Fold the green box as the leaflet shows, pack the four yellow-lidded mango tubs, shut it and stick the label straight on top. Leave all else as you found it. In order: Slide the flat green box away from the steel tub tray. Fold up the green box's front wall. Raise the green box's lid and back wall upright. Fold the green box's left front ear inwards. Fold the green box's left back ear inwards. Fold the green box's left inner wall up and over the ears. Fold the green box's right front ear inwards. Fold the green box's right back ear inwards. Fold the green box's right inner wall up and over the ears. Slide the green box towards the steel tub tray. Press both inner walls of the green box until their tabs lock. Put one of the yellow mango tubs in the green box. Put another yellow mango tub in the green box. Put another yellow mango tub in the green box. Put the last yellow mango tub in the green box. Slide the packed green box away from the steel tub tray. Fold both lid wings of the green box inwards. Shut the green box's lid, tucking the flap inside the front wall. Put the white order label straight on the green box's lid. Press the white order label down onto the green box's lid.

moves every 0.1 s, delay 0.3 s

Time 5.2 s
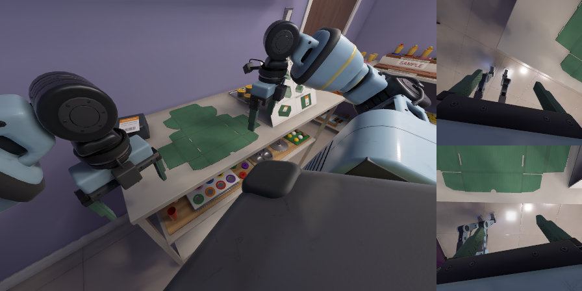C543 R534567352500600500564500577110e604542334 L455578292499600499564501577110e412532230 E450543

hold
R500497500 L500496500e501505502
R500490500e500494500 L500489500e502510502
R500481500500500501500e499489501 L500481500501500500500e504510504
R499478499e498486501 L500478500e506507503
R499481499e499484501 L500480500500500501500e506501503
R499485500e500484500 L500484500e506499502
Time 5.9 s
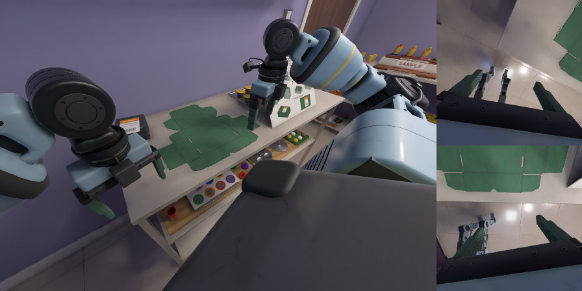C543 R534566353500600500564500577110e603543335 L455576292499600499564501577110e412536231 E450543

R500487500e501484499 L500487500e506499501
R500489500e501483499 L500489500e507503501
R499494500e502485498 L500495500500500499500e508508500
R499500500e501493499 L500501500e505509500
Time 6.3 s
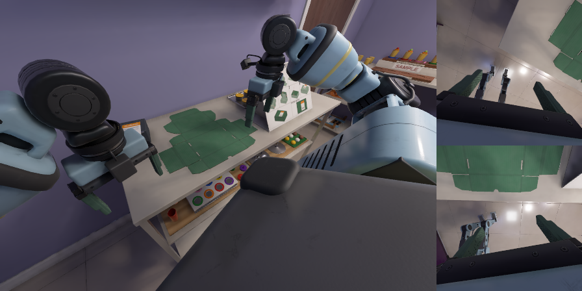C543 R532565354499600500564500577110e601543337 L453575294498600500564501577110e412544233 E450543

Re499499501
Re498502501 L499501500
R500499500500499500500e499501501
hold
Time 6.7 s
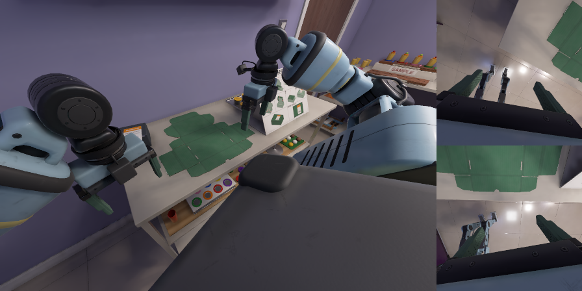C543 R530569356499600500564500577110e600544338 L451579295500600500564500577110e413552235 E450543

hold
hold
B499498498
B497492493
B494486487
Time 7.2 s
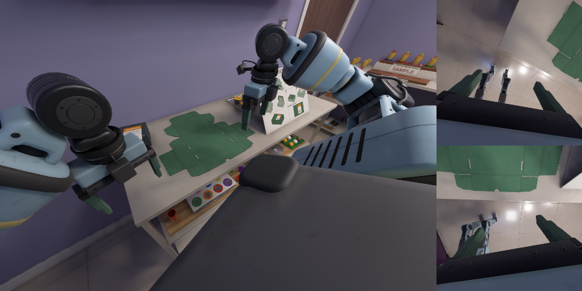C543 R530568355500600500563500578110e600544338 L451579295499600500564501577110e413552235 E450543

B491480482
B489475478
B487471474
B486468471
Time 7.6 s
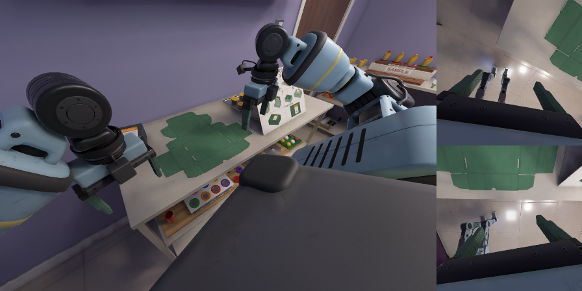C543 R530568355500600500563500578110e601543338 L452579295500600500564500577110e414552235 E450543

B485466469
B485466469
B485466469
B486468471
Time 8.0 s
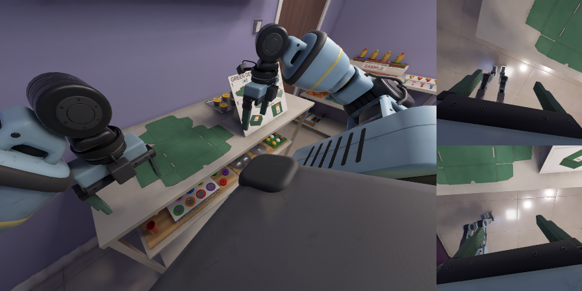C543 R530568355500600500563500578110e600544338 L452579295500600500564500577110e413552235 E450543

B487471474
L500500500 B489475477
B491480481
B494486487
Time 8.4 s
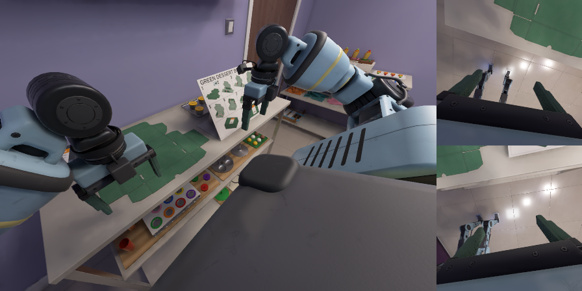C543 R530568355499600500563500578110e600544338 L451579295499600500564501577110e413552235 E450543

B496492493
hold
hold
hold
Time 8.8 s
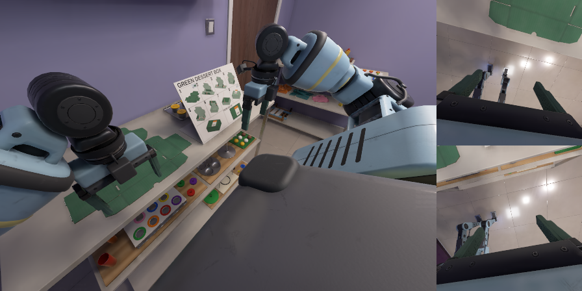C543 R530569355499600500563500578110e599544338 L451579295499600500564501577110e413552235 E450543

hold
hold
hold
hold
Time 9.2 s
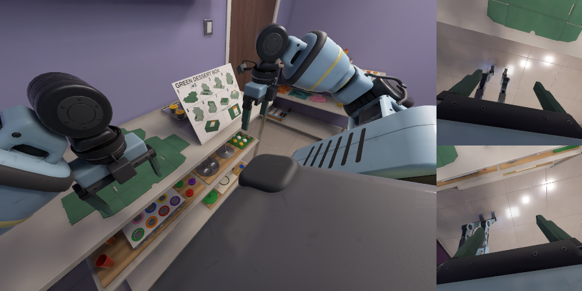C543 R530568355500600500563500578110e600544338 L452579295499600500564501577110e413552235 E450543

E501500
E514501
E541503
E574505
E601506
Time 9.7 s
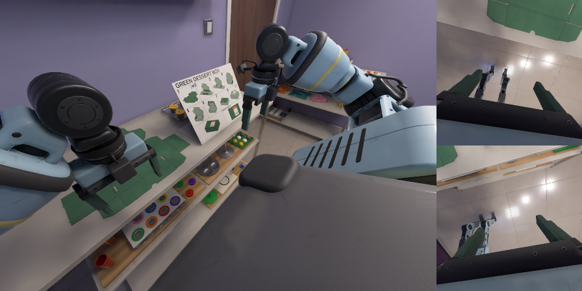C543 R531568355500600500563500577110e600544337 L452579295499600500564501577110e413552235 E450543

E610506
E600506
E571504
hold
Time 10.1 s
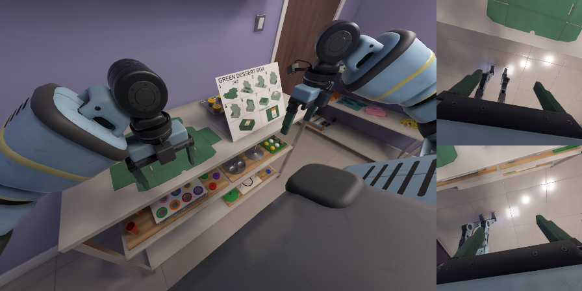C544 R568568340500600500584500554110e629543302 L474578307499600500585501553110e419552262 E468544

hold
hold
hold
hold
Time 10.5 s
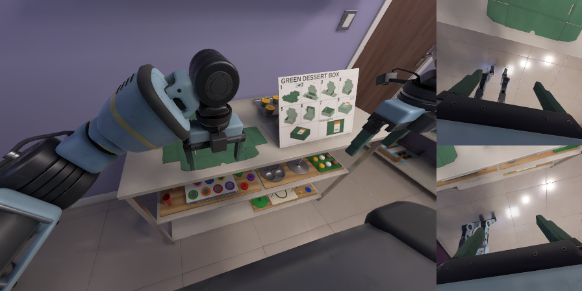C545 R597568316500600500596500528110e644543262 L498578312499600500596501527110e432551285 E485545

hold
R499501502502499501497 L499501502500501501497
R492508512513495503500 L493503509502505504500e497490500
R484516523525489506494 L486506519504510507491e493480500
R477520532535485509500 L478509530505516510500e492471500
R473522536541483511495e505537462 L473512537506520513494e492467498
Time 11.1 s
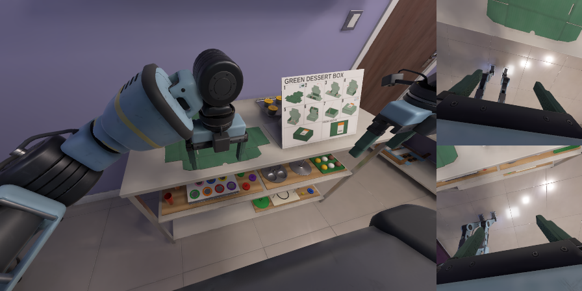C545 R598568315499600501596500526108e644543259 L499578312499600500597501524110e433551286 E486545

R473519534540483511500e500545463 L472510538507520513500e496468498
R474516531538484510500e496543466 L474509537507518513500e499478498
R474514529537485509495e495534470 L475510536506518513493e500490499
R475513527536486507500 L476510534506518512500e499499500
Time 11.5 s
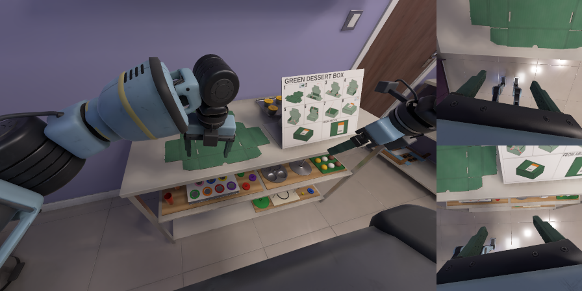C545 R589576328483588545590495544097e647553247 L490582324485599509599515503095e430540286 E486545

R476511527536487506500 L477509534506517511494e498501500
R479508524533491503500 L478508532506516511500e498501500
R483504520527498498500 L481507529505515510500e499499500
R484501520524502495500 L482507527505514510500
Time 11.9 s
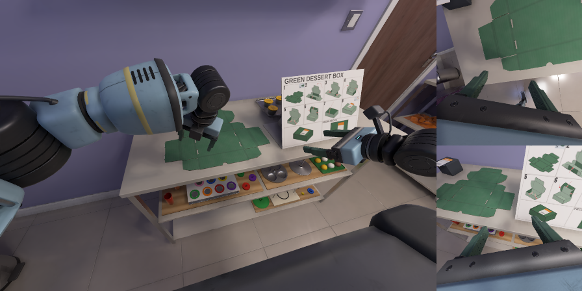C545 R578583341460551576580478557092e645567236 L479586339471593523592534479088e430534285 E486545

R482500521521504491495 L481507529505515510494
R479499525516508483500 L477510535506518512500
R476497529511511475487 L474510540507520514493
R474498529501510470500e475515553 L475510538507519513500
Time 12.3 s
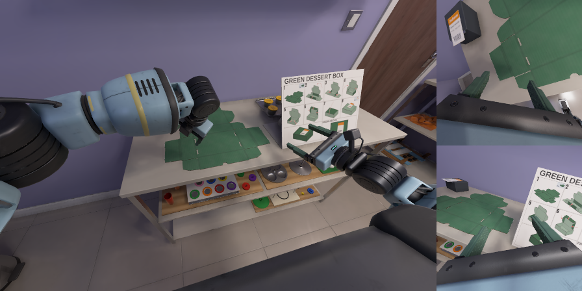C545 R570585350455516588575454547092e637586238 L470589353464585537578550462082e429535285 E486545

R474502526493507468500e476503560 L478509534507518511500
R475504525488504466491e464505561 L480508533506517511495
R474506524484503465500e448509562 L480508533506517512500
R473506525482503464492e434506562 L480508534506517512497
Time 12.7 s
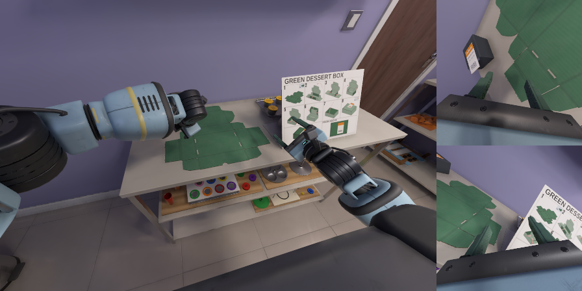C545 R560584362471514595559425529079e623601253 L459594368461574555554566448069e427538285 E486545

R471508530480502463500e426497561 L482508529505515510500
R469509536479502463500e429479561 L486505523505513508500
R476511543485502472500e448472547 L492504513503508504500
R487513549493501485500 L497501505
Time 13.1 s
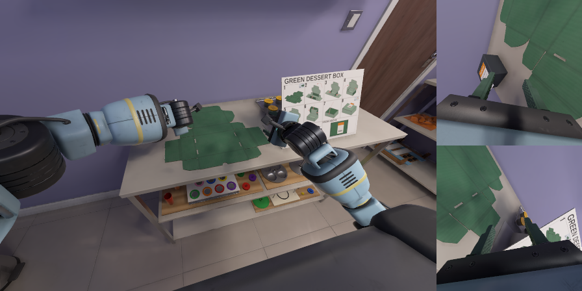C545 R550587373492544590517412545061e602604279 L450597383465563570527578444061e425542285 E486545

R494518552497501494500
R496519553
R496517547
R497514537
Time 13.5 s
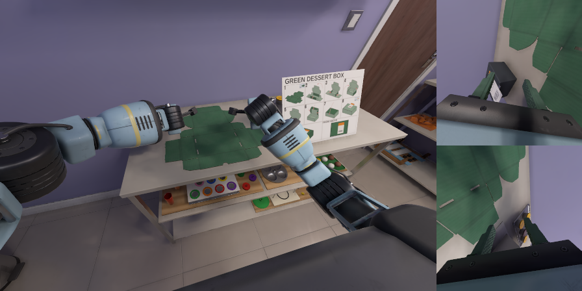C545 R540591391516561578484424563062e578595300 L446599389470557576514582444061e424544285 E486545

R500508522
R502503508
hold
hold
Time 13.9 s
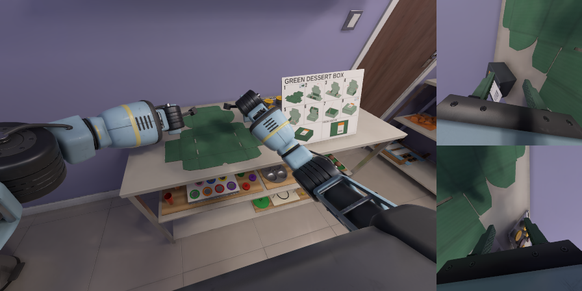C545 R537598411518562577483425564062e567586306 L446599389470557576514582444061e424544285 E486545

hold
hold
R501501500
R501501501
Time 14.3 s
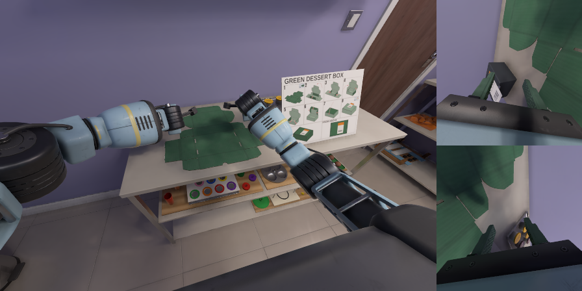C545 R537599413518561577484425564062e566586307 L446599389470557576514582444061e424544285 E486545

hold
hold
hold
R502512503 L499513503
R505524505 L497526506
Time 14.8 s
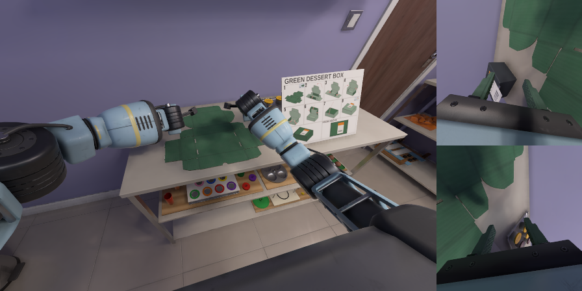C545 R538599413518561577484425564062e567586307 L446599389470557576514582444061e424544285 E486545

R506530506 L497532506
R505526505 L498528505e511517500
R503522500 L500523500
R501516496 L501517497
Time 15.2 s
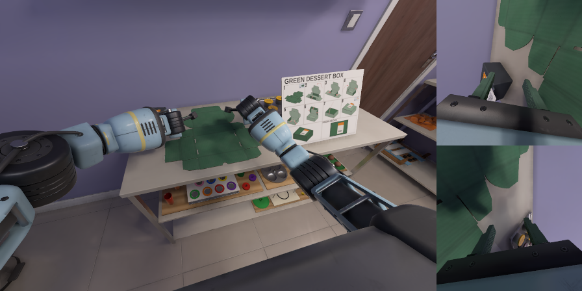C545 R539606414518561577484425564062e566587306 L445606391470557576514582444061e426548285 E486545

R501508495 L501510495
R502508492 L501506493
R503508483497500499500 L503506484497500500500
R504509472495500499500 L504507473494500499500
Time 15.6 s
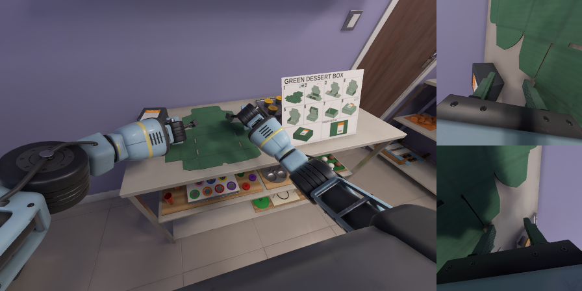C545 R540612415518560578484424563059e566589305 L445614391470556577514582445059e429554285 E486545

R503509462493501499500 L501507462492500498500e472486495
R499509457492501499500 L497507457491501498500e468484493
R492509459492500499500 L491508459490501499500e469484491
R487509462492499499500 L485508462490500499500
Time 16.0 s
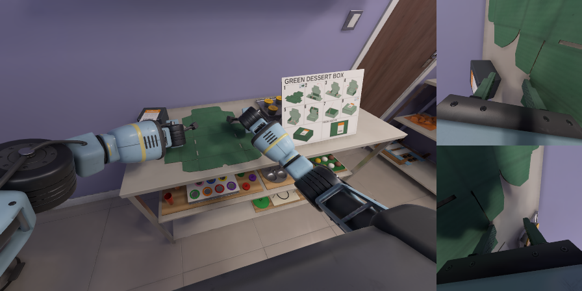C545 R541613408518561577483424563059e571593302 L446614384470559575515581443058e424552285 E486545

R482509463491498500500 L480508464490500499500
R478509465491498502500 L476508465491500499500
R474509468492497503500 L472508468491499499500
R471509469492496503500 L469508470490499499500
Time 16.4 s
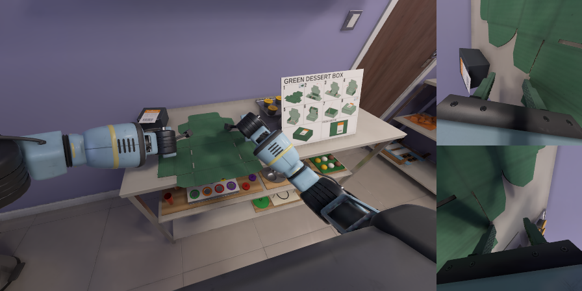C545 R537613391518567572482430569059e575599297 L442614368473567569517574435059e411545281 E486545

R469510471491496504500 L467508472490500499500e473490482
R468509474492497504500 L466508475491500499500
R470508479493497503500 L468507480492500500500
R472508483494497503500 L472507485494500501500
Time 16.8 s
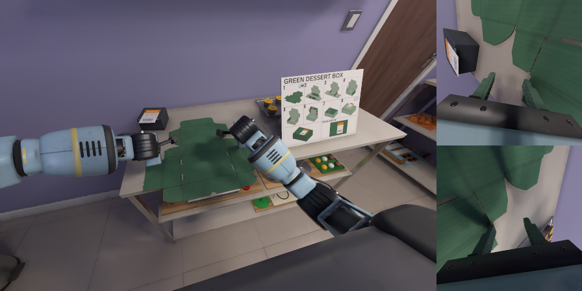C545 R526614378512574566481437575059e572603294 L432615355475576561519565427059e397542274 E486545

R479507490 L480506491
R488507495
hold
R493507498 L494506499498499502500
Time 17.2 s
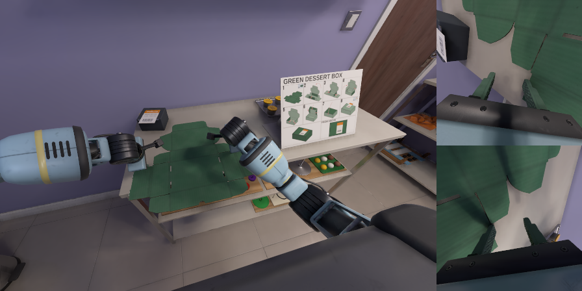C545 R518615372509579561479441578060e567604293 L423616348477581555520559422060e388539267 E486545

hold
hold
hold
Re508496505
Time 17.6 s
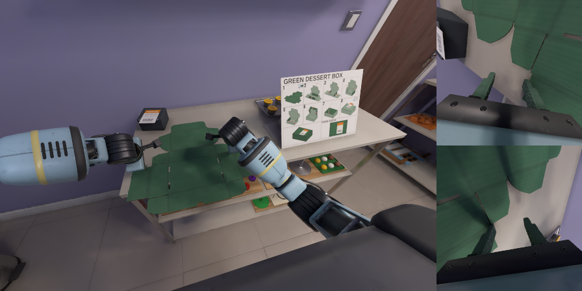C545 R517615371508579560479442579060e566604293 L421616347477581553521558421060e387539266 E486545

R492506498e516488512
Re519483514
R492507498e518481514
Re517480513
R492507498e515479513
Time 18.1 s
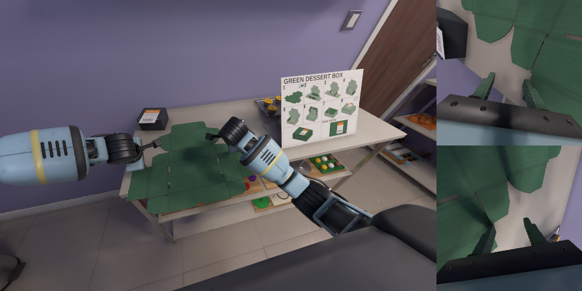C545 R517615371508579560479442579060e569601296 L421616347477581553521558421059e387539266 E486545

Re513478512
R492507498498499502500e511477512
Re510476511
Re508476510
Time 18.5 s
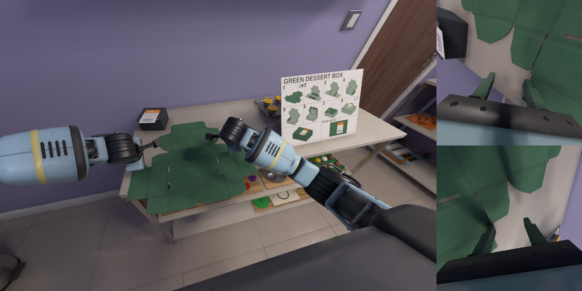C545 R517615371509579560480442579060e577591303 L421616347477581553521558421060e387539266 E486545

R492507497e507476510
Re505475510
Re503476508
hold
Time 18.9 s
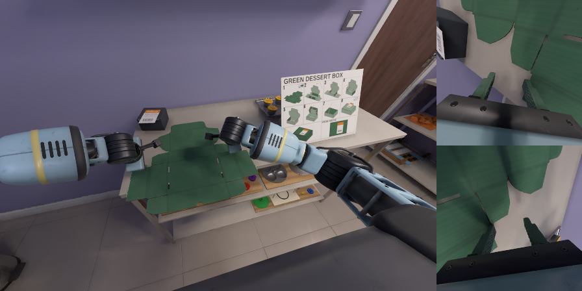C545 R517615371508580560479443579060e581580308 L421616347477581553521558421060e387539266 E486545

hold
hold
R488494495496498505497e500495502 L496490497500501501500
R479485490490497510482e500491503 L502478492500501500486
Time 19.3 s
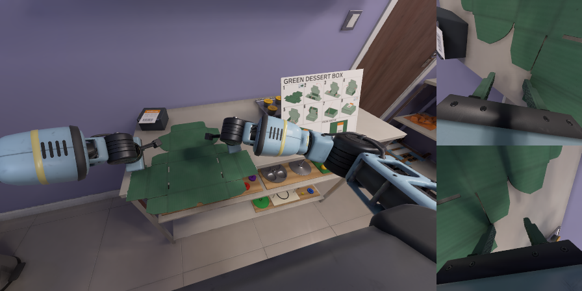C545 R517615371509579560479442579060e583570312 L421616347477581553521558421060e387539266 E486545

R463489478478494520500 L524480477504504498500
R447504462466490530483 L545495459506506496475e494497494
R439511455460488535500 L554505450507507494500e496506497
R441510457461488534494 L555506450507507493486e500511502
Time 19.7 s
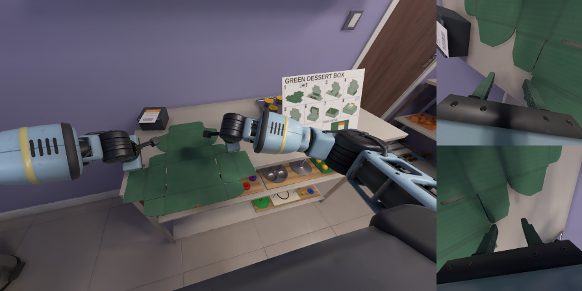C545 R513611369502584555481447582043e584567312 L422612345478581553521558421058e386536264 E486545

R456513469472491526500 L554507449507507493500
R474519480483494516500 L556508447507508493489
R489520491492497507500 L556506448507508493500e519526517
R497521497 L555508450506507493493e528529522
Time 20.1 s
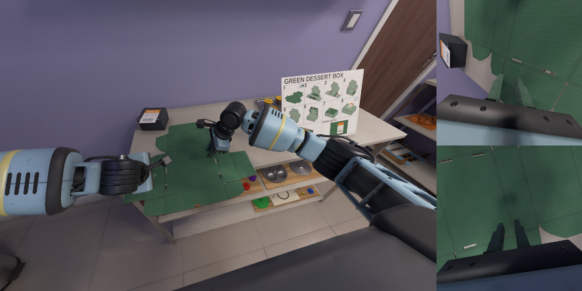C545 R488614352455589502481488598022e578575311 L443611326490577563518564425020e385537263 E486545

R500520498 L551518460505506494500e537537523
L547529473504504496500e542543522
L538536491502502498500e539540515
L528538506e530530508
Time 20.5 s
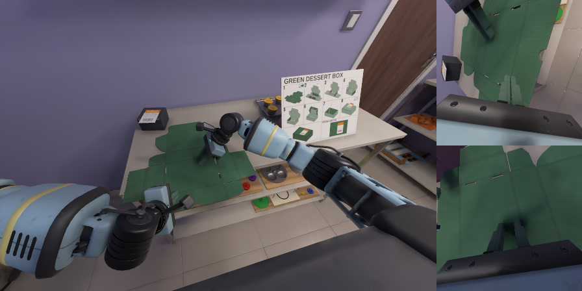C545 R481619347441580486477500597022e574582309 L467614304505570572517570431000e392549271 E486545

L513527521e513513503
L501510530e499496501
L497487524e493483502
L498471512498500500500e493476503
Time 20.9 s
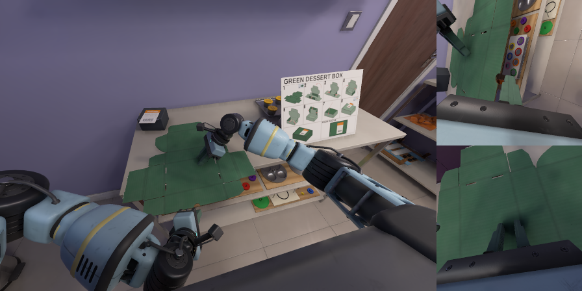C545 R481619348441579486477500597022e574582309 L484628298510566574517572433000e409565278 E486545

R500520498 L497464509494500498500e488469501
L495465510489500497500
L492468514483500496500
L490472519479500495500
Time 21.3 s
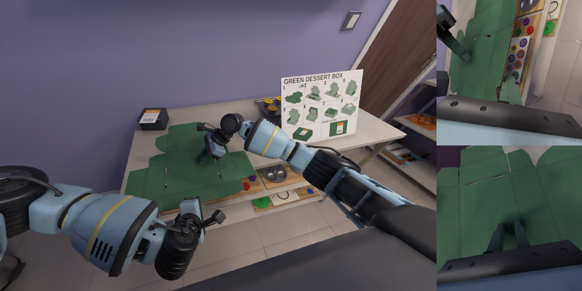C545 R481619348441579486477500597022e574582309 L485625307510567573516571432000e408560279 E486545

R500521498 L490480525477500494500
L492487531477500494500
L493497534479500494500
L493505533482500495500
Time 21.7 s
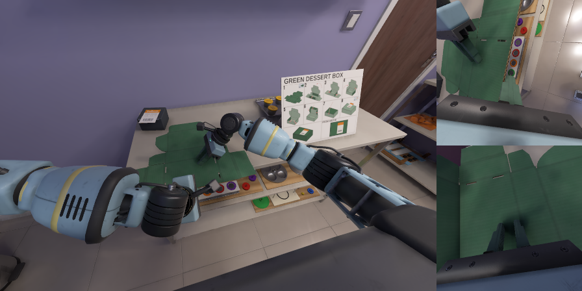C545 R481618348440579486477500597021e574582309 L482613311514582555520552417000e401546276 E486545

L494514527489500497500
L495516520496500499500e506508503
L496513513e504504502
hold
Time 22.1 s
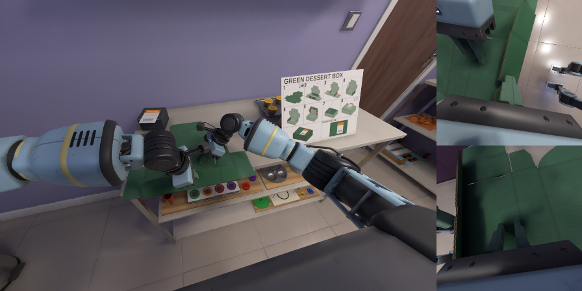C545 R481619348440579487477499597022e574582309 L479612323522594526523521405000e400543276 E486545

hold
hold
hold
L497507509
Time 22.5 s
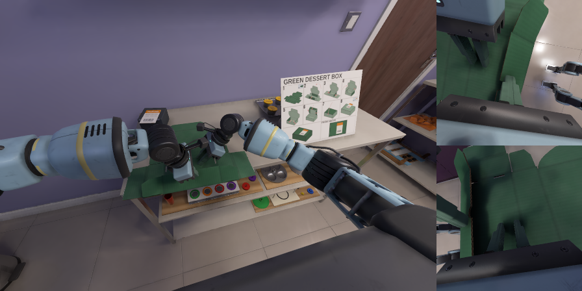C545 R481619349440579487477499597021e574582309 L479614327523595522523516404000e401545277 E486545

hold
hold
hold
hold
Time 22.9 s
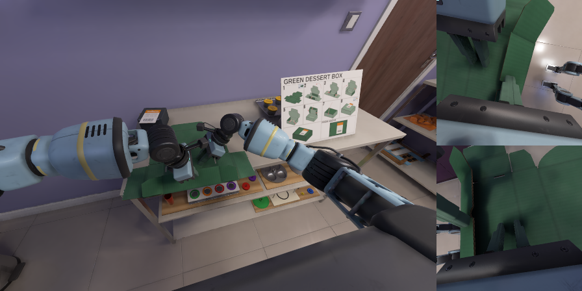C545 R481619348440579487477499597021e574582309 L479615327523595522523516404000e402545277 E486545

hold
hold
hold
hold
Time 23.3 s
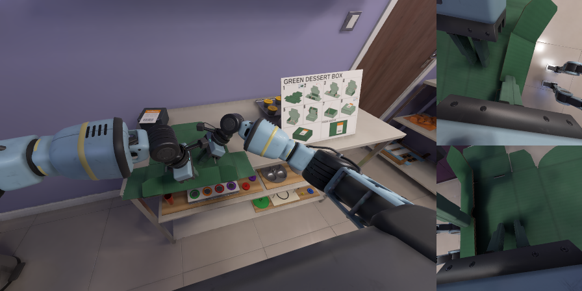C545 R481619348440579487477499597021e574582309 L479615327523595522523516404000e402545277 E486545

hold
hold
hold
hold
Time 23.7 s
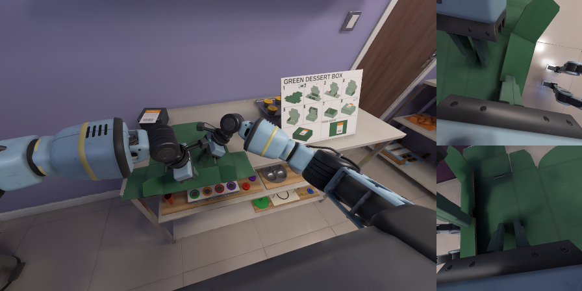C545 R481619348440579487477499597021e574582309 L479615327523595522523516404000e402545277 E486545

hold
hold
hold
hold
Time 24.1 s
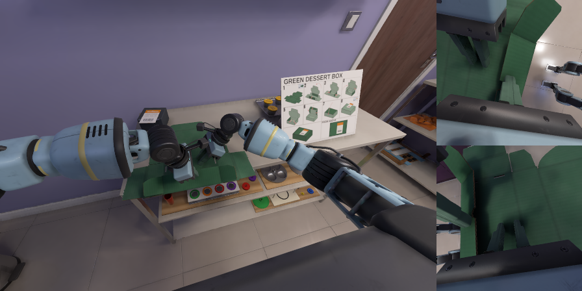C545 R481619348440579487477499597021e574582309 L479615327523595522523516404000e402545277 E486545

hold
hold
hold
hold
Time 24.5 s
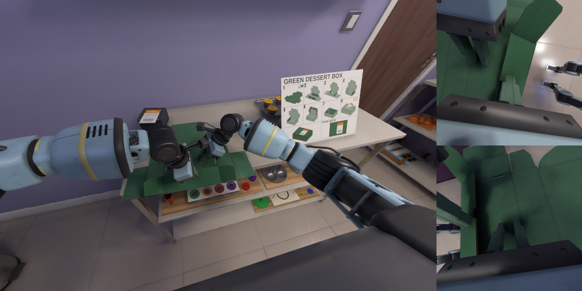C545 R481619348440579487477499597021e574582309 L478615327523595522523516404000e402545277 E486545

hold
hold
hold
L495493494505501501500
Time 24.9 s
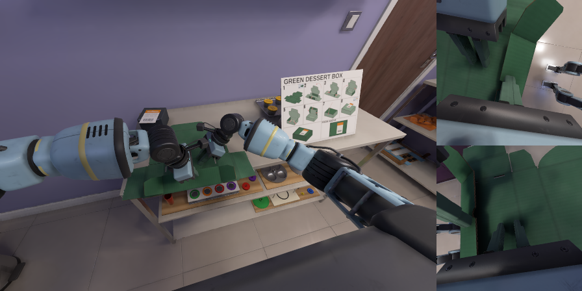C545 R481619348440579487477499597021e574582309 L478615327523595522523516404000e402545277 E486545

L492483482509502502500
L489474475511502503500
L490469477510501501524
L487478494501501497500
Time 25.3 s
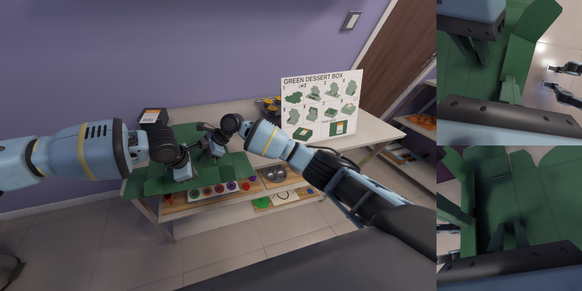C545 R481619348440579487477499597021e574582309 L478614326523594524523519404000e400544276 E486545

R502518498 L482492512491501493540
R504507501 L480500521486501491535
R507493507498501497511 L481503521484501490536
R513478519495511500500 L484513518486501491500e499516500
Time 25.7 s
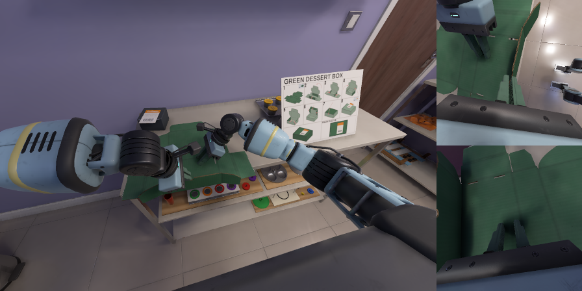C545 R481619348440579487477499597021e574582309 L474603318523591534521530407012e392538270 E486545

R516468528491523504518 L488523514490501492500e502519502
R518475532487532506500 L494534507494501496500e504522503
R518483535485538507516 L498539502e505521503
R520487537484541507500 L500535500
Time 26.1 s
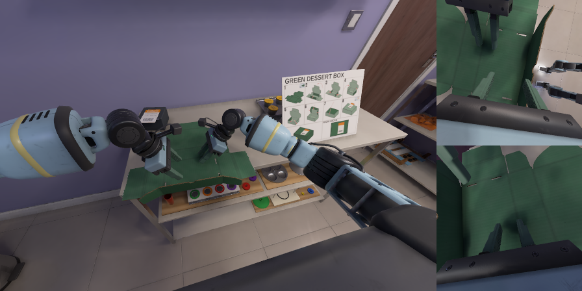C545 R484614351440579487484504599032e576580309 L466604325536592514522506403062e389543267 E486545

R521487538484542508517 L500526500501500500500
R520488536484540508500e513497498 L500514500504500501500
R519490536484540508514e509495500 L500508500508500502500
R517497537484539508500 L499508500510500503500
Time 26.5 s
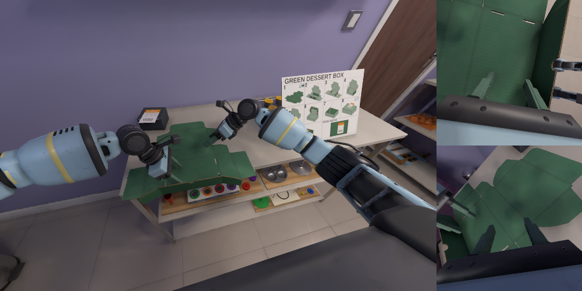C545 R492605366431572507536525590062e583579308 L464619327540591508521500402062e391551268 E486545

R510505533486534507500 L499507500511500503500
R499515521492521504500 L499508500511500503500
R488522509497508502500 L500508500509500502500
R479520501500501504500
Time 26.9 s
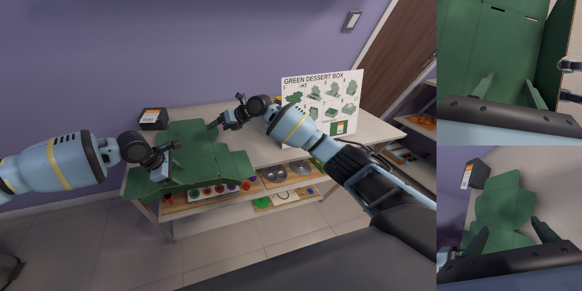C545 R500601382434568532573549547090e587577308 L464620328538591517521510403063e389552267 E486545

R473513498501499507497
R472502493504497510500
R473493489508495513500 L499509501501499501500
R482487487513490516500
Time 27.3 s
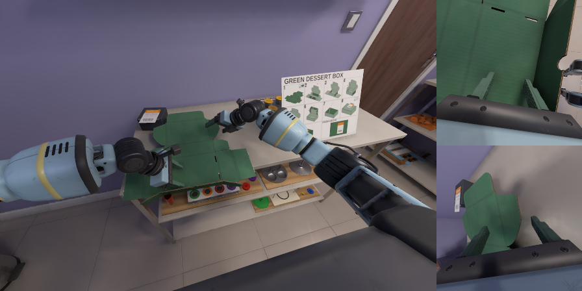C545 R496607387437567539577556529090e581581308 L464620327536589528521522405063e387551265 E486545

R491484485516486518500
R498482485516483516471 L500510501498500501500
R499481485514479511500 L500510501495500500500e505500504
R499480485513476507469 L500511500494501499500
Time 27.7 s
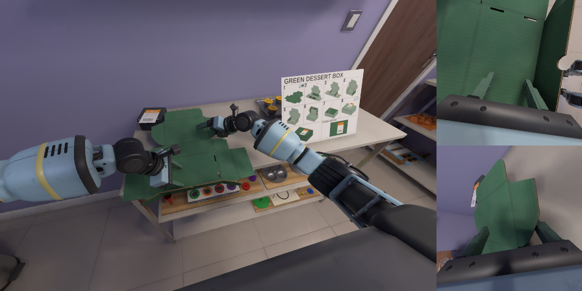C545 R485605382423549540563565542089e580588304 L464619327536589529521523405062e386551265 E486545

R500477484514472503500 L500511500491501499500
R501475481517468499487 L500512499487501498500
R501473479520467495500 L501512499487501498500
R501473477522469491491 L501511498490501498500
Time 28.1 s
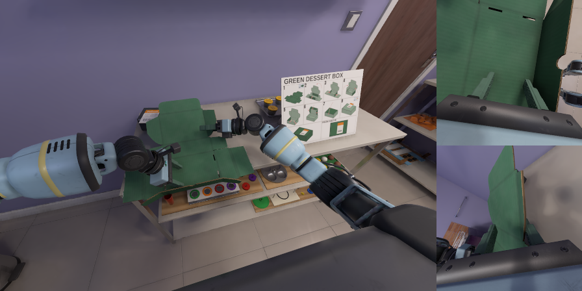C545 R485598376406527522534562571047e580593301 L464620328537589525522518404062e387550266 E486545

R499476475523472488500 L501510498493501499500
R496479475523475486492
R492481482519483484500
R490481491514492482492e492467513
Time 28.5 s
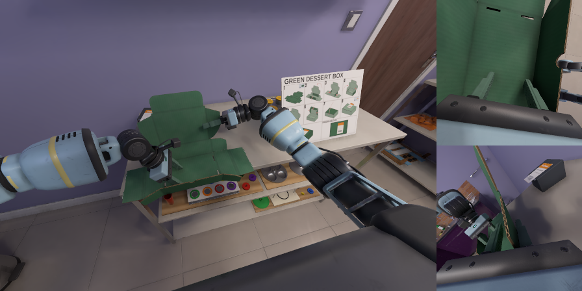C545 R486587367406532486499537593026e574583308 L464621328540591512522503402063e390552268 E486545

R493490497508497488500
R498501500503499495489
R500508501
R500508500
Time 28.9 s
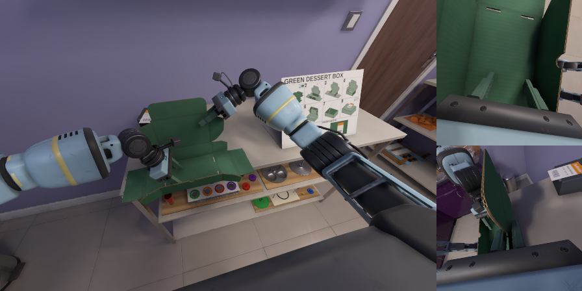C545 R483577359423558476479513597011e570569314 L464621328540591509521500402062e391553268 E486545

R500509500
R500510500
hold
hold
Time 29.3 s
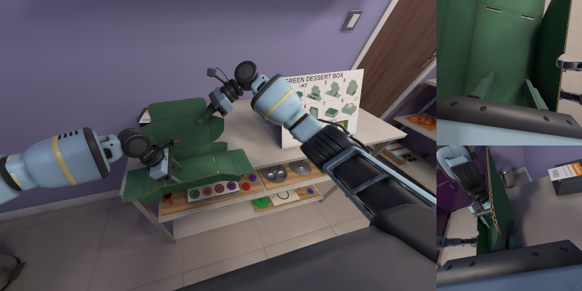C545 R483577359425562477478509597004e570567315 L464621328540591509521500402062e391553269 E486545

L500491497500500501490
L498473495500499501472e493481496
L495457491503499502500e487470491
L494456481506498505468
L495473467511497509500
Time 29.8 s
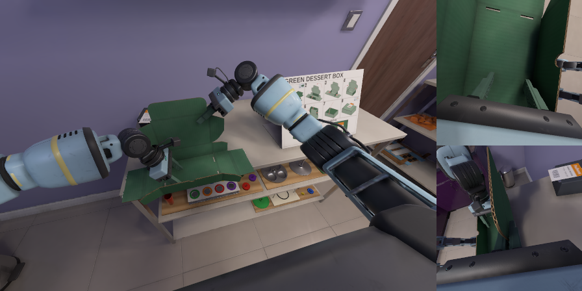C545 R483576359425562477478509597003e570567315 L464620327540591508521500402062e390552268 E486545

L496492455515496512500
L496505450516496512485
L495513449516496512500
L490522460512497510500
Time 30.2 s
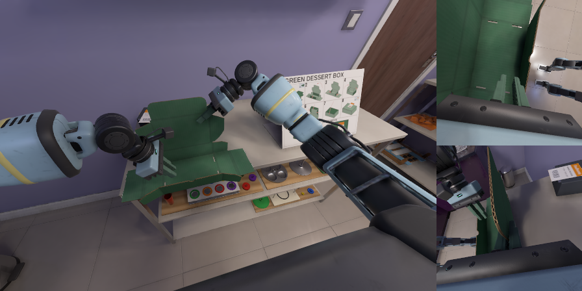C545 R483576359425562477478509597003e570567315 L462603318532593519524511403015e384539262 E486545

L483532481e492518491
L476532498499499500500e487515484
L470521505497500499500
R500510499 L473510506497500499500
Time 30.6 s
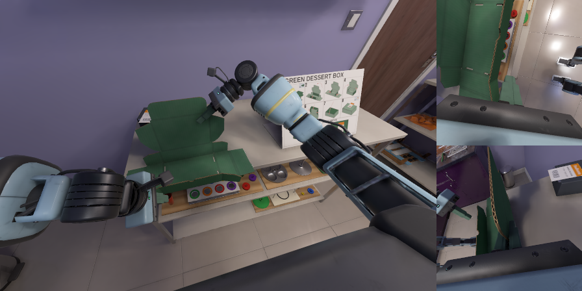C545 R483576359425562477478509597003e570567315 L459608298515590541524537410000e379538257 E486545

L485502504
L496501501499500500500
hold
hold
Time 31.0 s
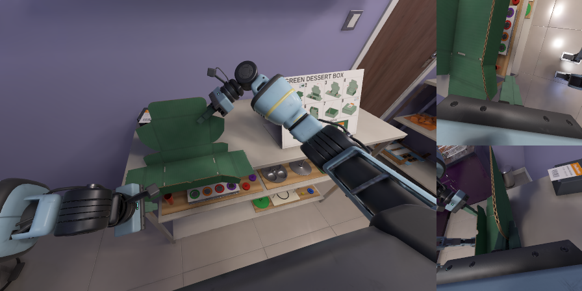C545 R483577359425562477478509597003e570567315 L448618298515591539525535410000e373543249 E486545

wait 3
L500501501
hold
L500500501
hold
L499500502499500500500
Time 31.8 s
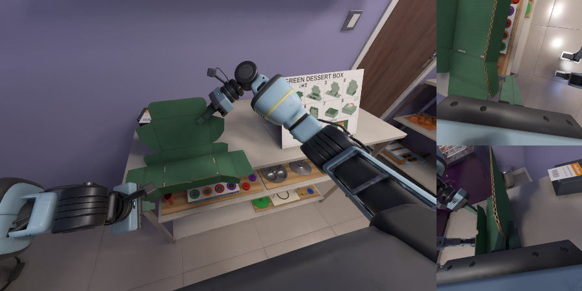C545 R483577359425562477478509597003e570567315 L447618298515591538525534409000e372543248 E486545

R499510499 L492499509496501499500
R498511499 L485497518493502498500
R497511500498500499500 L483496525490502495500
R496512500498499499500 L486495530488503492500
L496494533489502490500
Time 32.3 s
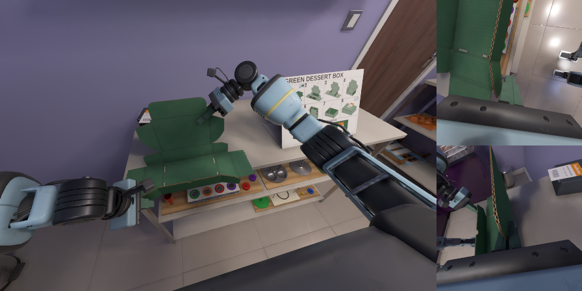C545 R483577359425562477478509597003e570567315 L444618301516592535525530408000e372542248 E486545

R496512499 L508494534491501490500e513501519
R496512499498498499500 L520496529492501492500e519504526
R496513498 L528498522493501493500e522505527
R496513497498498500500 L531500510495500496500
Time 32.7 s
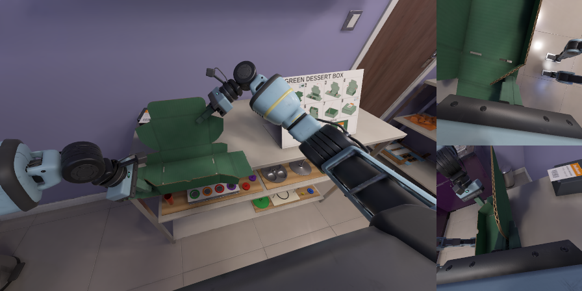C545 R482577359425562477479509597003e569567315 L441615314528594519524512404000e373540250 E486545

L531501499497499498500
L527504490
L520504488
L499501498
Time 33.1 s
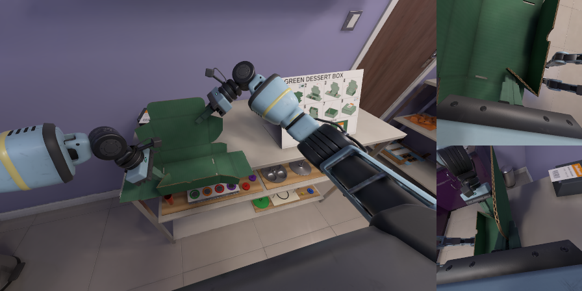C545 R481577360425562476477509597003e567567315 L453615321536593510524501403000e382541261 E486545

L477498509
L460498507502500501500e483498482
L451500500504501502500e476497473
L449499506504503498500e478504474
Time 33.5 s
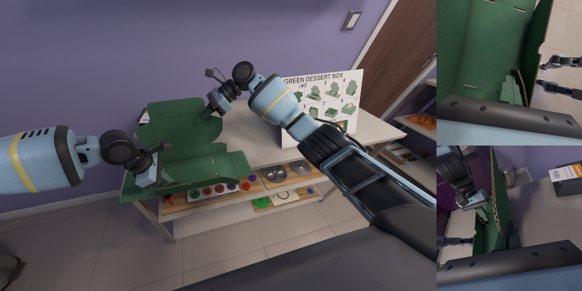C545 R481577360425562476477509597003e567567315 L457615319536593510525500403000e384542263 E486545

L451498518502505493500e485512481
L456497528500507490500e496516494
L460497533499508490500e506517507
L469498535499507491500e515515518
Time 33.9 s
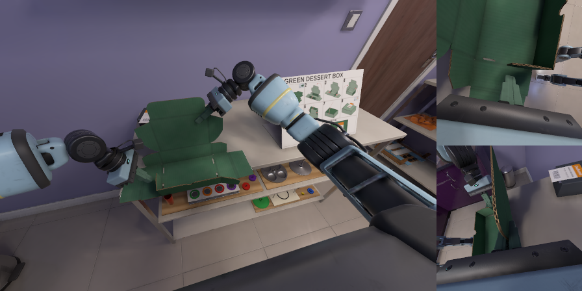C545 R481577360425562476477509597003e567567315 L436614321538592513522504402000e375542254 E486545

L479499537499504494500e523512527
L487499538500503497500e530509531
L500501537500501498500e535508532
L512504532
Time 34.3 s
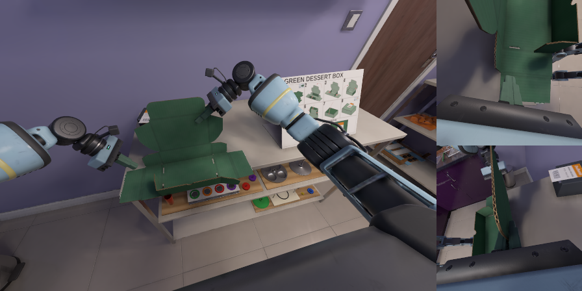C545 R481577360425562476477509597003e567566315 L421613335552585507512500401000e377549256 E486545

L522507514500497501500
L525507493500493501500
L519504480500486501500
L513500475500481500500e465486468
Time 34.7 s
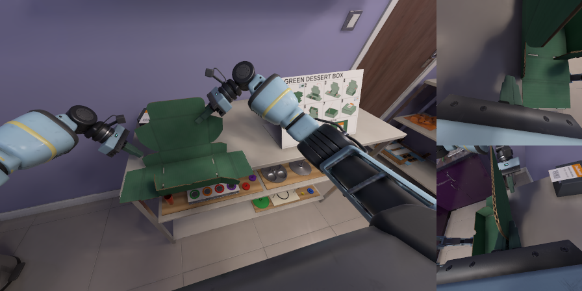C545 R481577360425562476477509597003e567567315 L422613349555583506511500401000e391553269 E486545

L513500476500478500500e472480473
L518502482499477501500e484477483
L523503486498476502500e494475493
L524503492498477502500e504476504
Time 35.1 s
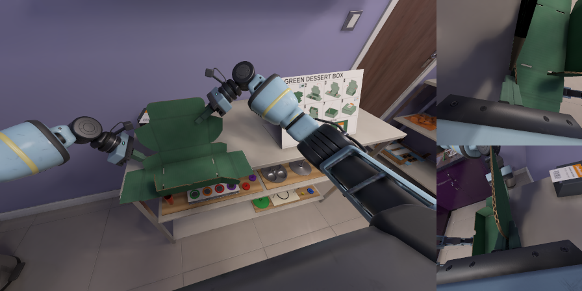C545 R481577359426562475476509597003e567567315 L430615340551584518533500406000e382550261 E486545

L524502497498478501500e512477512
L523502501497479501500
L522502505497478501500e520485518
L522502511498476500500e519499518
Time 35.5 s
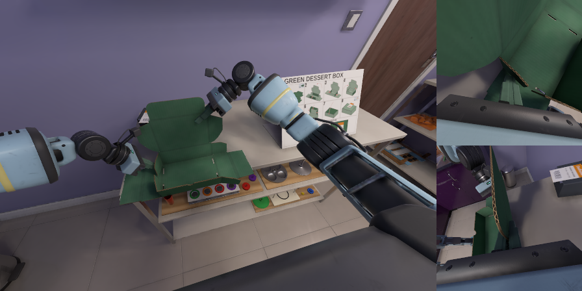C545 R481577359426562475476509597003e567566315 L440615335539586533563501423000e379540257 E486545

L520502516499476500500e516515517
L516502519499477500500e517518517
L509500517500483500500
L494499499500503500500
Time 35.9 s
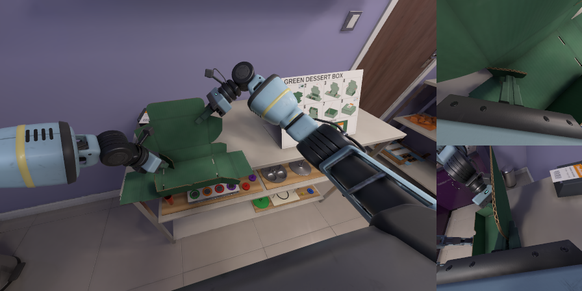C545 R481577359426562475476509597003e567566315 L449616338525587542585500448000e386534264 E486545

L480500481500522500500
L469499479501527499500
L466497486501525498500
L467495492502522498500
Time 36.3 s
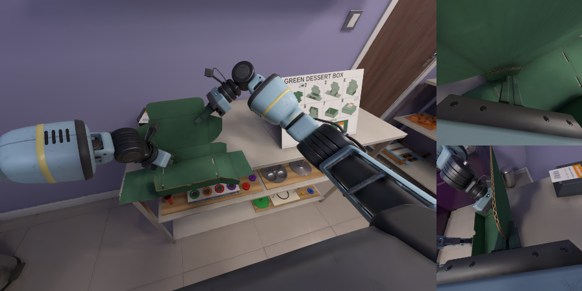C545 R481577359425562476476509597003e567567315 L450616340521588543590501456000e389538268 E486545

L465497485502523498500e475518469
L458502469501524499500
L454506454501525499500
L456508448501524499500
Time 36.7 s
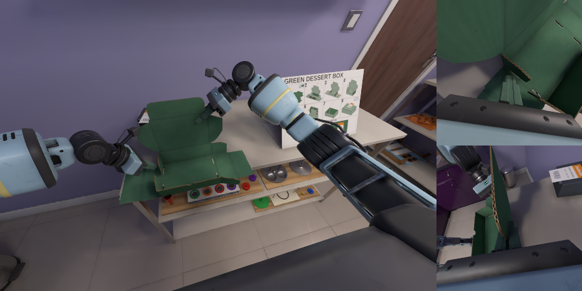C545 R481577359425562476476509597003e567567315 L437614334538586535568500426000e377541255 E486545

L460509450501521500500
L468507460501517500500e488502467
L478505473500512500500
L490503488500506500500
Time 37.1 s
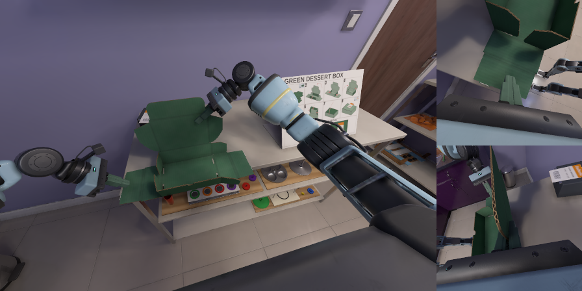C545 R481577360425562476476509597003e567567315 L418616314549585520538500408000e366548236 E486545

hold
L500501501
hold
hold
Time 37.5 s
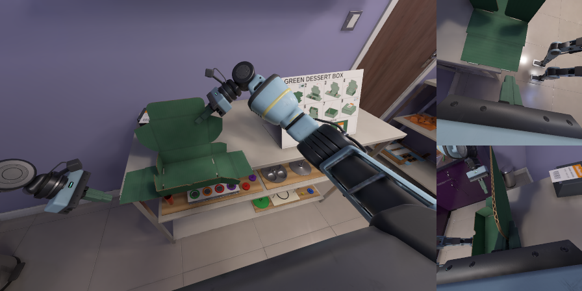C545 R481577360425562476476509597003e567567315 L410618304552584514524501403000e362549225 E486545

R498512498 L502514499
R497512497 L506525497
R497512496 L512523499499499500500
R497512496498499499500 L517510501
R497512497 L515488502
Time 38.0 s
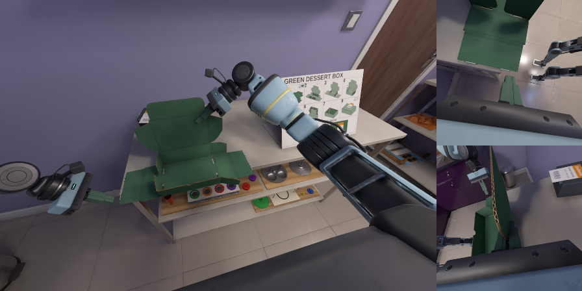C545 R481577360425562476476509597003e567567315 L411622303551585513524500403000e362550226 E486545

R497512496 L513468503501500500510e499486500
L514460505502500500508e499483500
R497512496497500499500 L517462505504500501516
L521467505507500502500
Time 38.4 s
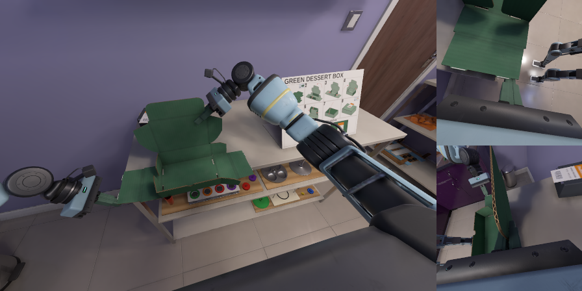C545 R481577359426562475475509596003e567567315 L417621303551585513525500403000e363551228 E486545

L523473505509500503530
L524481505510500504500
L524487504510499506531
L520494503509495507500
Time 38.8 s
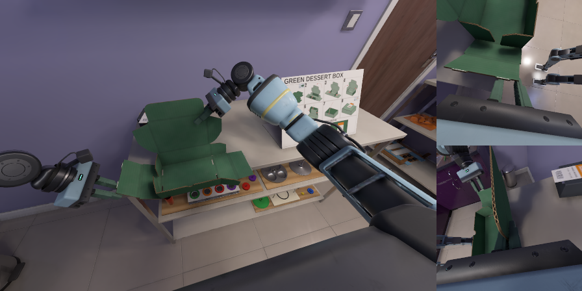C545 R480577358426562475475509596003e567567315 L425606305549585520525508404029e362545227 E486545

L515500502509491508528
L513503502508489508500e504494511
L515504504507488508520e508495520
L522508509506486509500e517500537
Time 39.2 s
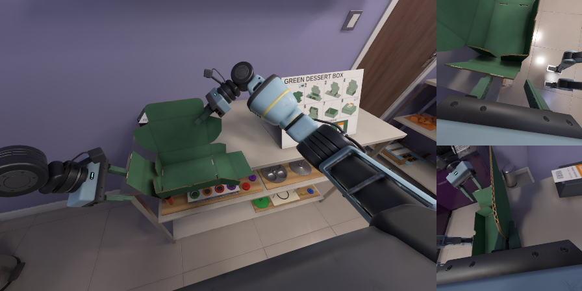C545 R480577358426562475475509596003e567567315 L434601307539585535529525407074e363542230 E486545

L527511513505485510489e524504549
L523508515503489508500e526502545
L515504514500494505478
R498512498 L506499513498497503500
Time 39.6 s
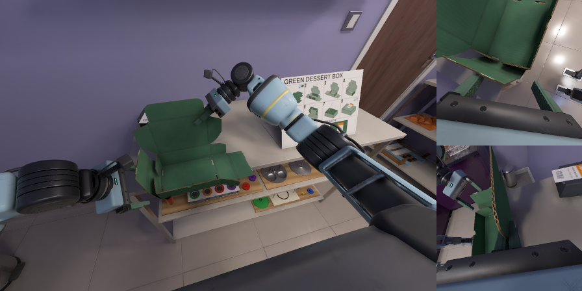C545 R480578358426562475475510596003e567567315 L442604309519585549541539417099e367541239 E486545

L505498512498498504500
L511499511496497507500
L520501512495495510500
L526503512494494512500
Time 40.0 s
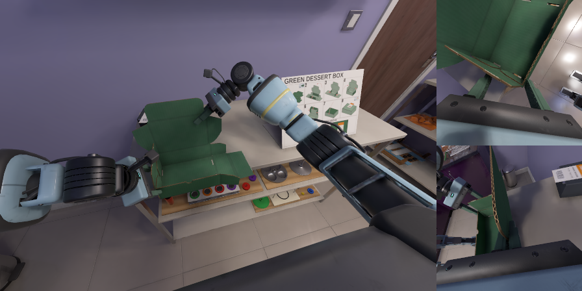C545 R480577358426562475475509596003e567567315 L448605314507586550545542421071e376541254 E486545

L526505511493494512500
L522507509493495509500
L515511507493497505495
L506517505491501500500e510507507
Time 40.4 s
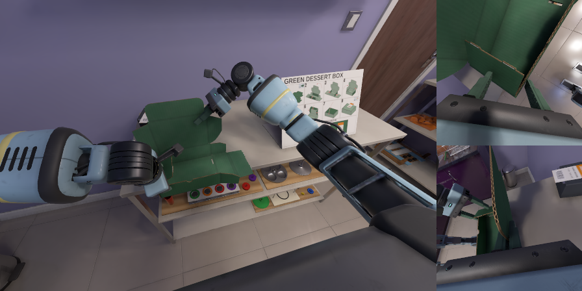C545 R480577358426562475475509596003e567567315 L456605317490590542544542421070e389537267 E486545

L497521503489505496491e497510499
L488525502486509493500e485514492
L481528501484514493507e481516489
L479522497486519498500
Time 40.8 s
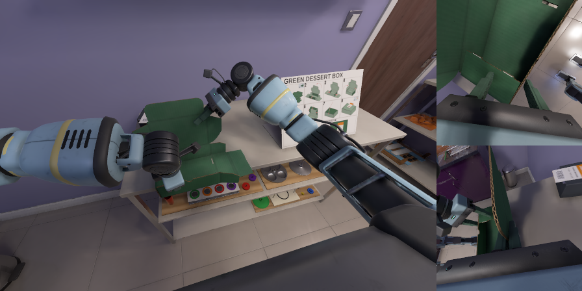C545 R480577358426562475475509596003e567567315 L462608318484594530543533416063e401538276 E486545

L481514492491522502523
L485507487497526502500
L486503485501531502500
L484501491502538504500e484493487
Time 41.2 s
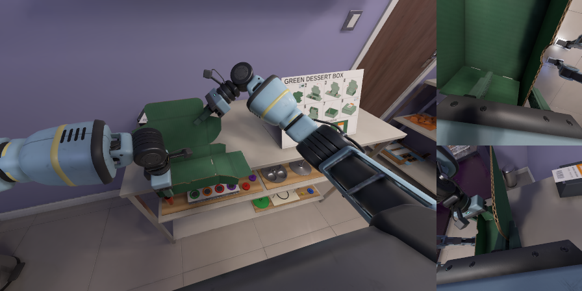C545 R480578358426562475475510596003e567567315 L456617317494599512523513403076e395543272 E486545

L483500498503544507500e487490489
L483499503503546508500e489491490
L484498506502546509479e493492493
L490497510501543509500e499492498
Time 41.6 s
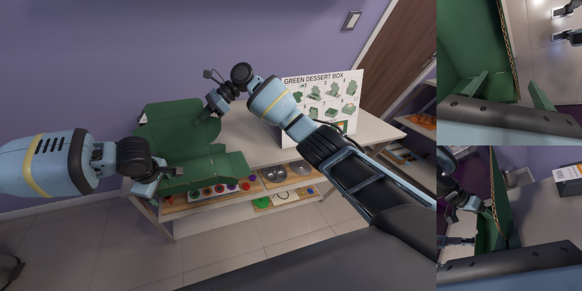C545 R480578358426562475475510596003e567567315 L450618312496599514479513403085e389542267 E486545

L495497512500540509465e503493502
L500497511500534508500
L503498509499527506471
L507499507499515503500
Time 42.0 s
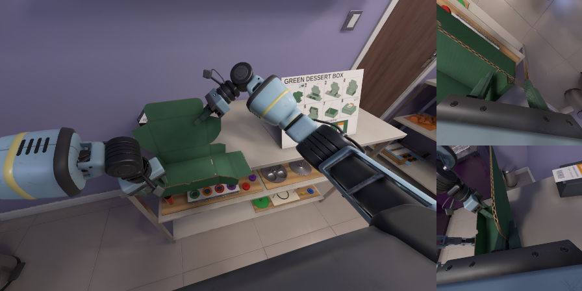C545 R480578358426562475475510596003e567567315 L444617315495598520417507445059e386538264 E486545

L509500505500505502470
hold
L502500502
L501500503
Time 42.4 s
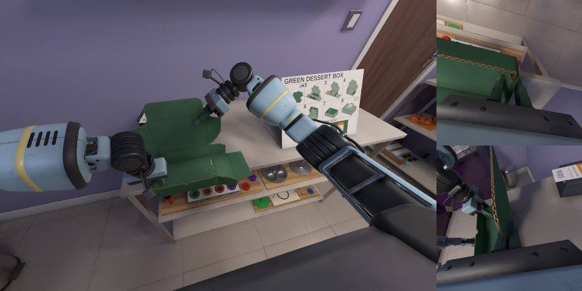C545 R480578358426562475476510597003e567567315 L447616318495598520403500475017e388537267 E486545

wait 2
R499510503498501499514
R498509507497503499531
R496510515494508500500
R495505522493513500528
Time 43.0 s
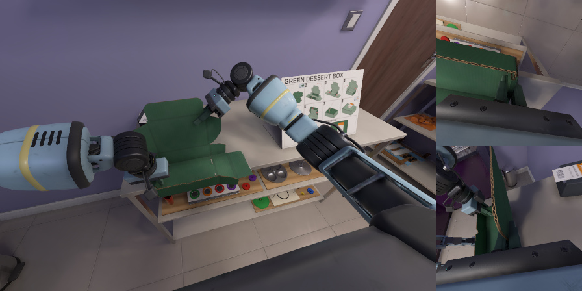C545 R480578358426562475476510596003e567567315 L447616318494598520403499475009e389537268 E486545

R495508525493515499500
R496509525493515499511
R497510524493514500500
R500509520495511500500
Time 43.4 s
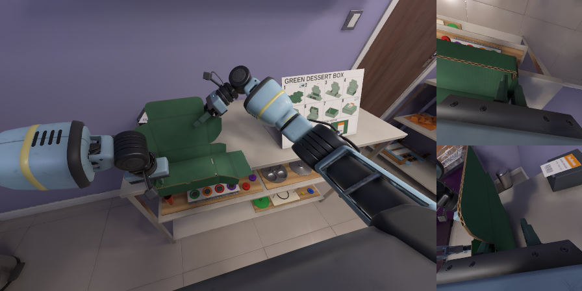C545 R478581365424561480489519598048e564567315 L447616319494598520403499475009e390537267 E486545

R508496507501501500500
R518480493506491500500
R530468492506488500500
R539463497505490500500e522480504
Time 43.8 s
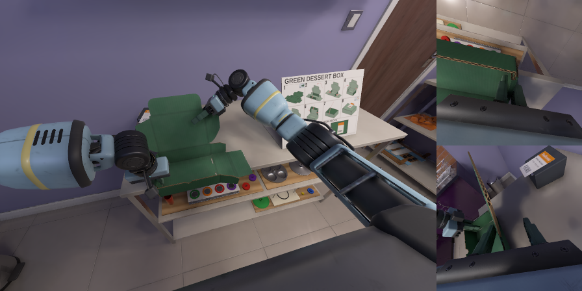C545 R478584373421560488505527596058e560566315 L447616319494598519403499474009e390537267 E486545

R544459502504493500500e523475504
R544464502503495499487
R533482492505497496500
R521502478508499493500
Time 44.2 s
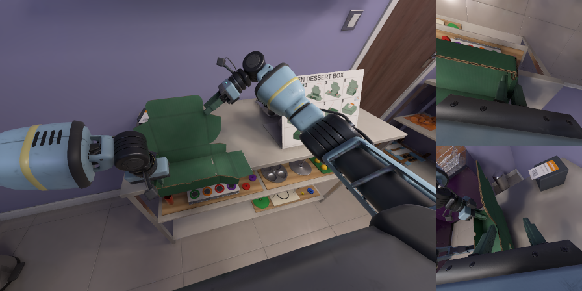C545 R492570371423561481491519598058e567560316 L447616319494598520403500475009e390537267 E486545

R516510471509499493500
R515513468510499492487
R512518462512499491500
R510522457513498490489e536511485
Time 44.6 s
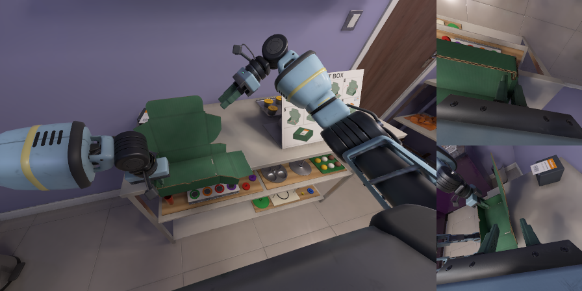C545 R504565366428568485489510599045e579558315 L447616319494598520403500475009e390537267 E486545

R505526452513498489500e532508485
R499531446514498488491
R492534442515498488500
R488534442515498489495
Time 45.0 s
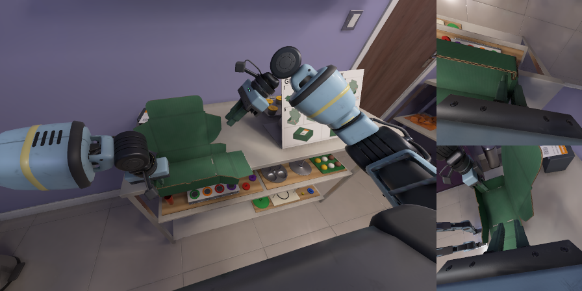C545 R510573349439579498488493599021e595564309 L447616319494598520403500475009e390537267 E486545

R486534443514498489500
R486534443513499489495
R489538453511499491500
R493545468508499494500
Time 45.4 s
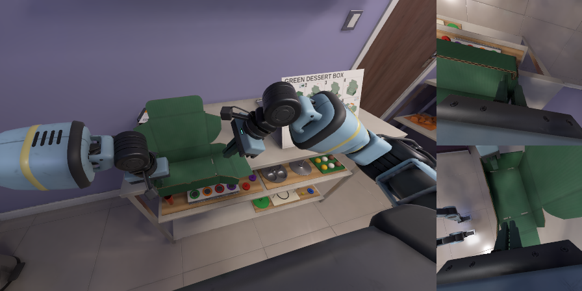C545 R506588324454587516483474595004e602568305 L447616319494598520403500475009e390537267 E486545

R502545488503499496500
R513539506
R520527517497500499500
R522517520496500499500
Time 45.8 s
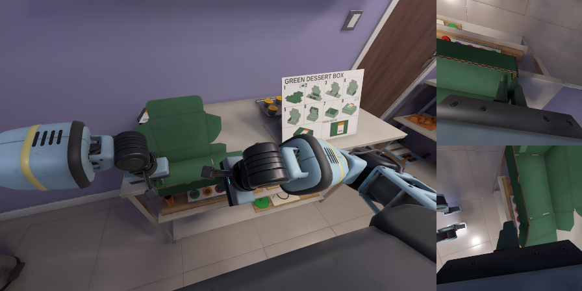C545 R502606307465589529478462590000e594577305 L447616319494598520403500475009e390537267 E486545

R516508515
R508503507499500500500
hold
hold
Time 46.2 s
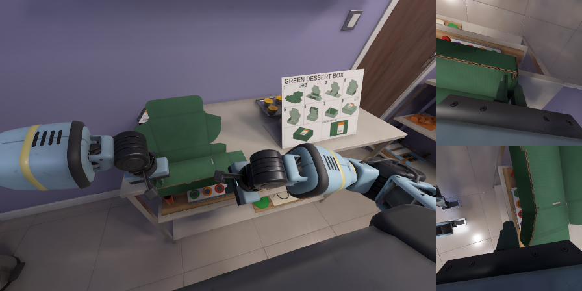C545 R510616314467591525477466591000e603579299 L447616318494598520403500475009e389537267 E486545

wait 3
R499499499
hold
R499500500
hold
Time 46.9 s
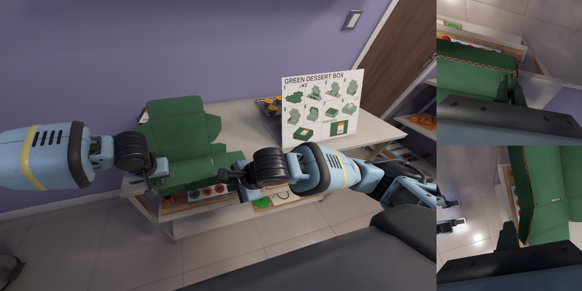C545 R511617315466591525477467591000e606579298 L447616318494598520403500475009e390537267 E486545

hold
R504498512497500498500
R508496525493500497500
R506496532489500498500
R500498532486499500500
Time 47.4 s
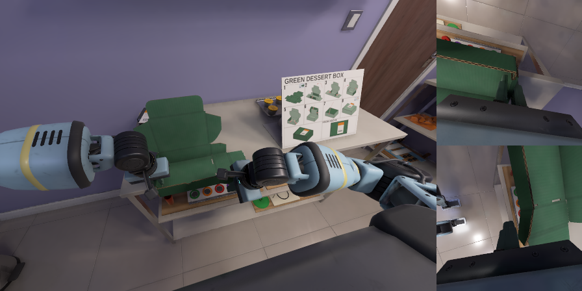C545 R511617314466591525477467591000e605579299 L447616318494598520403500475009e390537267 E486545

R488499529486499502500
R477499525488499504500e475499514
R469500516489499504500
R466500507491500502500
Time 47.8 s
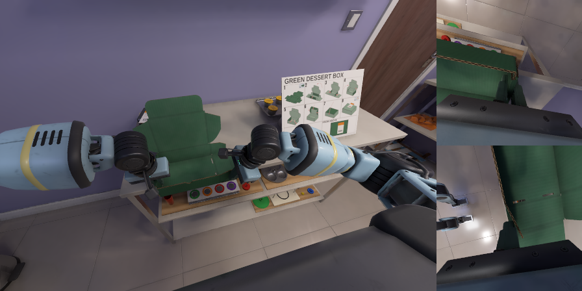C545 R513615326469594510476482595000e603575301 L447616319494598520403500474009e390537267 E486545

R467500494494500501500
R472500483497500500500
R481500478
R489500480
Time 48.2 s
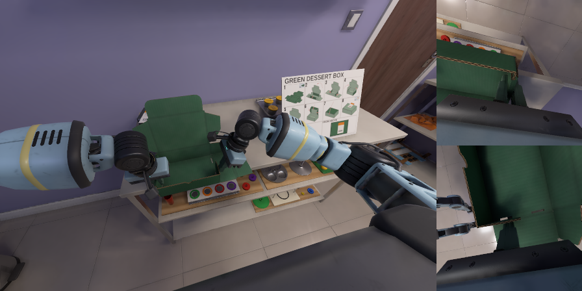C545 R501615334464593493475497597000e590575307 L447616318494598520403499475009e390537267 E486545

R504500499
R518500519
R534500524502500501500
R543500522505500501500
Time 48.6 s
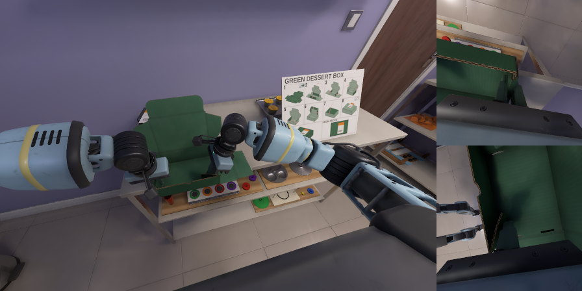C545 R492615326464593491475500597000e584577309 L447616318494598520403500475009e390537267 E486545

R542498528502497504500
R535496539498494507500e518491495
R527495546495493509500
R521493549494493509500
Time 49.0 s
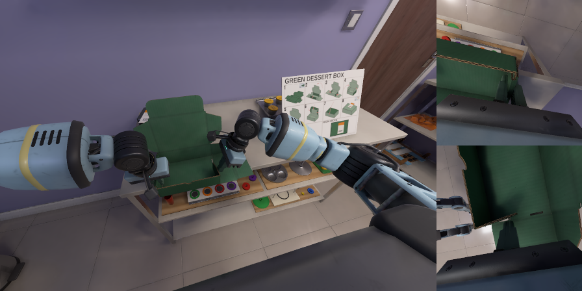C545 R505615334463593494475496597000e594576306 L447616318494598520403500475009e390537267 E486545

R509496545495494507500
R498496543497496505500
R488499537498497502500
R478502526
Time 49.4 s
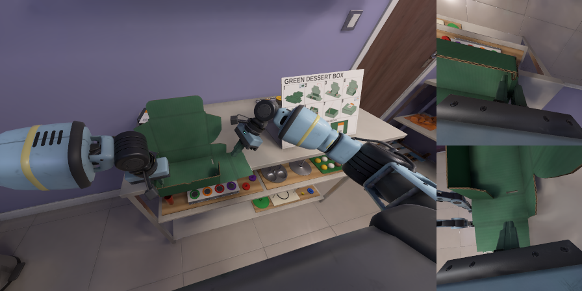C545 R517613353453587484466499594000e596573306 L447616319494598520403500475009e390537267 E486545

R472505511501501499500
R477505490501505499500
R487504475501510500500
R497503470500517500500e543515485
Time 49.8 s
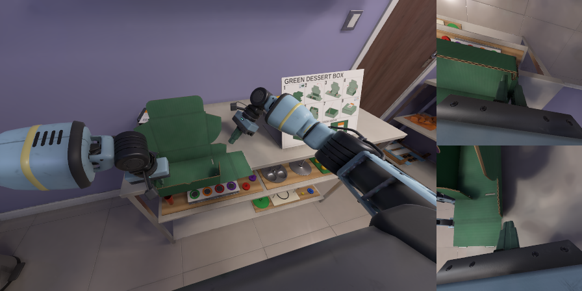C545 R513611369449583478462501592000e578569313 L447616319494598520403500475009e390537267 E486545

R501501470500521500500e544510484
R494501470499525499500
R485503471499529498500
R476503476499531497500
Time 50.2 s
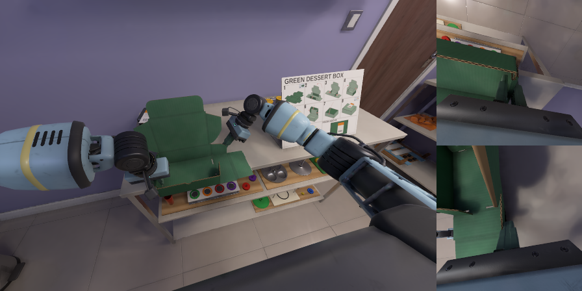C545 R507613361448584487476500597000e585574310 L447616319494598520403499475009e390537267 E486545

R471503482499531497500
R467501491498532497500
R467501499498532498500
R471500507499528499500
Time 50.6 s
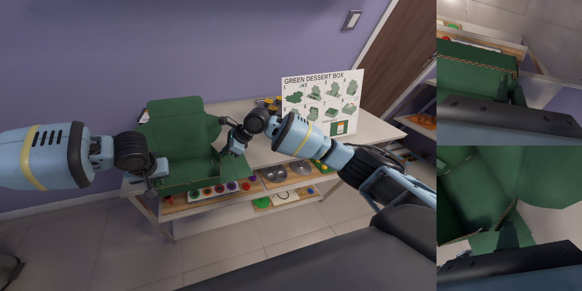C545 R502614350450586509517500598000e594577305 L447616318494598520403499475009e389537267 E486545

R479500511500522500500
R500499504500504500500
R524499492500481501500e531493496
R541497495500469502500e550484493
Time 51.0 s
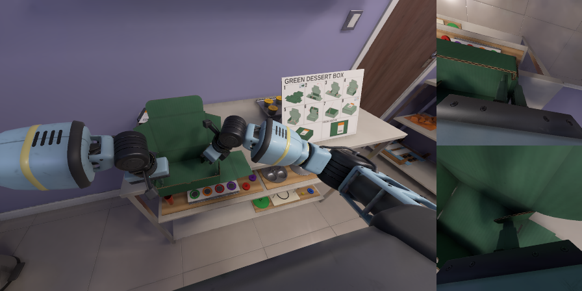C545 R488615348461588528559500581000e581580308 L447616319494598520403500474009e390537267 E486545

R546494505501467503500e547482491
R550494506501469503500 L500500500
R557499495501471502500
R563504482500474501500
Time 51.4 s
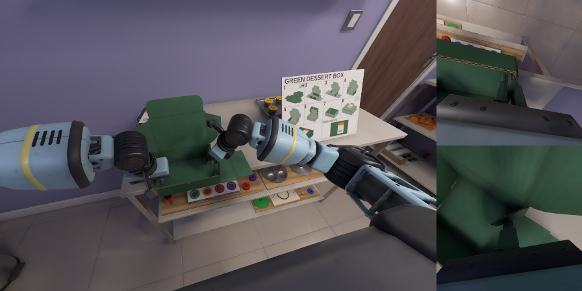C545 R495614348456587522545500589000e590577307 L447616318494598520403500475009e389537267 E486545

R564506476500476501500
R559507476500479501500
R549507478500482501500
R535505484500487501500
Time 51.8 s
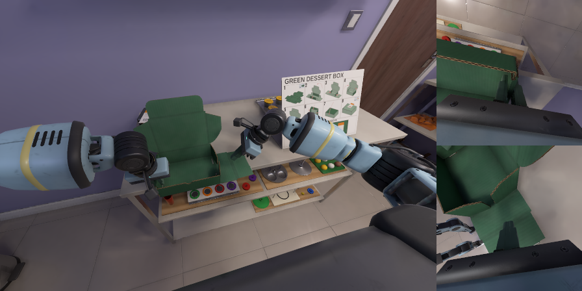C545 R520614346448586501503500600000e609573299 L447616318494598520403500475009e390537267 E486545

R518503492
hold
hold
hold
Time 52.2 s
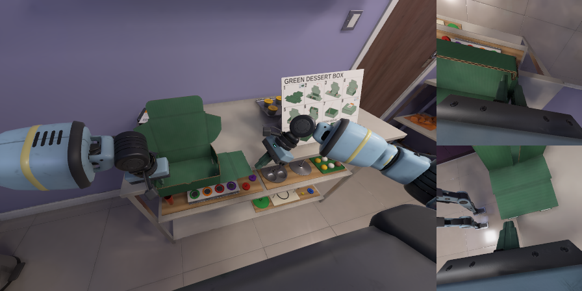C545 R541616337448585488477500597000e623570289 L447616318494598520403500475009e389537267 E486545

hold
R495513499500499500500
R490524498
R484523496e491509505
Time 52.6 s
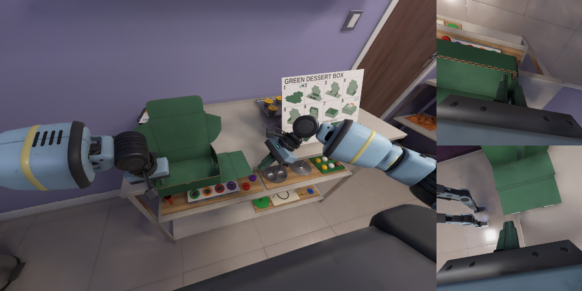C545 R542616336448585487476500597000e624569288 L447616318494598520403500475009e390537267 E486545

R481510495
R483488496
R487467498500500500510 L501500500500500499500
R483459497502499501508
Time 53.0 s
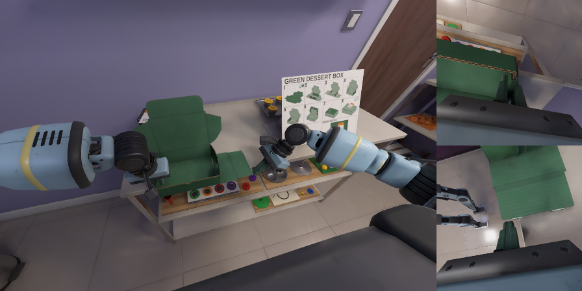C545 R537624335449585487475500597000e621573289 L447616318494598520403500475009e390537267 E486545

R478461496504499502522
R476466494507500502500
R475472493510500502534
R475479492511500501500
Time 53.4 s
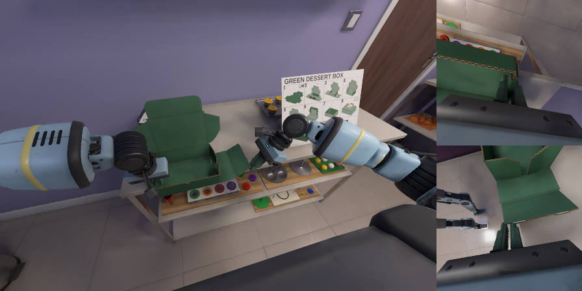C545 R531612334449585489475498597006e619570292 L446616319494598520403499474009e389537267 E486545

R477486492512501500531
R481493493512506498500e495497506
R485499494512510497529
R486501494511512497500
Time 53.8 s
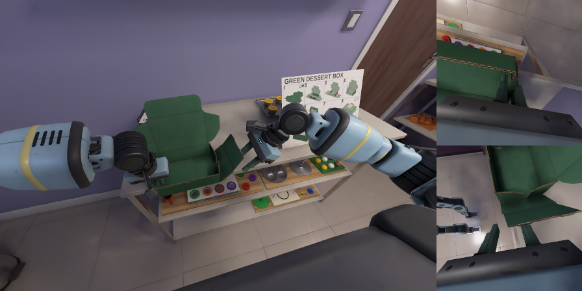C545 R520601331447585501475483595051e617568295 L447616319495598520403500474009e389537267 E486545

R484504495510513497518
R476508497510514495500
R469511498509514493486
R472507501506510493500
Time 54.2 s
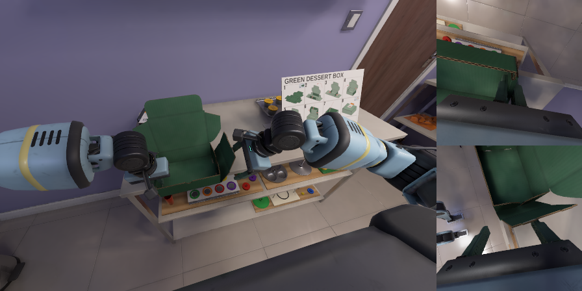C545 R514600328453585524489467594094e613568298 L447616318495598520403500475009e389537267 E486545

R479502504502505494483
R483501503500503492500
R481502499499504490500
R476503495499505487500
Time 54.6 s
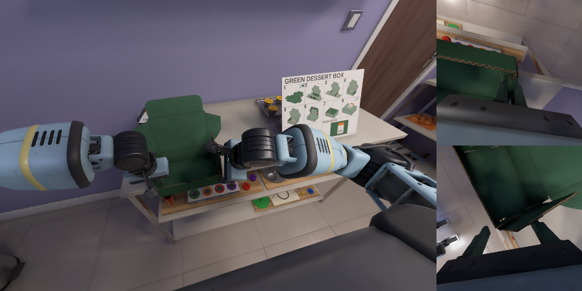C545 R502604328467585540501457591081e597574305 L447616318495598520403500475009e390537267 E486545

R472502493499506485500
R474504492498505485500e446485511
R479506493497504487496e457481508
R490512497494501493500e479491503
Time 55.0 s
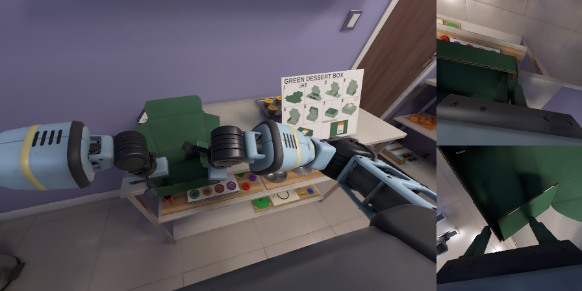C545 R494604328484589542502458591081e580573311 L447616318494598520403499474009e389537267 E486545

R499518499490496498494
R509522503485491499500
R514522505482487498500
R518519505484483495500
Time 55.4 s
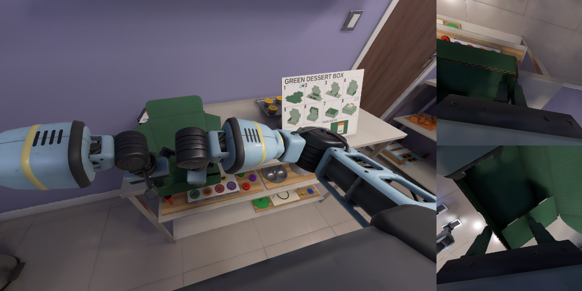C545 R487607326500593536499464593073e562567315 L447616319494598520403499474009e390537268 E486545

R521514503489478493514
R523508499496468495500
R522503497502459498500
R520500501504454498500
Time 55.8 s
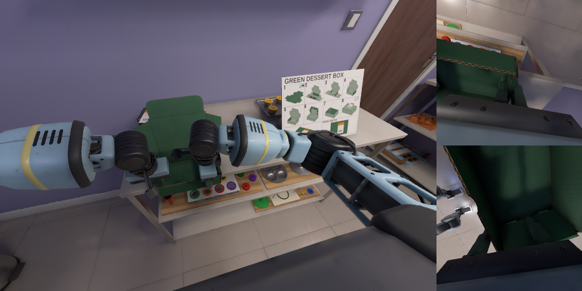C545 R493615327500599514477486596073e568570314 L447616318494598520403499475009e390537267 E486545

R517499507505452495492
R512498511506452493500e515484501
R508497513506453493473e510483502
R502496512505457493500
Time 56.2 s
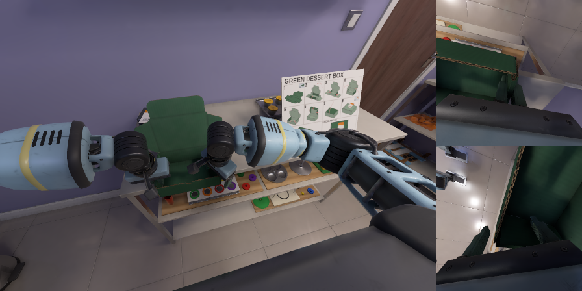C545 R501616327496599515424487564086e578568313 L447616318495598520403500476009e389537267 E486545

R498497510504462493473
R494497508503470494500
R494498505502479495500
R496499503501489497500
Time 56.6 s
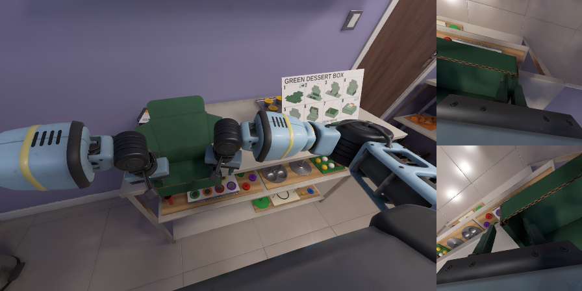C545 R503615332495598519400494501053e583561314 L448616318496598520403501476009e389537267 E486545

hold
hold
hold
R495499503504500501483
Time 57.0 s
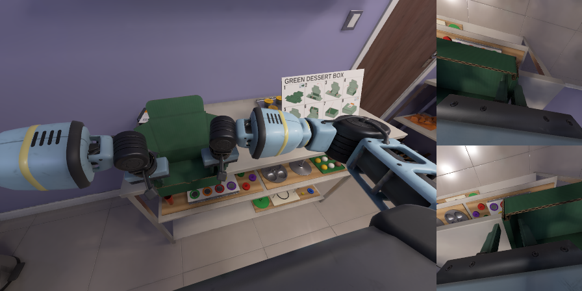C545 R501615334495598520403500475038e580559315 L447616318495598520403500475009e389537267 E486545

R490497508510500503481
R490495520519500505500
R492493531527501507500
R493492533529500507500
R494492530526500507493
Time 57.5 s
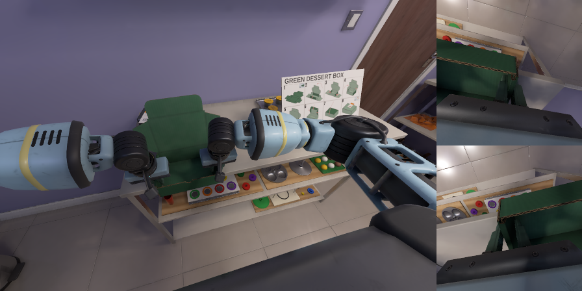C545 R499614335494597524403500475025e579559315 L447616319495598520403500474009e389537267 E486545

R496494521517500505500
R500497513507501501492
R501499509502501500493
R501500506501502500495
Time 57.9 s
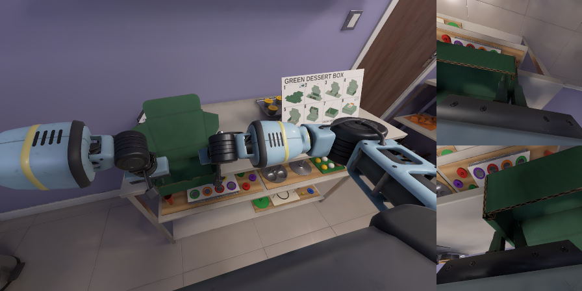C545 R495611348484578560403500474015e580561315 L447616319494598520404500473009e390537267 E486545

R502500504501502499495
R503500504501502499495
hold
hold
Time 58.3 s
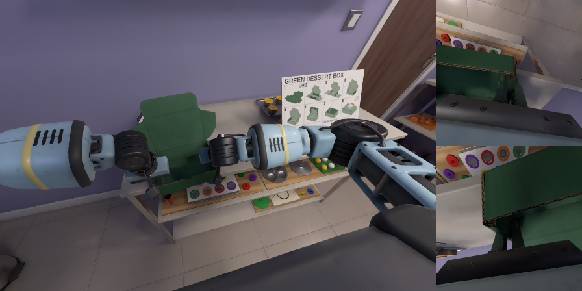C545 R494610350482575564404499473010e581561314 L447616319494598520404500473010e390537268 E486545

hold
hold
R501500506501503500510
R501500509501503500508
R498500509
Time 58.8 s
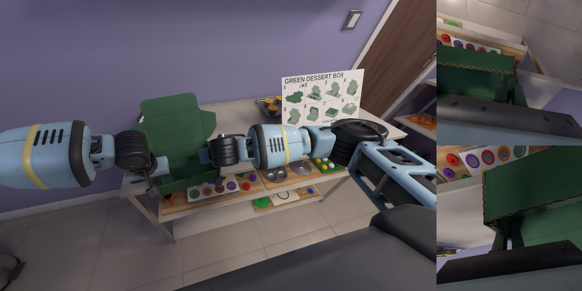C545 R495610350481575564404500472010e581561314 L447616319494598520404500473010e390537268 E486545

R498500511500501500495
R498499510
R498499507500501499486
R499500504
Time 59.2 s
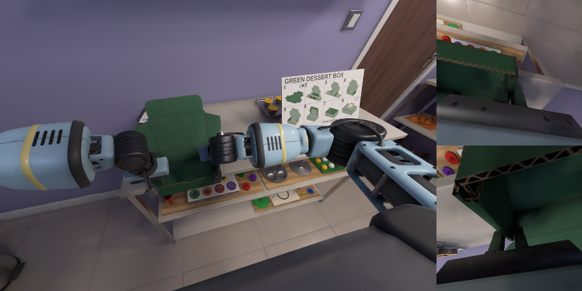C545 R494611354483574564403500474014e580561315 L447616319494598520403500474009e390537267 E486545

R499499502
R501496502 L502496500
R503492504 L504492503
R509492512e508492500 L510492510
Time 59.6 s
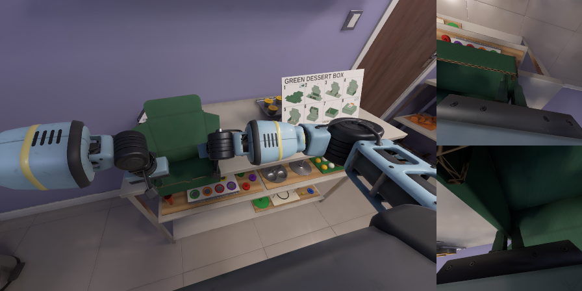C545 R494610356483575564403500475009e579561315 L447616319494598520404500474009e390537267 E486545

R515496520e512493499 L516496518
R520499527e516495497 L522499525
R523500530e517497496 L524500528
R521499527501501501500e514497497 L522499525
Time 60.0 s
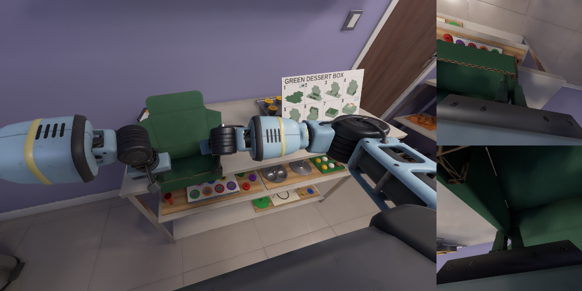C545 R495608358484575565403501475009e580559315 L449614321494598520404500474009e391536269 E486545

R516500520 L517500518
R508499512 L510500510
hold
hold
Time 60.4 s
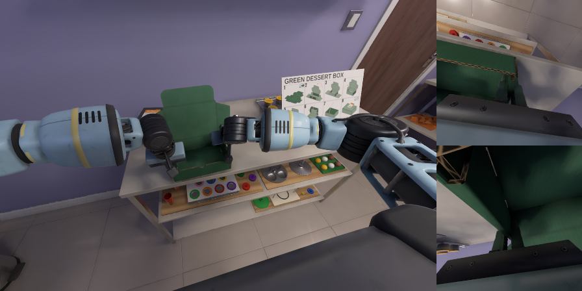C545 R505608370483575564403500474009e586557314 L458613333494598520404499474009e402537276 E486545

R500499501
B501500500
B508500500
B520500500
B534500500
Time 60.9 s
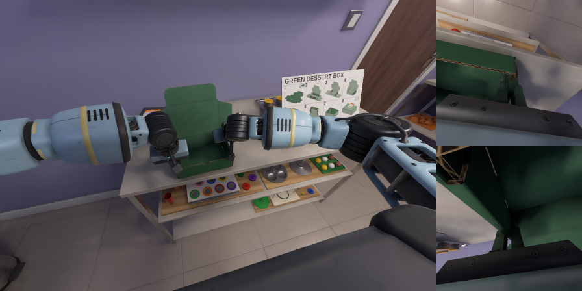C545 R506608372483574565403500474009e588557313 L459613335494598520404500473009e405538278 E486545

B546501500
B555501500
B560501500
B561500501
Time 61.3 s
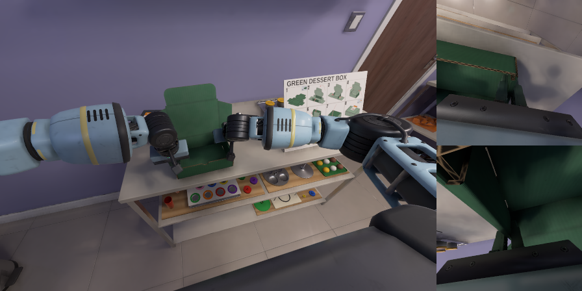C545 R506607372483574565403500474009e588557315 L459613335494598521404500473009e405538279 E486545

B557500501
B550500500
B541501500
B528501500
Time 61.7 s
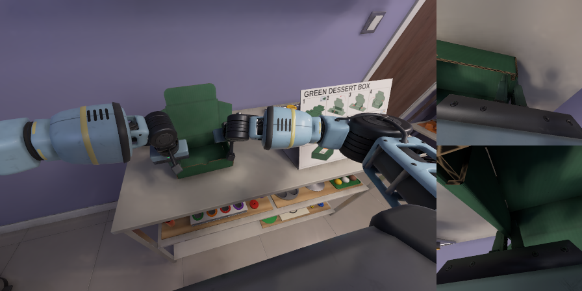C545 R506608372483574565403500474009e588557313 L460613335494598520404500473009e405538277 E486545

B514500500
L502498496
hold
hold
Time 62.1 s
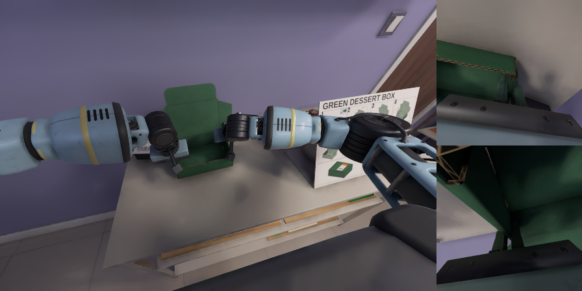C545 R506608372483575564403500474009e588557312 L460613334494598520404500473009e405538276 E486545

hold
hold
hold
hold
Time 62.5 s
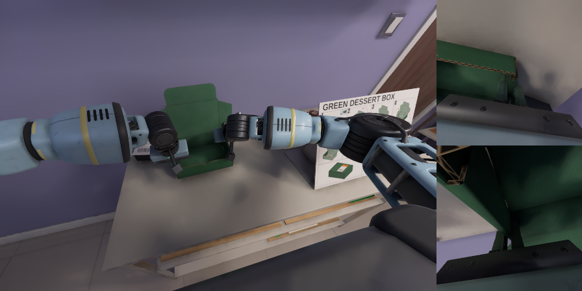C545 R506607372483574565403500474009e588557314 L459613335494598520404500473009e405538278 E486545

R506500505500500500506 L507500505500500500506
R514500512 L514500512
R521501518 L521501517
R524502520 L524502519
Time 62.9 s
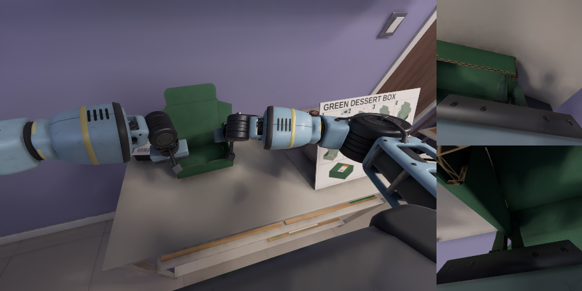C545 R506607372483574565403500474009e588557314 L459613335494598520404500473009e405538278 E486545

R523504519 L523504518
R518505516 L518505515
R511507510 L512506509
R505508504 L505506504
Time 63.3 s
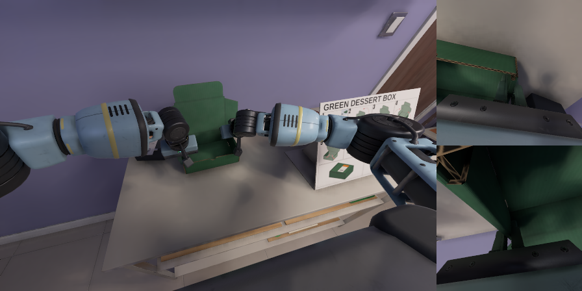C545 R514608379483574565403500474009e593556312 L467614341494598520404499473009e415540282 E486545

R501511501
R500514501 L501502501501501499510
R500521500
R500526500499501500506 L500501503502500500500
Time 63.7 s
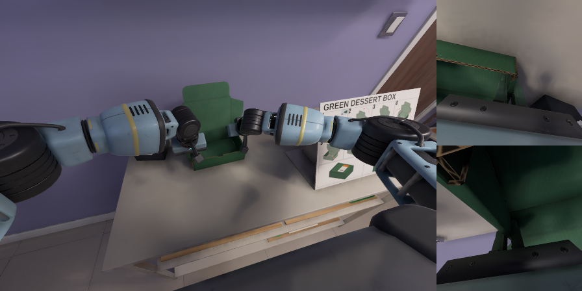C545 R520611383483574565403500474009e595557311 L473616346493598520404499473009e422543284 E486545

R500526500 L496498512509500503500e500491500
R500525500500500500500 L493496523517500505500e500488500
R500524500 L492494530522499506500e500493500
L491493532524499506500e500495500
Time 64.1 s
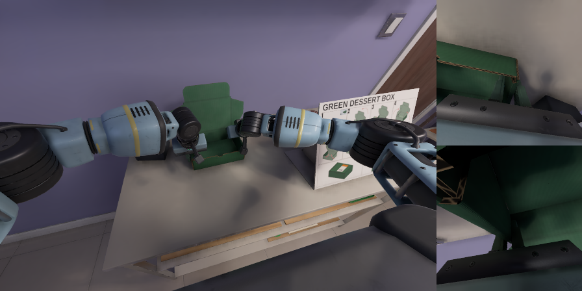C545 R520613384483574565403500474010e594559312 L473616347494598521404500473020e422544285 E486545

R500522501 L492492530523499506500
L493493526520499505496
L495496519512500503500
L496500512504500502496
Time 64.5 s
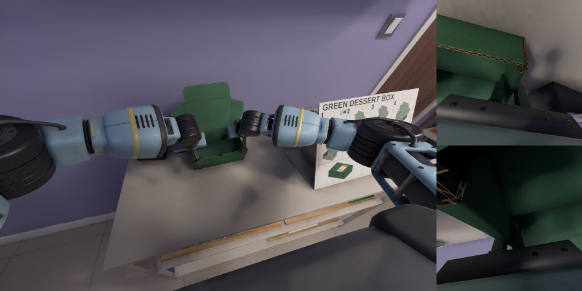C545 R520614384484577562403500474010e593559312 L470614357486586549404500473020e422540285 E486545

hold
L499501504500500500497
hold
L500501502500500500497
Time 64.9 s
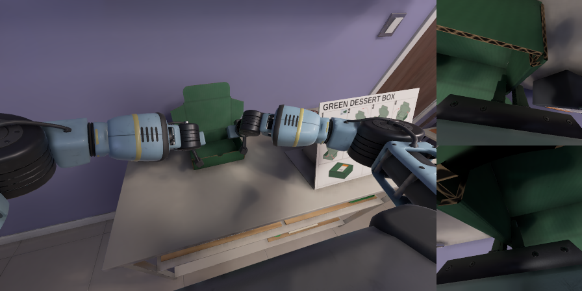C545 R520614384484577562403500475010e593558312 L468611365482574564404500472013e423540285 E486545

hold
hold
hold
hold
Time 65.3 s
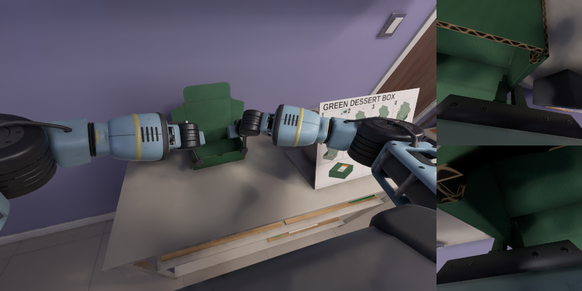C545 R520614384484577561403500475010e593558312 L467611365482574565404500472009e423540285 E486545

hold
L501502503
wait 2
L501509503
L501517503
L501524503
L501527503
L501526502
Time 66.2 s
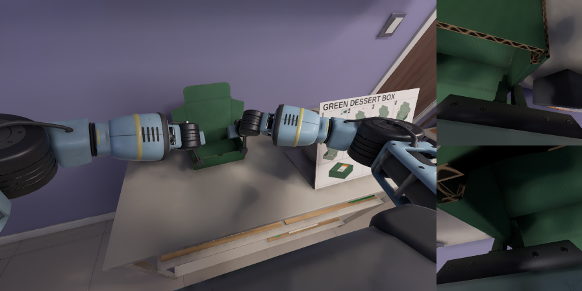C545 R520614384484577561403500475010e593558312 L467611365481574565404500472009e423541285 E486545

L501526502
L501526503
R499520502505500501517 L501525503501501500516
hold
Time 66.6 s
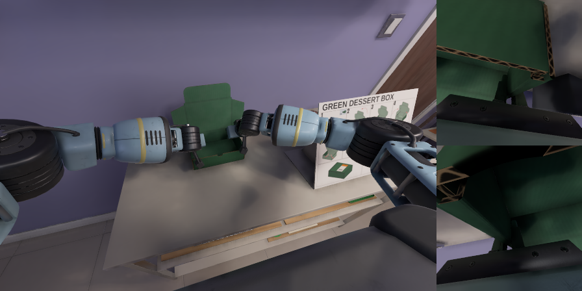C545 R520614385484577561403500475010e593559313 L467614366481574564404500472010e424543286 E486545

R500520502 L500522504504500501500
hold
hold
R500518502 L498517505
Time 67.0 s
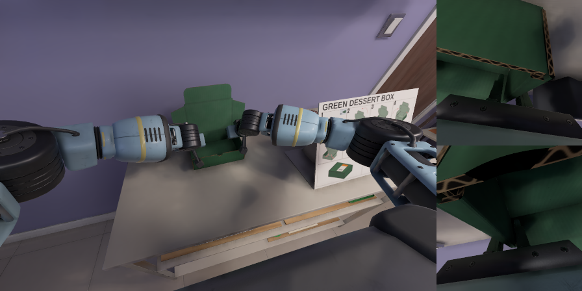C545 R520614384484578561403500474027e593559313 L468616365483578560404501473026e424544286 E486545

R500514502 L498514505
R501506502 L498506505
R501497502 L498497505
R500492502 L498492504e502492500
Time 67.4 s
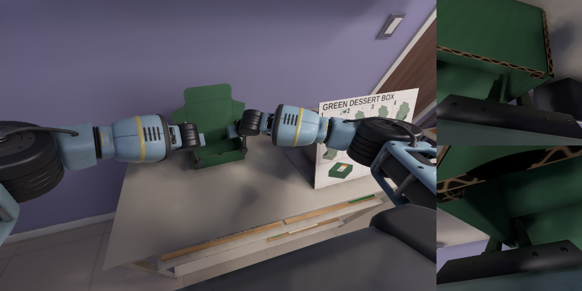C545 R520614384484578561403500474027e593558313 L468616365484578560404502473026e424544286 E486545

R499489502 L499490503
L500492501
R500499499
hold
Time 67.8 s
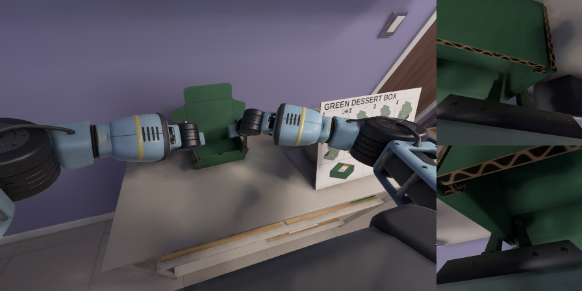C545 R520612383484576562403500474027e594558311 L468614364482576562404500472026e423541284 E486545

hold
hold
hold
R500502500 L500502499
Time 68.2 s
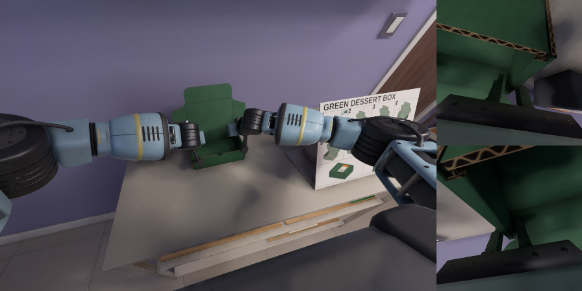C545 R520610383483575564403500475027e595557311 L468612365481574564404500472026e424540284 E486545

R500503500 L500503497
hold
R500502499
hold
hold
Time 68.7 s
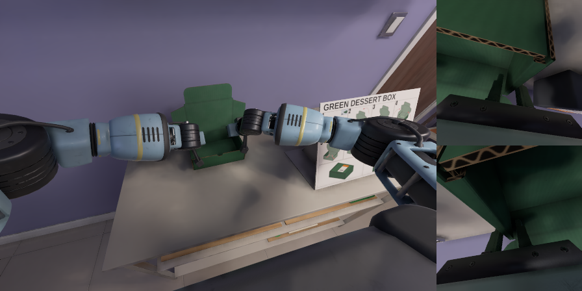C545 R520611383483574565403501475027e595558311 L468612365481574564404500472026e423540284 E486545

R503488490495500499500 L502488491495501499500
R506474480490500498500 L504475482491500497500
R508464471486504500500e509475499 L502466474489494493500
R509466463483511502500e509476498 L497469469489485489506
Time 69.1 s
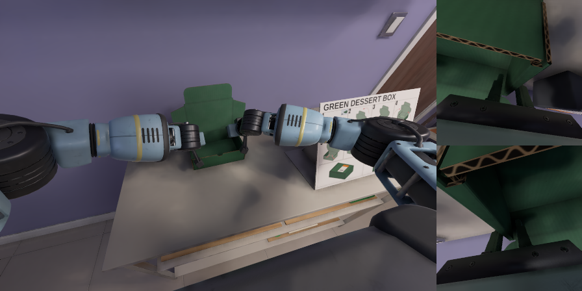C545 R520611383484575564403500475027e595558311 L468612364482575563404500472026e423540284 E486545

R510471455482523507500e509482497 L487477468492471483500
R509477448480534511500e509489496 L479486467495458478507
R509478446480539513500e511492495 L475490467497452477500
R508477445480539513503e511492494 L475489467498450477504e468497486
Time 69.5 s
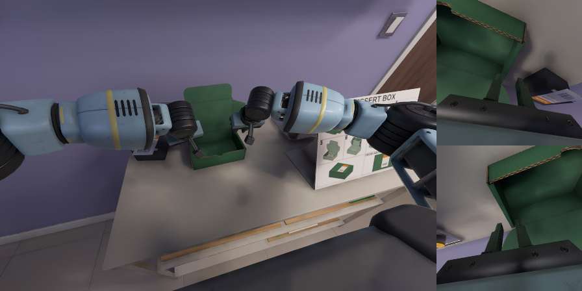C545 R523596369488587548401494487027e599549310 L467598352484585549410508457032e417532282 E486545

R509478444479539513500e513494493 L475490466497450477500e467498482
R508477444479540513500e516494491 L473488465497450477506e463499477
R507478444479540513500e518495489 L466491461498451477500e454503468
R505477446480538513500e521494486 L459493457499455477505e446506457
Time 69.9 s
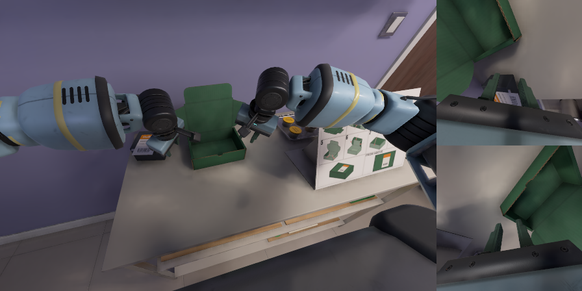C545 R527586345491596527413479544030e604544308 L457593338485593535466528410041e405530276 E486545

R505479453482534511500 L451497454500464480500e442509444
R504483462485528509500 L445500453501473484504e445512434
R502491478491516505500 L442502454501480487500e449515423
L441503454502484488505e458516415
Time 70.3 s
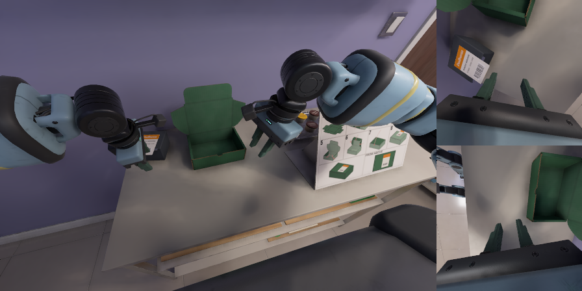C545 R530577322481598507456485589030e612542303 L442589320497596527539526412052e385530262 E486545

R499500499 L441505455502485489500
L441504455502485489505
L441503454503485490500
L441503454503486490504
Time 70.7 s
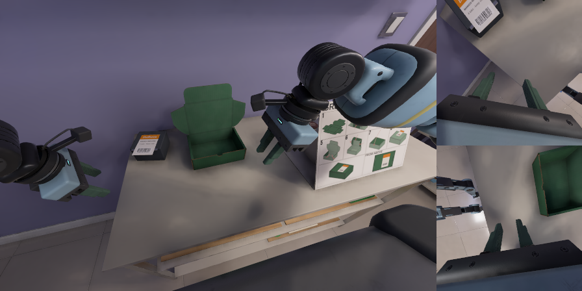C545 R531573314475597501475493597030e617541299 L417590300508595531567518428061e364536230 E486545

L442503456502486490500
L444503458502486490500e518514431
L455502466502489492500e517512450
L469501477501492494500e512508469
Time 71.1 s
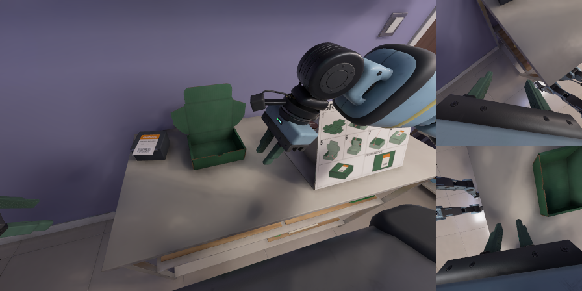C545 R531573314475597501475493597030e617541300 L395591282515592537582510443070e360544190 E486545

L483501488e506503485
L495502497500499500503e501501496
Le500500500
hold
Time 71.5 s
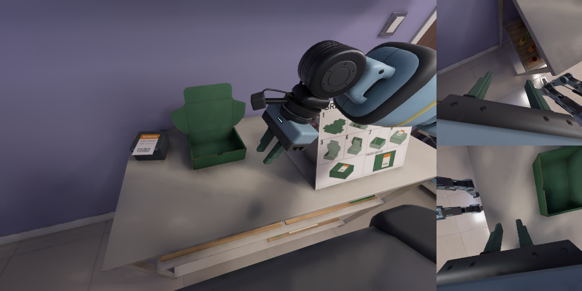C545 R531573314475597501475493597030e617541300 L375591267520588543591500459070e367549167 E486545

hold
hold
L500500500
hold
R500499500 L500498500
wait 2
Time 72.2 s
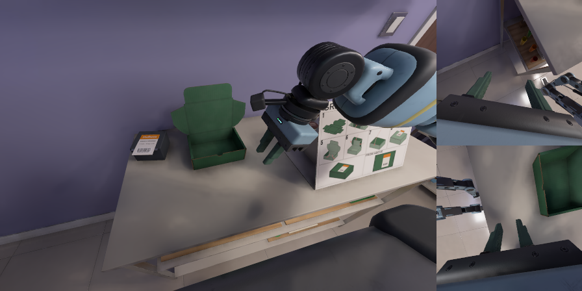C545 R531573314475597501475493597030e617541299 L375592266519588543591500459073e368549166 E486545

hold
B500499499
B500495495
B501490489
R502500501 B502484484
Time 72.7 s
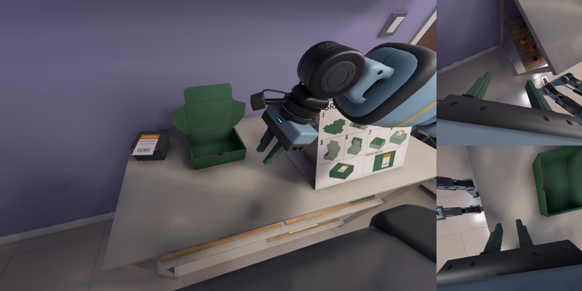C545 R531573314475597501475493597030e616541299 L375591266519588543591500459073e368549166 E486545

B503479479
B504475474
B504472470
B504468467
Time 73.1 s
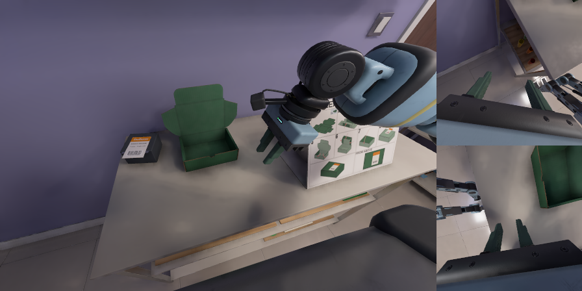C545 R531573314476597501475493597030e615541300 L375592266519588543591500459073e367549165 E486545

B504465464
B504464463
B504464462
B504464463
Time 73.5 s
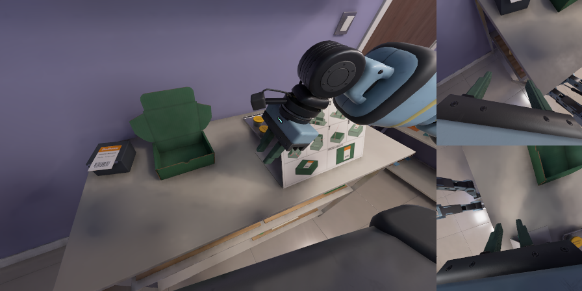C545 R531573314475597501475493597030e614540300 L375592266519588543591500459073e367549164 E486545

B504465464
L500500500 B504467465
B504470468
B504473471
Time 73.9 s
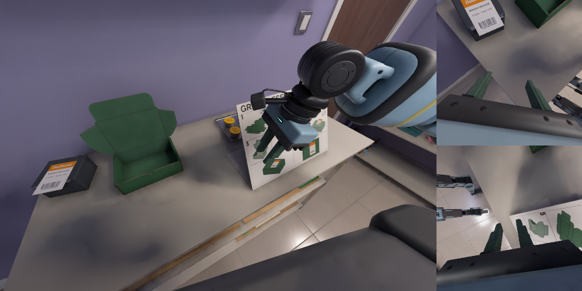C545 R531573314475597501475493597030e614540300 L375592266519588543591500459073e367549163 E486545

B503476475
B502481480
B502486486
B501492491
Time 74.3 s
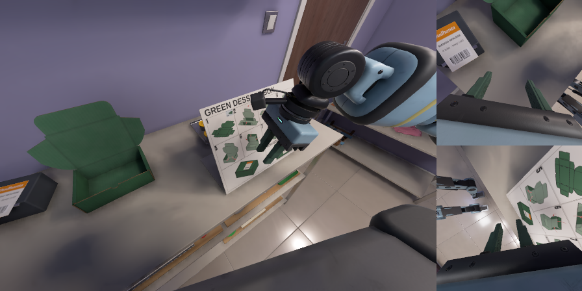C545 R531573314475597501475493597030e614540300 L374591266519588543591500459073e367549164 E486545

B501496496
B503496495
B506492489
B510485481
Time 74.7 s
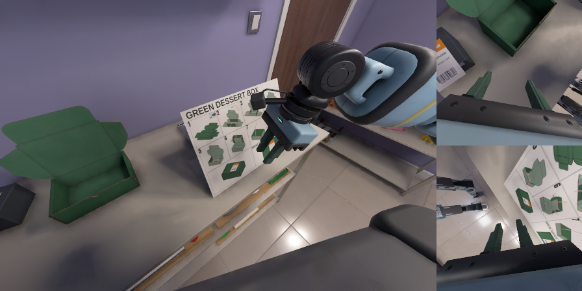C545 R531573314475597501475493597030e616540299 L374591266519588543591500459073e367549166 E486545

B515479474
B519473467
B521469461
B523466457
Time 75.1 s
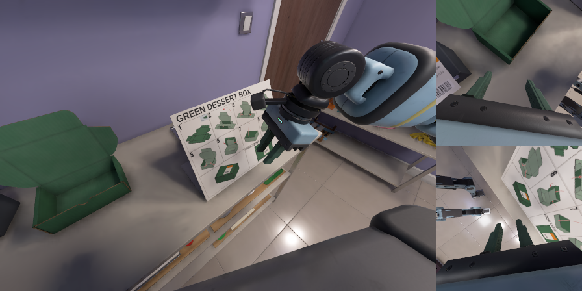C545 R531573314476597501475493597030e615541300 L375592267519588543591500459073e368549164 E486545

B524464455
B524464455
B524465455
B523467457
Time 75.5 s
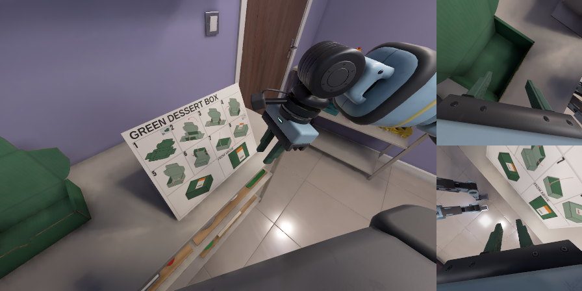C545 R531573314475597501475493597030e614540299 L375592266519588543591500459073e367549162 E486545

B521469461
B518473466
B515478472
B511484479
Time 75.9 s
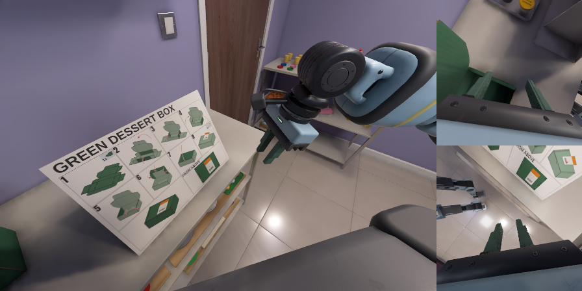C545 R531573314475597501475493597030e614540299 L375592266519588543591500459073e367549162 E486545

B507490487
hold
hold
hold
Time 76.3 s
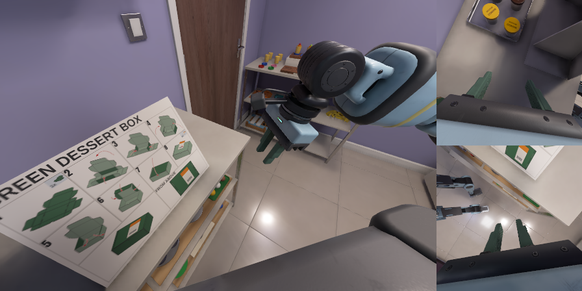C545 R531573314475597501475493597030e615540299 L374591266519588543591500459073e367549165 E486545

hold
hold
hold
hold
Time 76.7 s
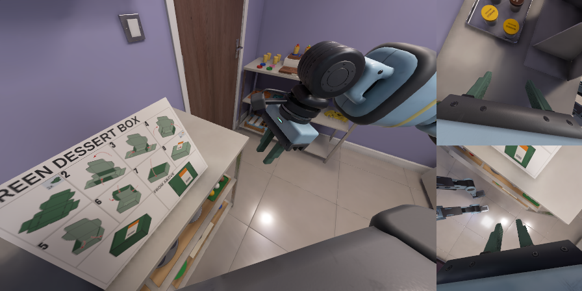C545 R531573314475597501475493597030e617541300 L375592266519588543591500459073e368549167 E486545

hold
E507500
E527499
E558498
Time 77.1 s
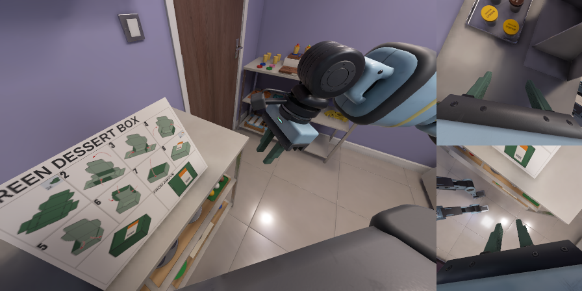C545 R531573314475597501475493597030e617540299 L374591266519588543591500459073e368549166 E486545

E591496
E620495
E640494
E648493
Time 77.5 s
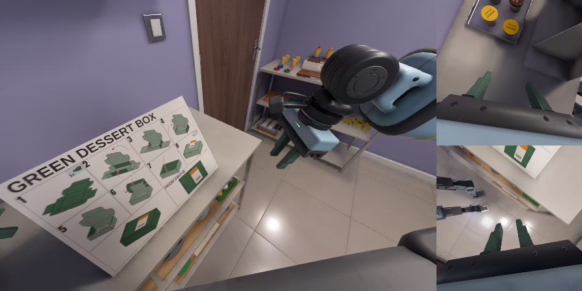C545 R542573309476597504489493599030e625541282 L381592284525588540584500446073e360549186 E494545

E644493
E630494
E604496
E570497
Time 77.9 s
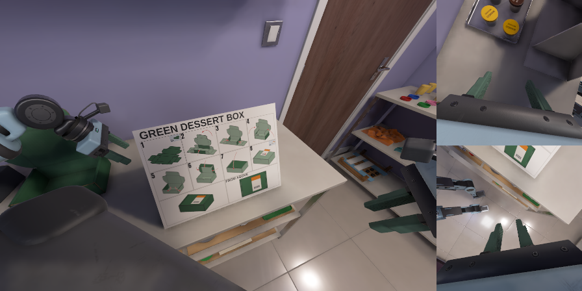C543 R579573272482597517546493588030e633541203 L431592341543588519540500408073e359549272 E528543

hold
hold
hold
hold
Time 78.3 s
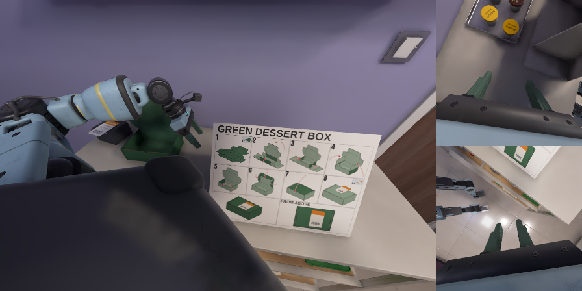C542 R590574235491597523579493561030e609541150 L485592360547588499497500400073e390550327 E553542

hold
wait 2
L518504501500503500500
L537509502500505500500
L553513503500507500500
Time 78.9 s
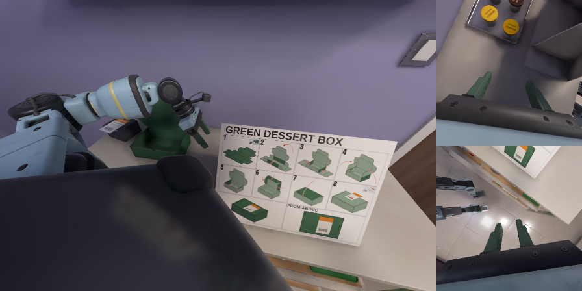C542 R590574232492597523581493558030e607542147 L489593360547588498494500400073e393550331 E555542

L561514503500509500500
L564514502500509500500
L563514502500509500500
L554512502500508500500e555495522
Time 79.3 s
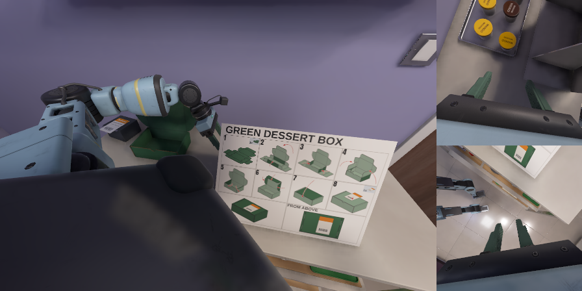C542 R590574232492597523581493558030e607542147 L506597362546588494486500401073e404547341 E555542

L541509502500506499500
L522504502
hold
L500499500500500500500
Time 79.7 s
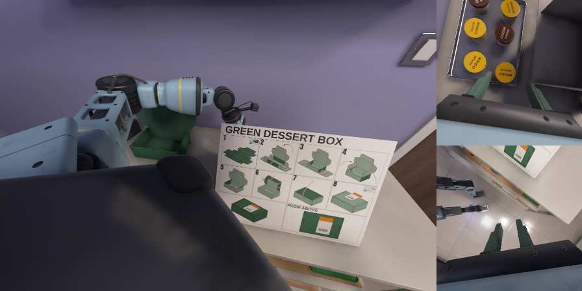C542 R589574232492597523581493558030e607541147 L531602363545589487473500404073e429544354 E555542

hold
hold
L501516501
L501531502
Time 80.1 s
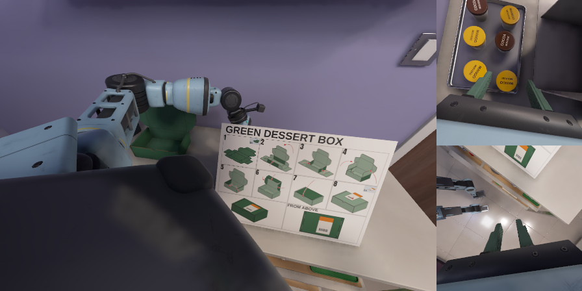C542 R590574232492597523581493558030e607541147 L534603363545588487472500404073e435544355 E555542

L501535501
L501529501500500500496
L500518500
L500506500500500500496
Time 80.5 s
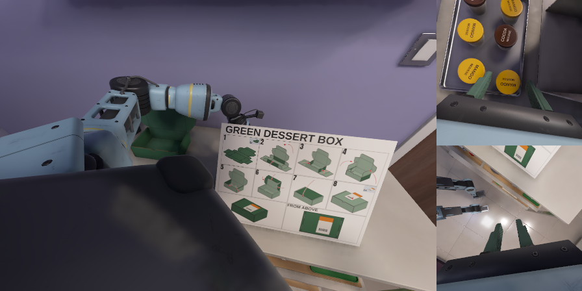C542 R590574232492597523581493558030e607541147 L534611363545588486472500404073e436546356 E555542

hold
L500500500500500500496
hold
L500500500500500500496
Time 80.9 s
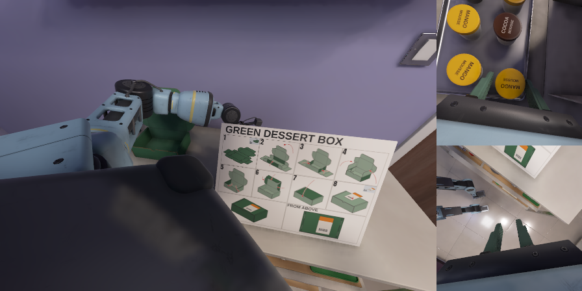C542 R590574232492597523581493558030e607541147 L535618363545588486471500404066e437548356 E555542

hold
L500500500500500500496
hold
L500500500500500500496
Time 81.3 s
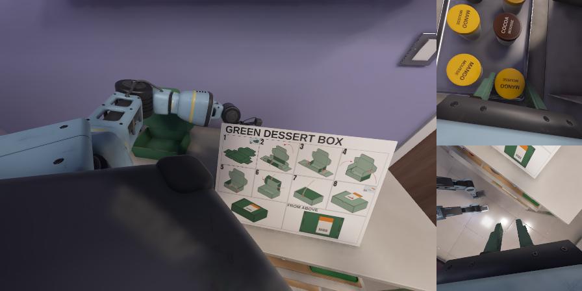C542 R590574232492597523581493558030e607541147 L535618363545588486471500404058e437548356 E555542

hold
L500500500500500500496
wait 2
L500483500
L498467500500498500500
L487459503501492500500e479488495
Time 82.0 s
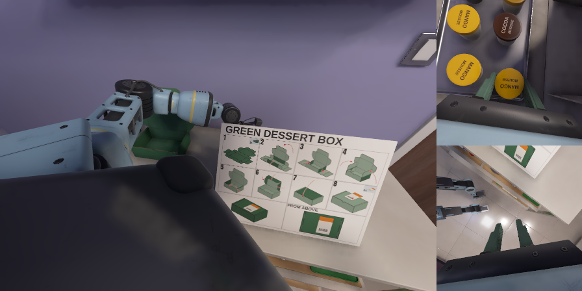C542 R590574232492597523581493558030e607541147 L535618363545588486471500404053e437548356 E555542

L473462507500484500500e467490491
L452472513499473500500e448497482
L434484517499462500500
L427489518500459500500
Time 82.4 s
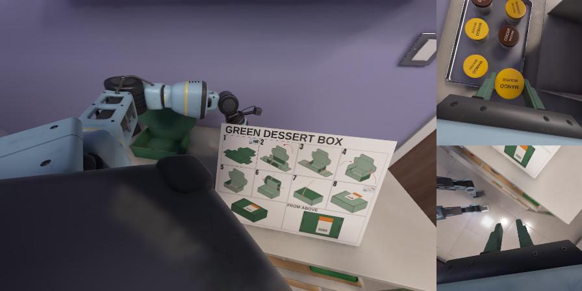C542 R590574232492597523581493558030e607542147 L531604364546588491480501402053e433546355 E555542

L426492518500460500500
L426496518500462500500e449511459
L427499518500465500500e456512459
L427500517499466500500e463510457
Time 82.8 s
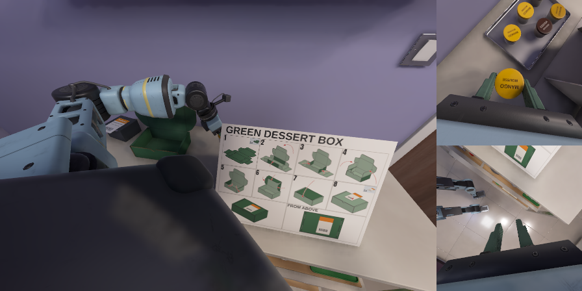C542 R590574232492597523581493558030e607542147 L503597371544588516534500406053e408547344 E555542

L428500516499468500500e471507460
L426501516500467501500e474506460
L426501516500467501500e479506463
L427501515500468501500e484503468
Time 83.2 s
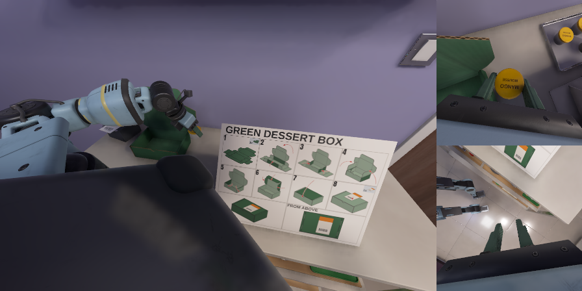C542 R590574232492597523581493558030e607541147 L471596378531588536577499436053e388551325 E555542

L429500515500469500500e489502474
L442500512500474500500e493502482
L456501508500481500500
L476500504500489501500
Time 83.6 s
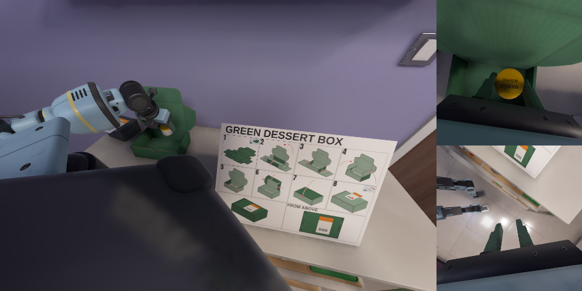C542 R590574232492597523581493558030e607542147 L439596385510588546598500480053e379554308 E555542

hold
L501500501500500500500
hold
L501503501
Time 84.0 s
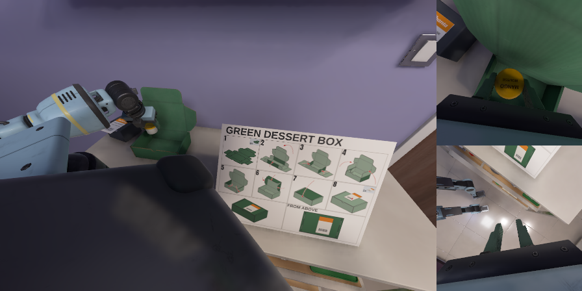C542 R590574232492597523581493558030e607542147 L423597387498588547600500504053e376555302 E555542

L501516503
L501531507e502506504
L502538508e503508506
L502538507e503507508
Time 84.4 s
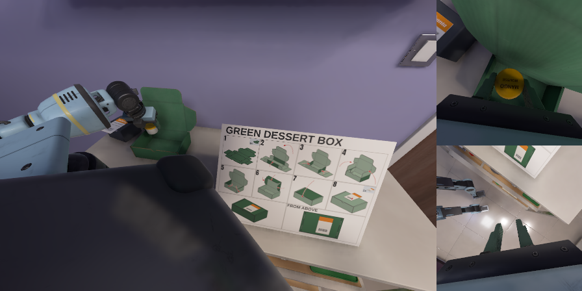C542 R590574232492597523581493558030e607542147 L424598388498588547600500504053e376555302 E555542

L501530504e502503505
Re500501501 L500522501500500500515e502503503
L500512500
hold
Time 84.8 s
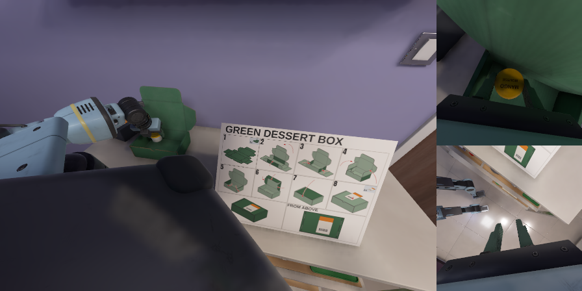C542 R590573232492597523581493558030e607541147 L424614391498588547600500504053e377556305 E555542

hold
hold
hold
L499483497
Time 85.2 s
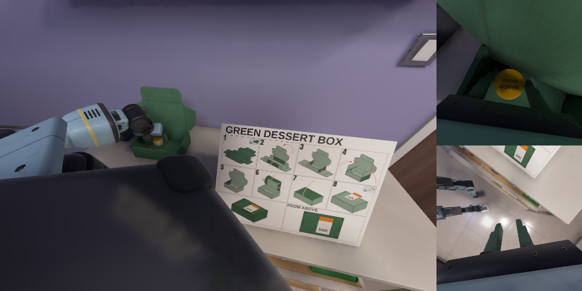C542 R590574232492597523581493558030e607542147 L424618391498588547600500504068e378557306 E555542

L500466494
L505455490500503500500e497494493
L515454489500506500500e499495498
L539470489499515501500e504495512
L562490489498524501500e511494527
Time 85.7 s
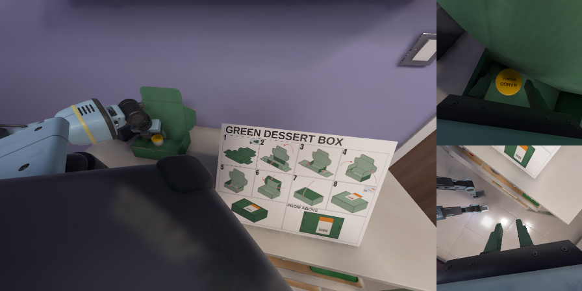C542 R590574232492597523581493558030e607542147 L424611390498588547600500504068e377555304 E555542

L573497489498527501500e517495536
L575499488498528501503e520495539
L574500486499528501500e525494541
L574498486499528500500e530492542
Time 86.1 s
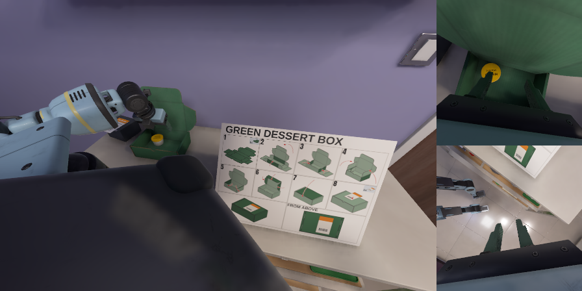C542 R590574232492597523581493558030e607542147 L436598386505589546599501487068e379553309 E555542

L574499487498529500500e536492543
L572500489498528501500
L572501492499528501500
L571503497499528501500
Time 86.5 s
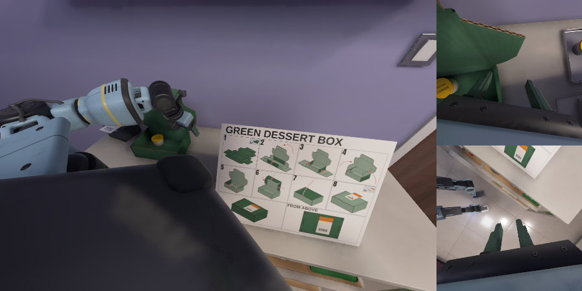C542 R590574232492597523581493558030e607542147 L473597380524590536582501443071e390551327 E555542

L569506503499528501500
L567508508499528501500
L565509511500527501500e564494524
L563509511500526501500e565494518
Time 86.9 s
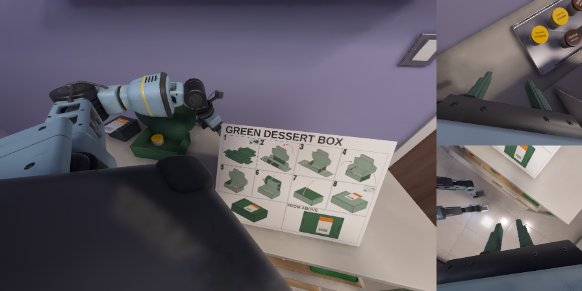C542 R590574232492597523581493558030e607542147 L503598377534591521552501414071e410546345 E555542

L551507510500521501500
L537506508500516501500
L519504505500508500500
hold
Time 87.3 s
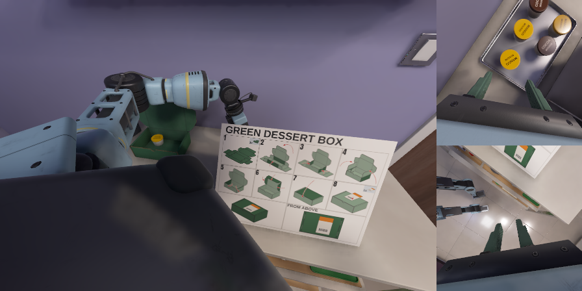C542 R590574232492597523581493558030e607542147 L532602381538592505513500401071e438543356 E555542

L499499500501500500500
hold
hold
hold
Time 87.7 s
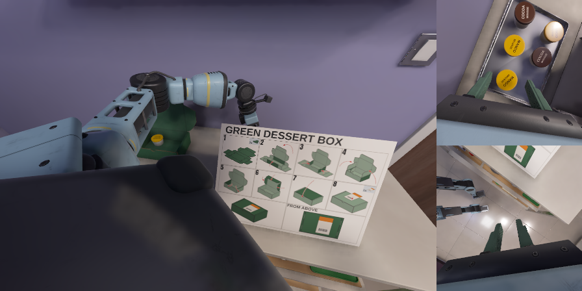C542 R590574232492597523581493558030e607542147 L542604383537593499498499400071e450544358 E555542

hold
L499500501
hold
hold
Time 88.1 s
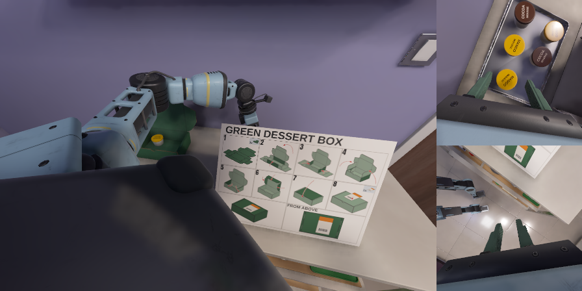C542 R590574232492597523581493558030e607542147 L542603383537593499498500400071e450544358 E555542

hold
L501516501
L501531502
L501535501
L500530501500500499496
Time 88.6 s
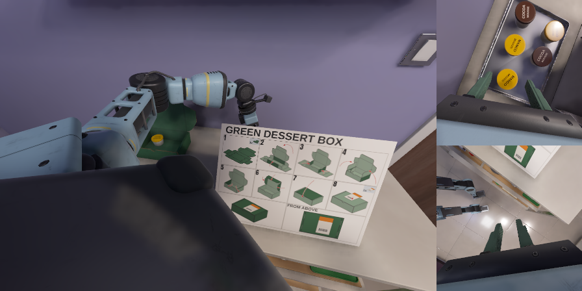C542 R590574232492597523581493558030e607542147 L542603383537593499498500400071e450544358 E555542

L500518500
L500506500500500500496
hold
L500500500500500500496
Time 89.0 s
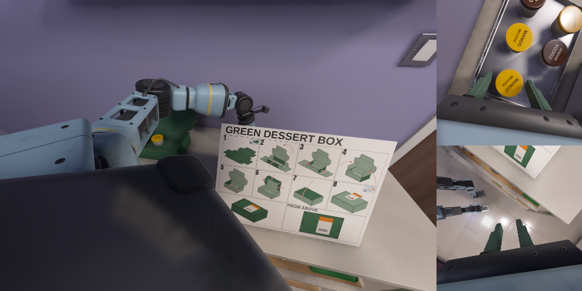C542 R590574232492597523581493558030e607542147 L542617383537593499498500400068e451549358 E555542

hold
L500500500500500500496
hold
L500499500500500500496
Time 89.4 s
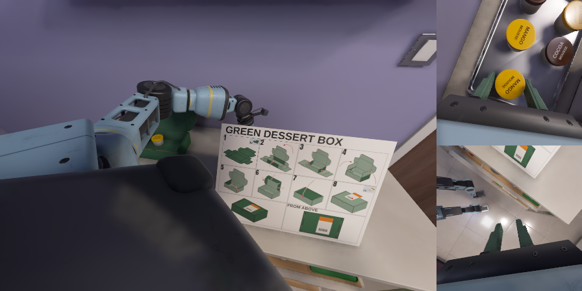C542 R590574232492597523581493558030e607542147 L542618384538593499498500400060e452550358 E555542

hold
hold
hold
L500500500500500500496
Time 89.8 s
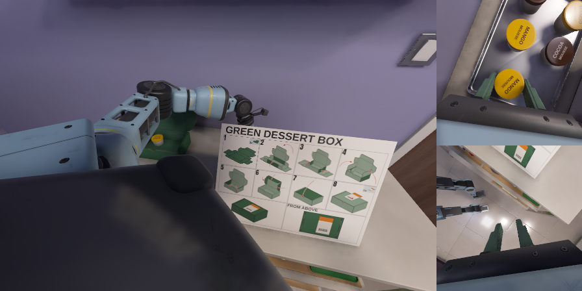C542 R590574232492597523581493558030e607542147 L542618383538593499497500400055e452550358 E555542

L500498500e500495500
L500484500
L498468499500499500500
L487461497500495500500
L472463495500489500500
L452473491500481500500
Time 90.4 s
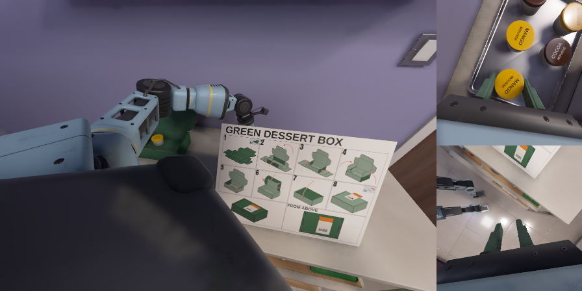C542 R590574232492597523581493558030e607542147 L542616383538593499497500400054e451548358 E555542

L435484488499474501500
L427491487499471500500
L426492488499471500500
L426494491499471500500
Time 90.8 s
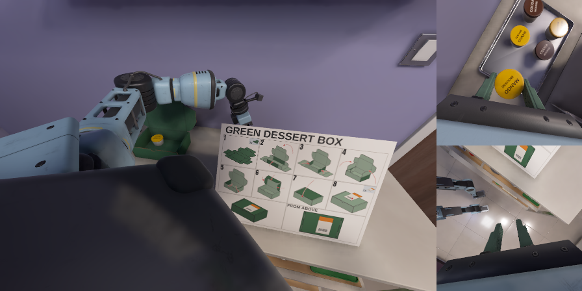C542 R590574232492597523581493558030e607542147 L530601381537593506515501401054e436544356 E555542

Re500501500 L426497495499471501500e444513461
L427500499499473501500
L427501501499473500500
L426501502500473501500e459511452
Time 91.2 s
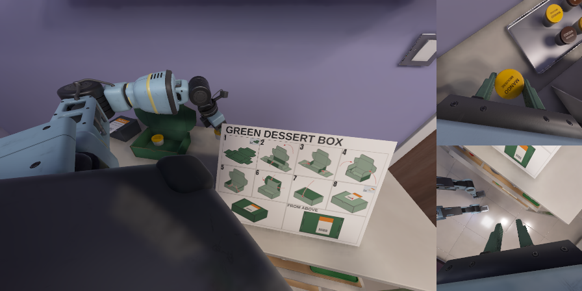C542 R590574232492597523581493558030e607542147 L499597376532592521555500417054e407546343 E555542

L426501502500474501500e466512452
L427501502500474500500e472510451
Re500497499 L427501502500473500500e475506454
L428501501500473501500e482505457
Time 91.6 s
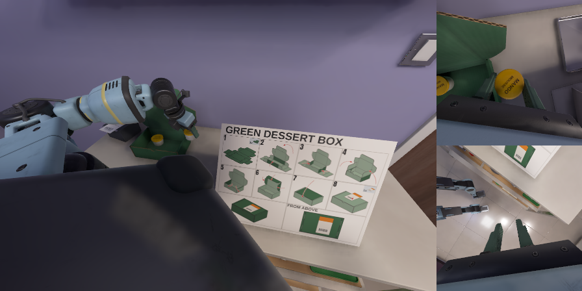C542 R590574232492597523581493558030e607542147 L467596375521593532584500446054e387552323 E555542

L433504501500475501500e485504460
L453521500499483500500e492506473
L475535501500491500500e496507484
L492538501e499507494
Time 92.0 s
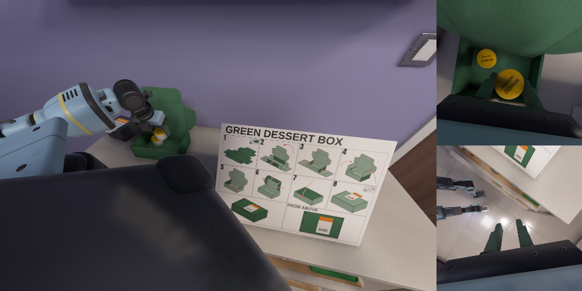C542 R590574232492597523581493558030e607541147 L435597376506593537599500483054e376556302 E555542

L499534500e500507499
Re500502501 L500527500e501506500
L500520500500500500515e501504501
Re500497499 L501511500e502502500
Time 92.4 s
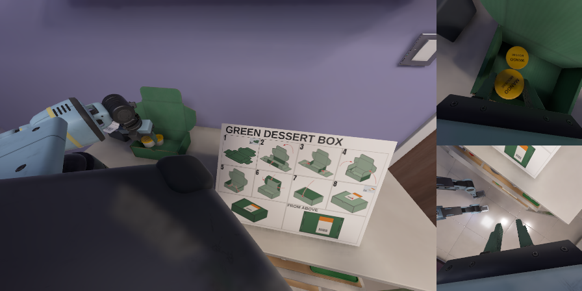C542 R590574232492597523581493558030e607542147 L421609376500593538600500500054e374558294 E555542

hold
L500499500
hold
hold
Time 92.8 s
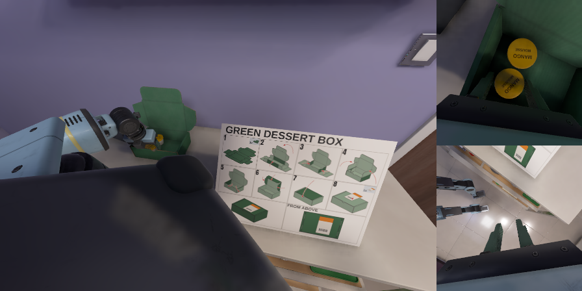C542 R590574232492597523581493558030e607542147 L421618376500593537600500500065e375560294 E555542

hold
L500482500
L502464500500501500500e498493501
Re499497499 L510454499500505500500e500492504
L523455500501510499500e502492510
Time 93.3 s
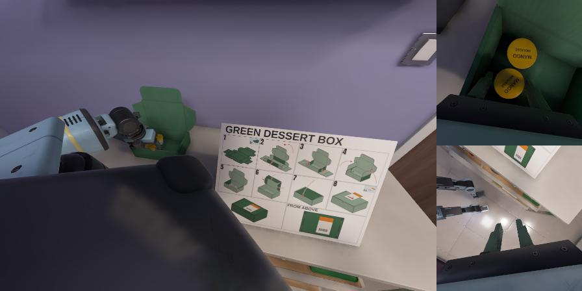C542 R590574232492597523581493558030e607541146 L421618376500593538600500500069e374560294 E555542

L547472501503520498500e505496520
L569489501505530497500e510500530
L579497500505535496500e514500536
L580499499505536496503e519499541
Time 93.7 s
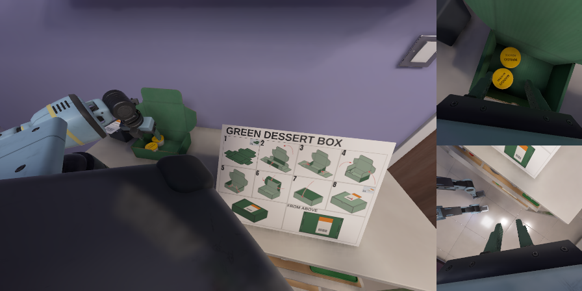C542 R590574232492597523581493558030e607542147 L426601376503592538600499493069e375557297 E555542

L580498498506535496500e523495544
L580498497506535496500e529492547
L579499497505535496500e534490548
L578499496504534496500e538487547
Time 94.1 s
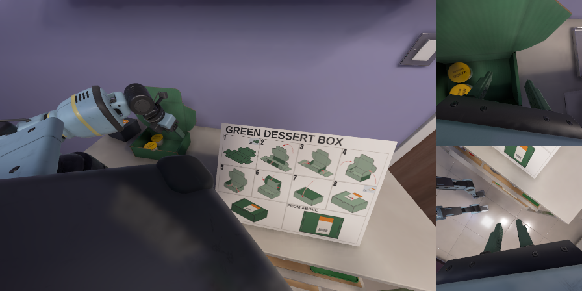C542 R590574232492597523581493558030e607541147 L458597376527589537584497447072e380556312 E555542

L576501493504530495500e543486544
L574503489503526495500
L573504486501523496500
L572505485500521496500
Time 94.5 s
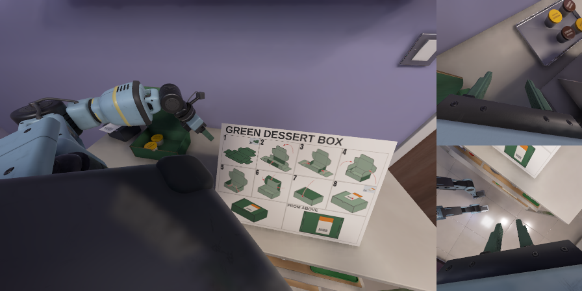C542 R590574232492597523581493558030e607541147 L492597375548585524547498412072e395552332 E555542

L571506485500519496500
L570506485500519496500e564488524
L570506484500519496500
L569505485500518496500
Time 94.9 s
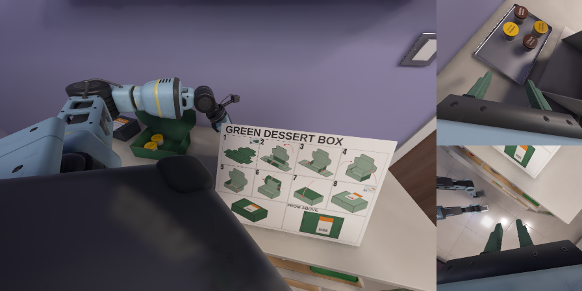C542 R590574232492597523581493558030e607541147 L524598369559581506512499401072e417545349 E555542

L569506484500518496500
L567506485500518496500
L555505488500515496500
L540504491500510497500e542508494
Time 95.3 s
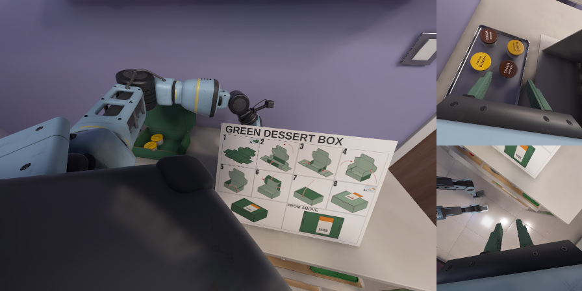C542 R589573232492597523581493558030e607541147 L554600363562578488484498401072e445542357 E555542

L522502496501505498500
hold
L499501501500500500500
hold
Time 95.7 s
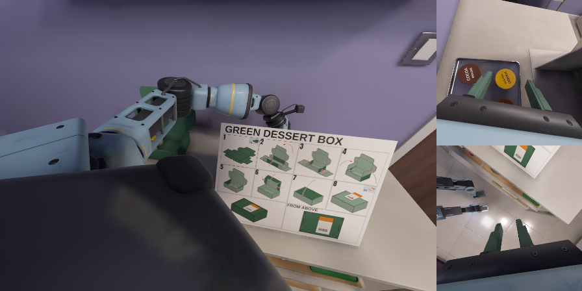C542 R589574232492597523581493558030e607541147 L578602357561574474462499408072e470547356 E555542

hold
L504515501
L507529501
L506533500
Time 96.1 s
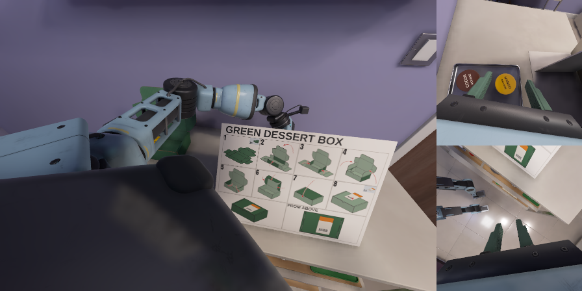C542 R590574232492597523581493558030e607541147 L580602357562574473460500408072e472547356 E555542

L503527500500500500496
L500517500
hold
L500500500500500500496
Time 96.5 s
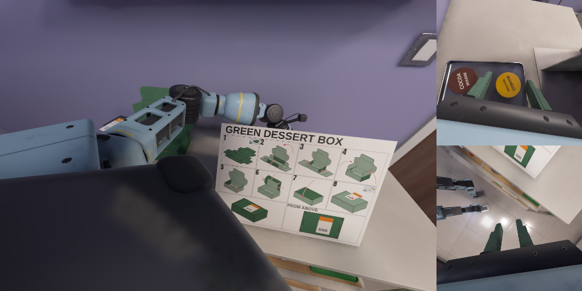C542 R590574232492597523581493558030e607541146 L582612357561574473460500408072e475553355 E555542

hold
L500500500500500500496
hold
L500500500500500500496
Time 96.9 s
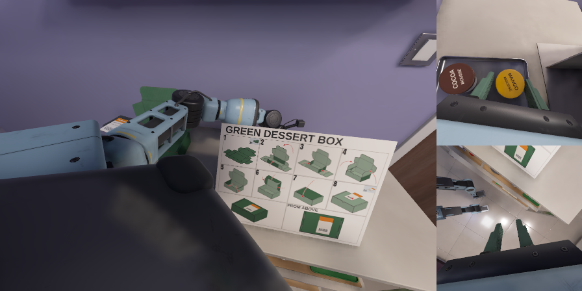C542 R590574232492597523581493558030e607541147 L582616357561574473460500408064e476555354 E555542

hold
L500500500500500500496
hold
L500500500500500500496
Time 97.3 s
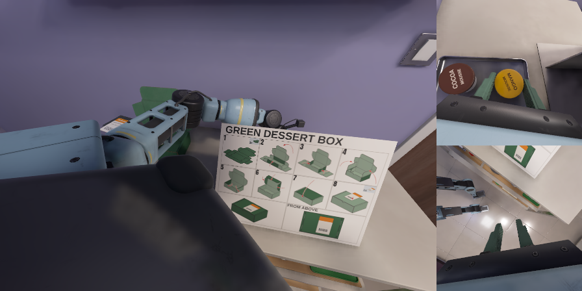C542 R590574232492597523581493558030e607541147 L582616357561574473460500408056e476555354 E555542

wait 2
L500500500500499500496
L500497500
L500484500e499489502
L498469501e495481503
L489461502500498500500e484478505
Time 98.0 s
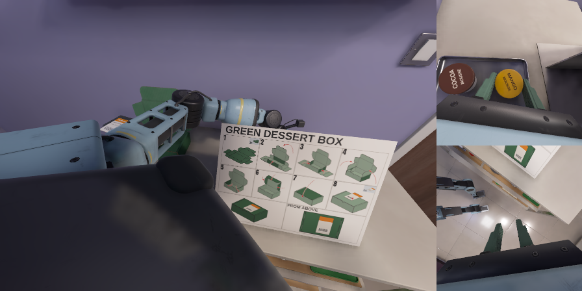C542 R590574232492597523581493558030e607541147 L582616357561574473460500408054e476555354 E555542

L476463504500496500500e471479507
L455476509500491500500e449483508
L436490513500487500500e430489505
L427495514500485500500e422493498
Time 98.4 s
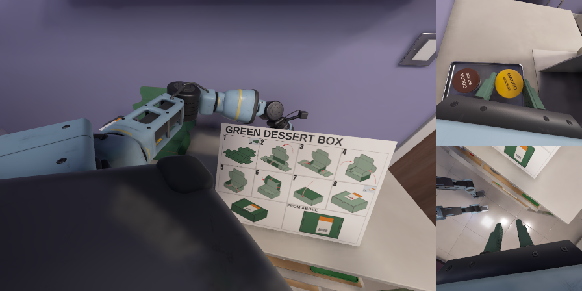C542 R590574232492597523581493558030e607541147 L580605357562574474462500407054e472549356 E555542

L427496514500485500500e423499490
L428497513500485500500e426505483
L427497514499485500500
L426497515499485501500
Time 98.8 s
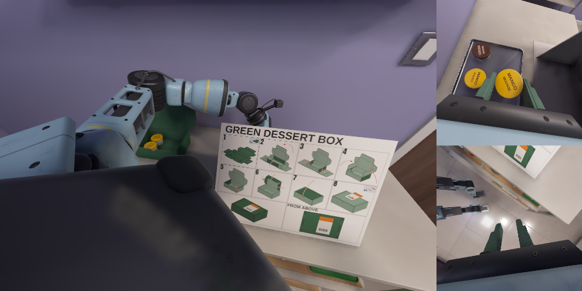C542 R590573232492597523581493558030e607541146 L555598362566574487479500402054e444542357 E555542

L426497516500485501500
L427497515500482500500e440515455
L427498516500478500500e446517451
L427499517500473501500e452515448
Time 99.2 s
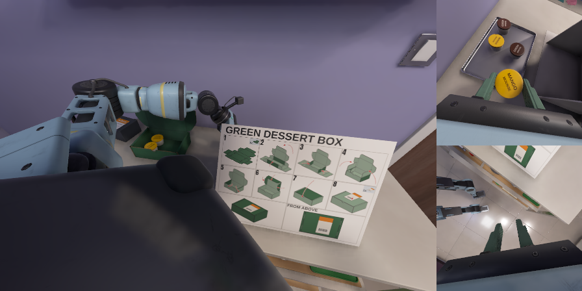C542 R590574232492597523581493558030e607541146 L523597368567574501502500400054e413546347 E555542

L428500518500467501500e461510448
L427501519500462500500e467508449
L428500518500461500500e475508453
L427501518500460500500e481508458
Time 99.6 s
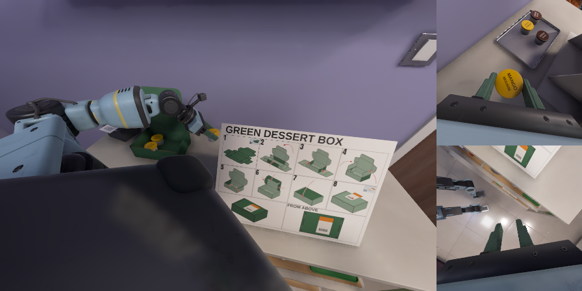C542 R590574232492597523581493558030e607541146 L492596374563574523534500406054e389553326 E555542

L431505517500462500500e487509467
Re500501500 L452519516500473500500e495510483
L475534515499485501500e500511497
L491537512e503509505
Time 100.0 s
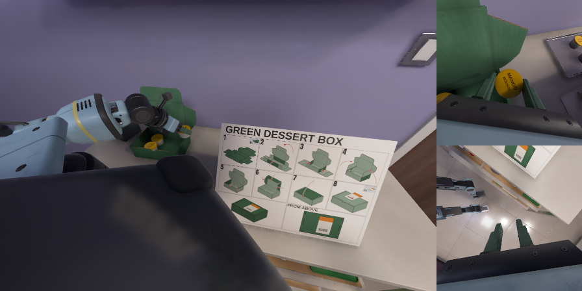C542 R590574232492597523581493558030e607541147 L464596381544574551576500435054e377556304 E555542

L499533507500499500500e504510505
L501526503
L500520501500500500515
L500511500
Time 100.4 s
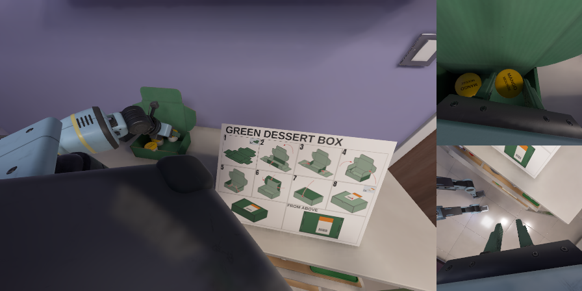C542 R590574232492597523581493558030e607542147 L446608387524575562593500464054e377561301 E555542

hold
L500501499
hold
L500500500
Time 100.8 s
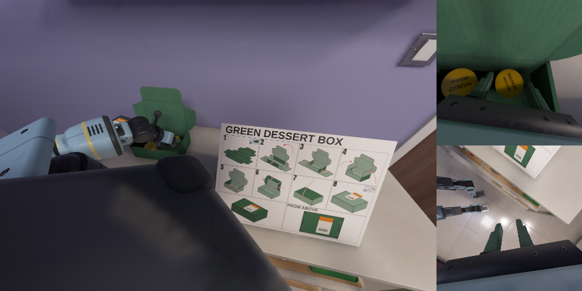C542 R590574232492597523581493558030e607542147 L446616388524574563594500465069e377563302 E555542

hold
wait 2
L499483497
L500465493e496490494
L507455490499503501500e496489497
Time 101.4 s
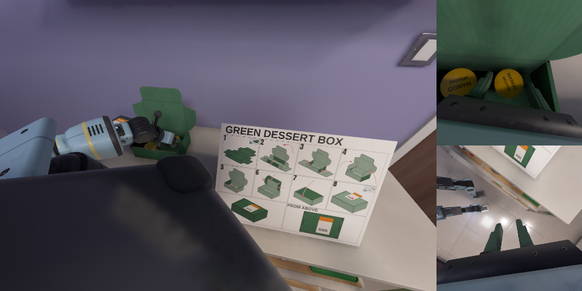C542 R590574232492597523581493558030e607542147 L446616388524574562593500464069e377563302 E555542

L518455489499506501500
L542471488497513503500
L564491488495521504503e519487548
L574500488494524505500e528489557
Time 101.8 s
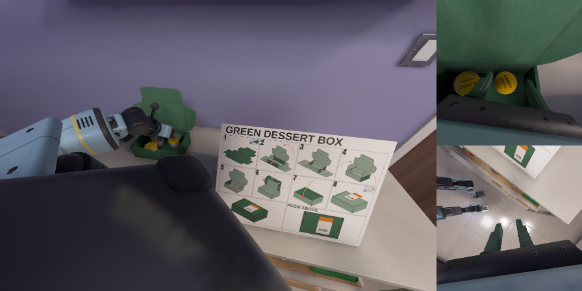C542 R590574232492597523581493558030e607542147 L447604386525575562593500463069e376560300 E555542

L576500487494524505500e537487560
L574500488494523504500e544487557
L574501490495522504500
L572503494496519504500
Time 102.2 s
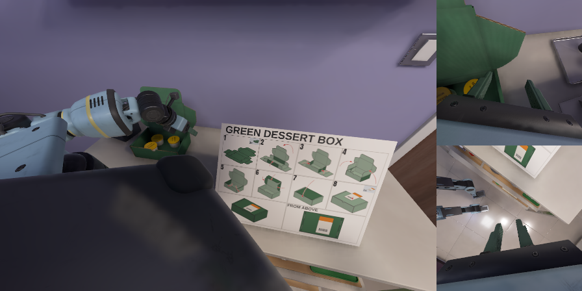C542 R590574232492597523581493558030e607542147 L471597380535580548579502439072e384554318 E555542

L571505499497516504500
L570506503498513503500
L569506506498512503500
L568506507499511503500e571489523
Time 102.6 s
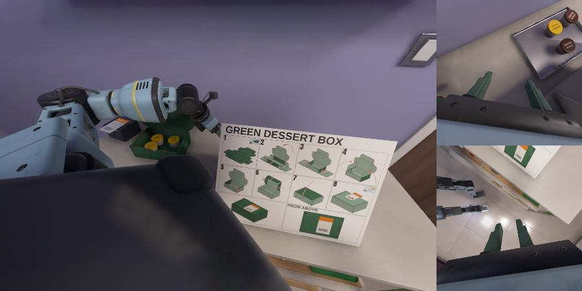C542 R590574232492597523581493558030e607542147 L503597377542586529556501417072e405547342 E555542

L568506507499511503500
L567505508499511503500
L566506507499511503500
L554506506499509502500
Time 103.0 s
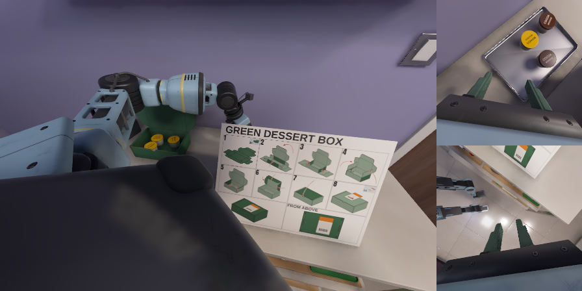C542 R590574232492597523581493558030e607542147 L533600379542589518539500408072e435543355 E555542

L539504505500506501500
L520502504e524499496
L505500502
L499499501500500500500
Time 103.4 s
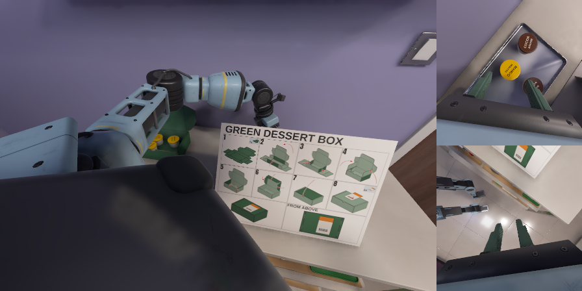C542 R589573232492597523581493558030e607542147 L560602382540591510524500403072e464542357 E555542

hold
hold
L500510501501500500496
L499520501
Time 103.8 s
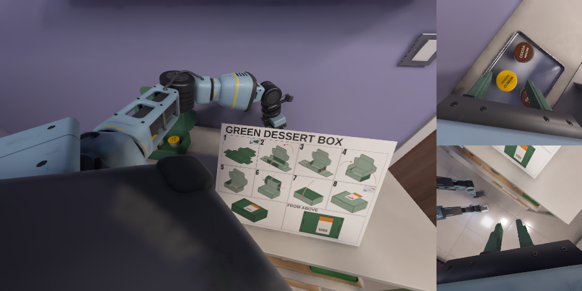C542 R590574232492597523581493558030e607542147 L566603383540591509522500402072e471543356 E555542

L499525501500500500500
L500523501
L500521500
L500519500500500500496
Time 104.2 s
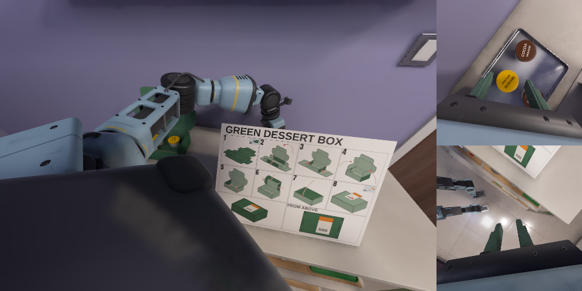C542 R590574232492597523581493558030e607542147 L566608383539591509522501402068e471544356 E555542

L500511500
L500503500500500500496
hold
L500500500500500500496
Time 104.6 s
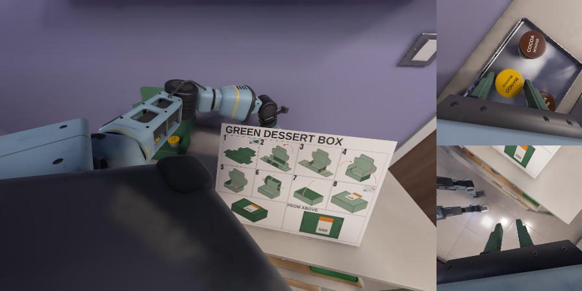C542 R590574232492597523581493558030e607542147 L565617383539591509522500402064e472549356 E555542

hold
L500500500500500500496
hold
L500500500500500500496
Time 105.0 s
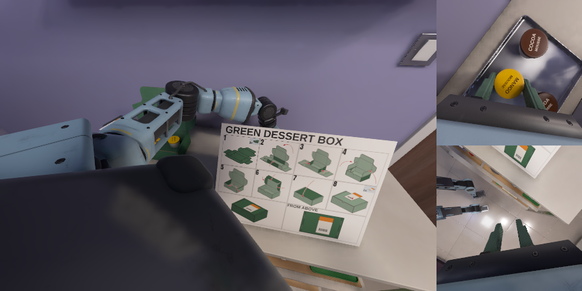C542 R590574232492597523581493558030e607542147 L565618383539591509522500402056e472549356 E555542

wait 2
L500486500500500500496
L499470500e494484501
L493460499500499500500e487479502
L482462497500497500500e479482504
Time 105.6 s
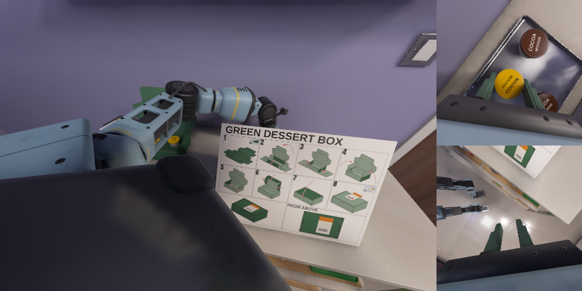C542 R590574232492597523581493558030e607542147 L565617383539592509522500402053e472549356 E555542

L461474496500492500500e457487505
L441487495500488500500e438492503
L431493493499487500500
L429494492499487500500
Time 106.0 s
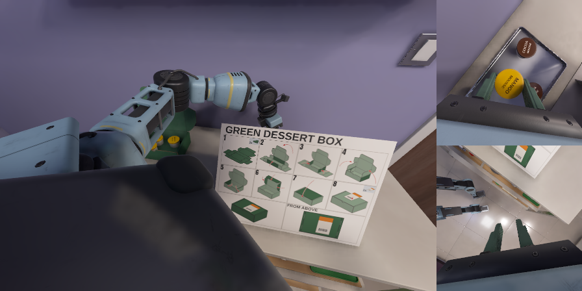C542 R590574232492597523581493558030e607542147 L560601382539591511525500403053e466542357 E555542

L429497492499486501500
L431495492500486501500
L431495493500485500500
L430497494500484500500
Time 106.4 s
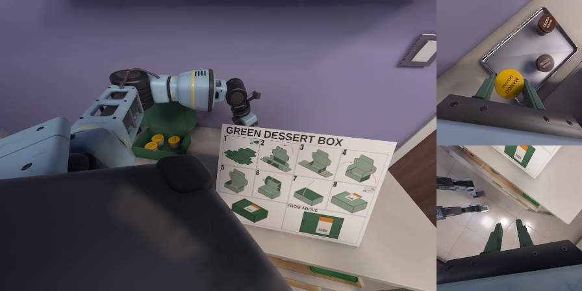C542 R590574232492597523581493558030e607542147 L531599379537591518544500410053e439542356 E555542

L431499495499482501500e445515465
L432500496499480501500e450519462
L432500497500478500500
L431500497500477500500
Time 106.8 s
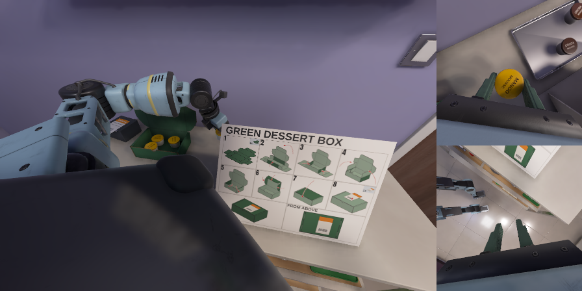C542 R590574232492597523581493558030e607542147 L501597376532591527564500423053e411546346 E555542

L431501497499476501500e463513454
L433502497499477501500e470514454
L434505498500477501500e472511452
L441510498500479500500e478509455
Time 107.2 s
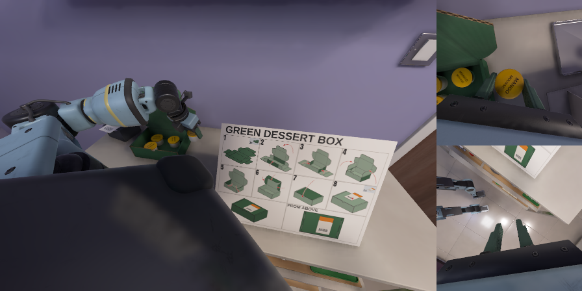C542 R590574232492597523581493558030e607542147 L471596374522591535585500448053e390553327 E555542

L462523498500487500500e487506469
Re500501500 L484535499500495500500e495505486
L497536501500499501500e499505496
L500530501
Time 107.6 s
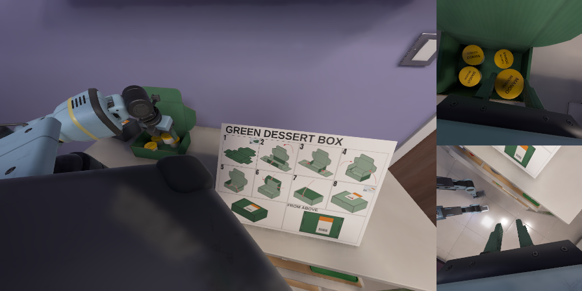C542 R590574232492597523581493558030e607542147 L445600372510591540597499477053e379558307 E555542

L500523500
L500518499500500500515
L500510500
hold
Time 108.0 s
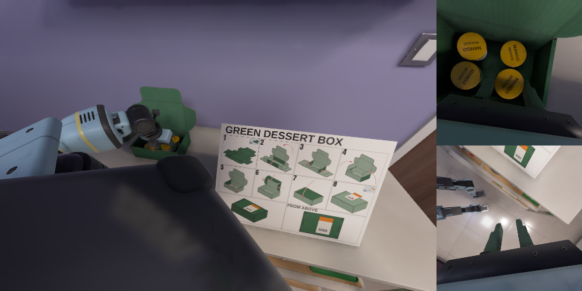C542 R590574232492597523581493558030e607542147 L443614372508591540598500479053e377560303 E555542

hold
hold
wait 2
L500487500e500501499
L500472500500500500497e499500498
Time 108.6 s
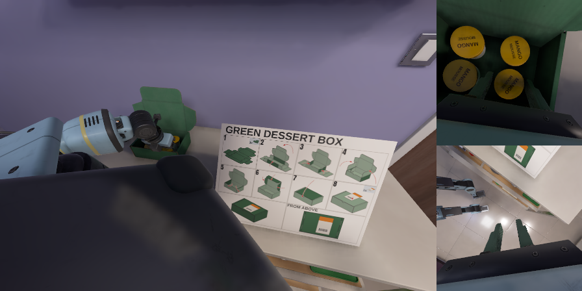C542 R590574232492597523581493558030e607542147 L443618372508591540598500479068e377560304 E555542

L498461499e498495498
L493458499501499500496e497496495
L478463499503499500496e494500482
L465473500504498499496e490503468
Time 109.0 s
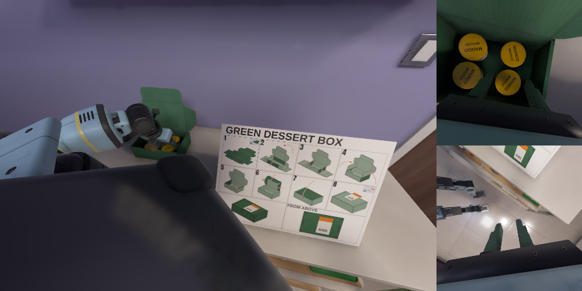C542 R590574232492597523581493558030e607542147 L443610372508591540598500479065e378560303 E555542

L463482499504498499496e492503468
L471487500503498499496e494503475
L484494500502499500496
L495498501501499500496
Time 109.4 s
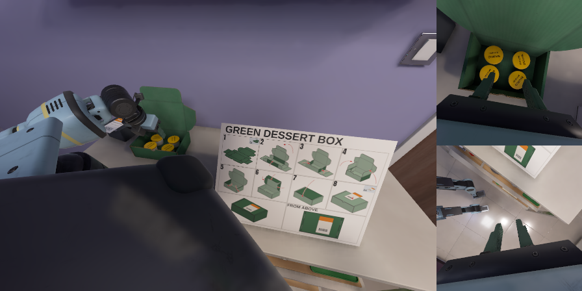C542 R590574232492597523581493558030e607542147 L432595372508589544598500482057e375559296 E555542

L500500501500500500496
L500500500500500500496
L500500500500500500496
L500500500500500500496
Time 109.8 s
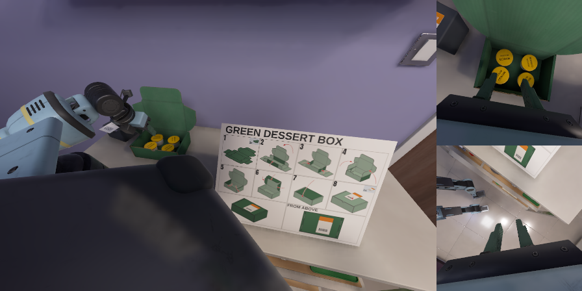C542 R590574232492597523581493558030e607542147 L426593372508588546599500483049e373560288 E555542

L501500500500500500496
L500500500500500500496
L500501500500500500496
L501500500500500500497
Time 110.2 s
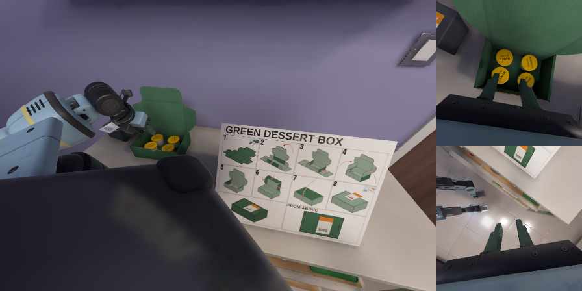C542 R590574232492597523581493558030e607542147 L426593372508588546598500483041e373560289 E555542

L503500500 B499501501
L506500501 B498502503
L508501501500501500500 B497502504
L510500501 B496503505
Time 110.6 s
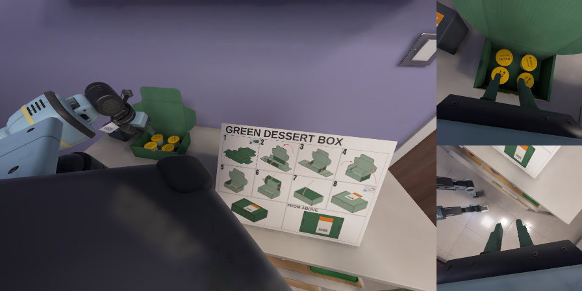C542 R590574232492597523581493558030e607542147 L427593372508588546598500483037e373560289 E555542

L513500501500501500500 B495504506
L515500502500502500500 B495505507
L517500503500502500500e504500514 B494505508
L520500503500502500500e504501516 B493506510
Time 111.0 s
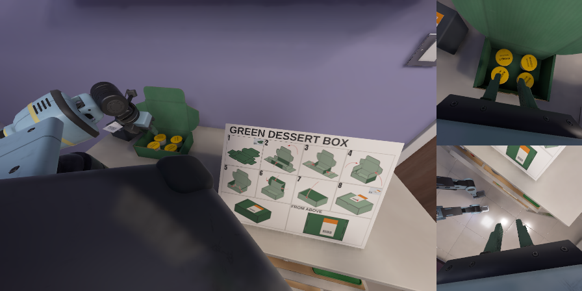C542 R590574232492597523581493558030e607542147 L430593372509588546598500482037e374559292 E555542

L523500502500502500500e505499519 B492506511
L524500501500502500500e507497521 B491507512
L526500501500503500500e508498522 B490508513
L528500502500503500500 B490508514
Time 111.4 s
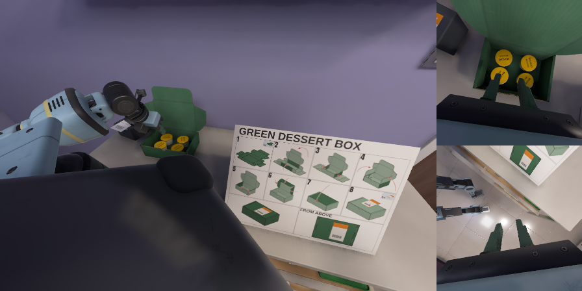C542 R590574232492597523581493558030e607542146 L439593373510588546598500479037e376559298 E555542

L530501502500503500500 B490508514
L532500501500503500500 B489509515
L533500501500503500500 B488510515
L533500501500503499500e517495528 B488510516
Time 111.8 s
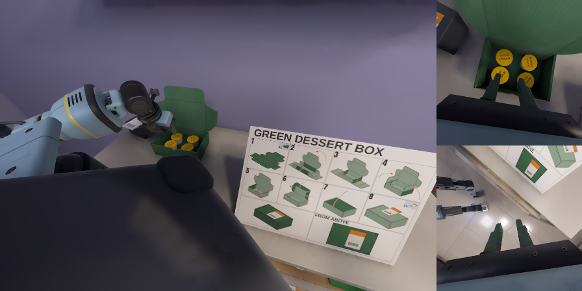C542 R590574232492597523581493558030e607542147 L449593374511588546597500476037e379557308 E555542

L535500500500504499500e520495529 B488510517
L536499500500504500500e521494529 B487510518
L536500499500504500500e522493528 B487510517
L536500498500503500500 B487511517
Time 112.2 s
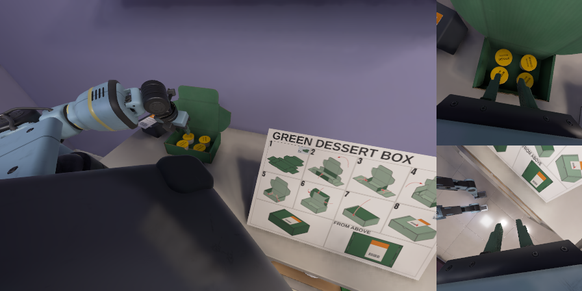C542 R590574232492597523581493558030e607542146 L465593375514588545596500471037e387554321 E555542

L537500498500503500500 B487511518
L537500498500504500500 B487511518
L537500497500504500500 B487510518
L536500496500504500500 B487510517
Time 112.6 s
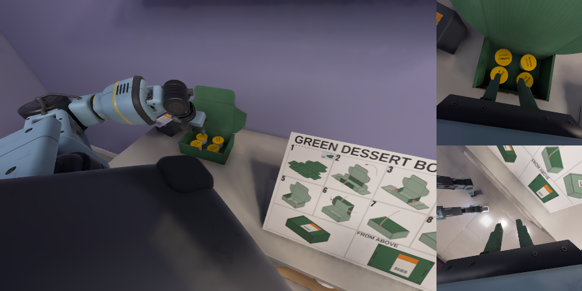C542 R590574232492597523581493558030e607542146 L481593374516588544594500465037e397551333 E555542

L536499496500504499500 B487510517
L535500496499503499500 B487510517
L534500496499503500500 B487510517
L533500495500504500500 B488510516
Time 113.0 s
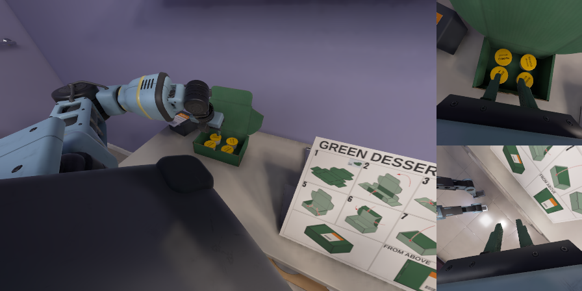C542 R590574232492597523581493558030e607542146 L497593373518588543592501460037e410546344 E555542

L531500495e529490513 B489509515
L530500495500503500500e528490510 B489509514
L528499495500503500500e526494508 B490509514
L526500494500503500500 B491508513
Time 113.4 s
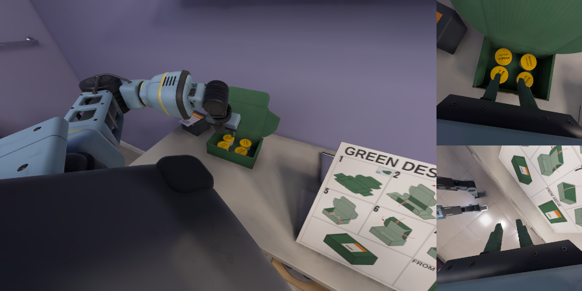C542 R590574232492597523581493558030e607542146 L512593371521588542590500455037e423544351 E555542

L525500495500503500500 B491507512
L524500495 B491507511
L521500495500502499500 B492506511
L518500496500502499500 B493505509
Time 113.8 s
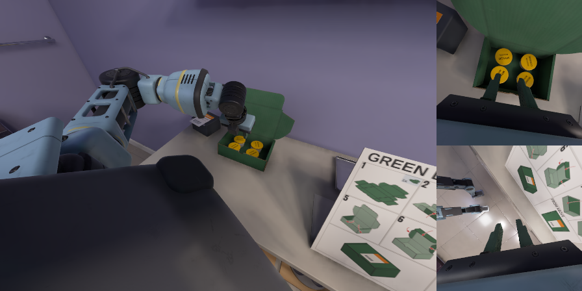C542 R590574232492597523581493558030e607542146 L523593369522588541588500452037e435540355 E555542

L516500497500502500500 B494505508
L514500497 B495505507
L511500497500501500500 B496504506
L509500498500501500500 B497502504
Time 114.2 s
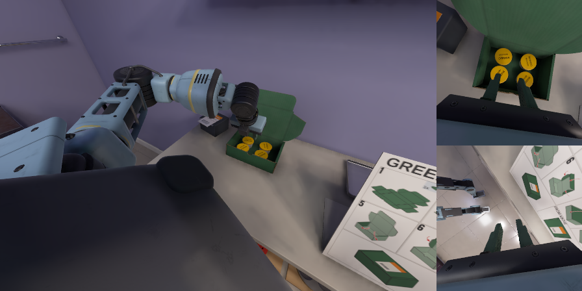C542 R590574232492597523581493558030e607542146 L532593367524588540586500449037e443539357 E555542

L507499498 B498501503
L504499499 B499501502
L501500500
L500501500 B499501501
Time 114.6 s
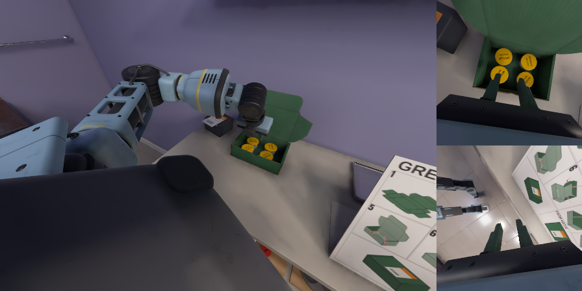C542 R590574232492597523581493558030e607542147 L537593366524588540586500448037e448539357 E555542

L503500498 B499502502
L506500496500501500500 B499503504
L509500495 B498504505
L512501494500501500500 B498505506
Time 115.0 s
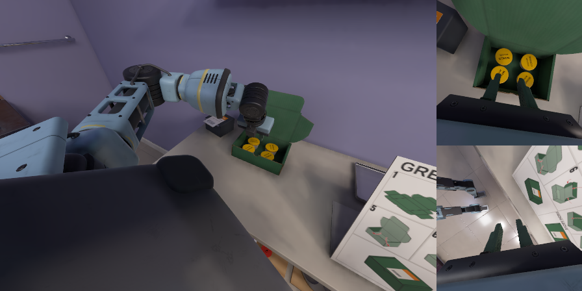C542 R590574232492597523581493558030e607542147 L537593366524588540585500448037e448539357 E555542

L514500493500502500500e513494500 B497507508
L516500491500502500500 B497508509
L518499490500502500500 B497508510
L520500489500502500500 B496509511
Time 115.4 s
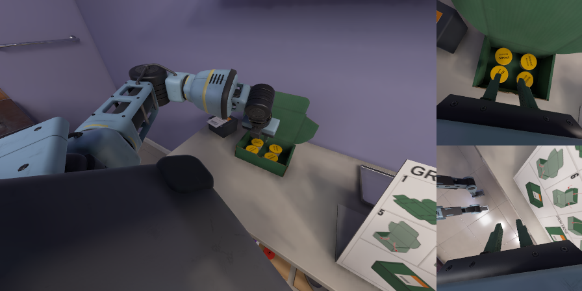C542 R590574232492597523581493558030e607542146 L542593364525588540585500447037e453539357 E555542

L523500487500503500500 B495510513
L524500486500503500500 B495511514
L525500485500503500500 B495512515
L527500484500503500500 B495513516
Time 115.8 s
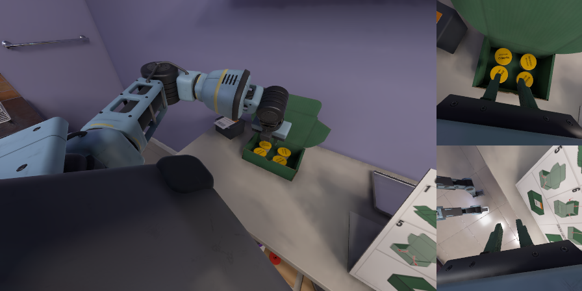C542 R590574232492597523581493558030e607542146 L550593359526588539583500444037e461537357 E555542

L528500482500503499500e529498493 B495514516
L529500481500504499500e528496492 B494514517
L529500480500504500500 B494514517
L529499479500504500500 B494515518
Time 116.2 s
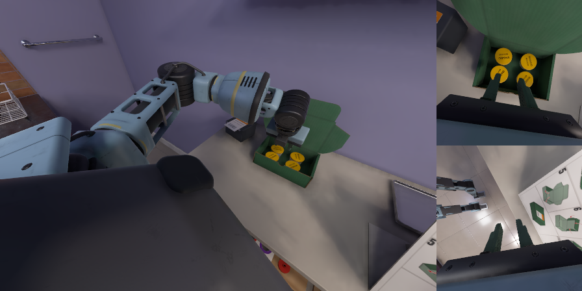C542 R590574232492597523581493558030e607542145 L562593353528588538580500440037e474537355 E555542

L531500478500504500500 B493515519
L531501479500503500500 B493515519
L531500477500503500500e530498484 B493516519
L531499476500504499500e529498483 B493516519
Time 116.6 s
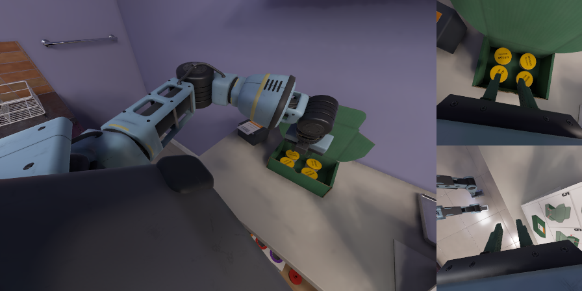C542 R590574232492597523581493558030e607542146 L575593344530588536576500436037e487536351 E555542

L530500476500504499500e528500482 B494515519
L529500475500504500500 B494515519
L529499476500504500500 B494515519
L527500477500504500500 B493515518
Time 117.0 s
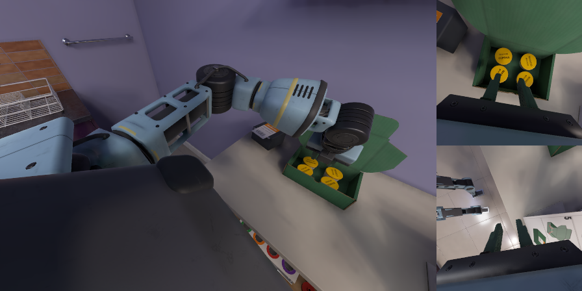C542 R590574232492597523581493558030e607542145 L589593334532588534573500432037e500536344 E555542

L526501476500504500500 B493515517
L525500476500503500500e523501477 B494514517
L525499477500503499500e521499477 B495513517
L524500478500503499500 B495513516
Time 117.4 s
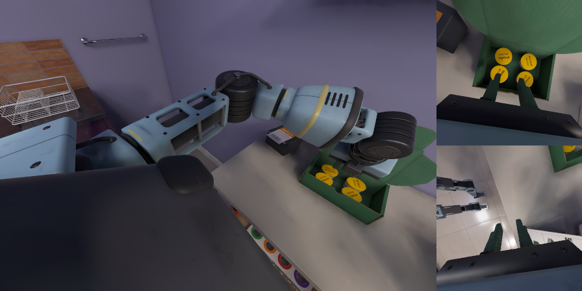C542 R590574232492597523581493558030e607542147 L600593325533588533569500428037e510537336 E555542

L521501479500503500500 B495512514
L519500480500503500500 B495511514
L518499482500503500500 B495511513
L517500483 B496510512
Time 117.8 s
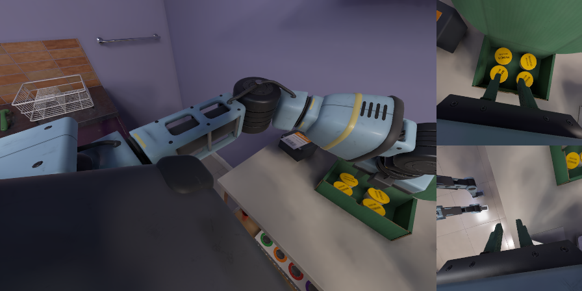C542 R590574232492597523581493558030e607542146 L612593314535588531566500425037e521538325 E555542

L514500485500502500500 B497509511
L513500486500502499500 B497507509
L512500488500502499500 B497506508
L509500489 B497506507
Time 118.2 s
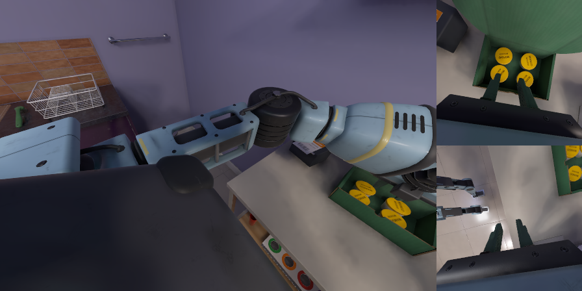C542 R590574232492597523581493558030e607542146 L619593306536589529563500422037e527540316 E555542

L507500492500501500500 B498505506
L505500495 B499503504
L504501496 B499502502
hold
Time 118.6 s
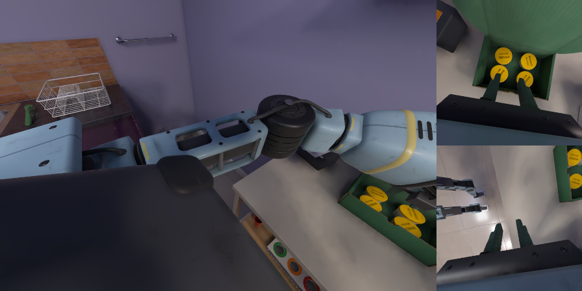C542 R590574232492597523581493558030e607542147 L624593301537588528561500421037e530541309 E555542

hold
hold
hold
E495500
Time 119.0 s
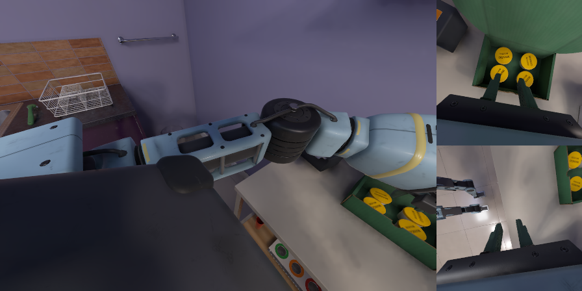C542 R590574232492597523581493558030e607542147 L625593300537588528560500420037e531542307 E555542

E476500
E445500
E411500
E384500
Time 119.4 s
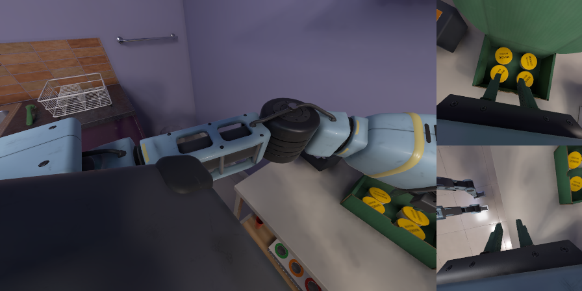C542 R590574233492597523580493559030e608542148 L624593301537588529561500421037e530542307 E554542

E367500
E365500
E378500
E405500
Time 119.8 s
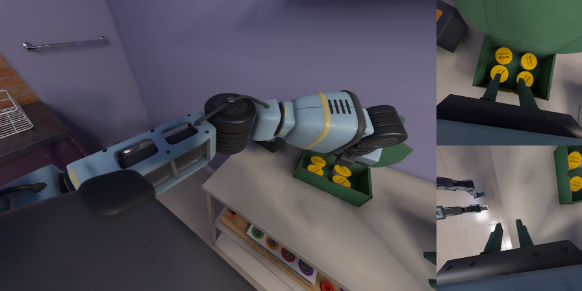C542 R582574266484597518553493585030e631542193 L589593342524588540586500449037e499542313 E533542

E441500
hold
hold
hold
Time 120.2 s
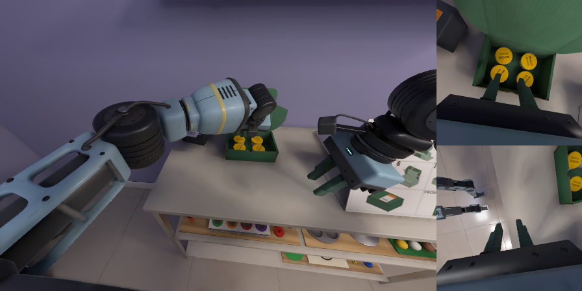C542 R555574301477597508505493600030e632542261 L524593371501588547600500497037e459542302 E504542

hold
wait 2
R501504519501512502500
R502509540503524505500
R503514558505534507500
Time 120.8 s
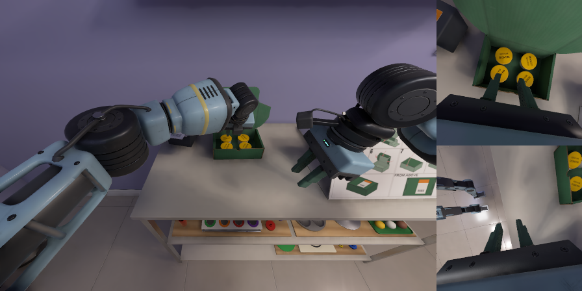C542 R550574304476597507499493600030e630542269 L515593372498588547600500504037e455542299 E500542

R505515569506541509503 L498501501
R505516574506544510500e488508514 L487504506501500500500
R504518573506544509500e483507519 L475507511503501500497
R501519572506542508500e476510524 L465509515504501500500
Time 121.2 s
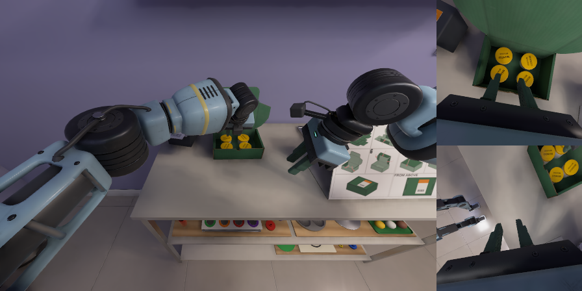C542 R551577319474595518530490595030e628545271 L515593372498588547600500504037e455542299 E500542

R498522570506539508500e470513527 L462510516505501500496
R496524566506535507500e464514528 L466508516505501500500
R494526561505532507500e460514528 L472508512503500500500
R494523551504527506500 L484504507
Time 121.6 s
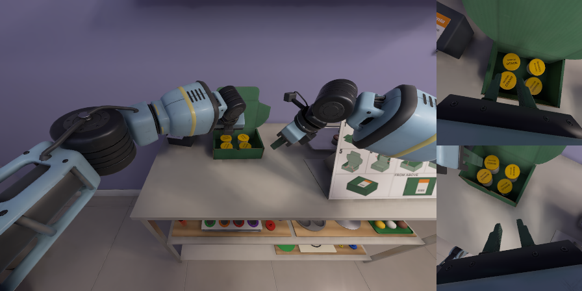C542 R552585350481589541582492556033e620549279 L505596376499587550600500503034e446543300 E500542

R495518539503521504500
R497509522503511502500
hold
R500499501501501500500
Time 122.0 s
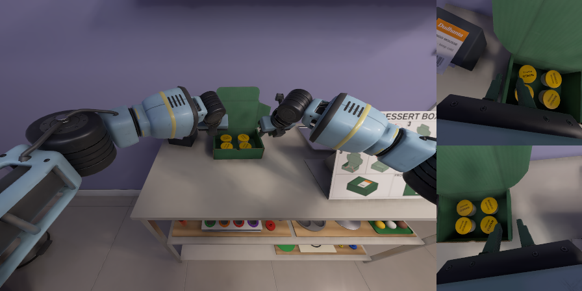C542 R551595376495585552599498513033e605554290 L493599381499584554600500503032e436544301 E500542

L500500500
hold
hold
hold
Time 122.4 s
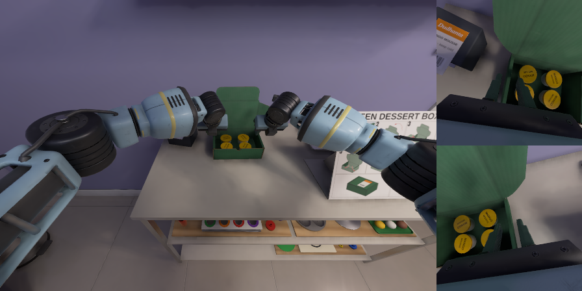C542 R550598382499584554600500502033e599556293 L493599381499584554600500502032e436544301 E500542

hold
L501500500
hold
hold
hold
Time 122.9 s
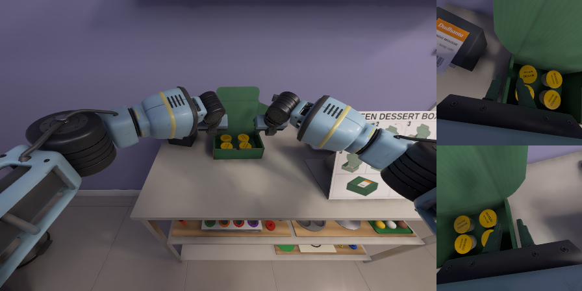C542 R550598382499584555600500502033e599556293 L493599381499584554600500503032e436544301 E500542

R500510502500500500496 L500510501500500500497
R500521503500500500494 L500521503500500500495
R500528502 L499527503
R500527502 L500526501
R500525500 L500524500
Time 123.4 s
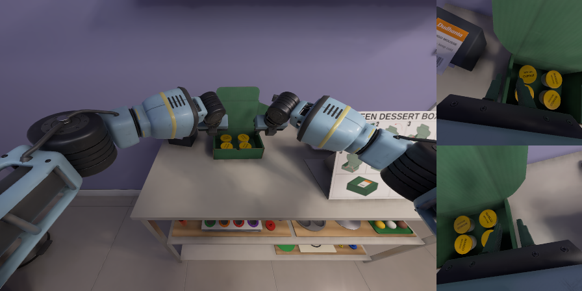C542 R550599382499584555600500502029e599556293 L494600381499584554600500502031e437545301 E500542

R500521500500500500474e499506498 L500521500501500500473
R500512500 L500512500
R500503500
hold
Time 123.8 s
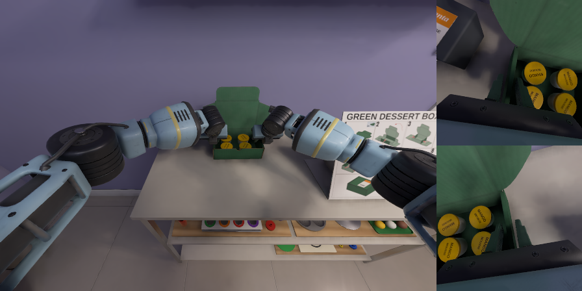C542 R550610383499584554600500502027e598562292 L494612382499584554600500502027e439552301 E500542

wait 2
R500499498 L498500499
R498496495 L496498496
R493495487 L490496487e480491501
R486495478 L484495478499501500500
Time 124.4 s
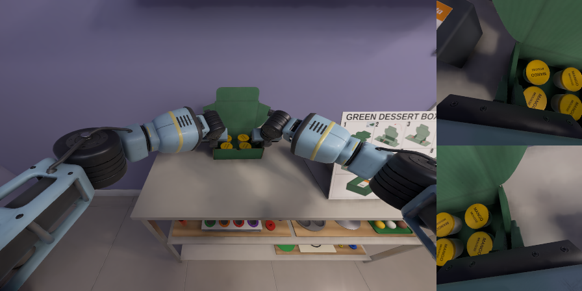C542 R550613383499584555600500502009e597563293 L494614382498584555600500503009e439554301 E500542

R480496467 L477497469
R475498460500500501500 L472498462
R472499456e506502496 L469499457500501500500e451492490
R473499455e503502498 L469500457e455492488
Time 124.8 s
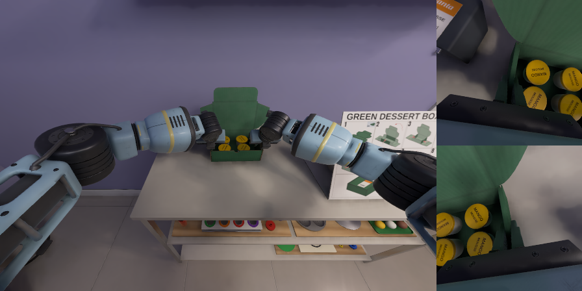C542 R546612377500584554600500501009e599562292 L490613376499584555600500502009e431551300 E500542

R474499456e500504499 L471500458e459494487
R476501459500500501500e497506500 L472501461499501500500e463497486
R481502468e497505500 L477502470
R487504476 L482504478
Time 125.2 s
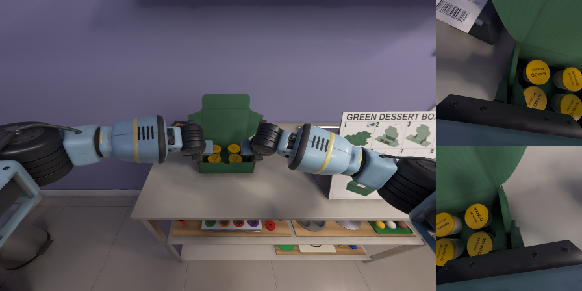C542 R535612360500584555600499500009e600564291 L479613359500584555600500501009e412548297 E500542

R493504487 L489505488
R498504494500499501515 L493505495499500500515
R500503497 L496504498
L497504499499500500500
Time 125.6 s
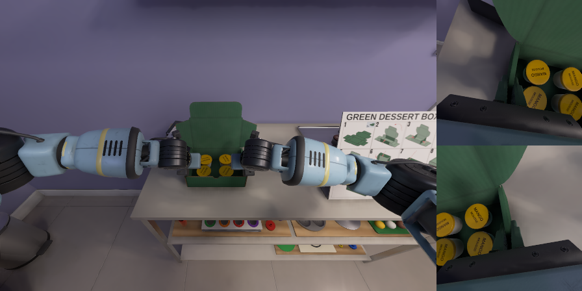C542 R526613345501584554600499499009e598566292 L470614345500584555600500500009e400548292 E500542

hold
hold
hold
R500485499499500500500 L500485499
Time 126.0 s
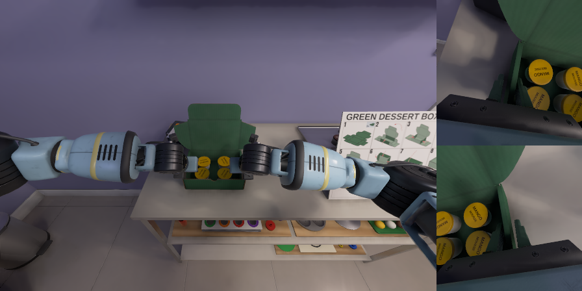C542 R525614344500584554600500500024e598567291 L469616344500584554600500500024e398548291 E500542

R500470499498499500505 L499470499499501500505
R502459500498496500500 L498459500498504500500e494475496
R505458502498491499506e509474501 L495458501497508501505e489474492
R510462507499481499500 L491461506499519501500e479476485
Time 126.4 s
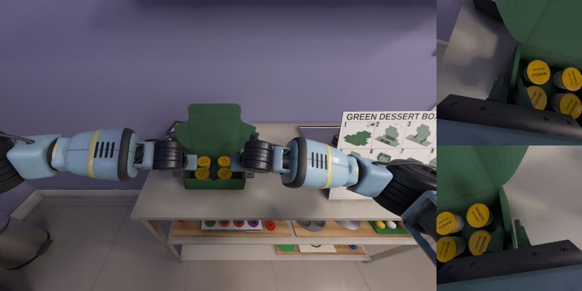C542 R525610343500584554600500500024e598566291 L469611344500584554600500500025e398547291 E500542

R514469511500471500500 L485469511500529500500e472482479
R516475512500468500505e530477484 L483475512500532500506e473485478
R516475512501469500500e524477486 L484474511501531500500e479488481
R516477511500470499505e518486488 L484476510501530501505
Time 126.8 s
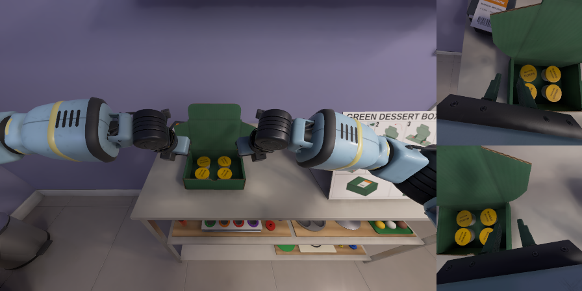C542 R528593345489586550598500522035e603556291 L465594345511586551598500479034e392536287 E500542

R515478510500470499500 L485478510501530501500
R515478512501470500500 L486478512501530501500
R515481512501470500506 L486480512500531501505e500513502
R513482515501468499500 L488481515501533501500e509523512
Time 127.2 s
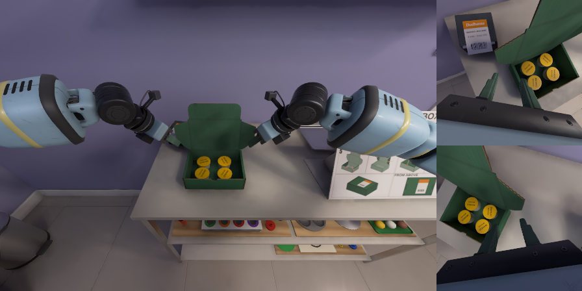C542 R535582350468586540578499563045e614549285 L458583350532585541578501438045e383532279 E500542

R510486519500465499500 L490486518501535501500e520525520
R507491520500466499503 L492492520500534501504
R504492521501470500500 L495493522501530500500
R503498517501476500500 L497498517501524500500
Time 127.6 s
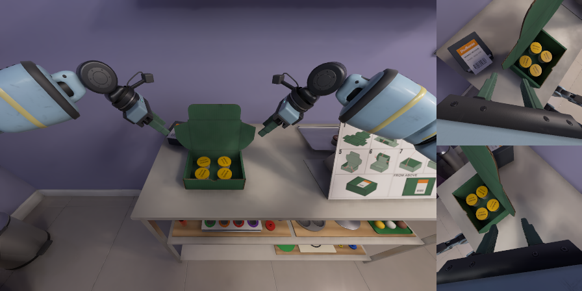C542 R541574356453586522541499591051e614546285 L453575356547586522541501409050e383537280 E500542

R502499510501487500500 L499499509501513501500
R501500503501496499500
L499500500
hold
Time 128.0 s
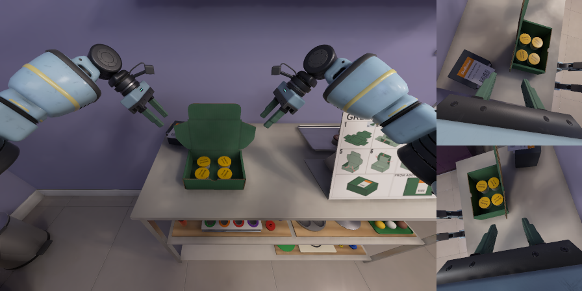C542 R542571363448585501501499600054e600545293 L451572363552585502501501400054e397541290 E500542

R499503500499501500500 L502504500499500500500
R493513499496500500500 L508513499496500500500
R488522498494500500497 L514522497494500500497
R485526498495500500500 L517526497496500500500
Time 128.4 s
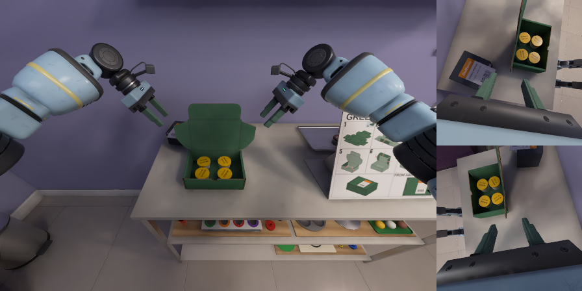C542 R543571364449586501500498600054e598544294 L451572364551586502500502400054e399540291 E500542

R485526498498500500495 L517526498498500500495
R485524498e497509500 L515524498
R489519498500501500476 L511519499500500500476
R494509498 L506510499
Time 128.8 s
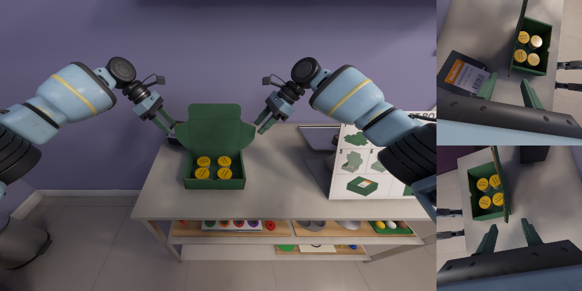C542 R537580363449586495499505600048e594548296 L457582362551586496500495400049e402544293 E500542

R498503499500500500466 L502503499500500500466
hold
hold
L500500500
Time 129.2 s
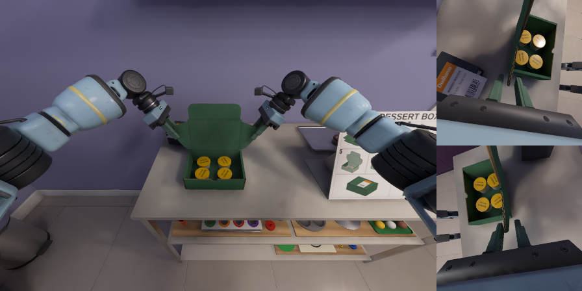C542 R533587362449586496500505600017e594551296 L461588362551586496500495400018e404548293 E500542

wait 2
R499500495502510500500 L500500495502489500500
R498500490505521500500 L501500490505478500500e462498480
R497500486506526500500 L502501487506474499500e460496476
R496501486506527501500 L504501487506472499500
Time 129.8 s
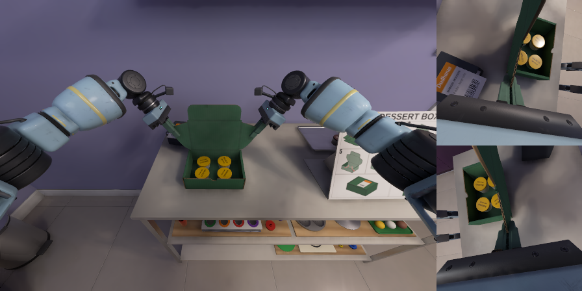C542 R533587362449586496500505600002e594551296 L461588362551586495500495400002e403548294 E500542

R495502486506528502500 L505502487506471498500
R494502486506529503500 L505503486506470498500
R493502486505529504500e510511492 L506503486506471497500e487502489
R492503487505529504500e501523496 L507504487505471496500e495513495
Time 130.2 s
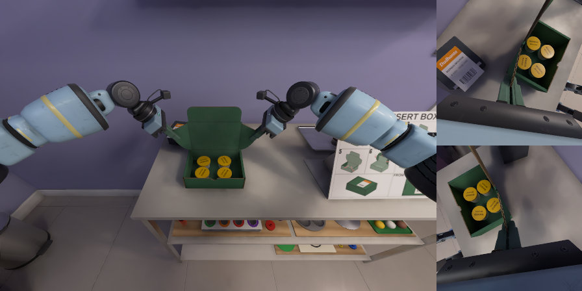C542 R533587358452585522536496593002e608553289 L461589357548585521536503407003e388547285 E500542

R491503489506530505500e492531500 L508505489506470495500e502525500
R490504490507533506500e482539504 L510505490507467494500e512536506
R489504490508536508500e473538508 L511506490507464493500e521541511
R487504492508538510500 L512506492508462490500e530536515
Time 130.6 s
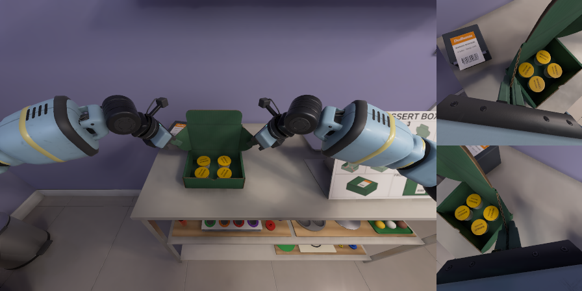C542 R530588352465580549572491568002e613557284 L464590351535580549573509432003e382548280 E500542

R486505493509540512500 L513508493509460488500e539531518
R490510492517530511500 L509512493516470490500e529528510
R496516490525515507500 L503518490524485494500e511530496
R501517488529503502500 L498520489528496498500e497530486
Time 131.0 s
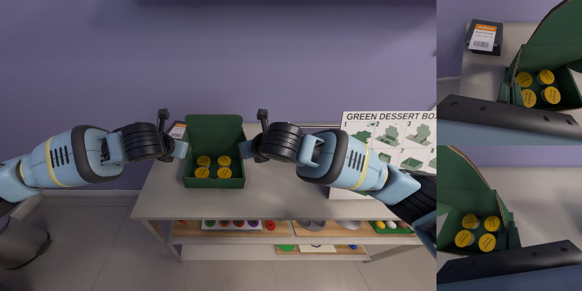C542 R525590347489570571597494521003e602571287 L469591347511570571598506479003e390563284 E500542

R503518489529496498500 L495521490529502502500e491526483
R503514493522495497511 L495517494522504504500
R502507497511497499500 L496510497511502503500
hold
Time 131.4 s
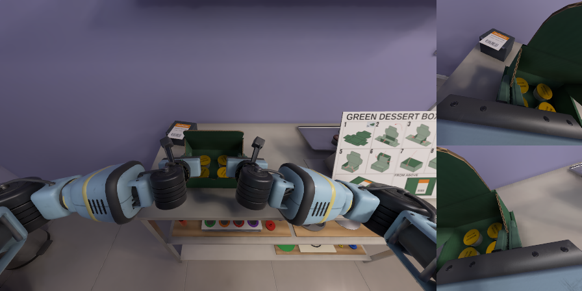C542 R522596343504542591600502495003e596582286 L472597342497542591600497504003e397576284 E500542

L499501501500499500500
R500502492
R500502477
R501500467497496497507
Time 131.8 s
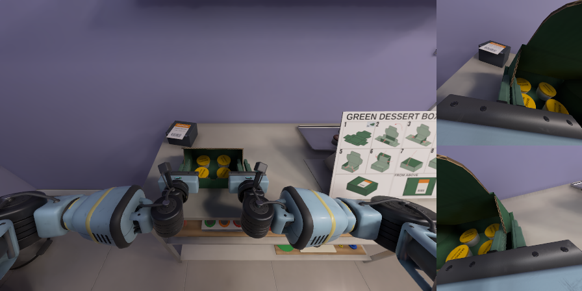C542 R523600341500522598600500500014e599586282 L471601340500522597600500500003e395580280 E500542

R503496467491488491500e519487496
R505493479486482485514e528476496
R506490493482478482500e530476493
R506489502481476481500e527479491
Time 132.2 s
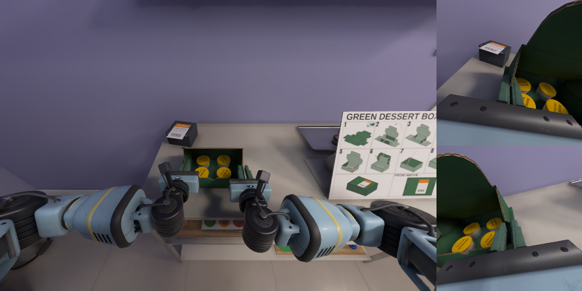C542 R523600332498524597600498503014e601588280 L471601340500522597600500500003e395580280 E500542

R507486504481476481507e521480494
R510482505482477482500e513482498
R512479505482477482504e507482503
R510475503482477483500e500474512
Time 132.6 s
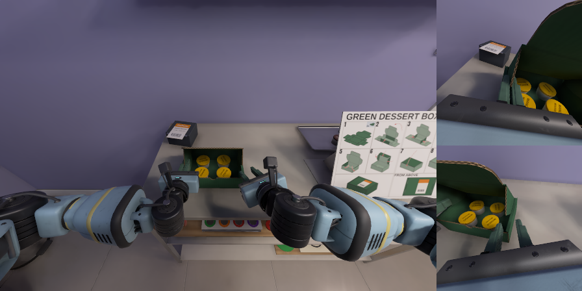C542 R526596327479550584591479535028e613579277 L471601340500522598600500500003e395580280 E500542

R506470501482476481509e489467522
R498465496477471477500e471462533
R491462493473467474507
R483463495473466474500
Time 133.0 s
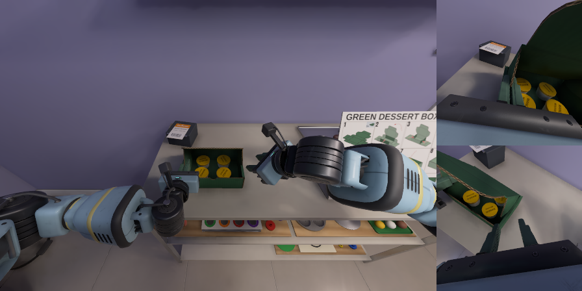C542 R530587329472576558567472569039e616570279 L471601341500522598600500500002e395580280 E500542

R476470500477470476500e439442531
R466485510486481485500e446444519
R459499520494493493500e452459510
R461506522498498498500e459471505
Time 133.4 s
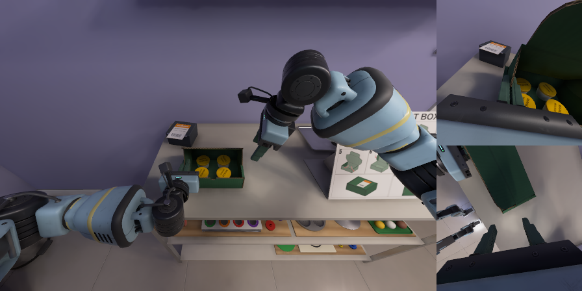C542 R527571327487598515519488597055e598552294 L471601341500522597600500500002e395580280 E500542

R469507519e467483503 L500501500
R484504511501500500500
R495503504
hold
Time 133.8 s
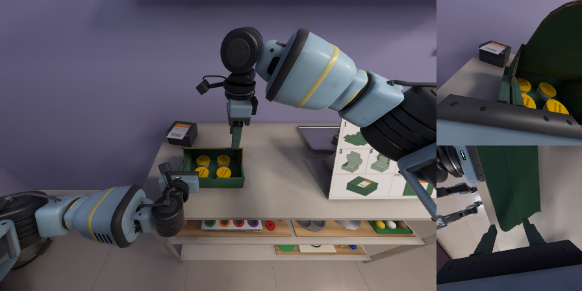C542 R511567334500600499500501600055e576532299 L471601341500522598600500500002e395580280 E500542

hold
hold
hold
hold
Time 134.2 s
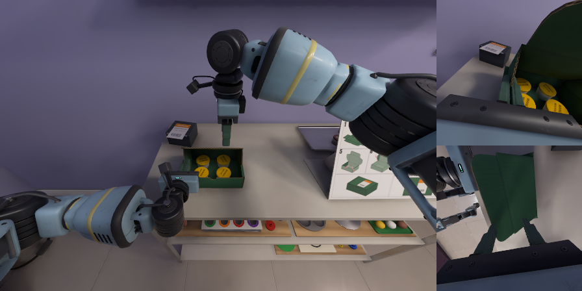C542 R507568336500600499500501600055e571530300 L471601341499522598600500500002e395580280 E500542

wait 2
R499514502
R498528502
R498536502
R498537503501500500493
R498534505506500500500
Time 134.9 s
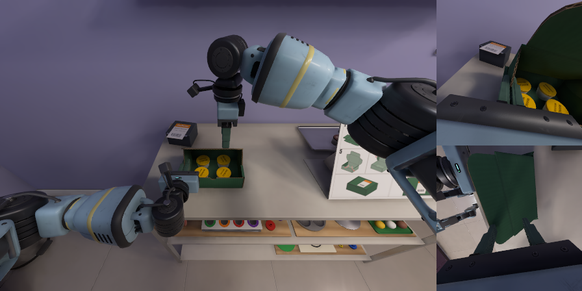C542 R507572337500600499500501600055e572532300 L471601341500522598600500500003e395580280 E500542

R499527508513501500488
R499518508520501500500e514500498
R500512508525500500490
R500508509527500501490
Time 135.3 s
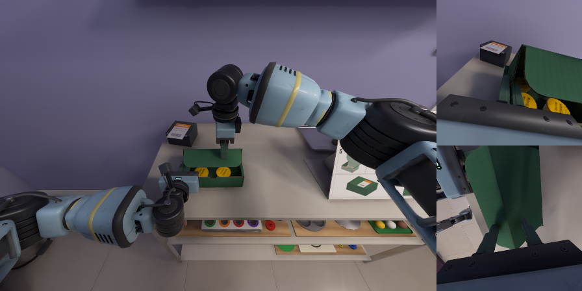C542 R506585338500600504500496600043e573539301 L470602341499522598600501501003e395580280 E500542

R500507508527500501490
R500505509525500500490
R500504507522500500490 L501498500500501499512
R500503505513500500500
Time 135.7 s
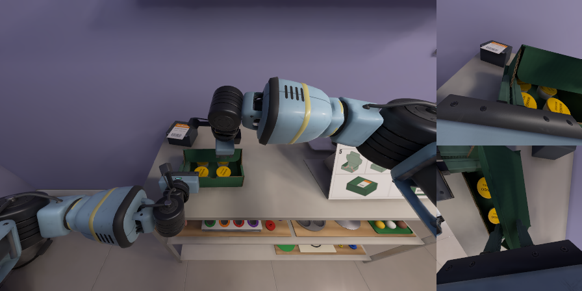C542 R506588342500591541500459591025e579538300 L471602341498522598600501501003e395581280 E500542

R501503502504500500497
hold
L500500498
L500499483
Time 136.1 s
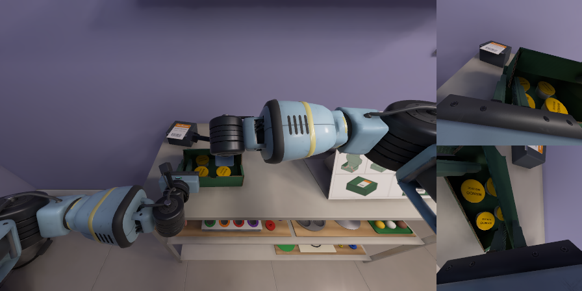C542 R505588344500577563500437577014e581539300 L471601341499522598600500501015e395581281 E500542

R501504500499500500506 L497498467500500500503e495505494
R501509495 L485496464e484500489
R501515489499500500509 L473492472499499497503
R501520486495501500500 L468488490496493484500
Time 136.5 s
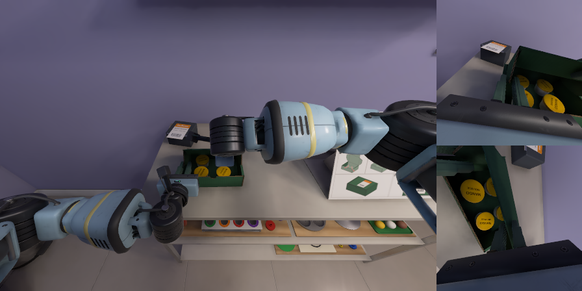C542 R506588344500577563500437577014e581539300 L471601335499522597600500501015e395581280 E500542

R500522485492501500507e499507501 L469484507493487471500e479493485
R500520487490500500500 L477485517492484464500e489495492
R501517489488500500513 L483485519491482461500e496498496
R501511490482500500500 L487486519491482460500e499500498
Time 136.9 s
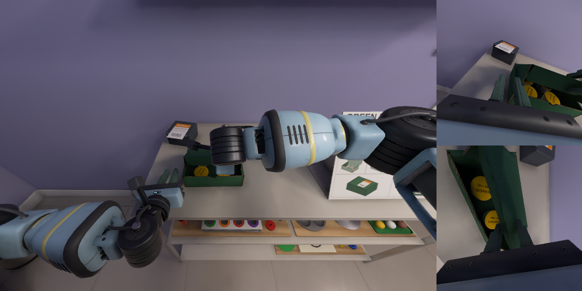C542 R506594339500580560500440580036e582542300 L460597327497526596598484508019e386580273 E500542

R501506490478500500512 L488486518491482460504e499501498
R500506490480500500500 L488487519490482460500e499501499
R499509491485500500504 L489488523489483461503e500501500
R500513493 L491493536486486465500e505499505
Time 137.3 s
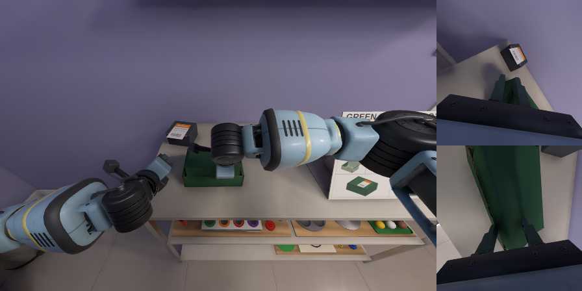C542 R506600334500591541500459591058e581543300 L452590335492542590568436536019e382579270 E500542

R500515496499500500500 L494499549483491471500e511497512
R500516497502500500500 L498507556483499483500e518494520
R500514498502500500500 L502513556484506495504e524491525
R500509499 L503514549487509500500e525489525
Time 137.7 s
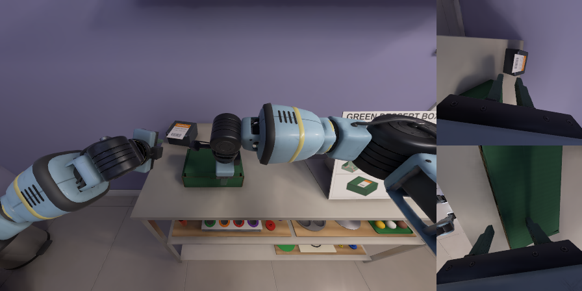C542 R506603331500597525500475597068e580546300 L448586345498559581521421558026e383579271 E500542

L503512538491509502500e522489521
L502508522495506502500
L501503509
hold
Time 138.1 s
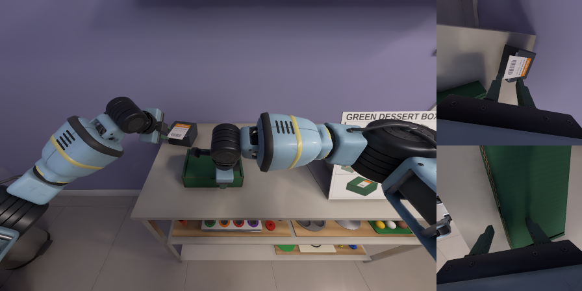C542 R506608330500596528500472596068e580548300 L448591370512577563512436576030e392576281 E500542

hold
R500487501 L500508501511500498500
R499471505499500500475 L500515501523499495500
R495467520501500500500 L499519500530499494500
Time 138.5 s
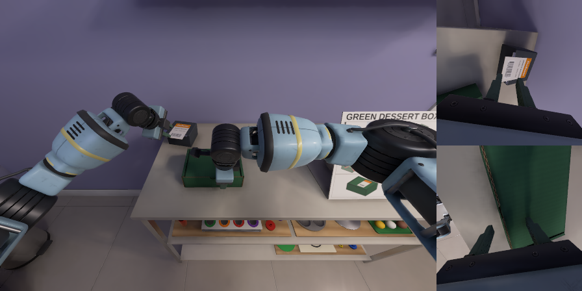C542 R506608330500596528500472596068e580548300 L448592374513579560516438577030e396574284 E500542

R493474532501500500460 L500517499532500494497
R491478542501500500460 L502516503527501494500
R491479547502499500460 L503511510520501496500e507526483
R491480544 L504508516513500498496e513516495
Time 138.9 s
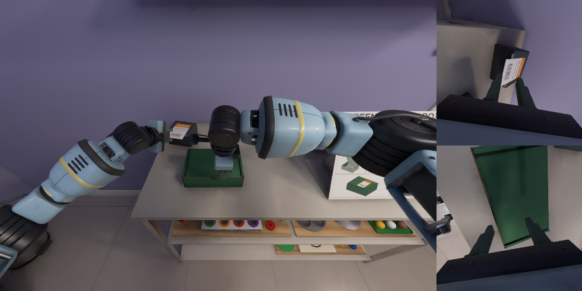C542 R504597336500596528500472596067e579544300 L448599374517553583510415552030e390584275 E500542

R492483538502500500460 L504506517507500498500
R494488526502500500460 L503504512504500499474
R498496511501500500471
R500499502501500500500
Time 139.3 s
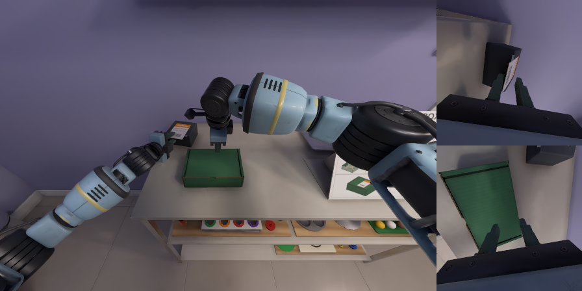C542 R501589354500596529499471596036e569540301 L450603379520528594506404527026e392596266 E500542

hold
hold
L500489499
L501475497
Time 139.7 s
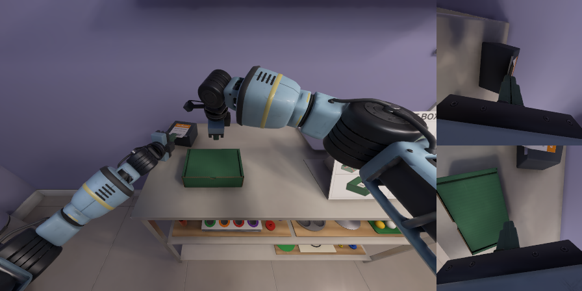C542 R500587359500595530499470595000e564539301 L450603381520525595506403525000e395598267 E500542

L504465485499498500500e492490504
L509467471499495500500e494497499
L518479454500492500500e503511492
L525492442500489500500e514523488
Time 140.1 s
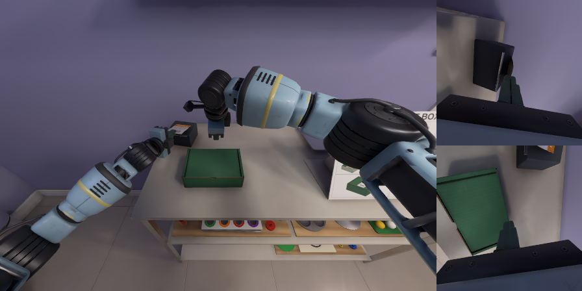C542 R500587359500595531499469595000e565539301 L451596380520526595505403525000e394596268 E500542

L532499438500488500500e526528490
L538499442500490500500e537528495
L549501453500493500500e548526502
L558503464500496500500e557521507
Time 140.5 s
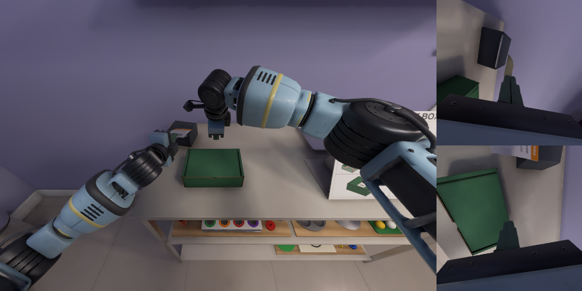C542 R500586359500595531499469595000e565539301 L459588359508526596502403526000e395599265 E500542

L560505475e557514508
L555507483e551509506
L545509490e540505503
L533510496e529502501
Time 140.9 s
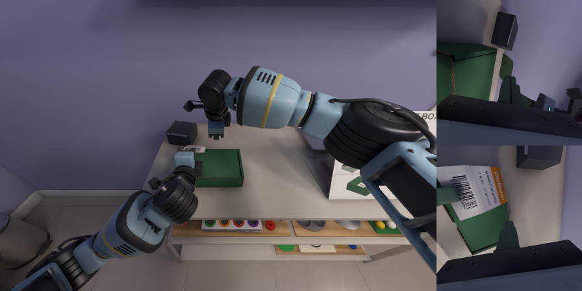C542 R500586359500595531499469595000e564539301 L481589340500526597500403526000e414610265 E500542

L519506499
hold
hold
hold
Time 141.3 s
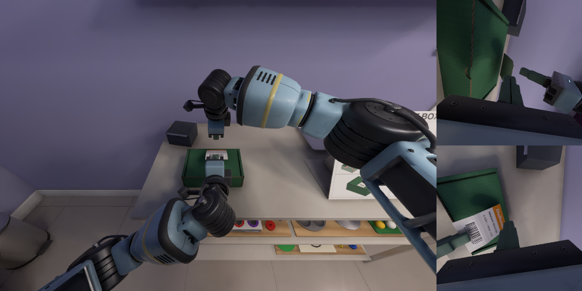C542 R500586359500595531499469595000e564539301 L498592337499526597500403526000e432613267 E500542

hold
R503511497498500500500 L501509498
R506523494496500500500 L502518497
R507530493496500500500e506512501 L502520497502500500500
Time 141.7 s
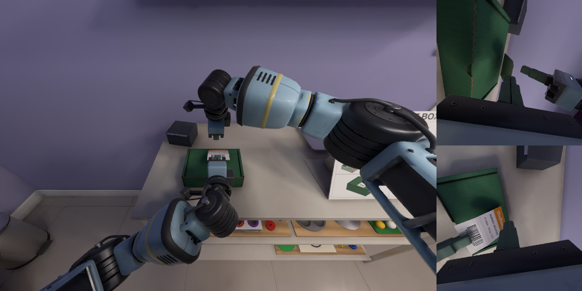C542 R500586359500595531499469595000e565539301 L499593337499526597500403526000e433613267 E500542

R506530493496500500500 L501517497503500500500
R504526495 L499514497505500500500
R502521497 L499511498506500500500
R500516499 L500507498504500500500
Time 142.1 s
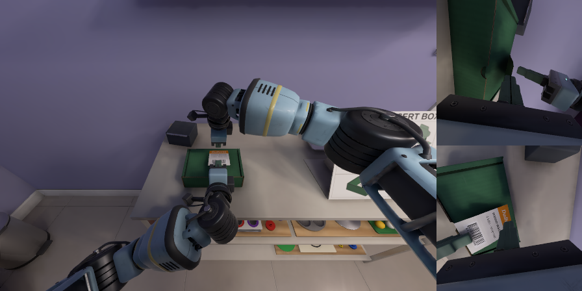C542 R502596357500597526499474597000e566543301 L500599335499524597500403524000e432615264 E500542

R500513499
R500508500
R500509500 L501500500500500500514
L500497500
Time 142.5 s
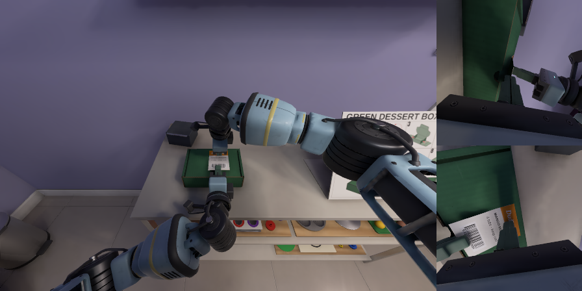C542 R503604356500597525499475597000e568548302 L500603335499518598500402518000e430617260 E500542

R500509500 L500495499
L500496496
R500508499 L500495491
R500502498 L496494484496500500500
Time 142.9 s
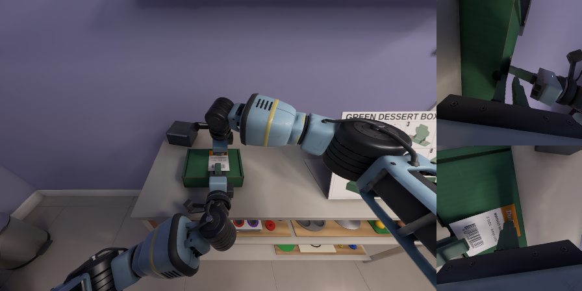C542 R503605356500597525499475597000e568548302 L500603335499517598500402517014e430617261 E500542

R500496494 L489491480492500500504
R500494481 L472485490486500499500
R500496472 L455481504481500500505e482491511
R500504478 L446480513480500500500e477485518
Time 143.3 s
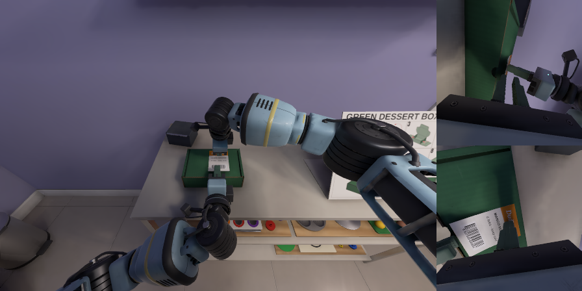C542 R503604355500597525499475597000e568548301 L499600329499522598500402522015e430618259 E500542

R500511491 L445480516481500500504e476483518
R500510498499500500500 L445480518484500500500e476482517
L446480519487500500503e476481516
R500501498e499497500 L454484517489500500500e480483513
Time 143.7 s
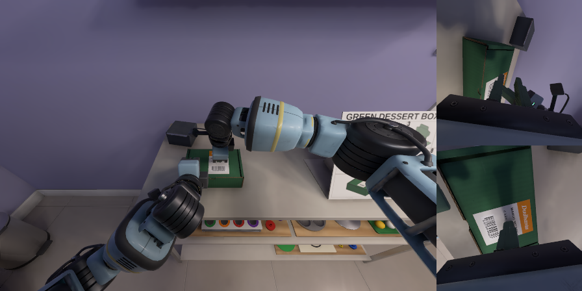C542 R503604346500597525499475597000e572548301 L479592331500547588499412547027e423615262 E500542

R500494495 L465487513492500500500
R500493483 L481493507496500500500
R501496474
R501505479 L500499500
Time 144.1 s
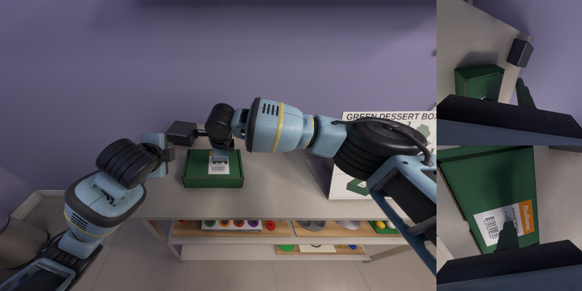C542 R503604345500597524499476597000e573548301 L458584338500562578499422562030e414607269 E500542

R500511490
R500510497
R499506499
hold
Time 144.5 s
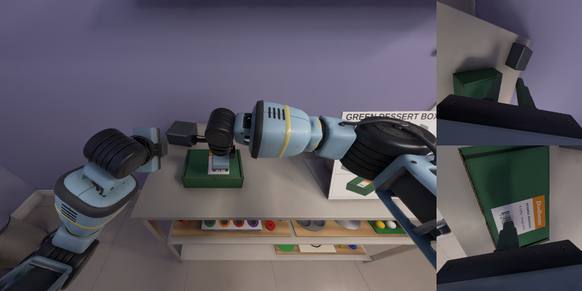C542 R503605337500597525499475597000e575547301 L455583339500564577499423564030e411605270 E500542

L500501500
hold
hold
hold
hold
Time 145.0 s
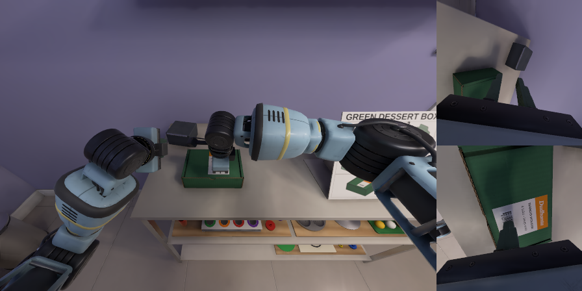C542 R503605337500597525499475597000e576548301 L455583339500564577499423564030e411605270 E500542

L500500501
L499500502
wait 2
L500500500
hold
R499500500
R500487500
R500471504499500500510
R500459510500500500500e497476500
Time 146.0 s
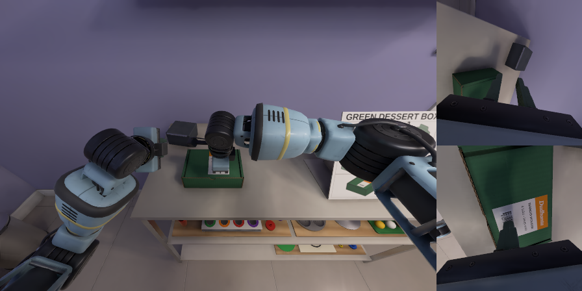C542 R503605337500597525499475597000e576548301 L455583340500564577499423564030e411605270 E500542

R499456516500500500523e492473500
R499453522
R499459521500500500507
R500468517
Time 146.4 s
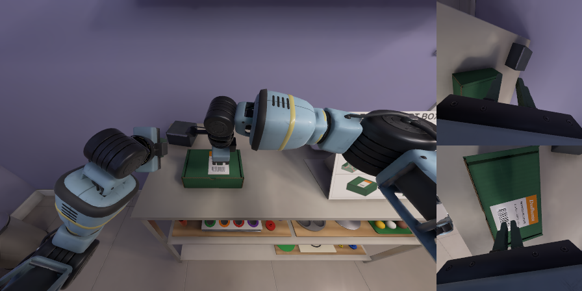C542 R503594339500597524499476597010e575542301 L455583340500564577499423564030e411605270 E500542

R500480511
R500491504
hold
hold
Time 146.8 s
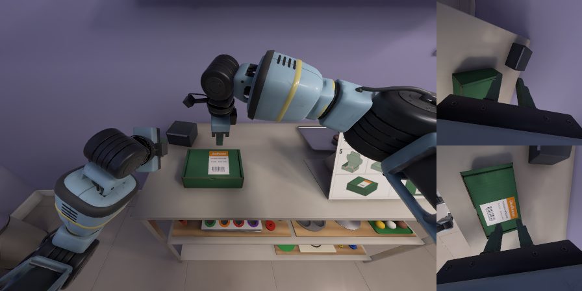C542 R503577347500597524499476597030e571533300 L455583340500564577499423564030e412605270 E500542

hold
hold
hold
hold
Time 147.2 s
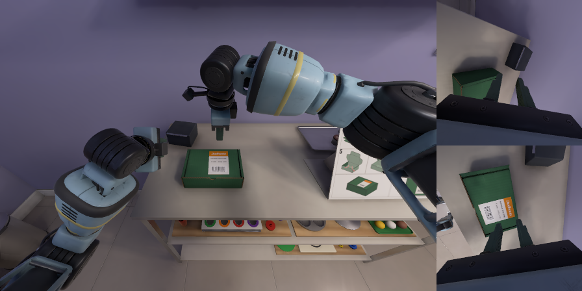C542 R503574348500597524499476597030e570532300 L455583340500564577499423564030e412605270 E500542

hold
hold
hold
hold
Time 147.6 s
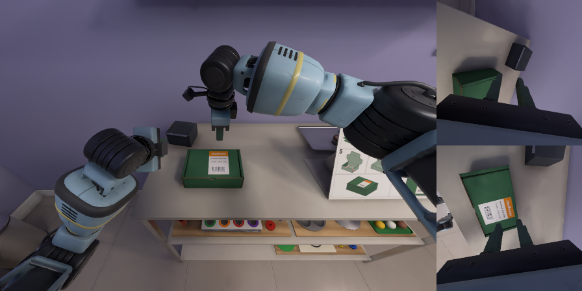C542 R503574348500597524499476597030e570532300 L455583340500564577499423564030e412605270 E500542

hold
hold
hold
hold
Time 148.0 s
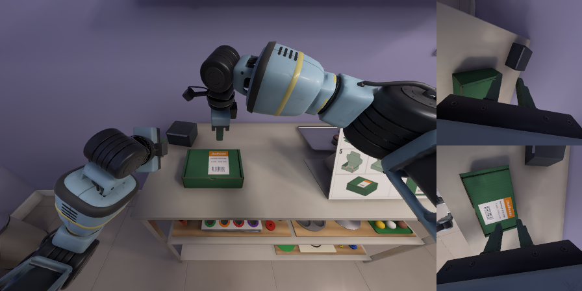C542 R503574348500597524499476597030e570532300 L455583340500564577499423564030e411605270 E500542

done
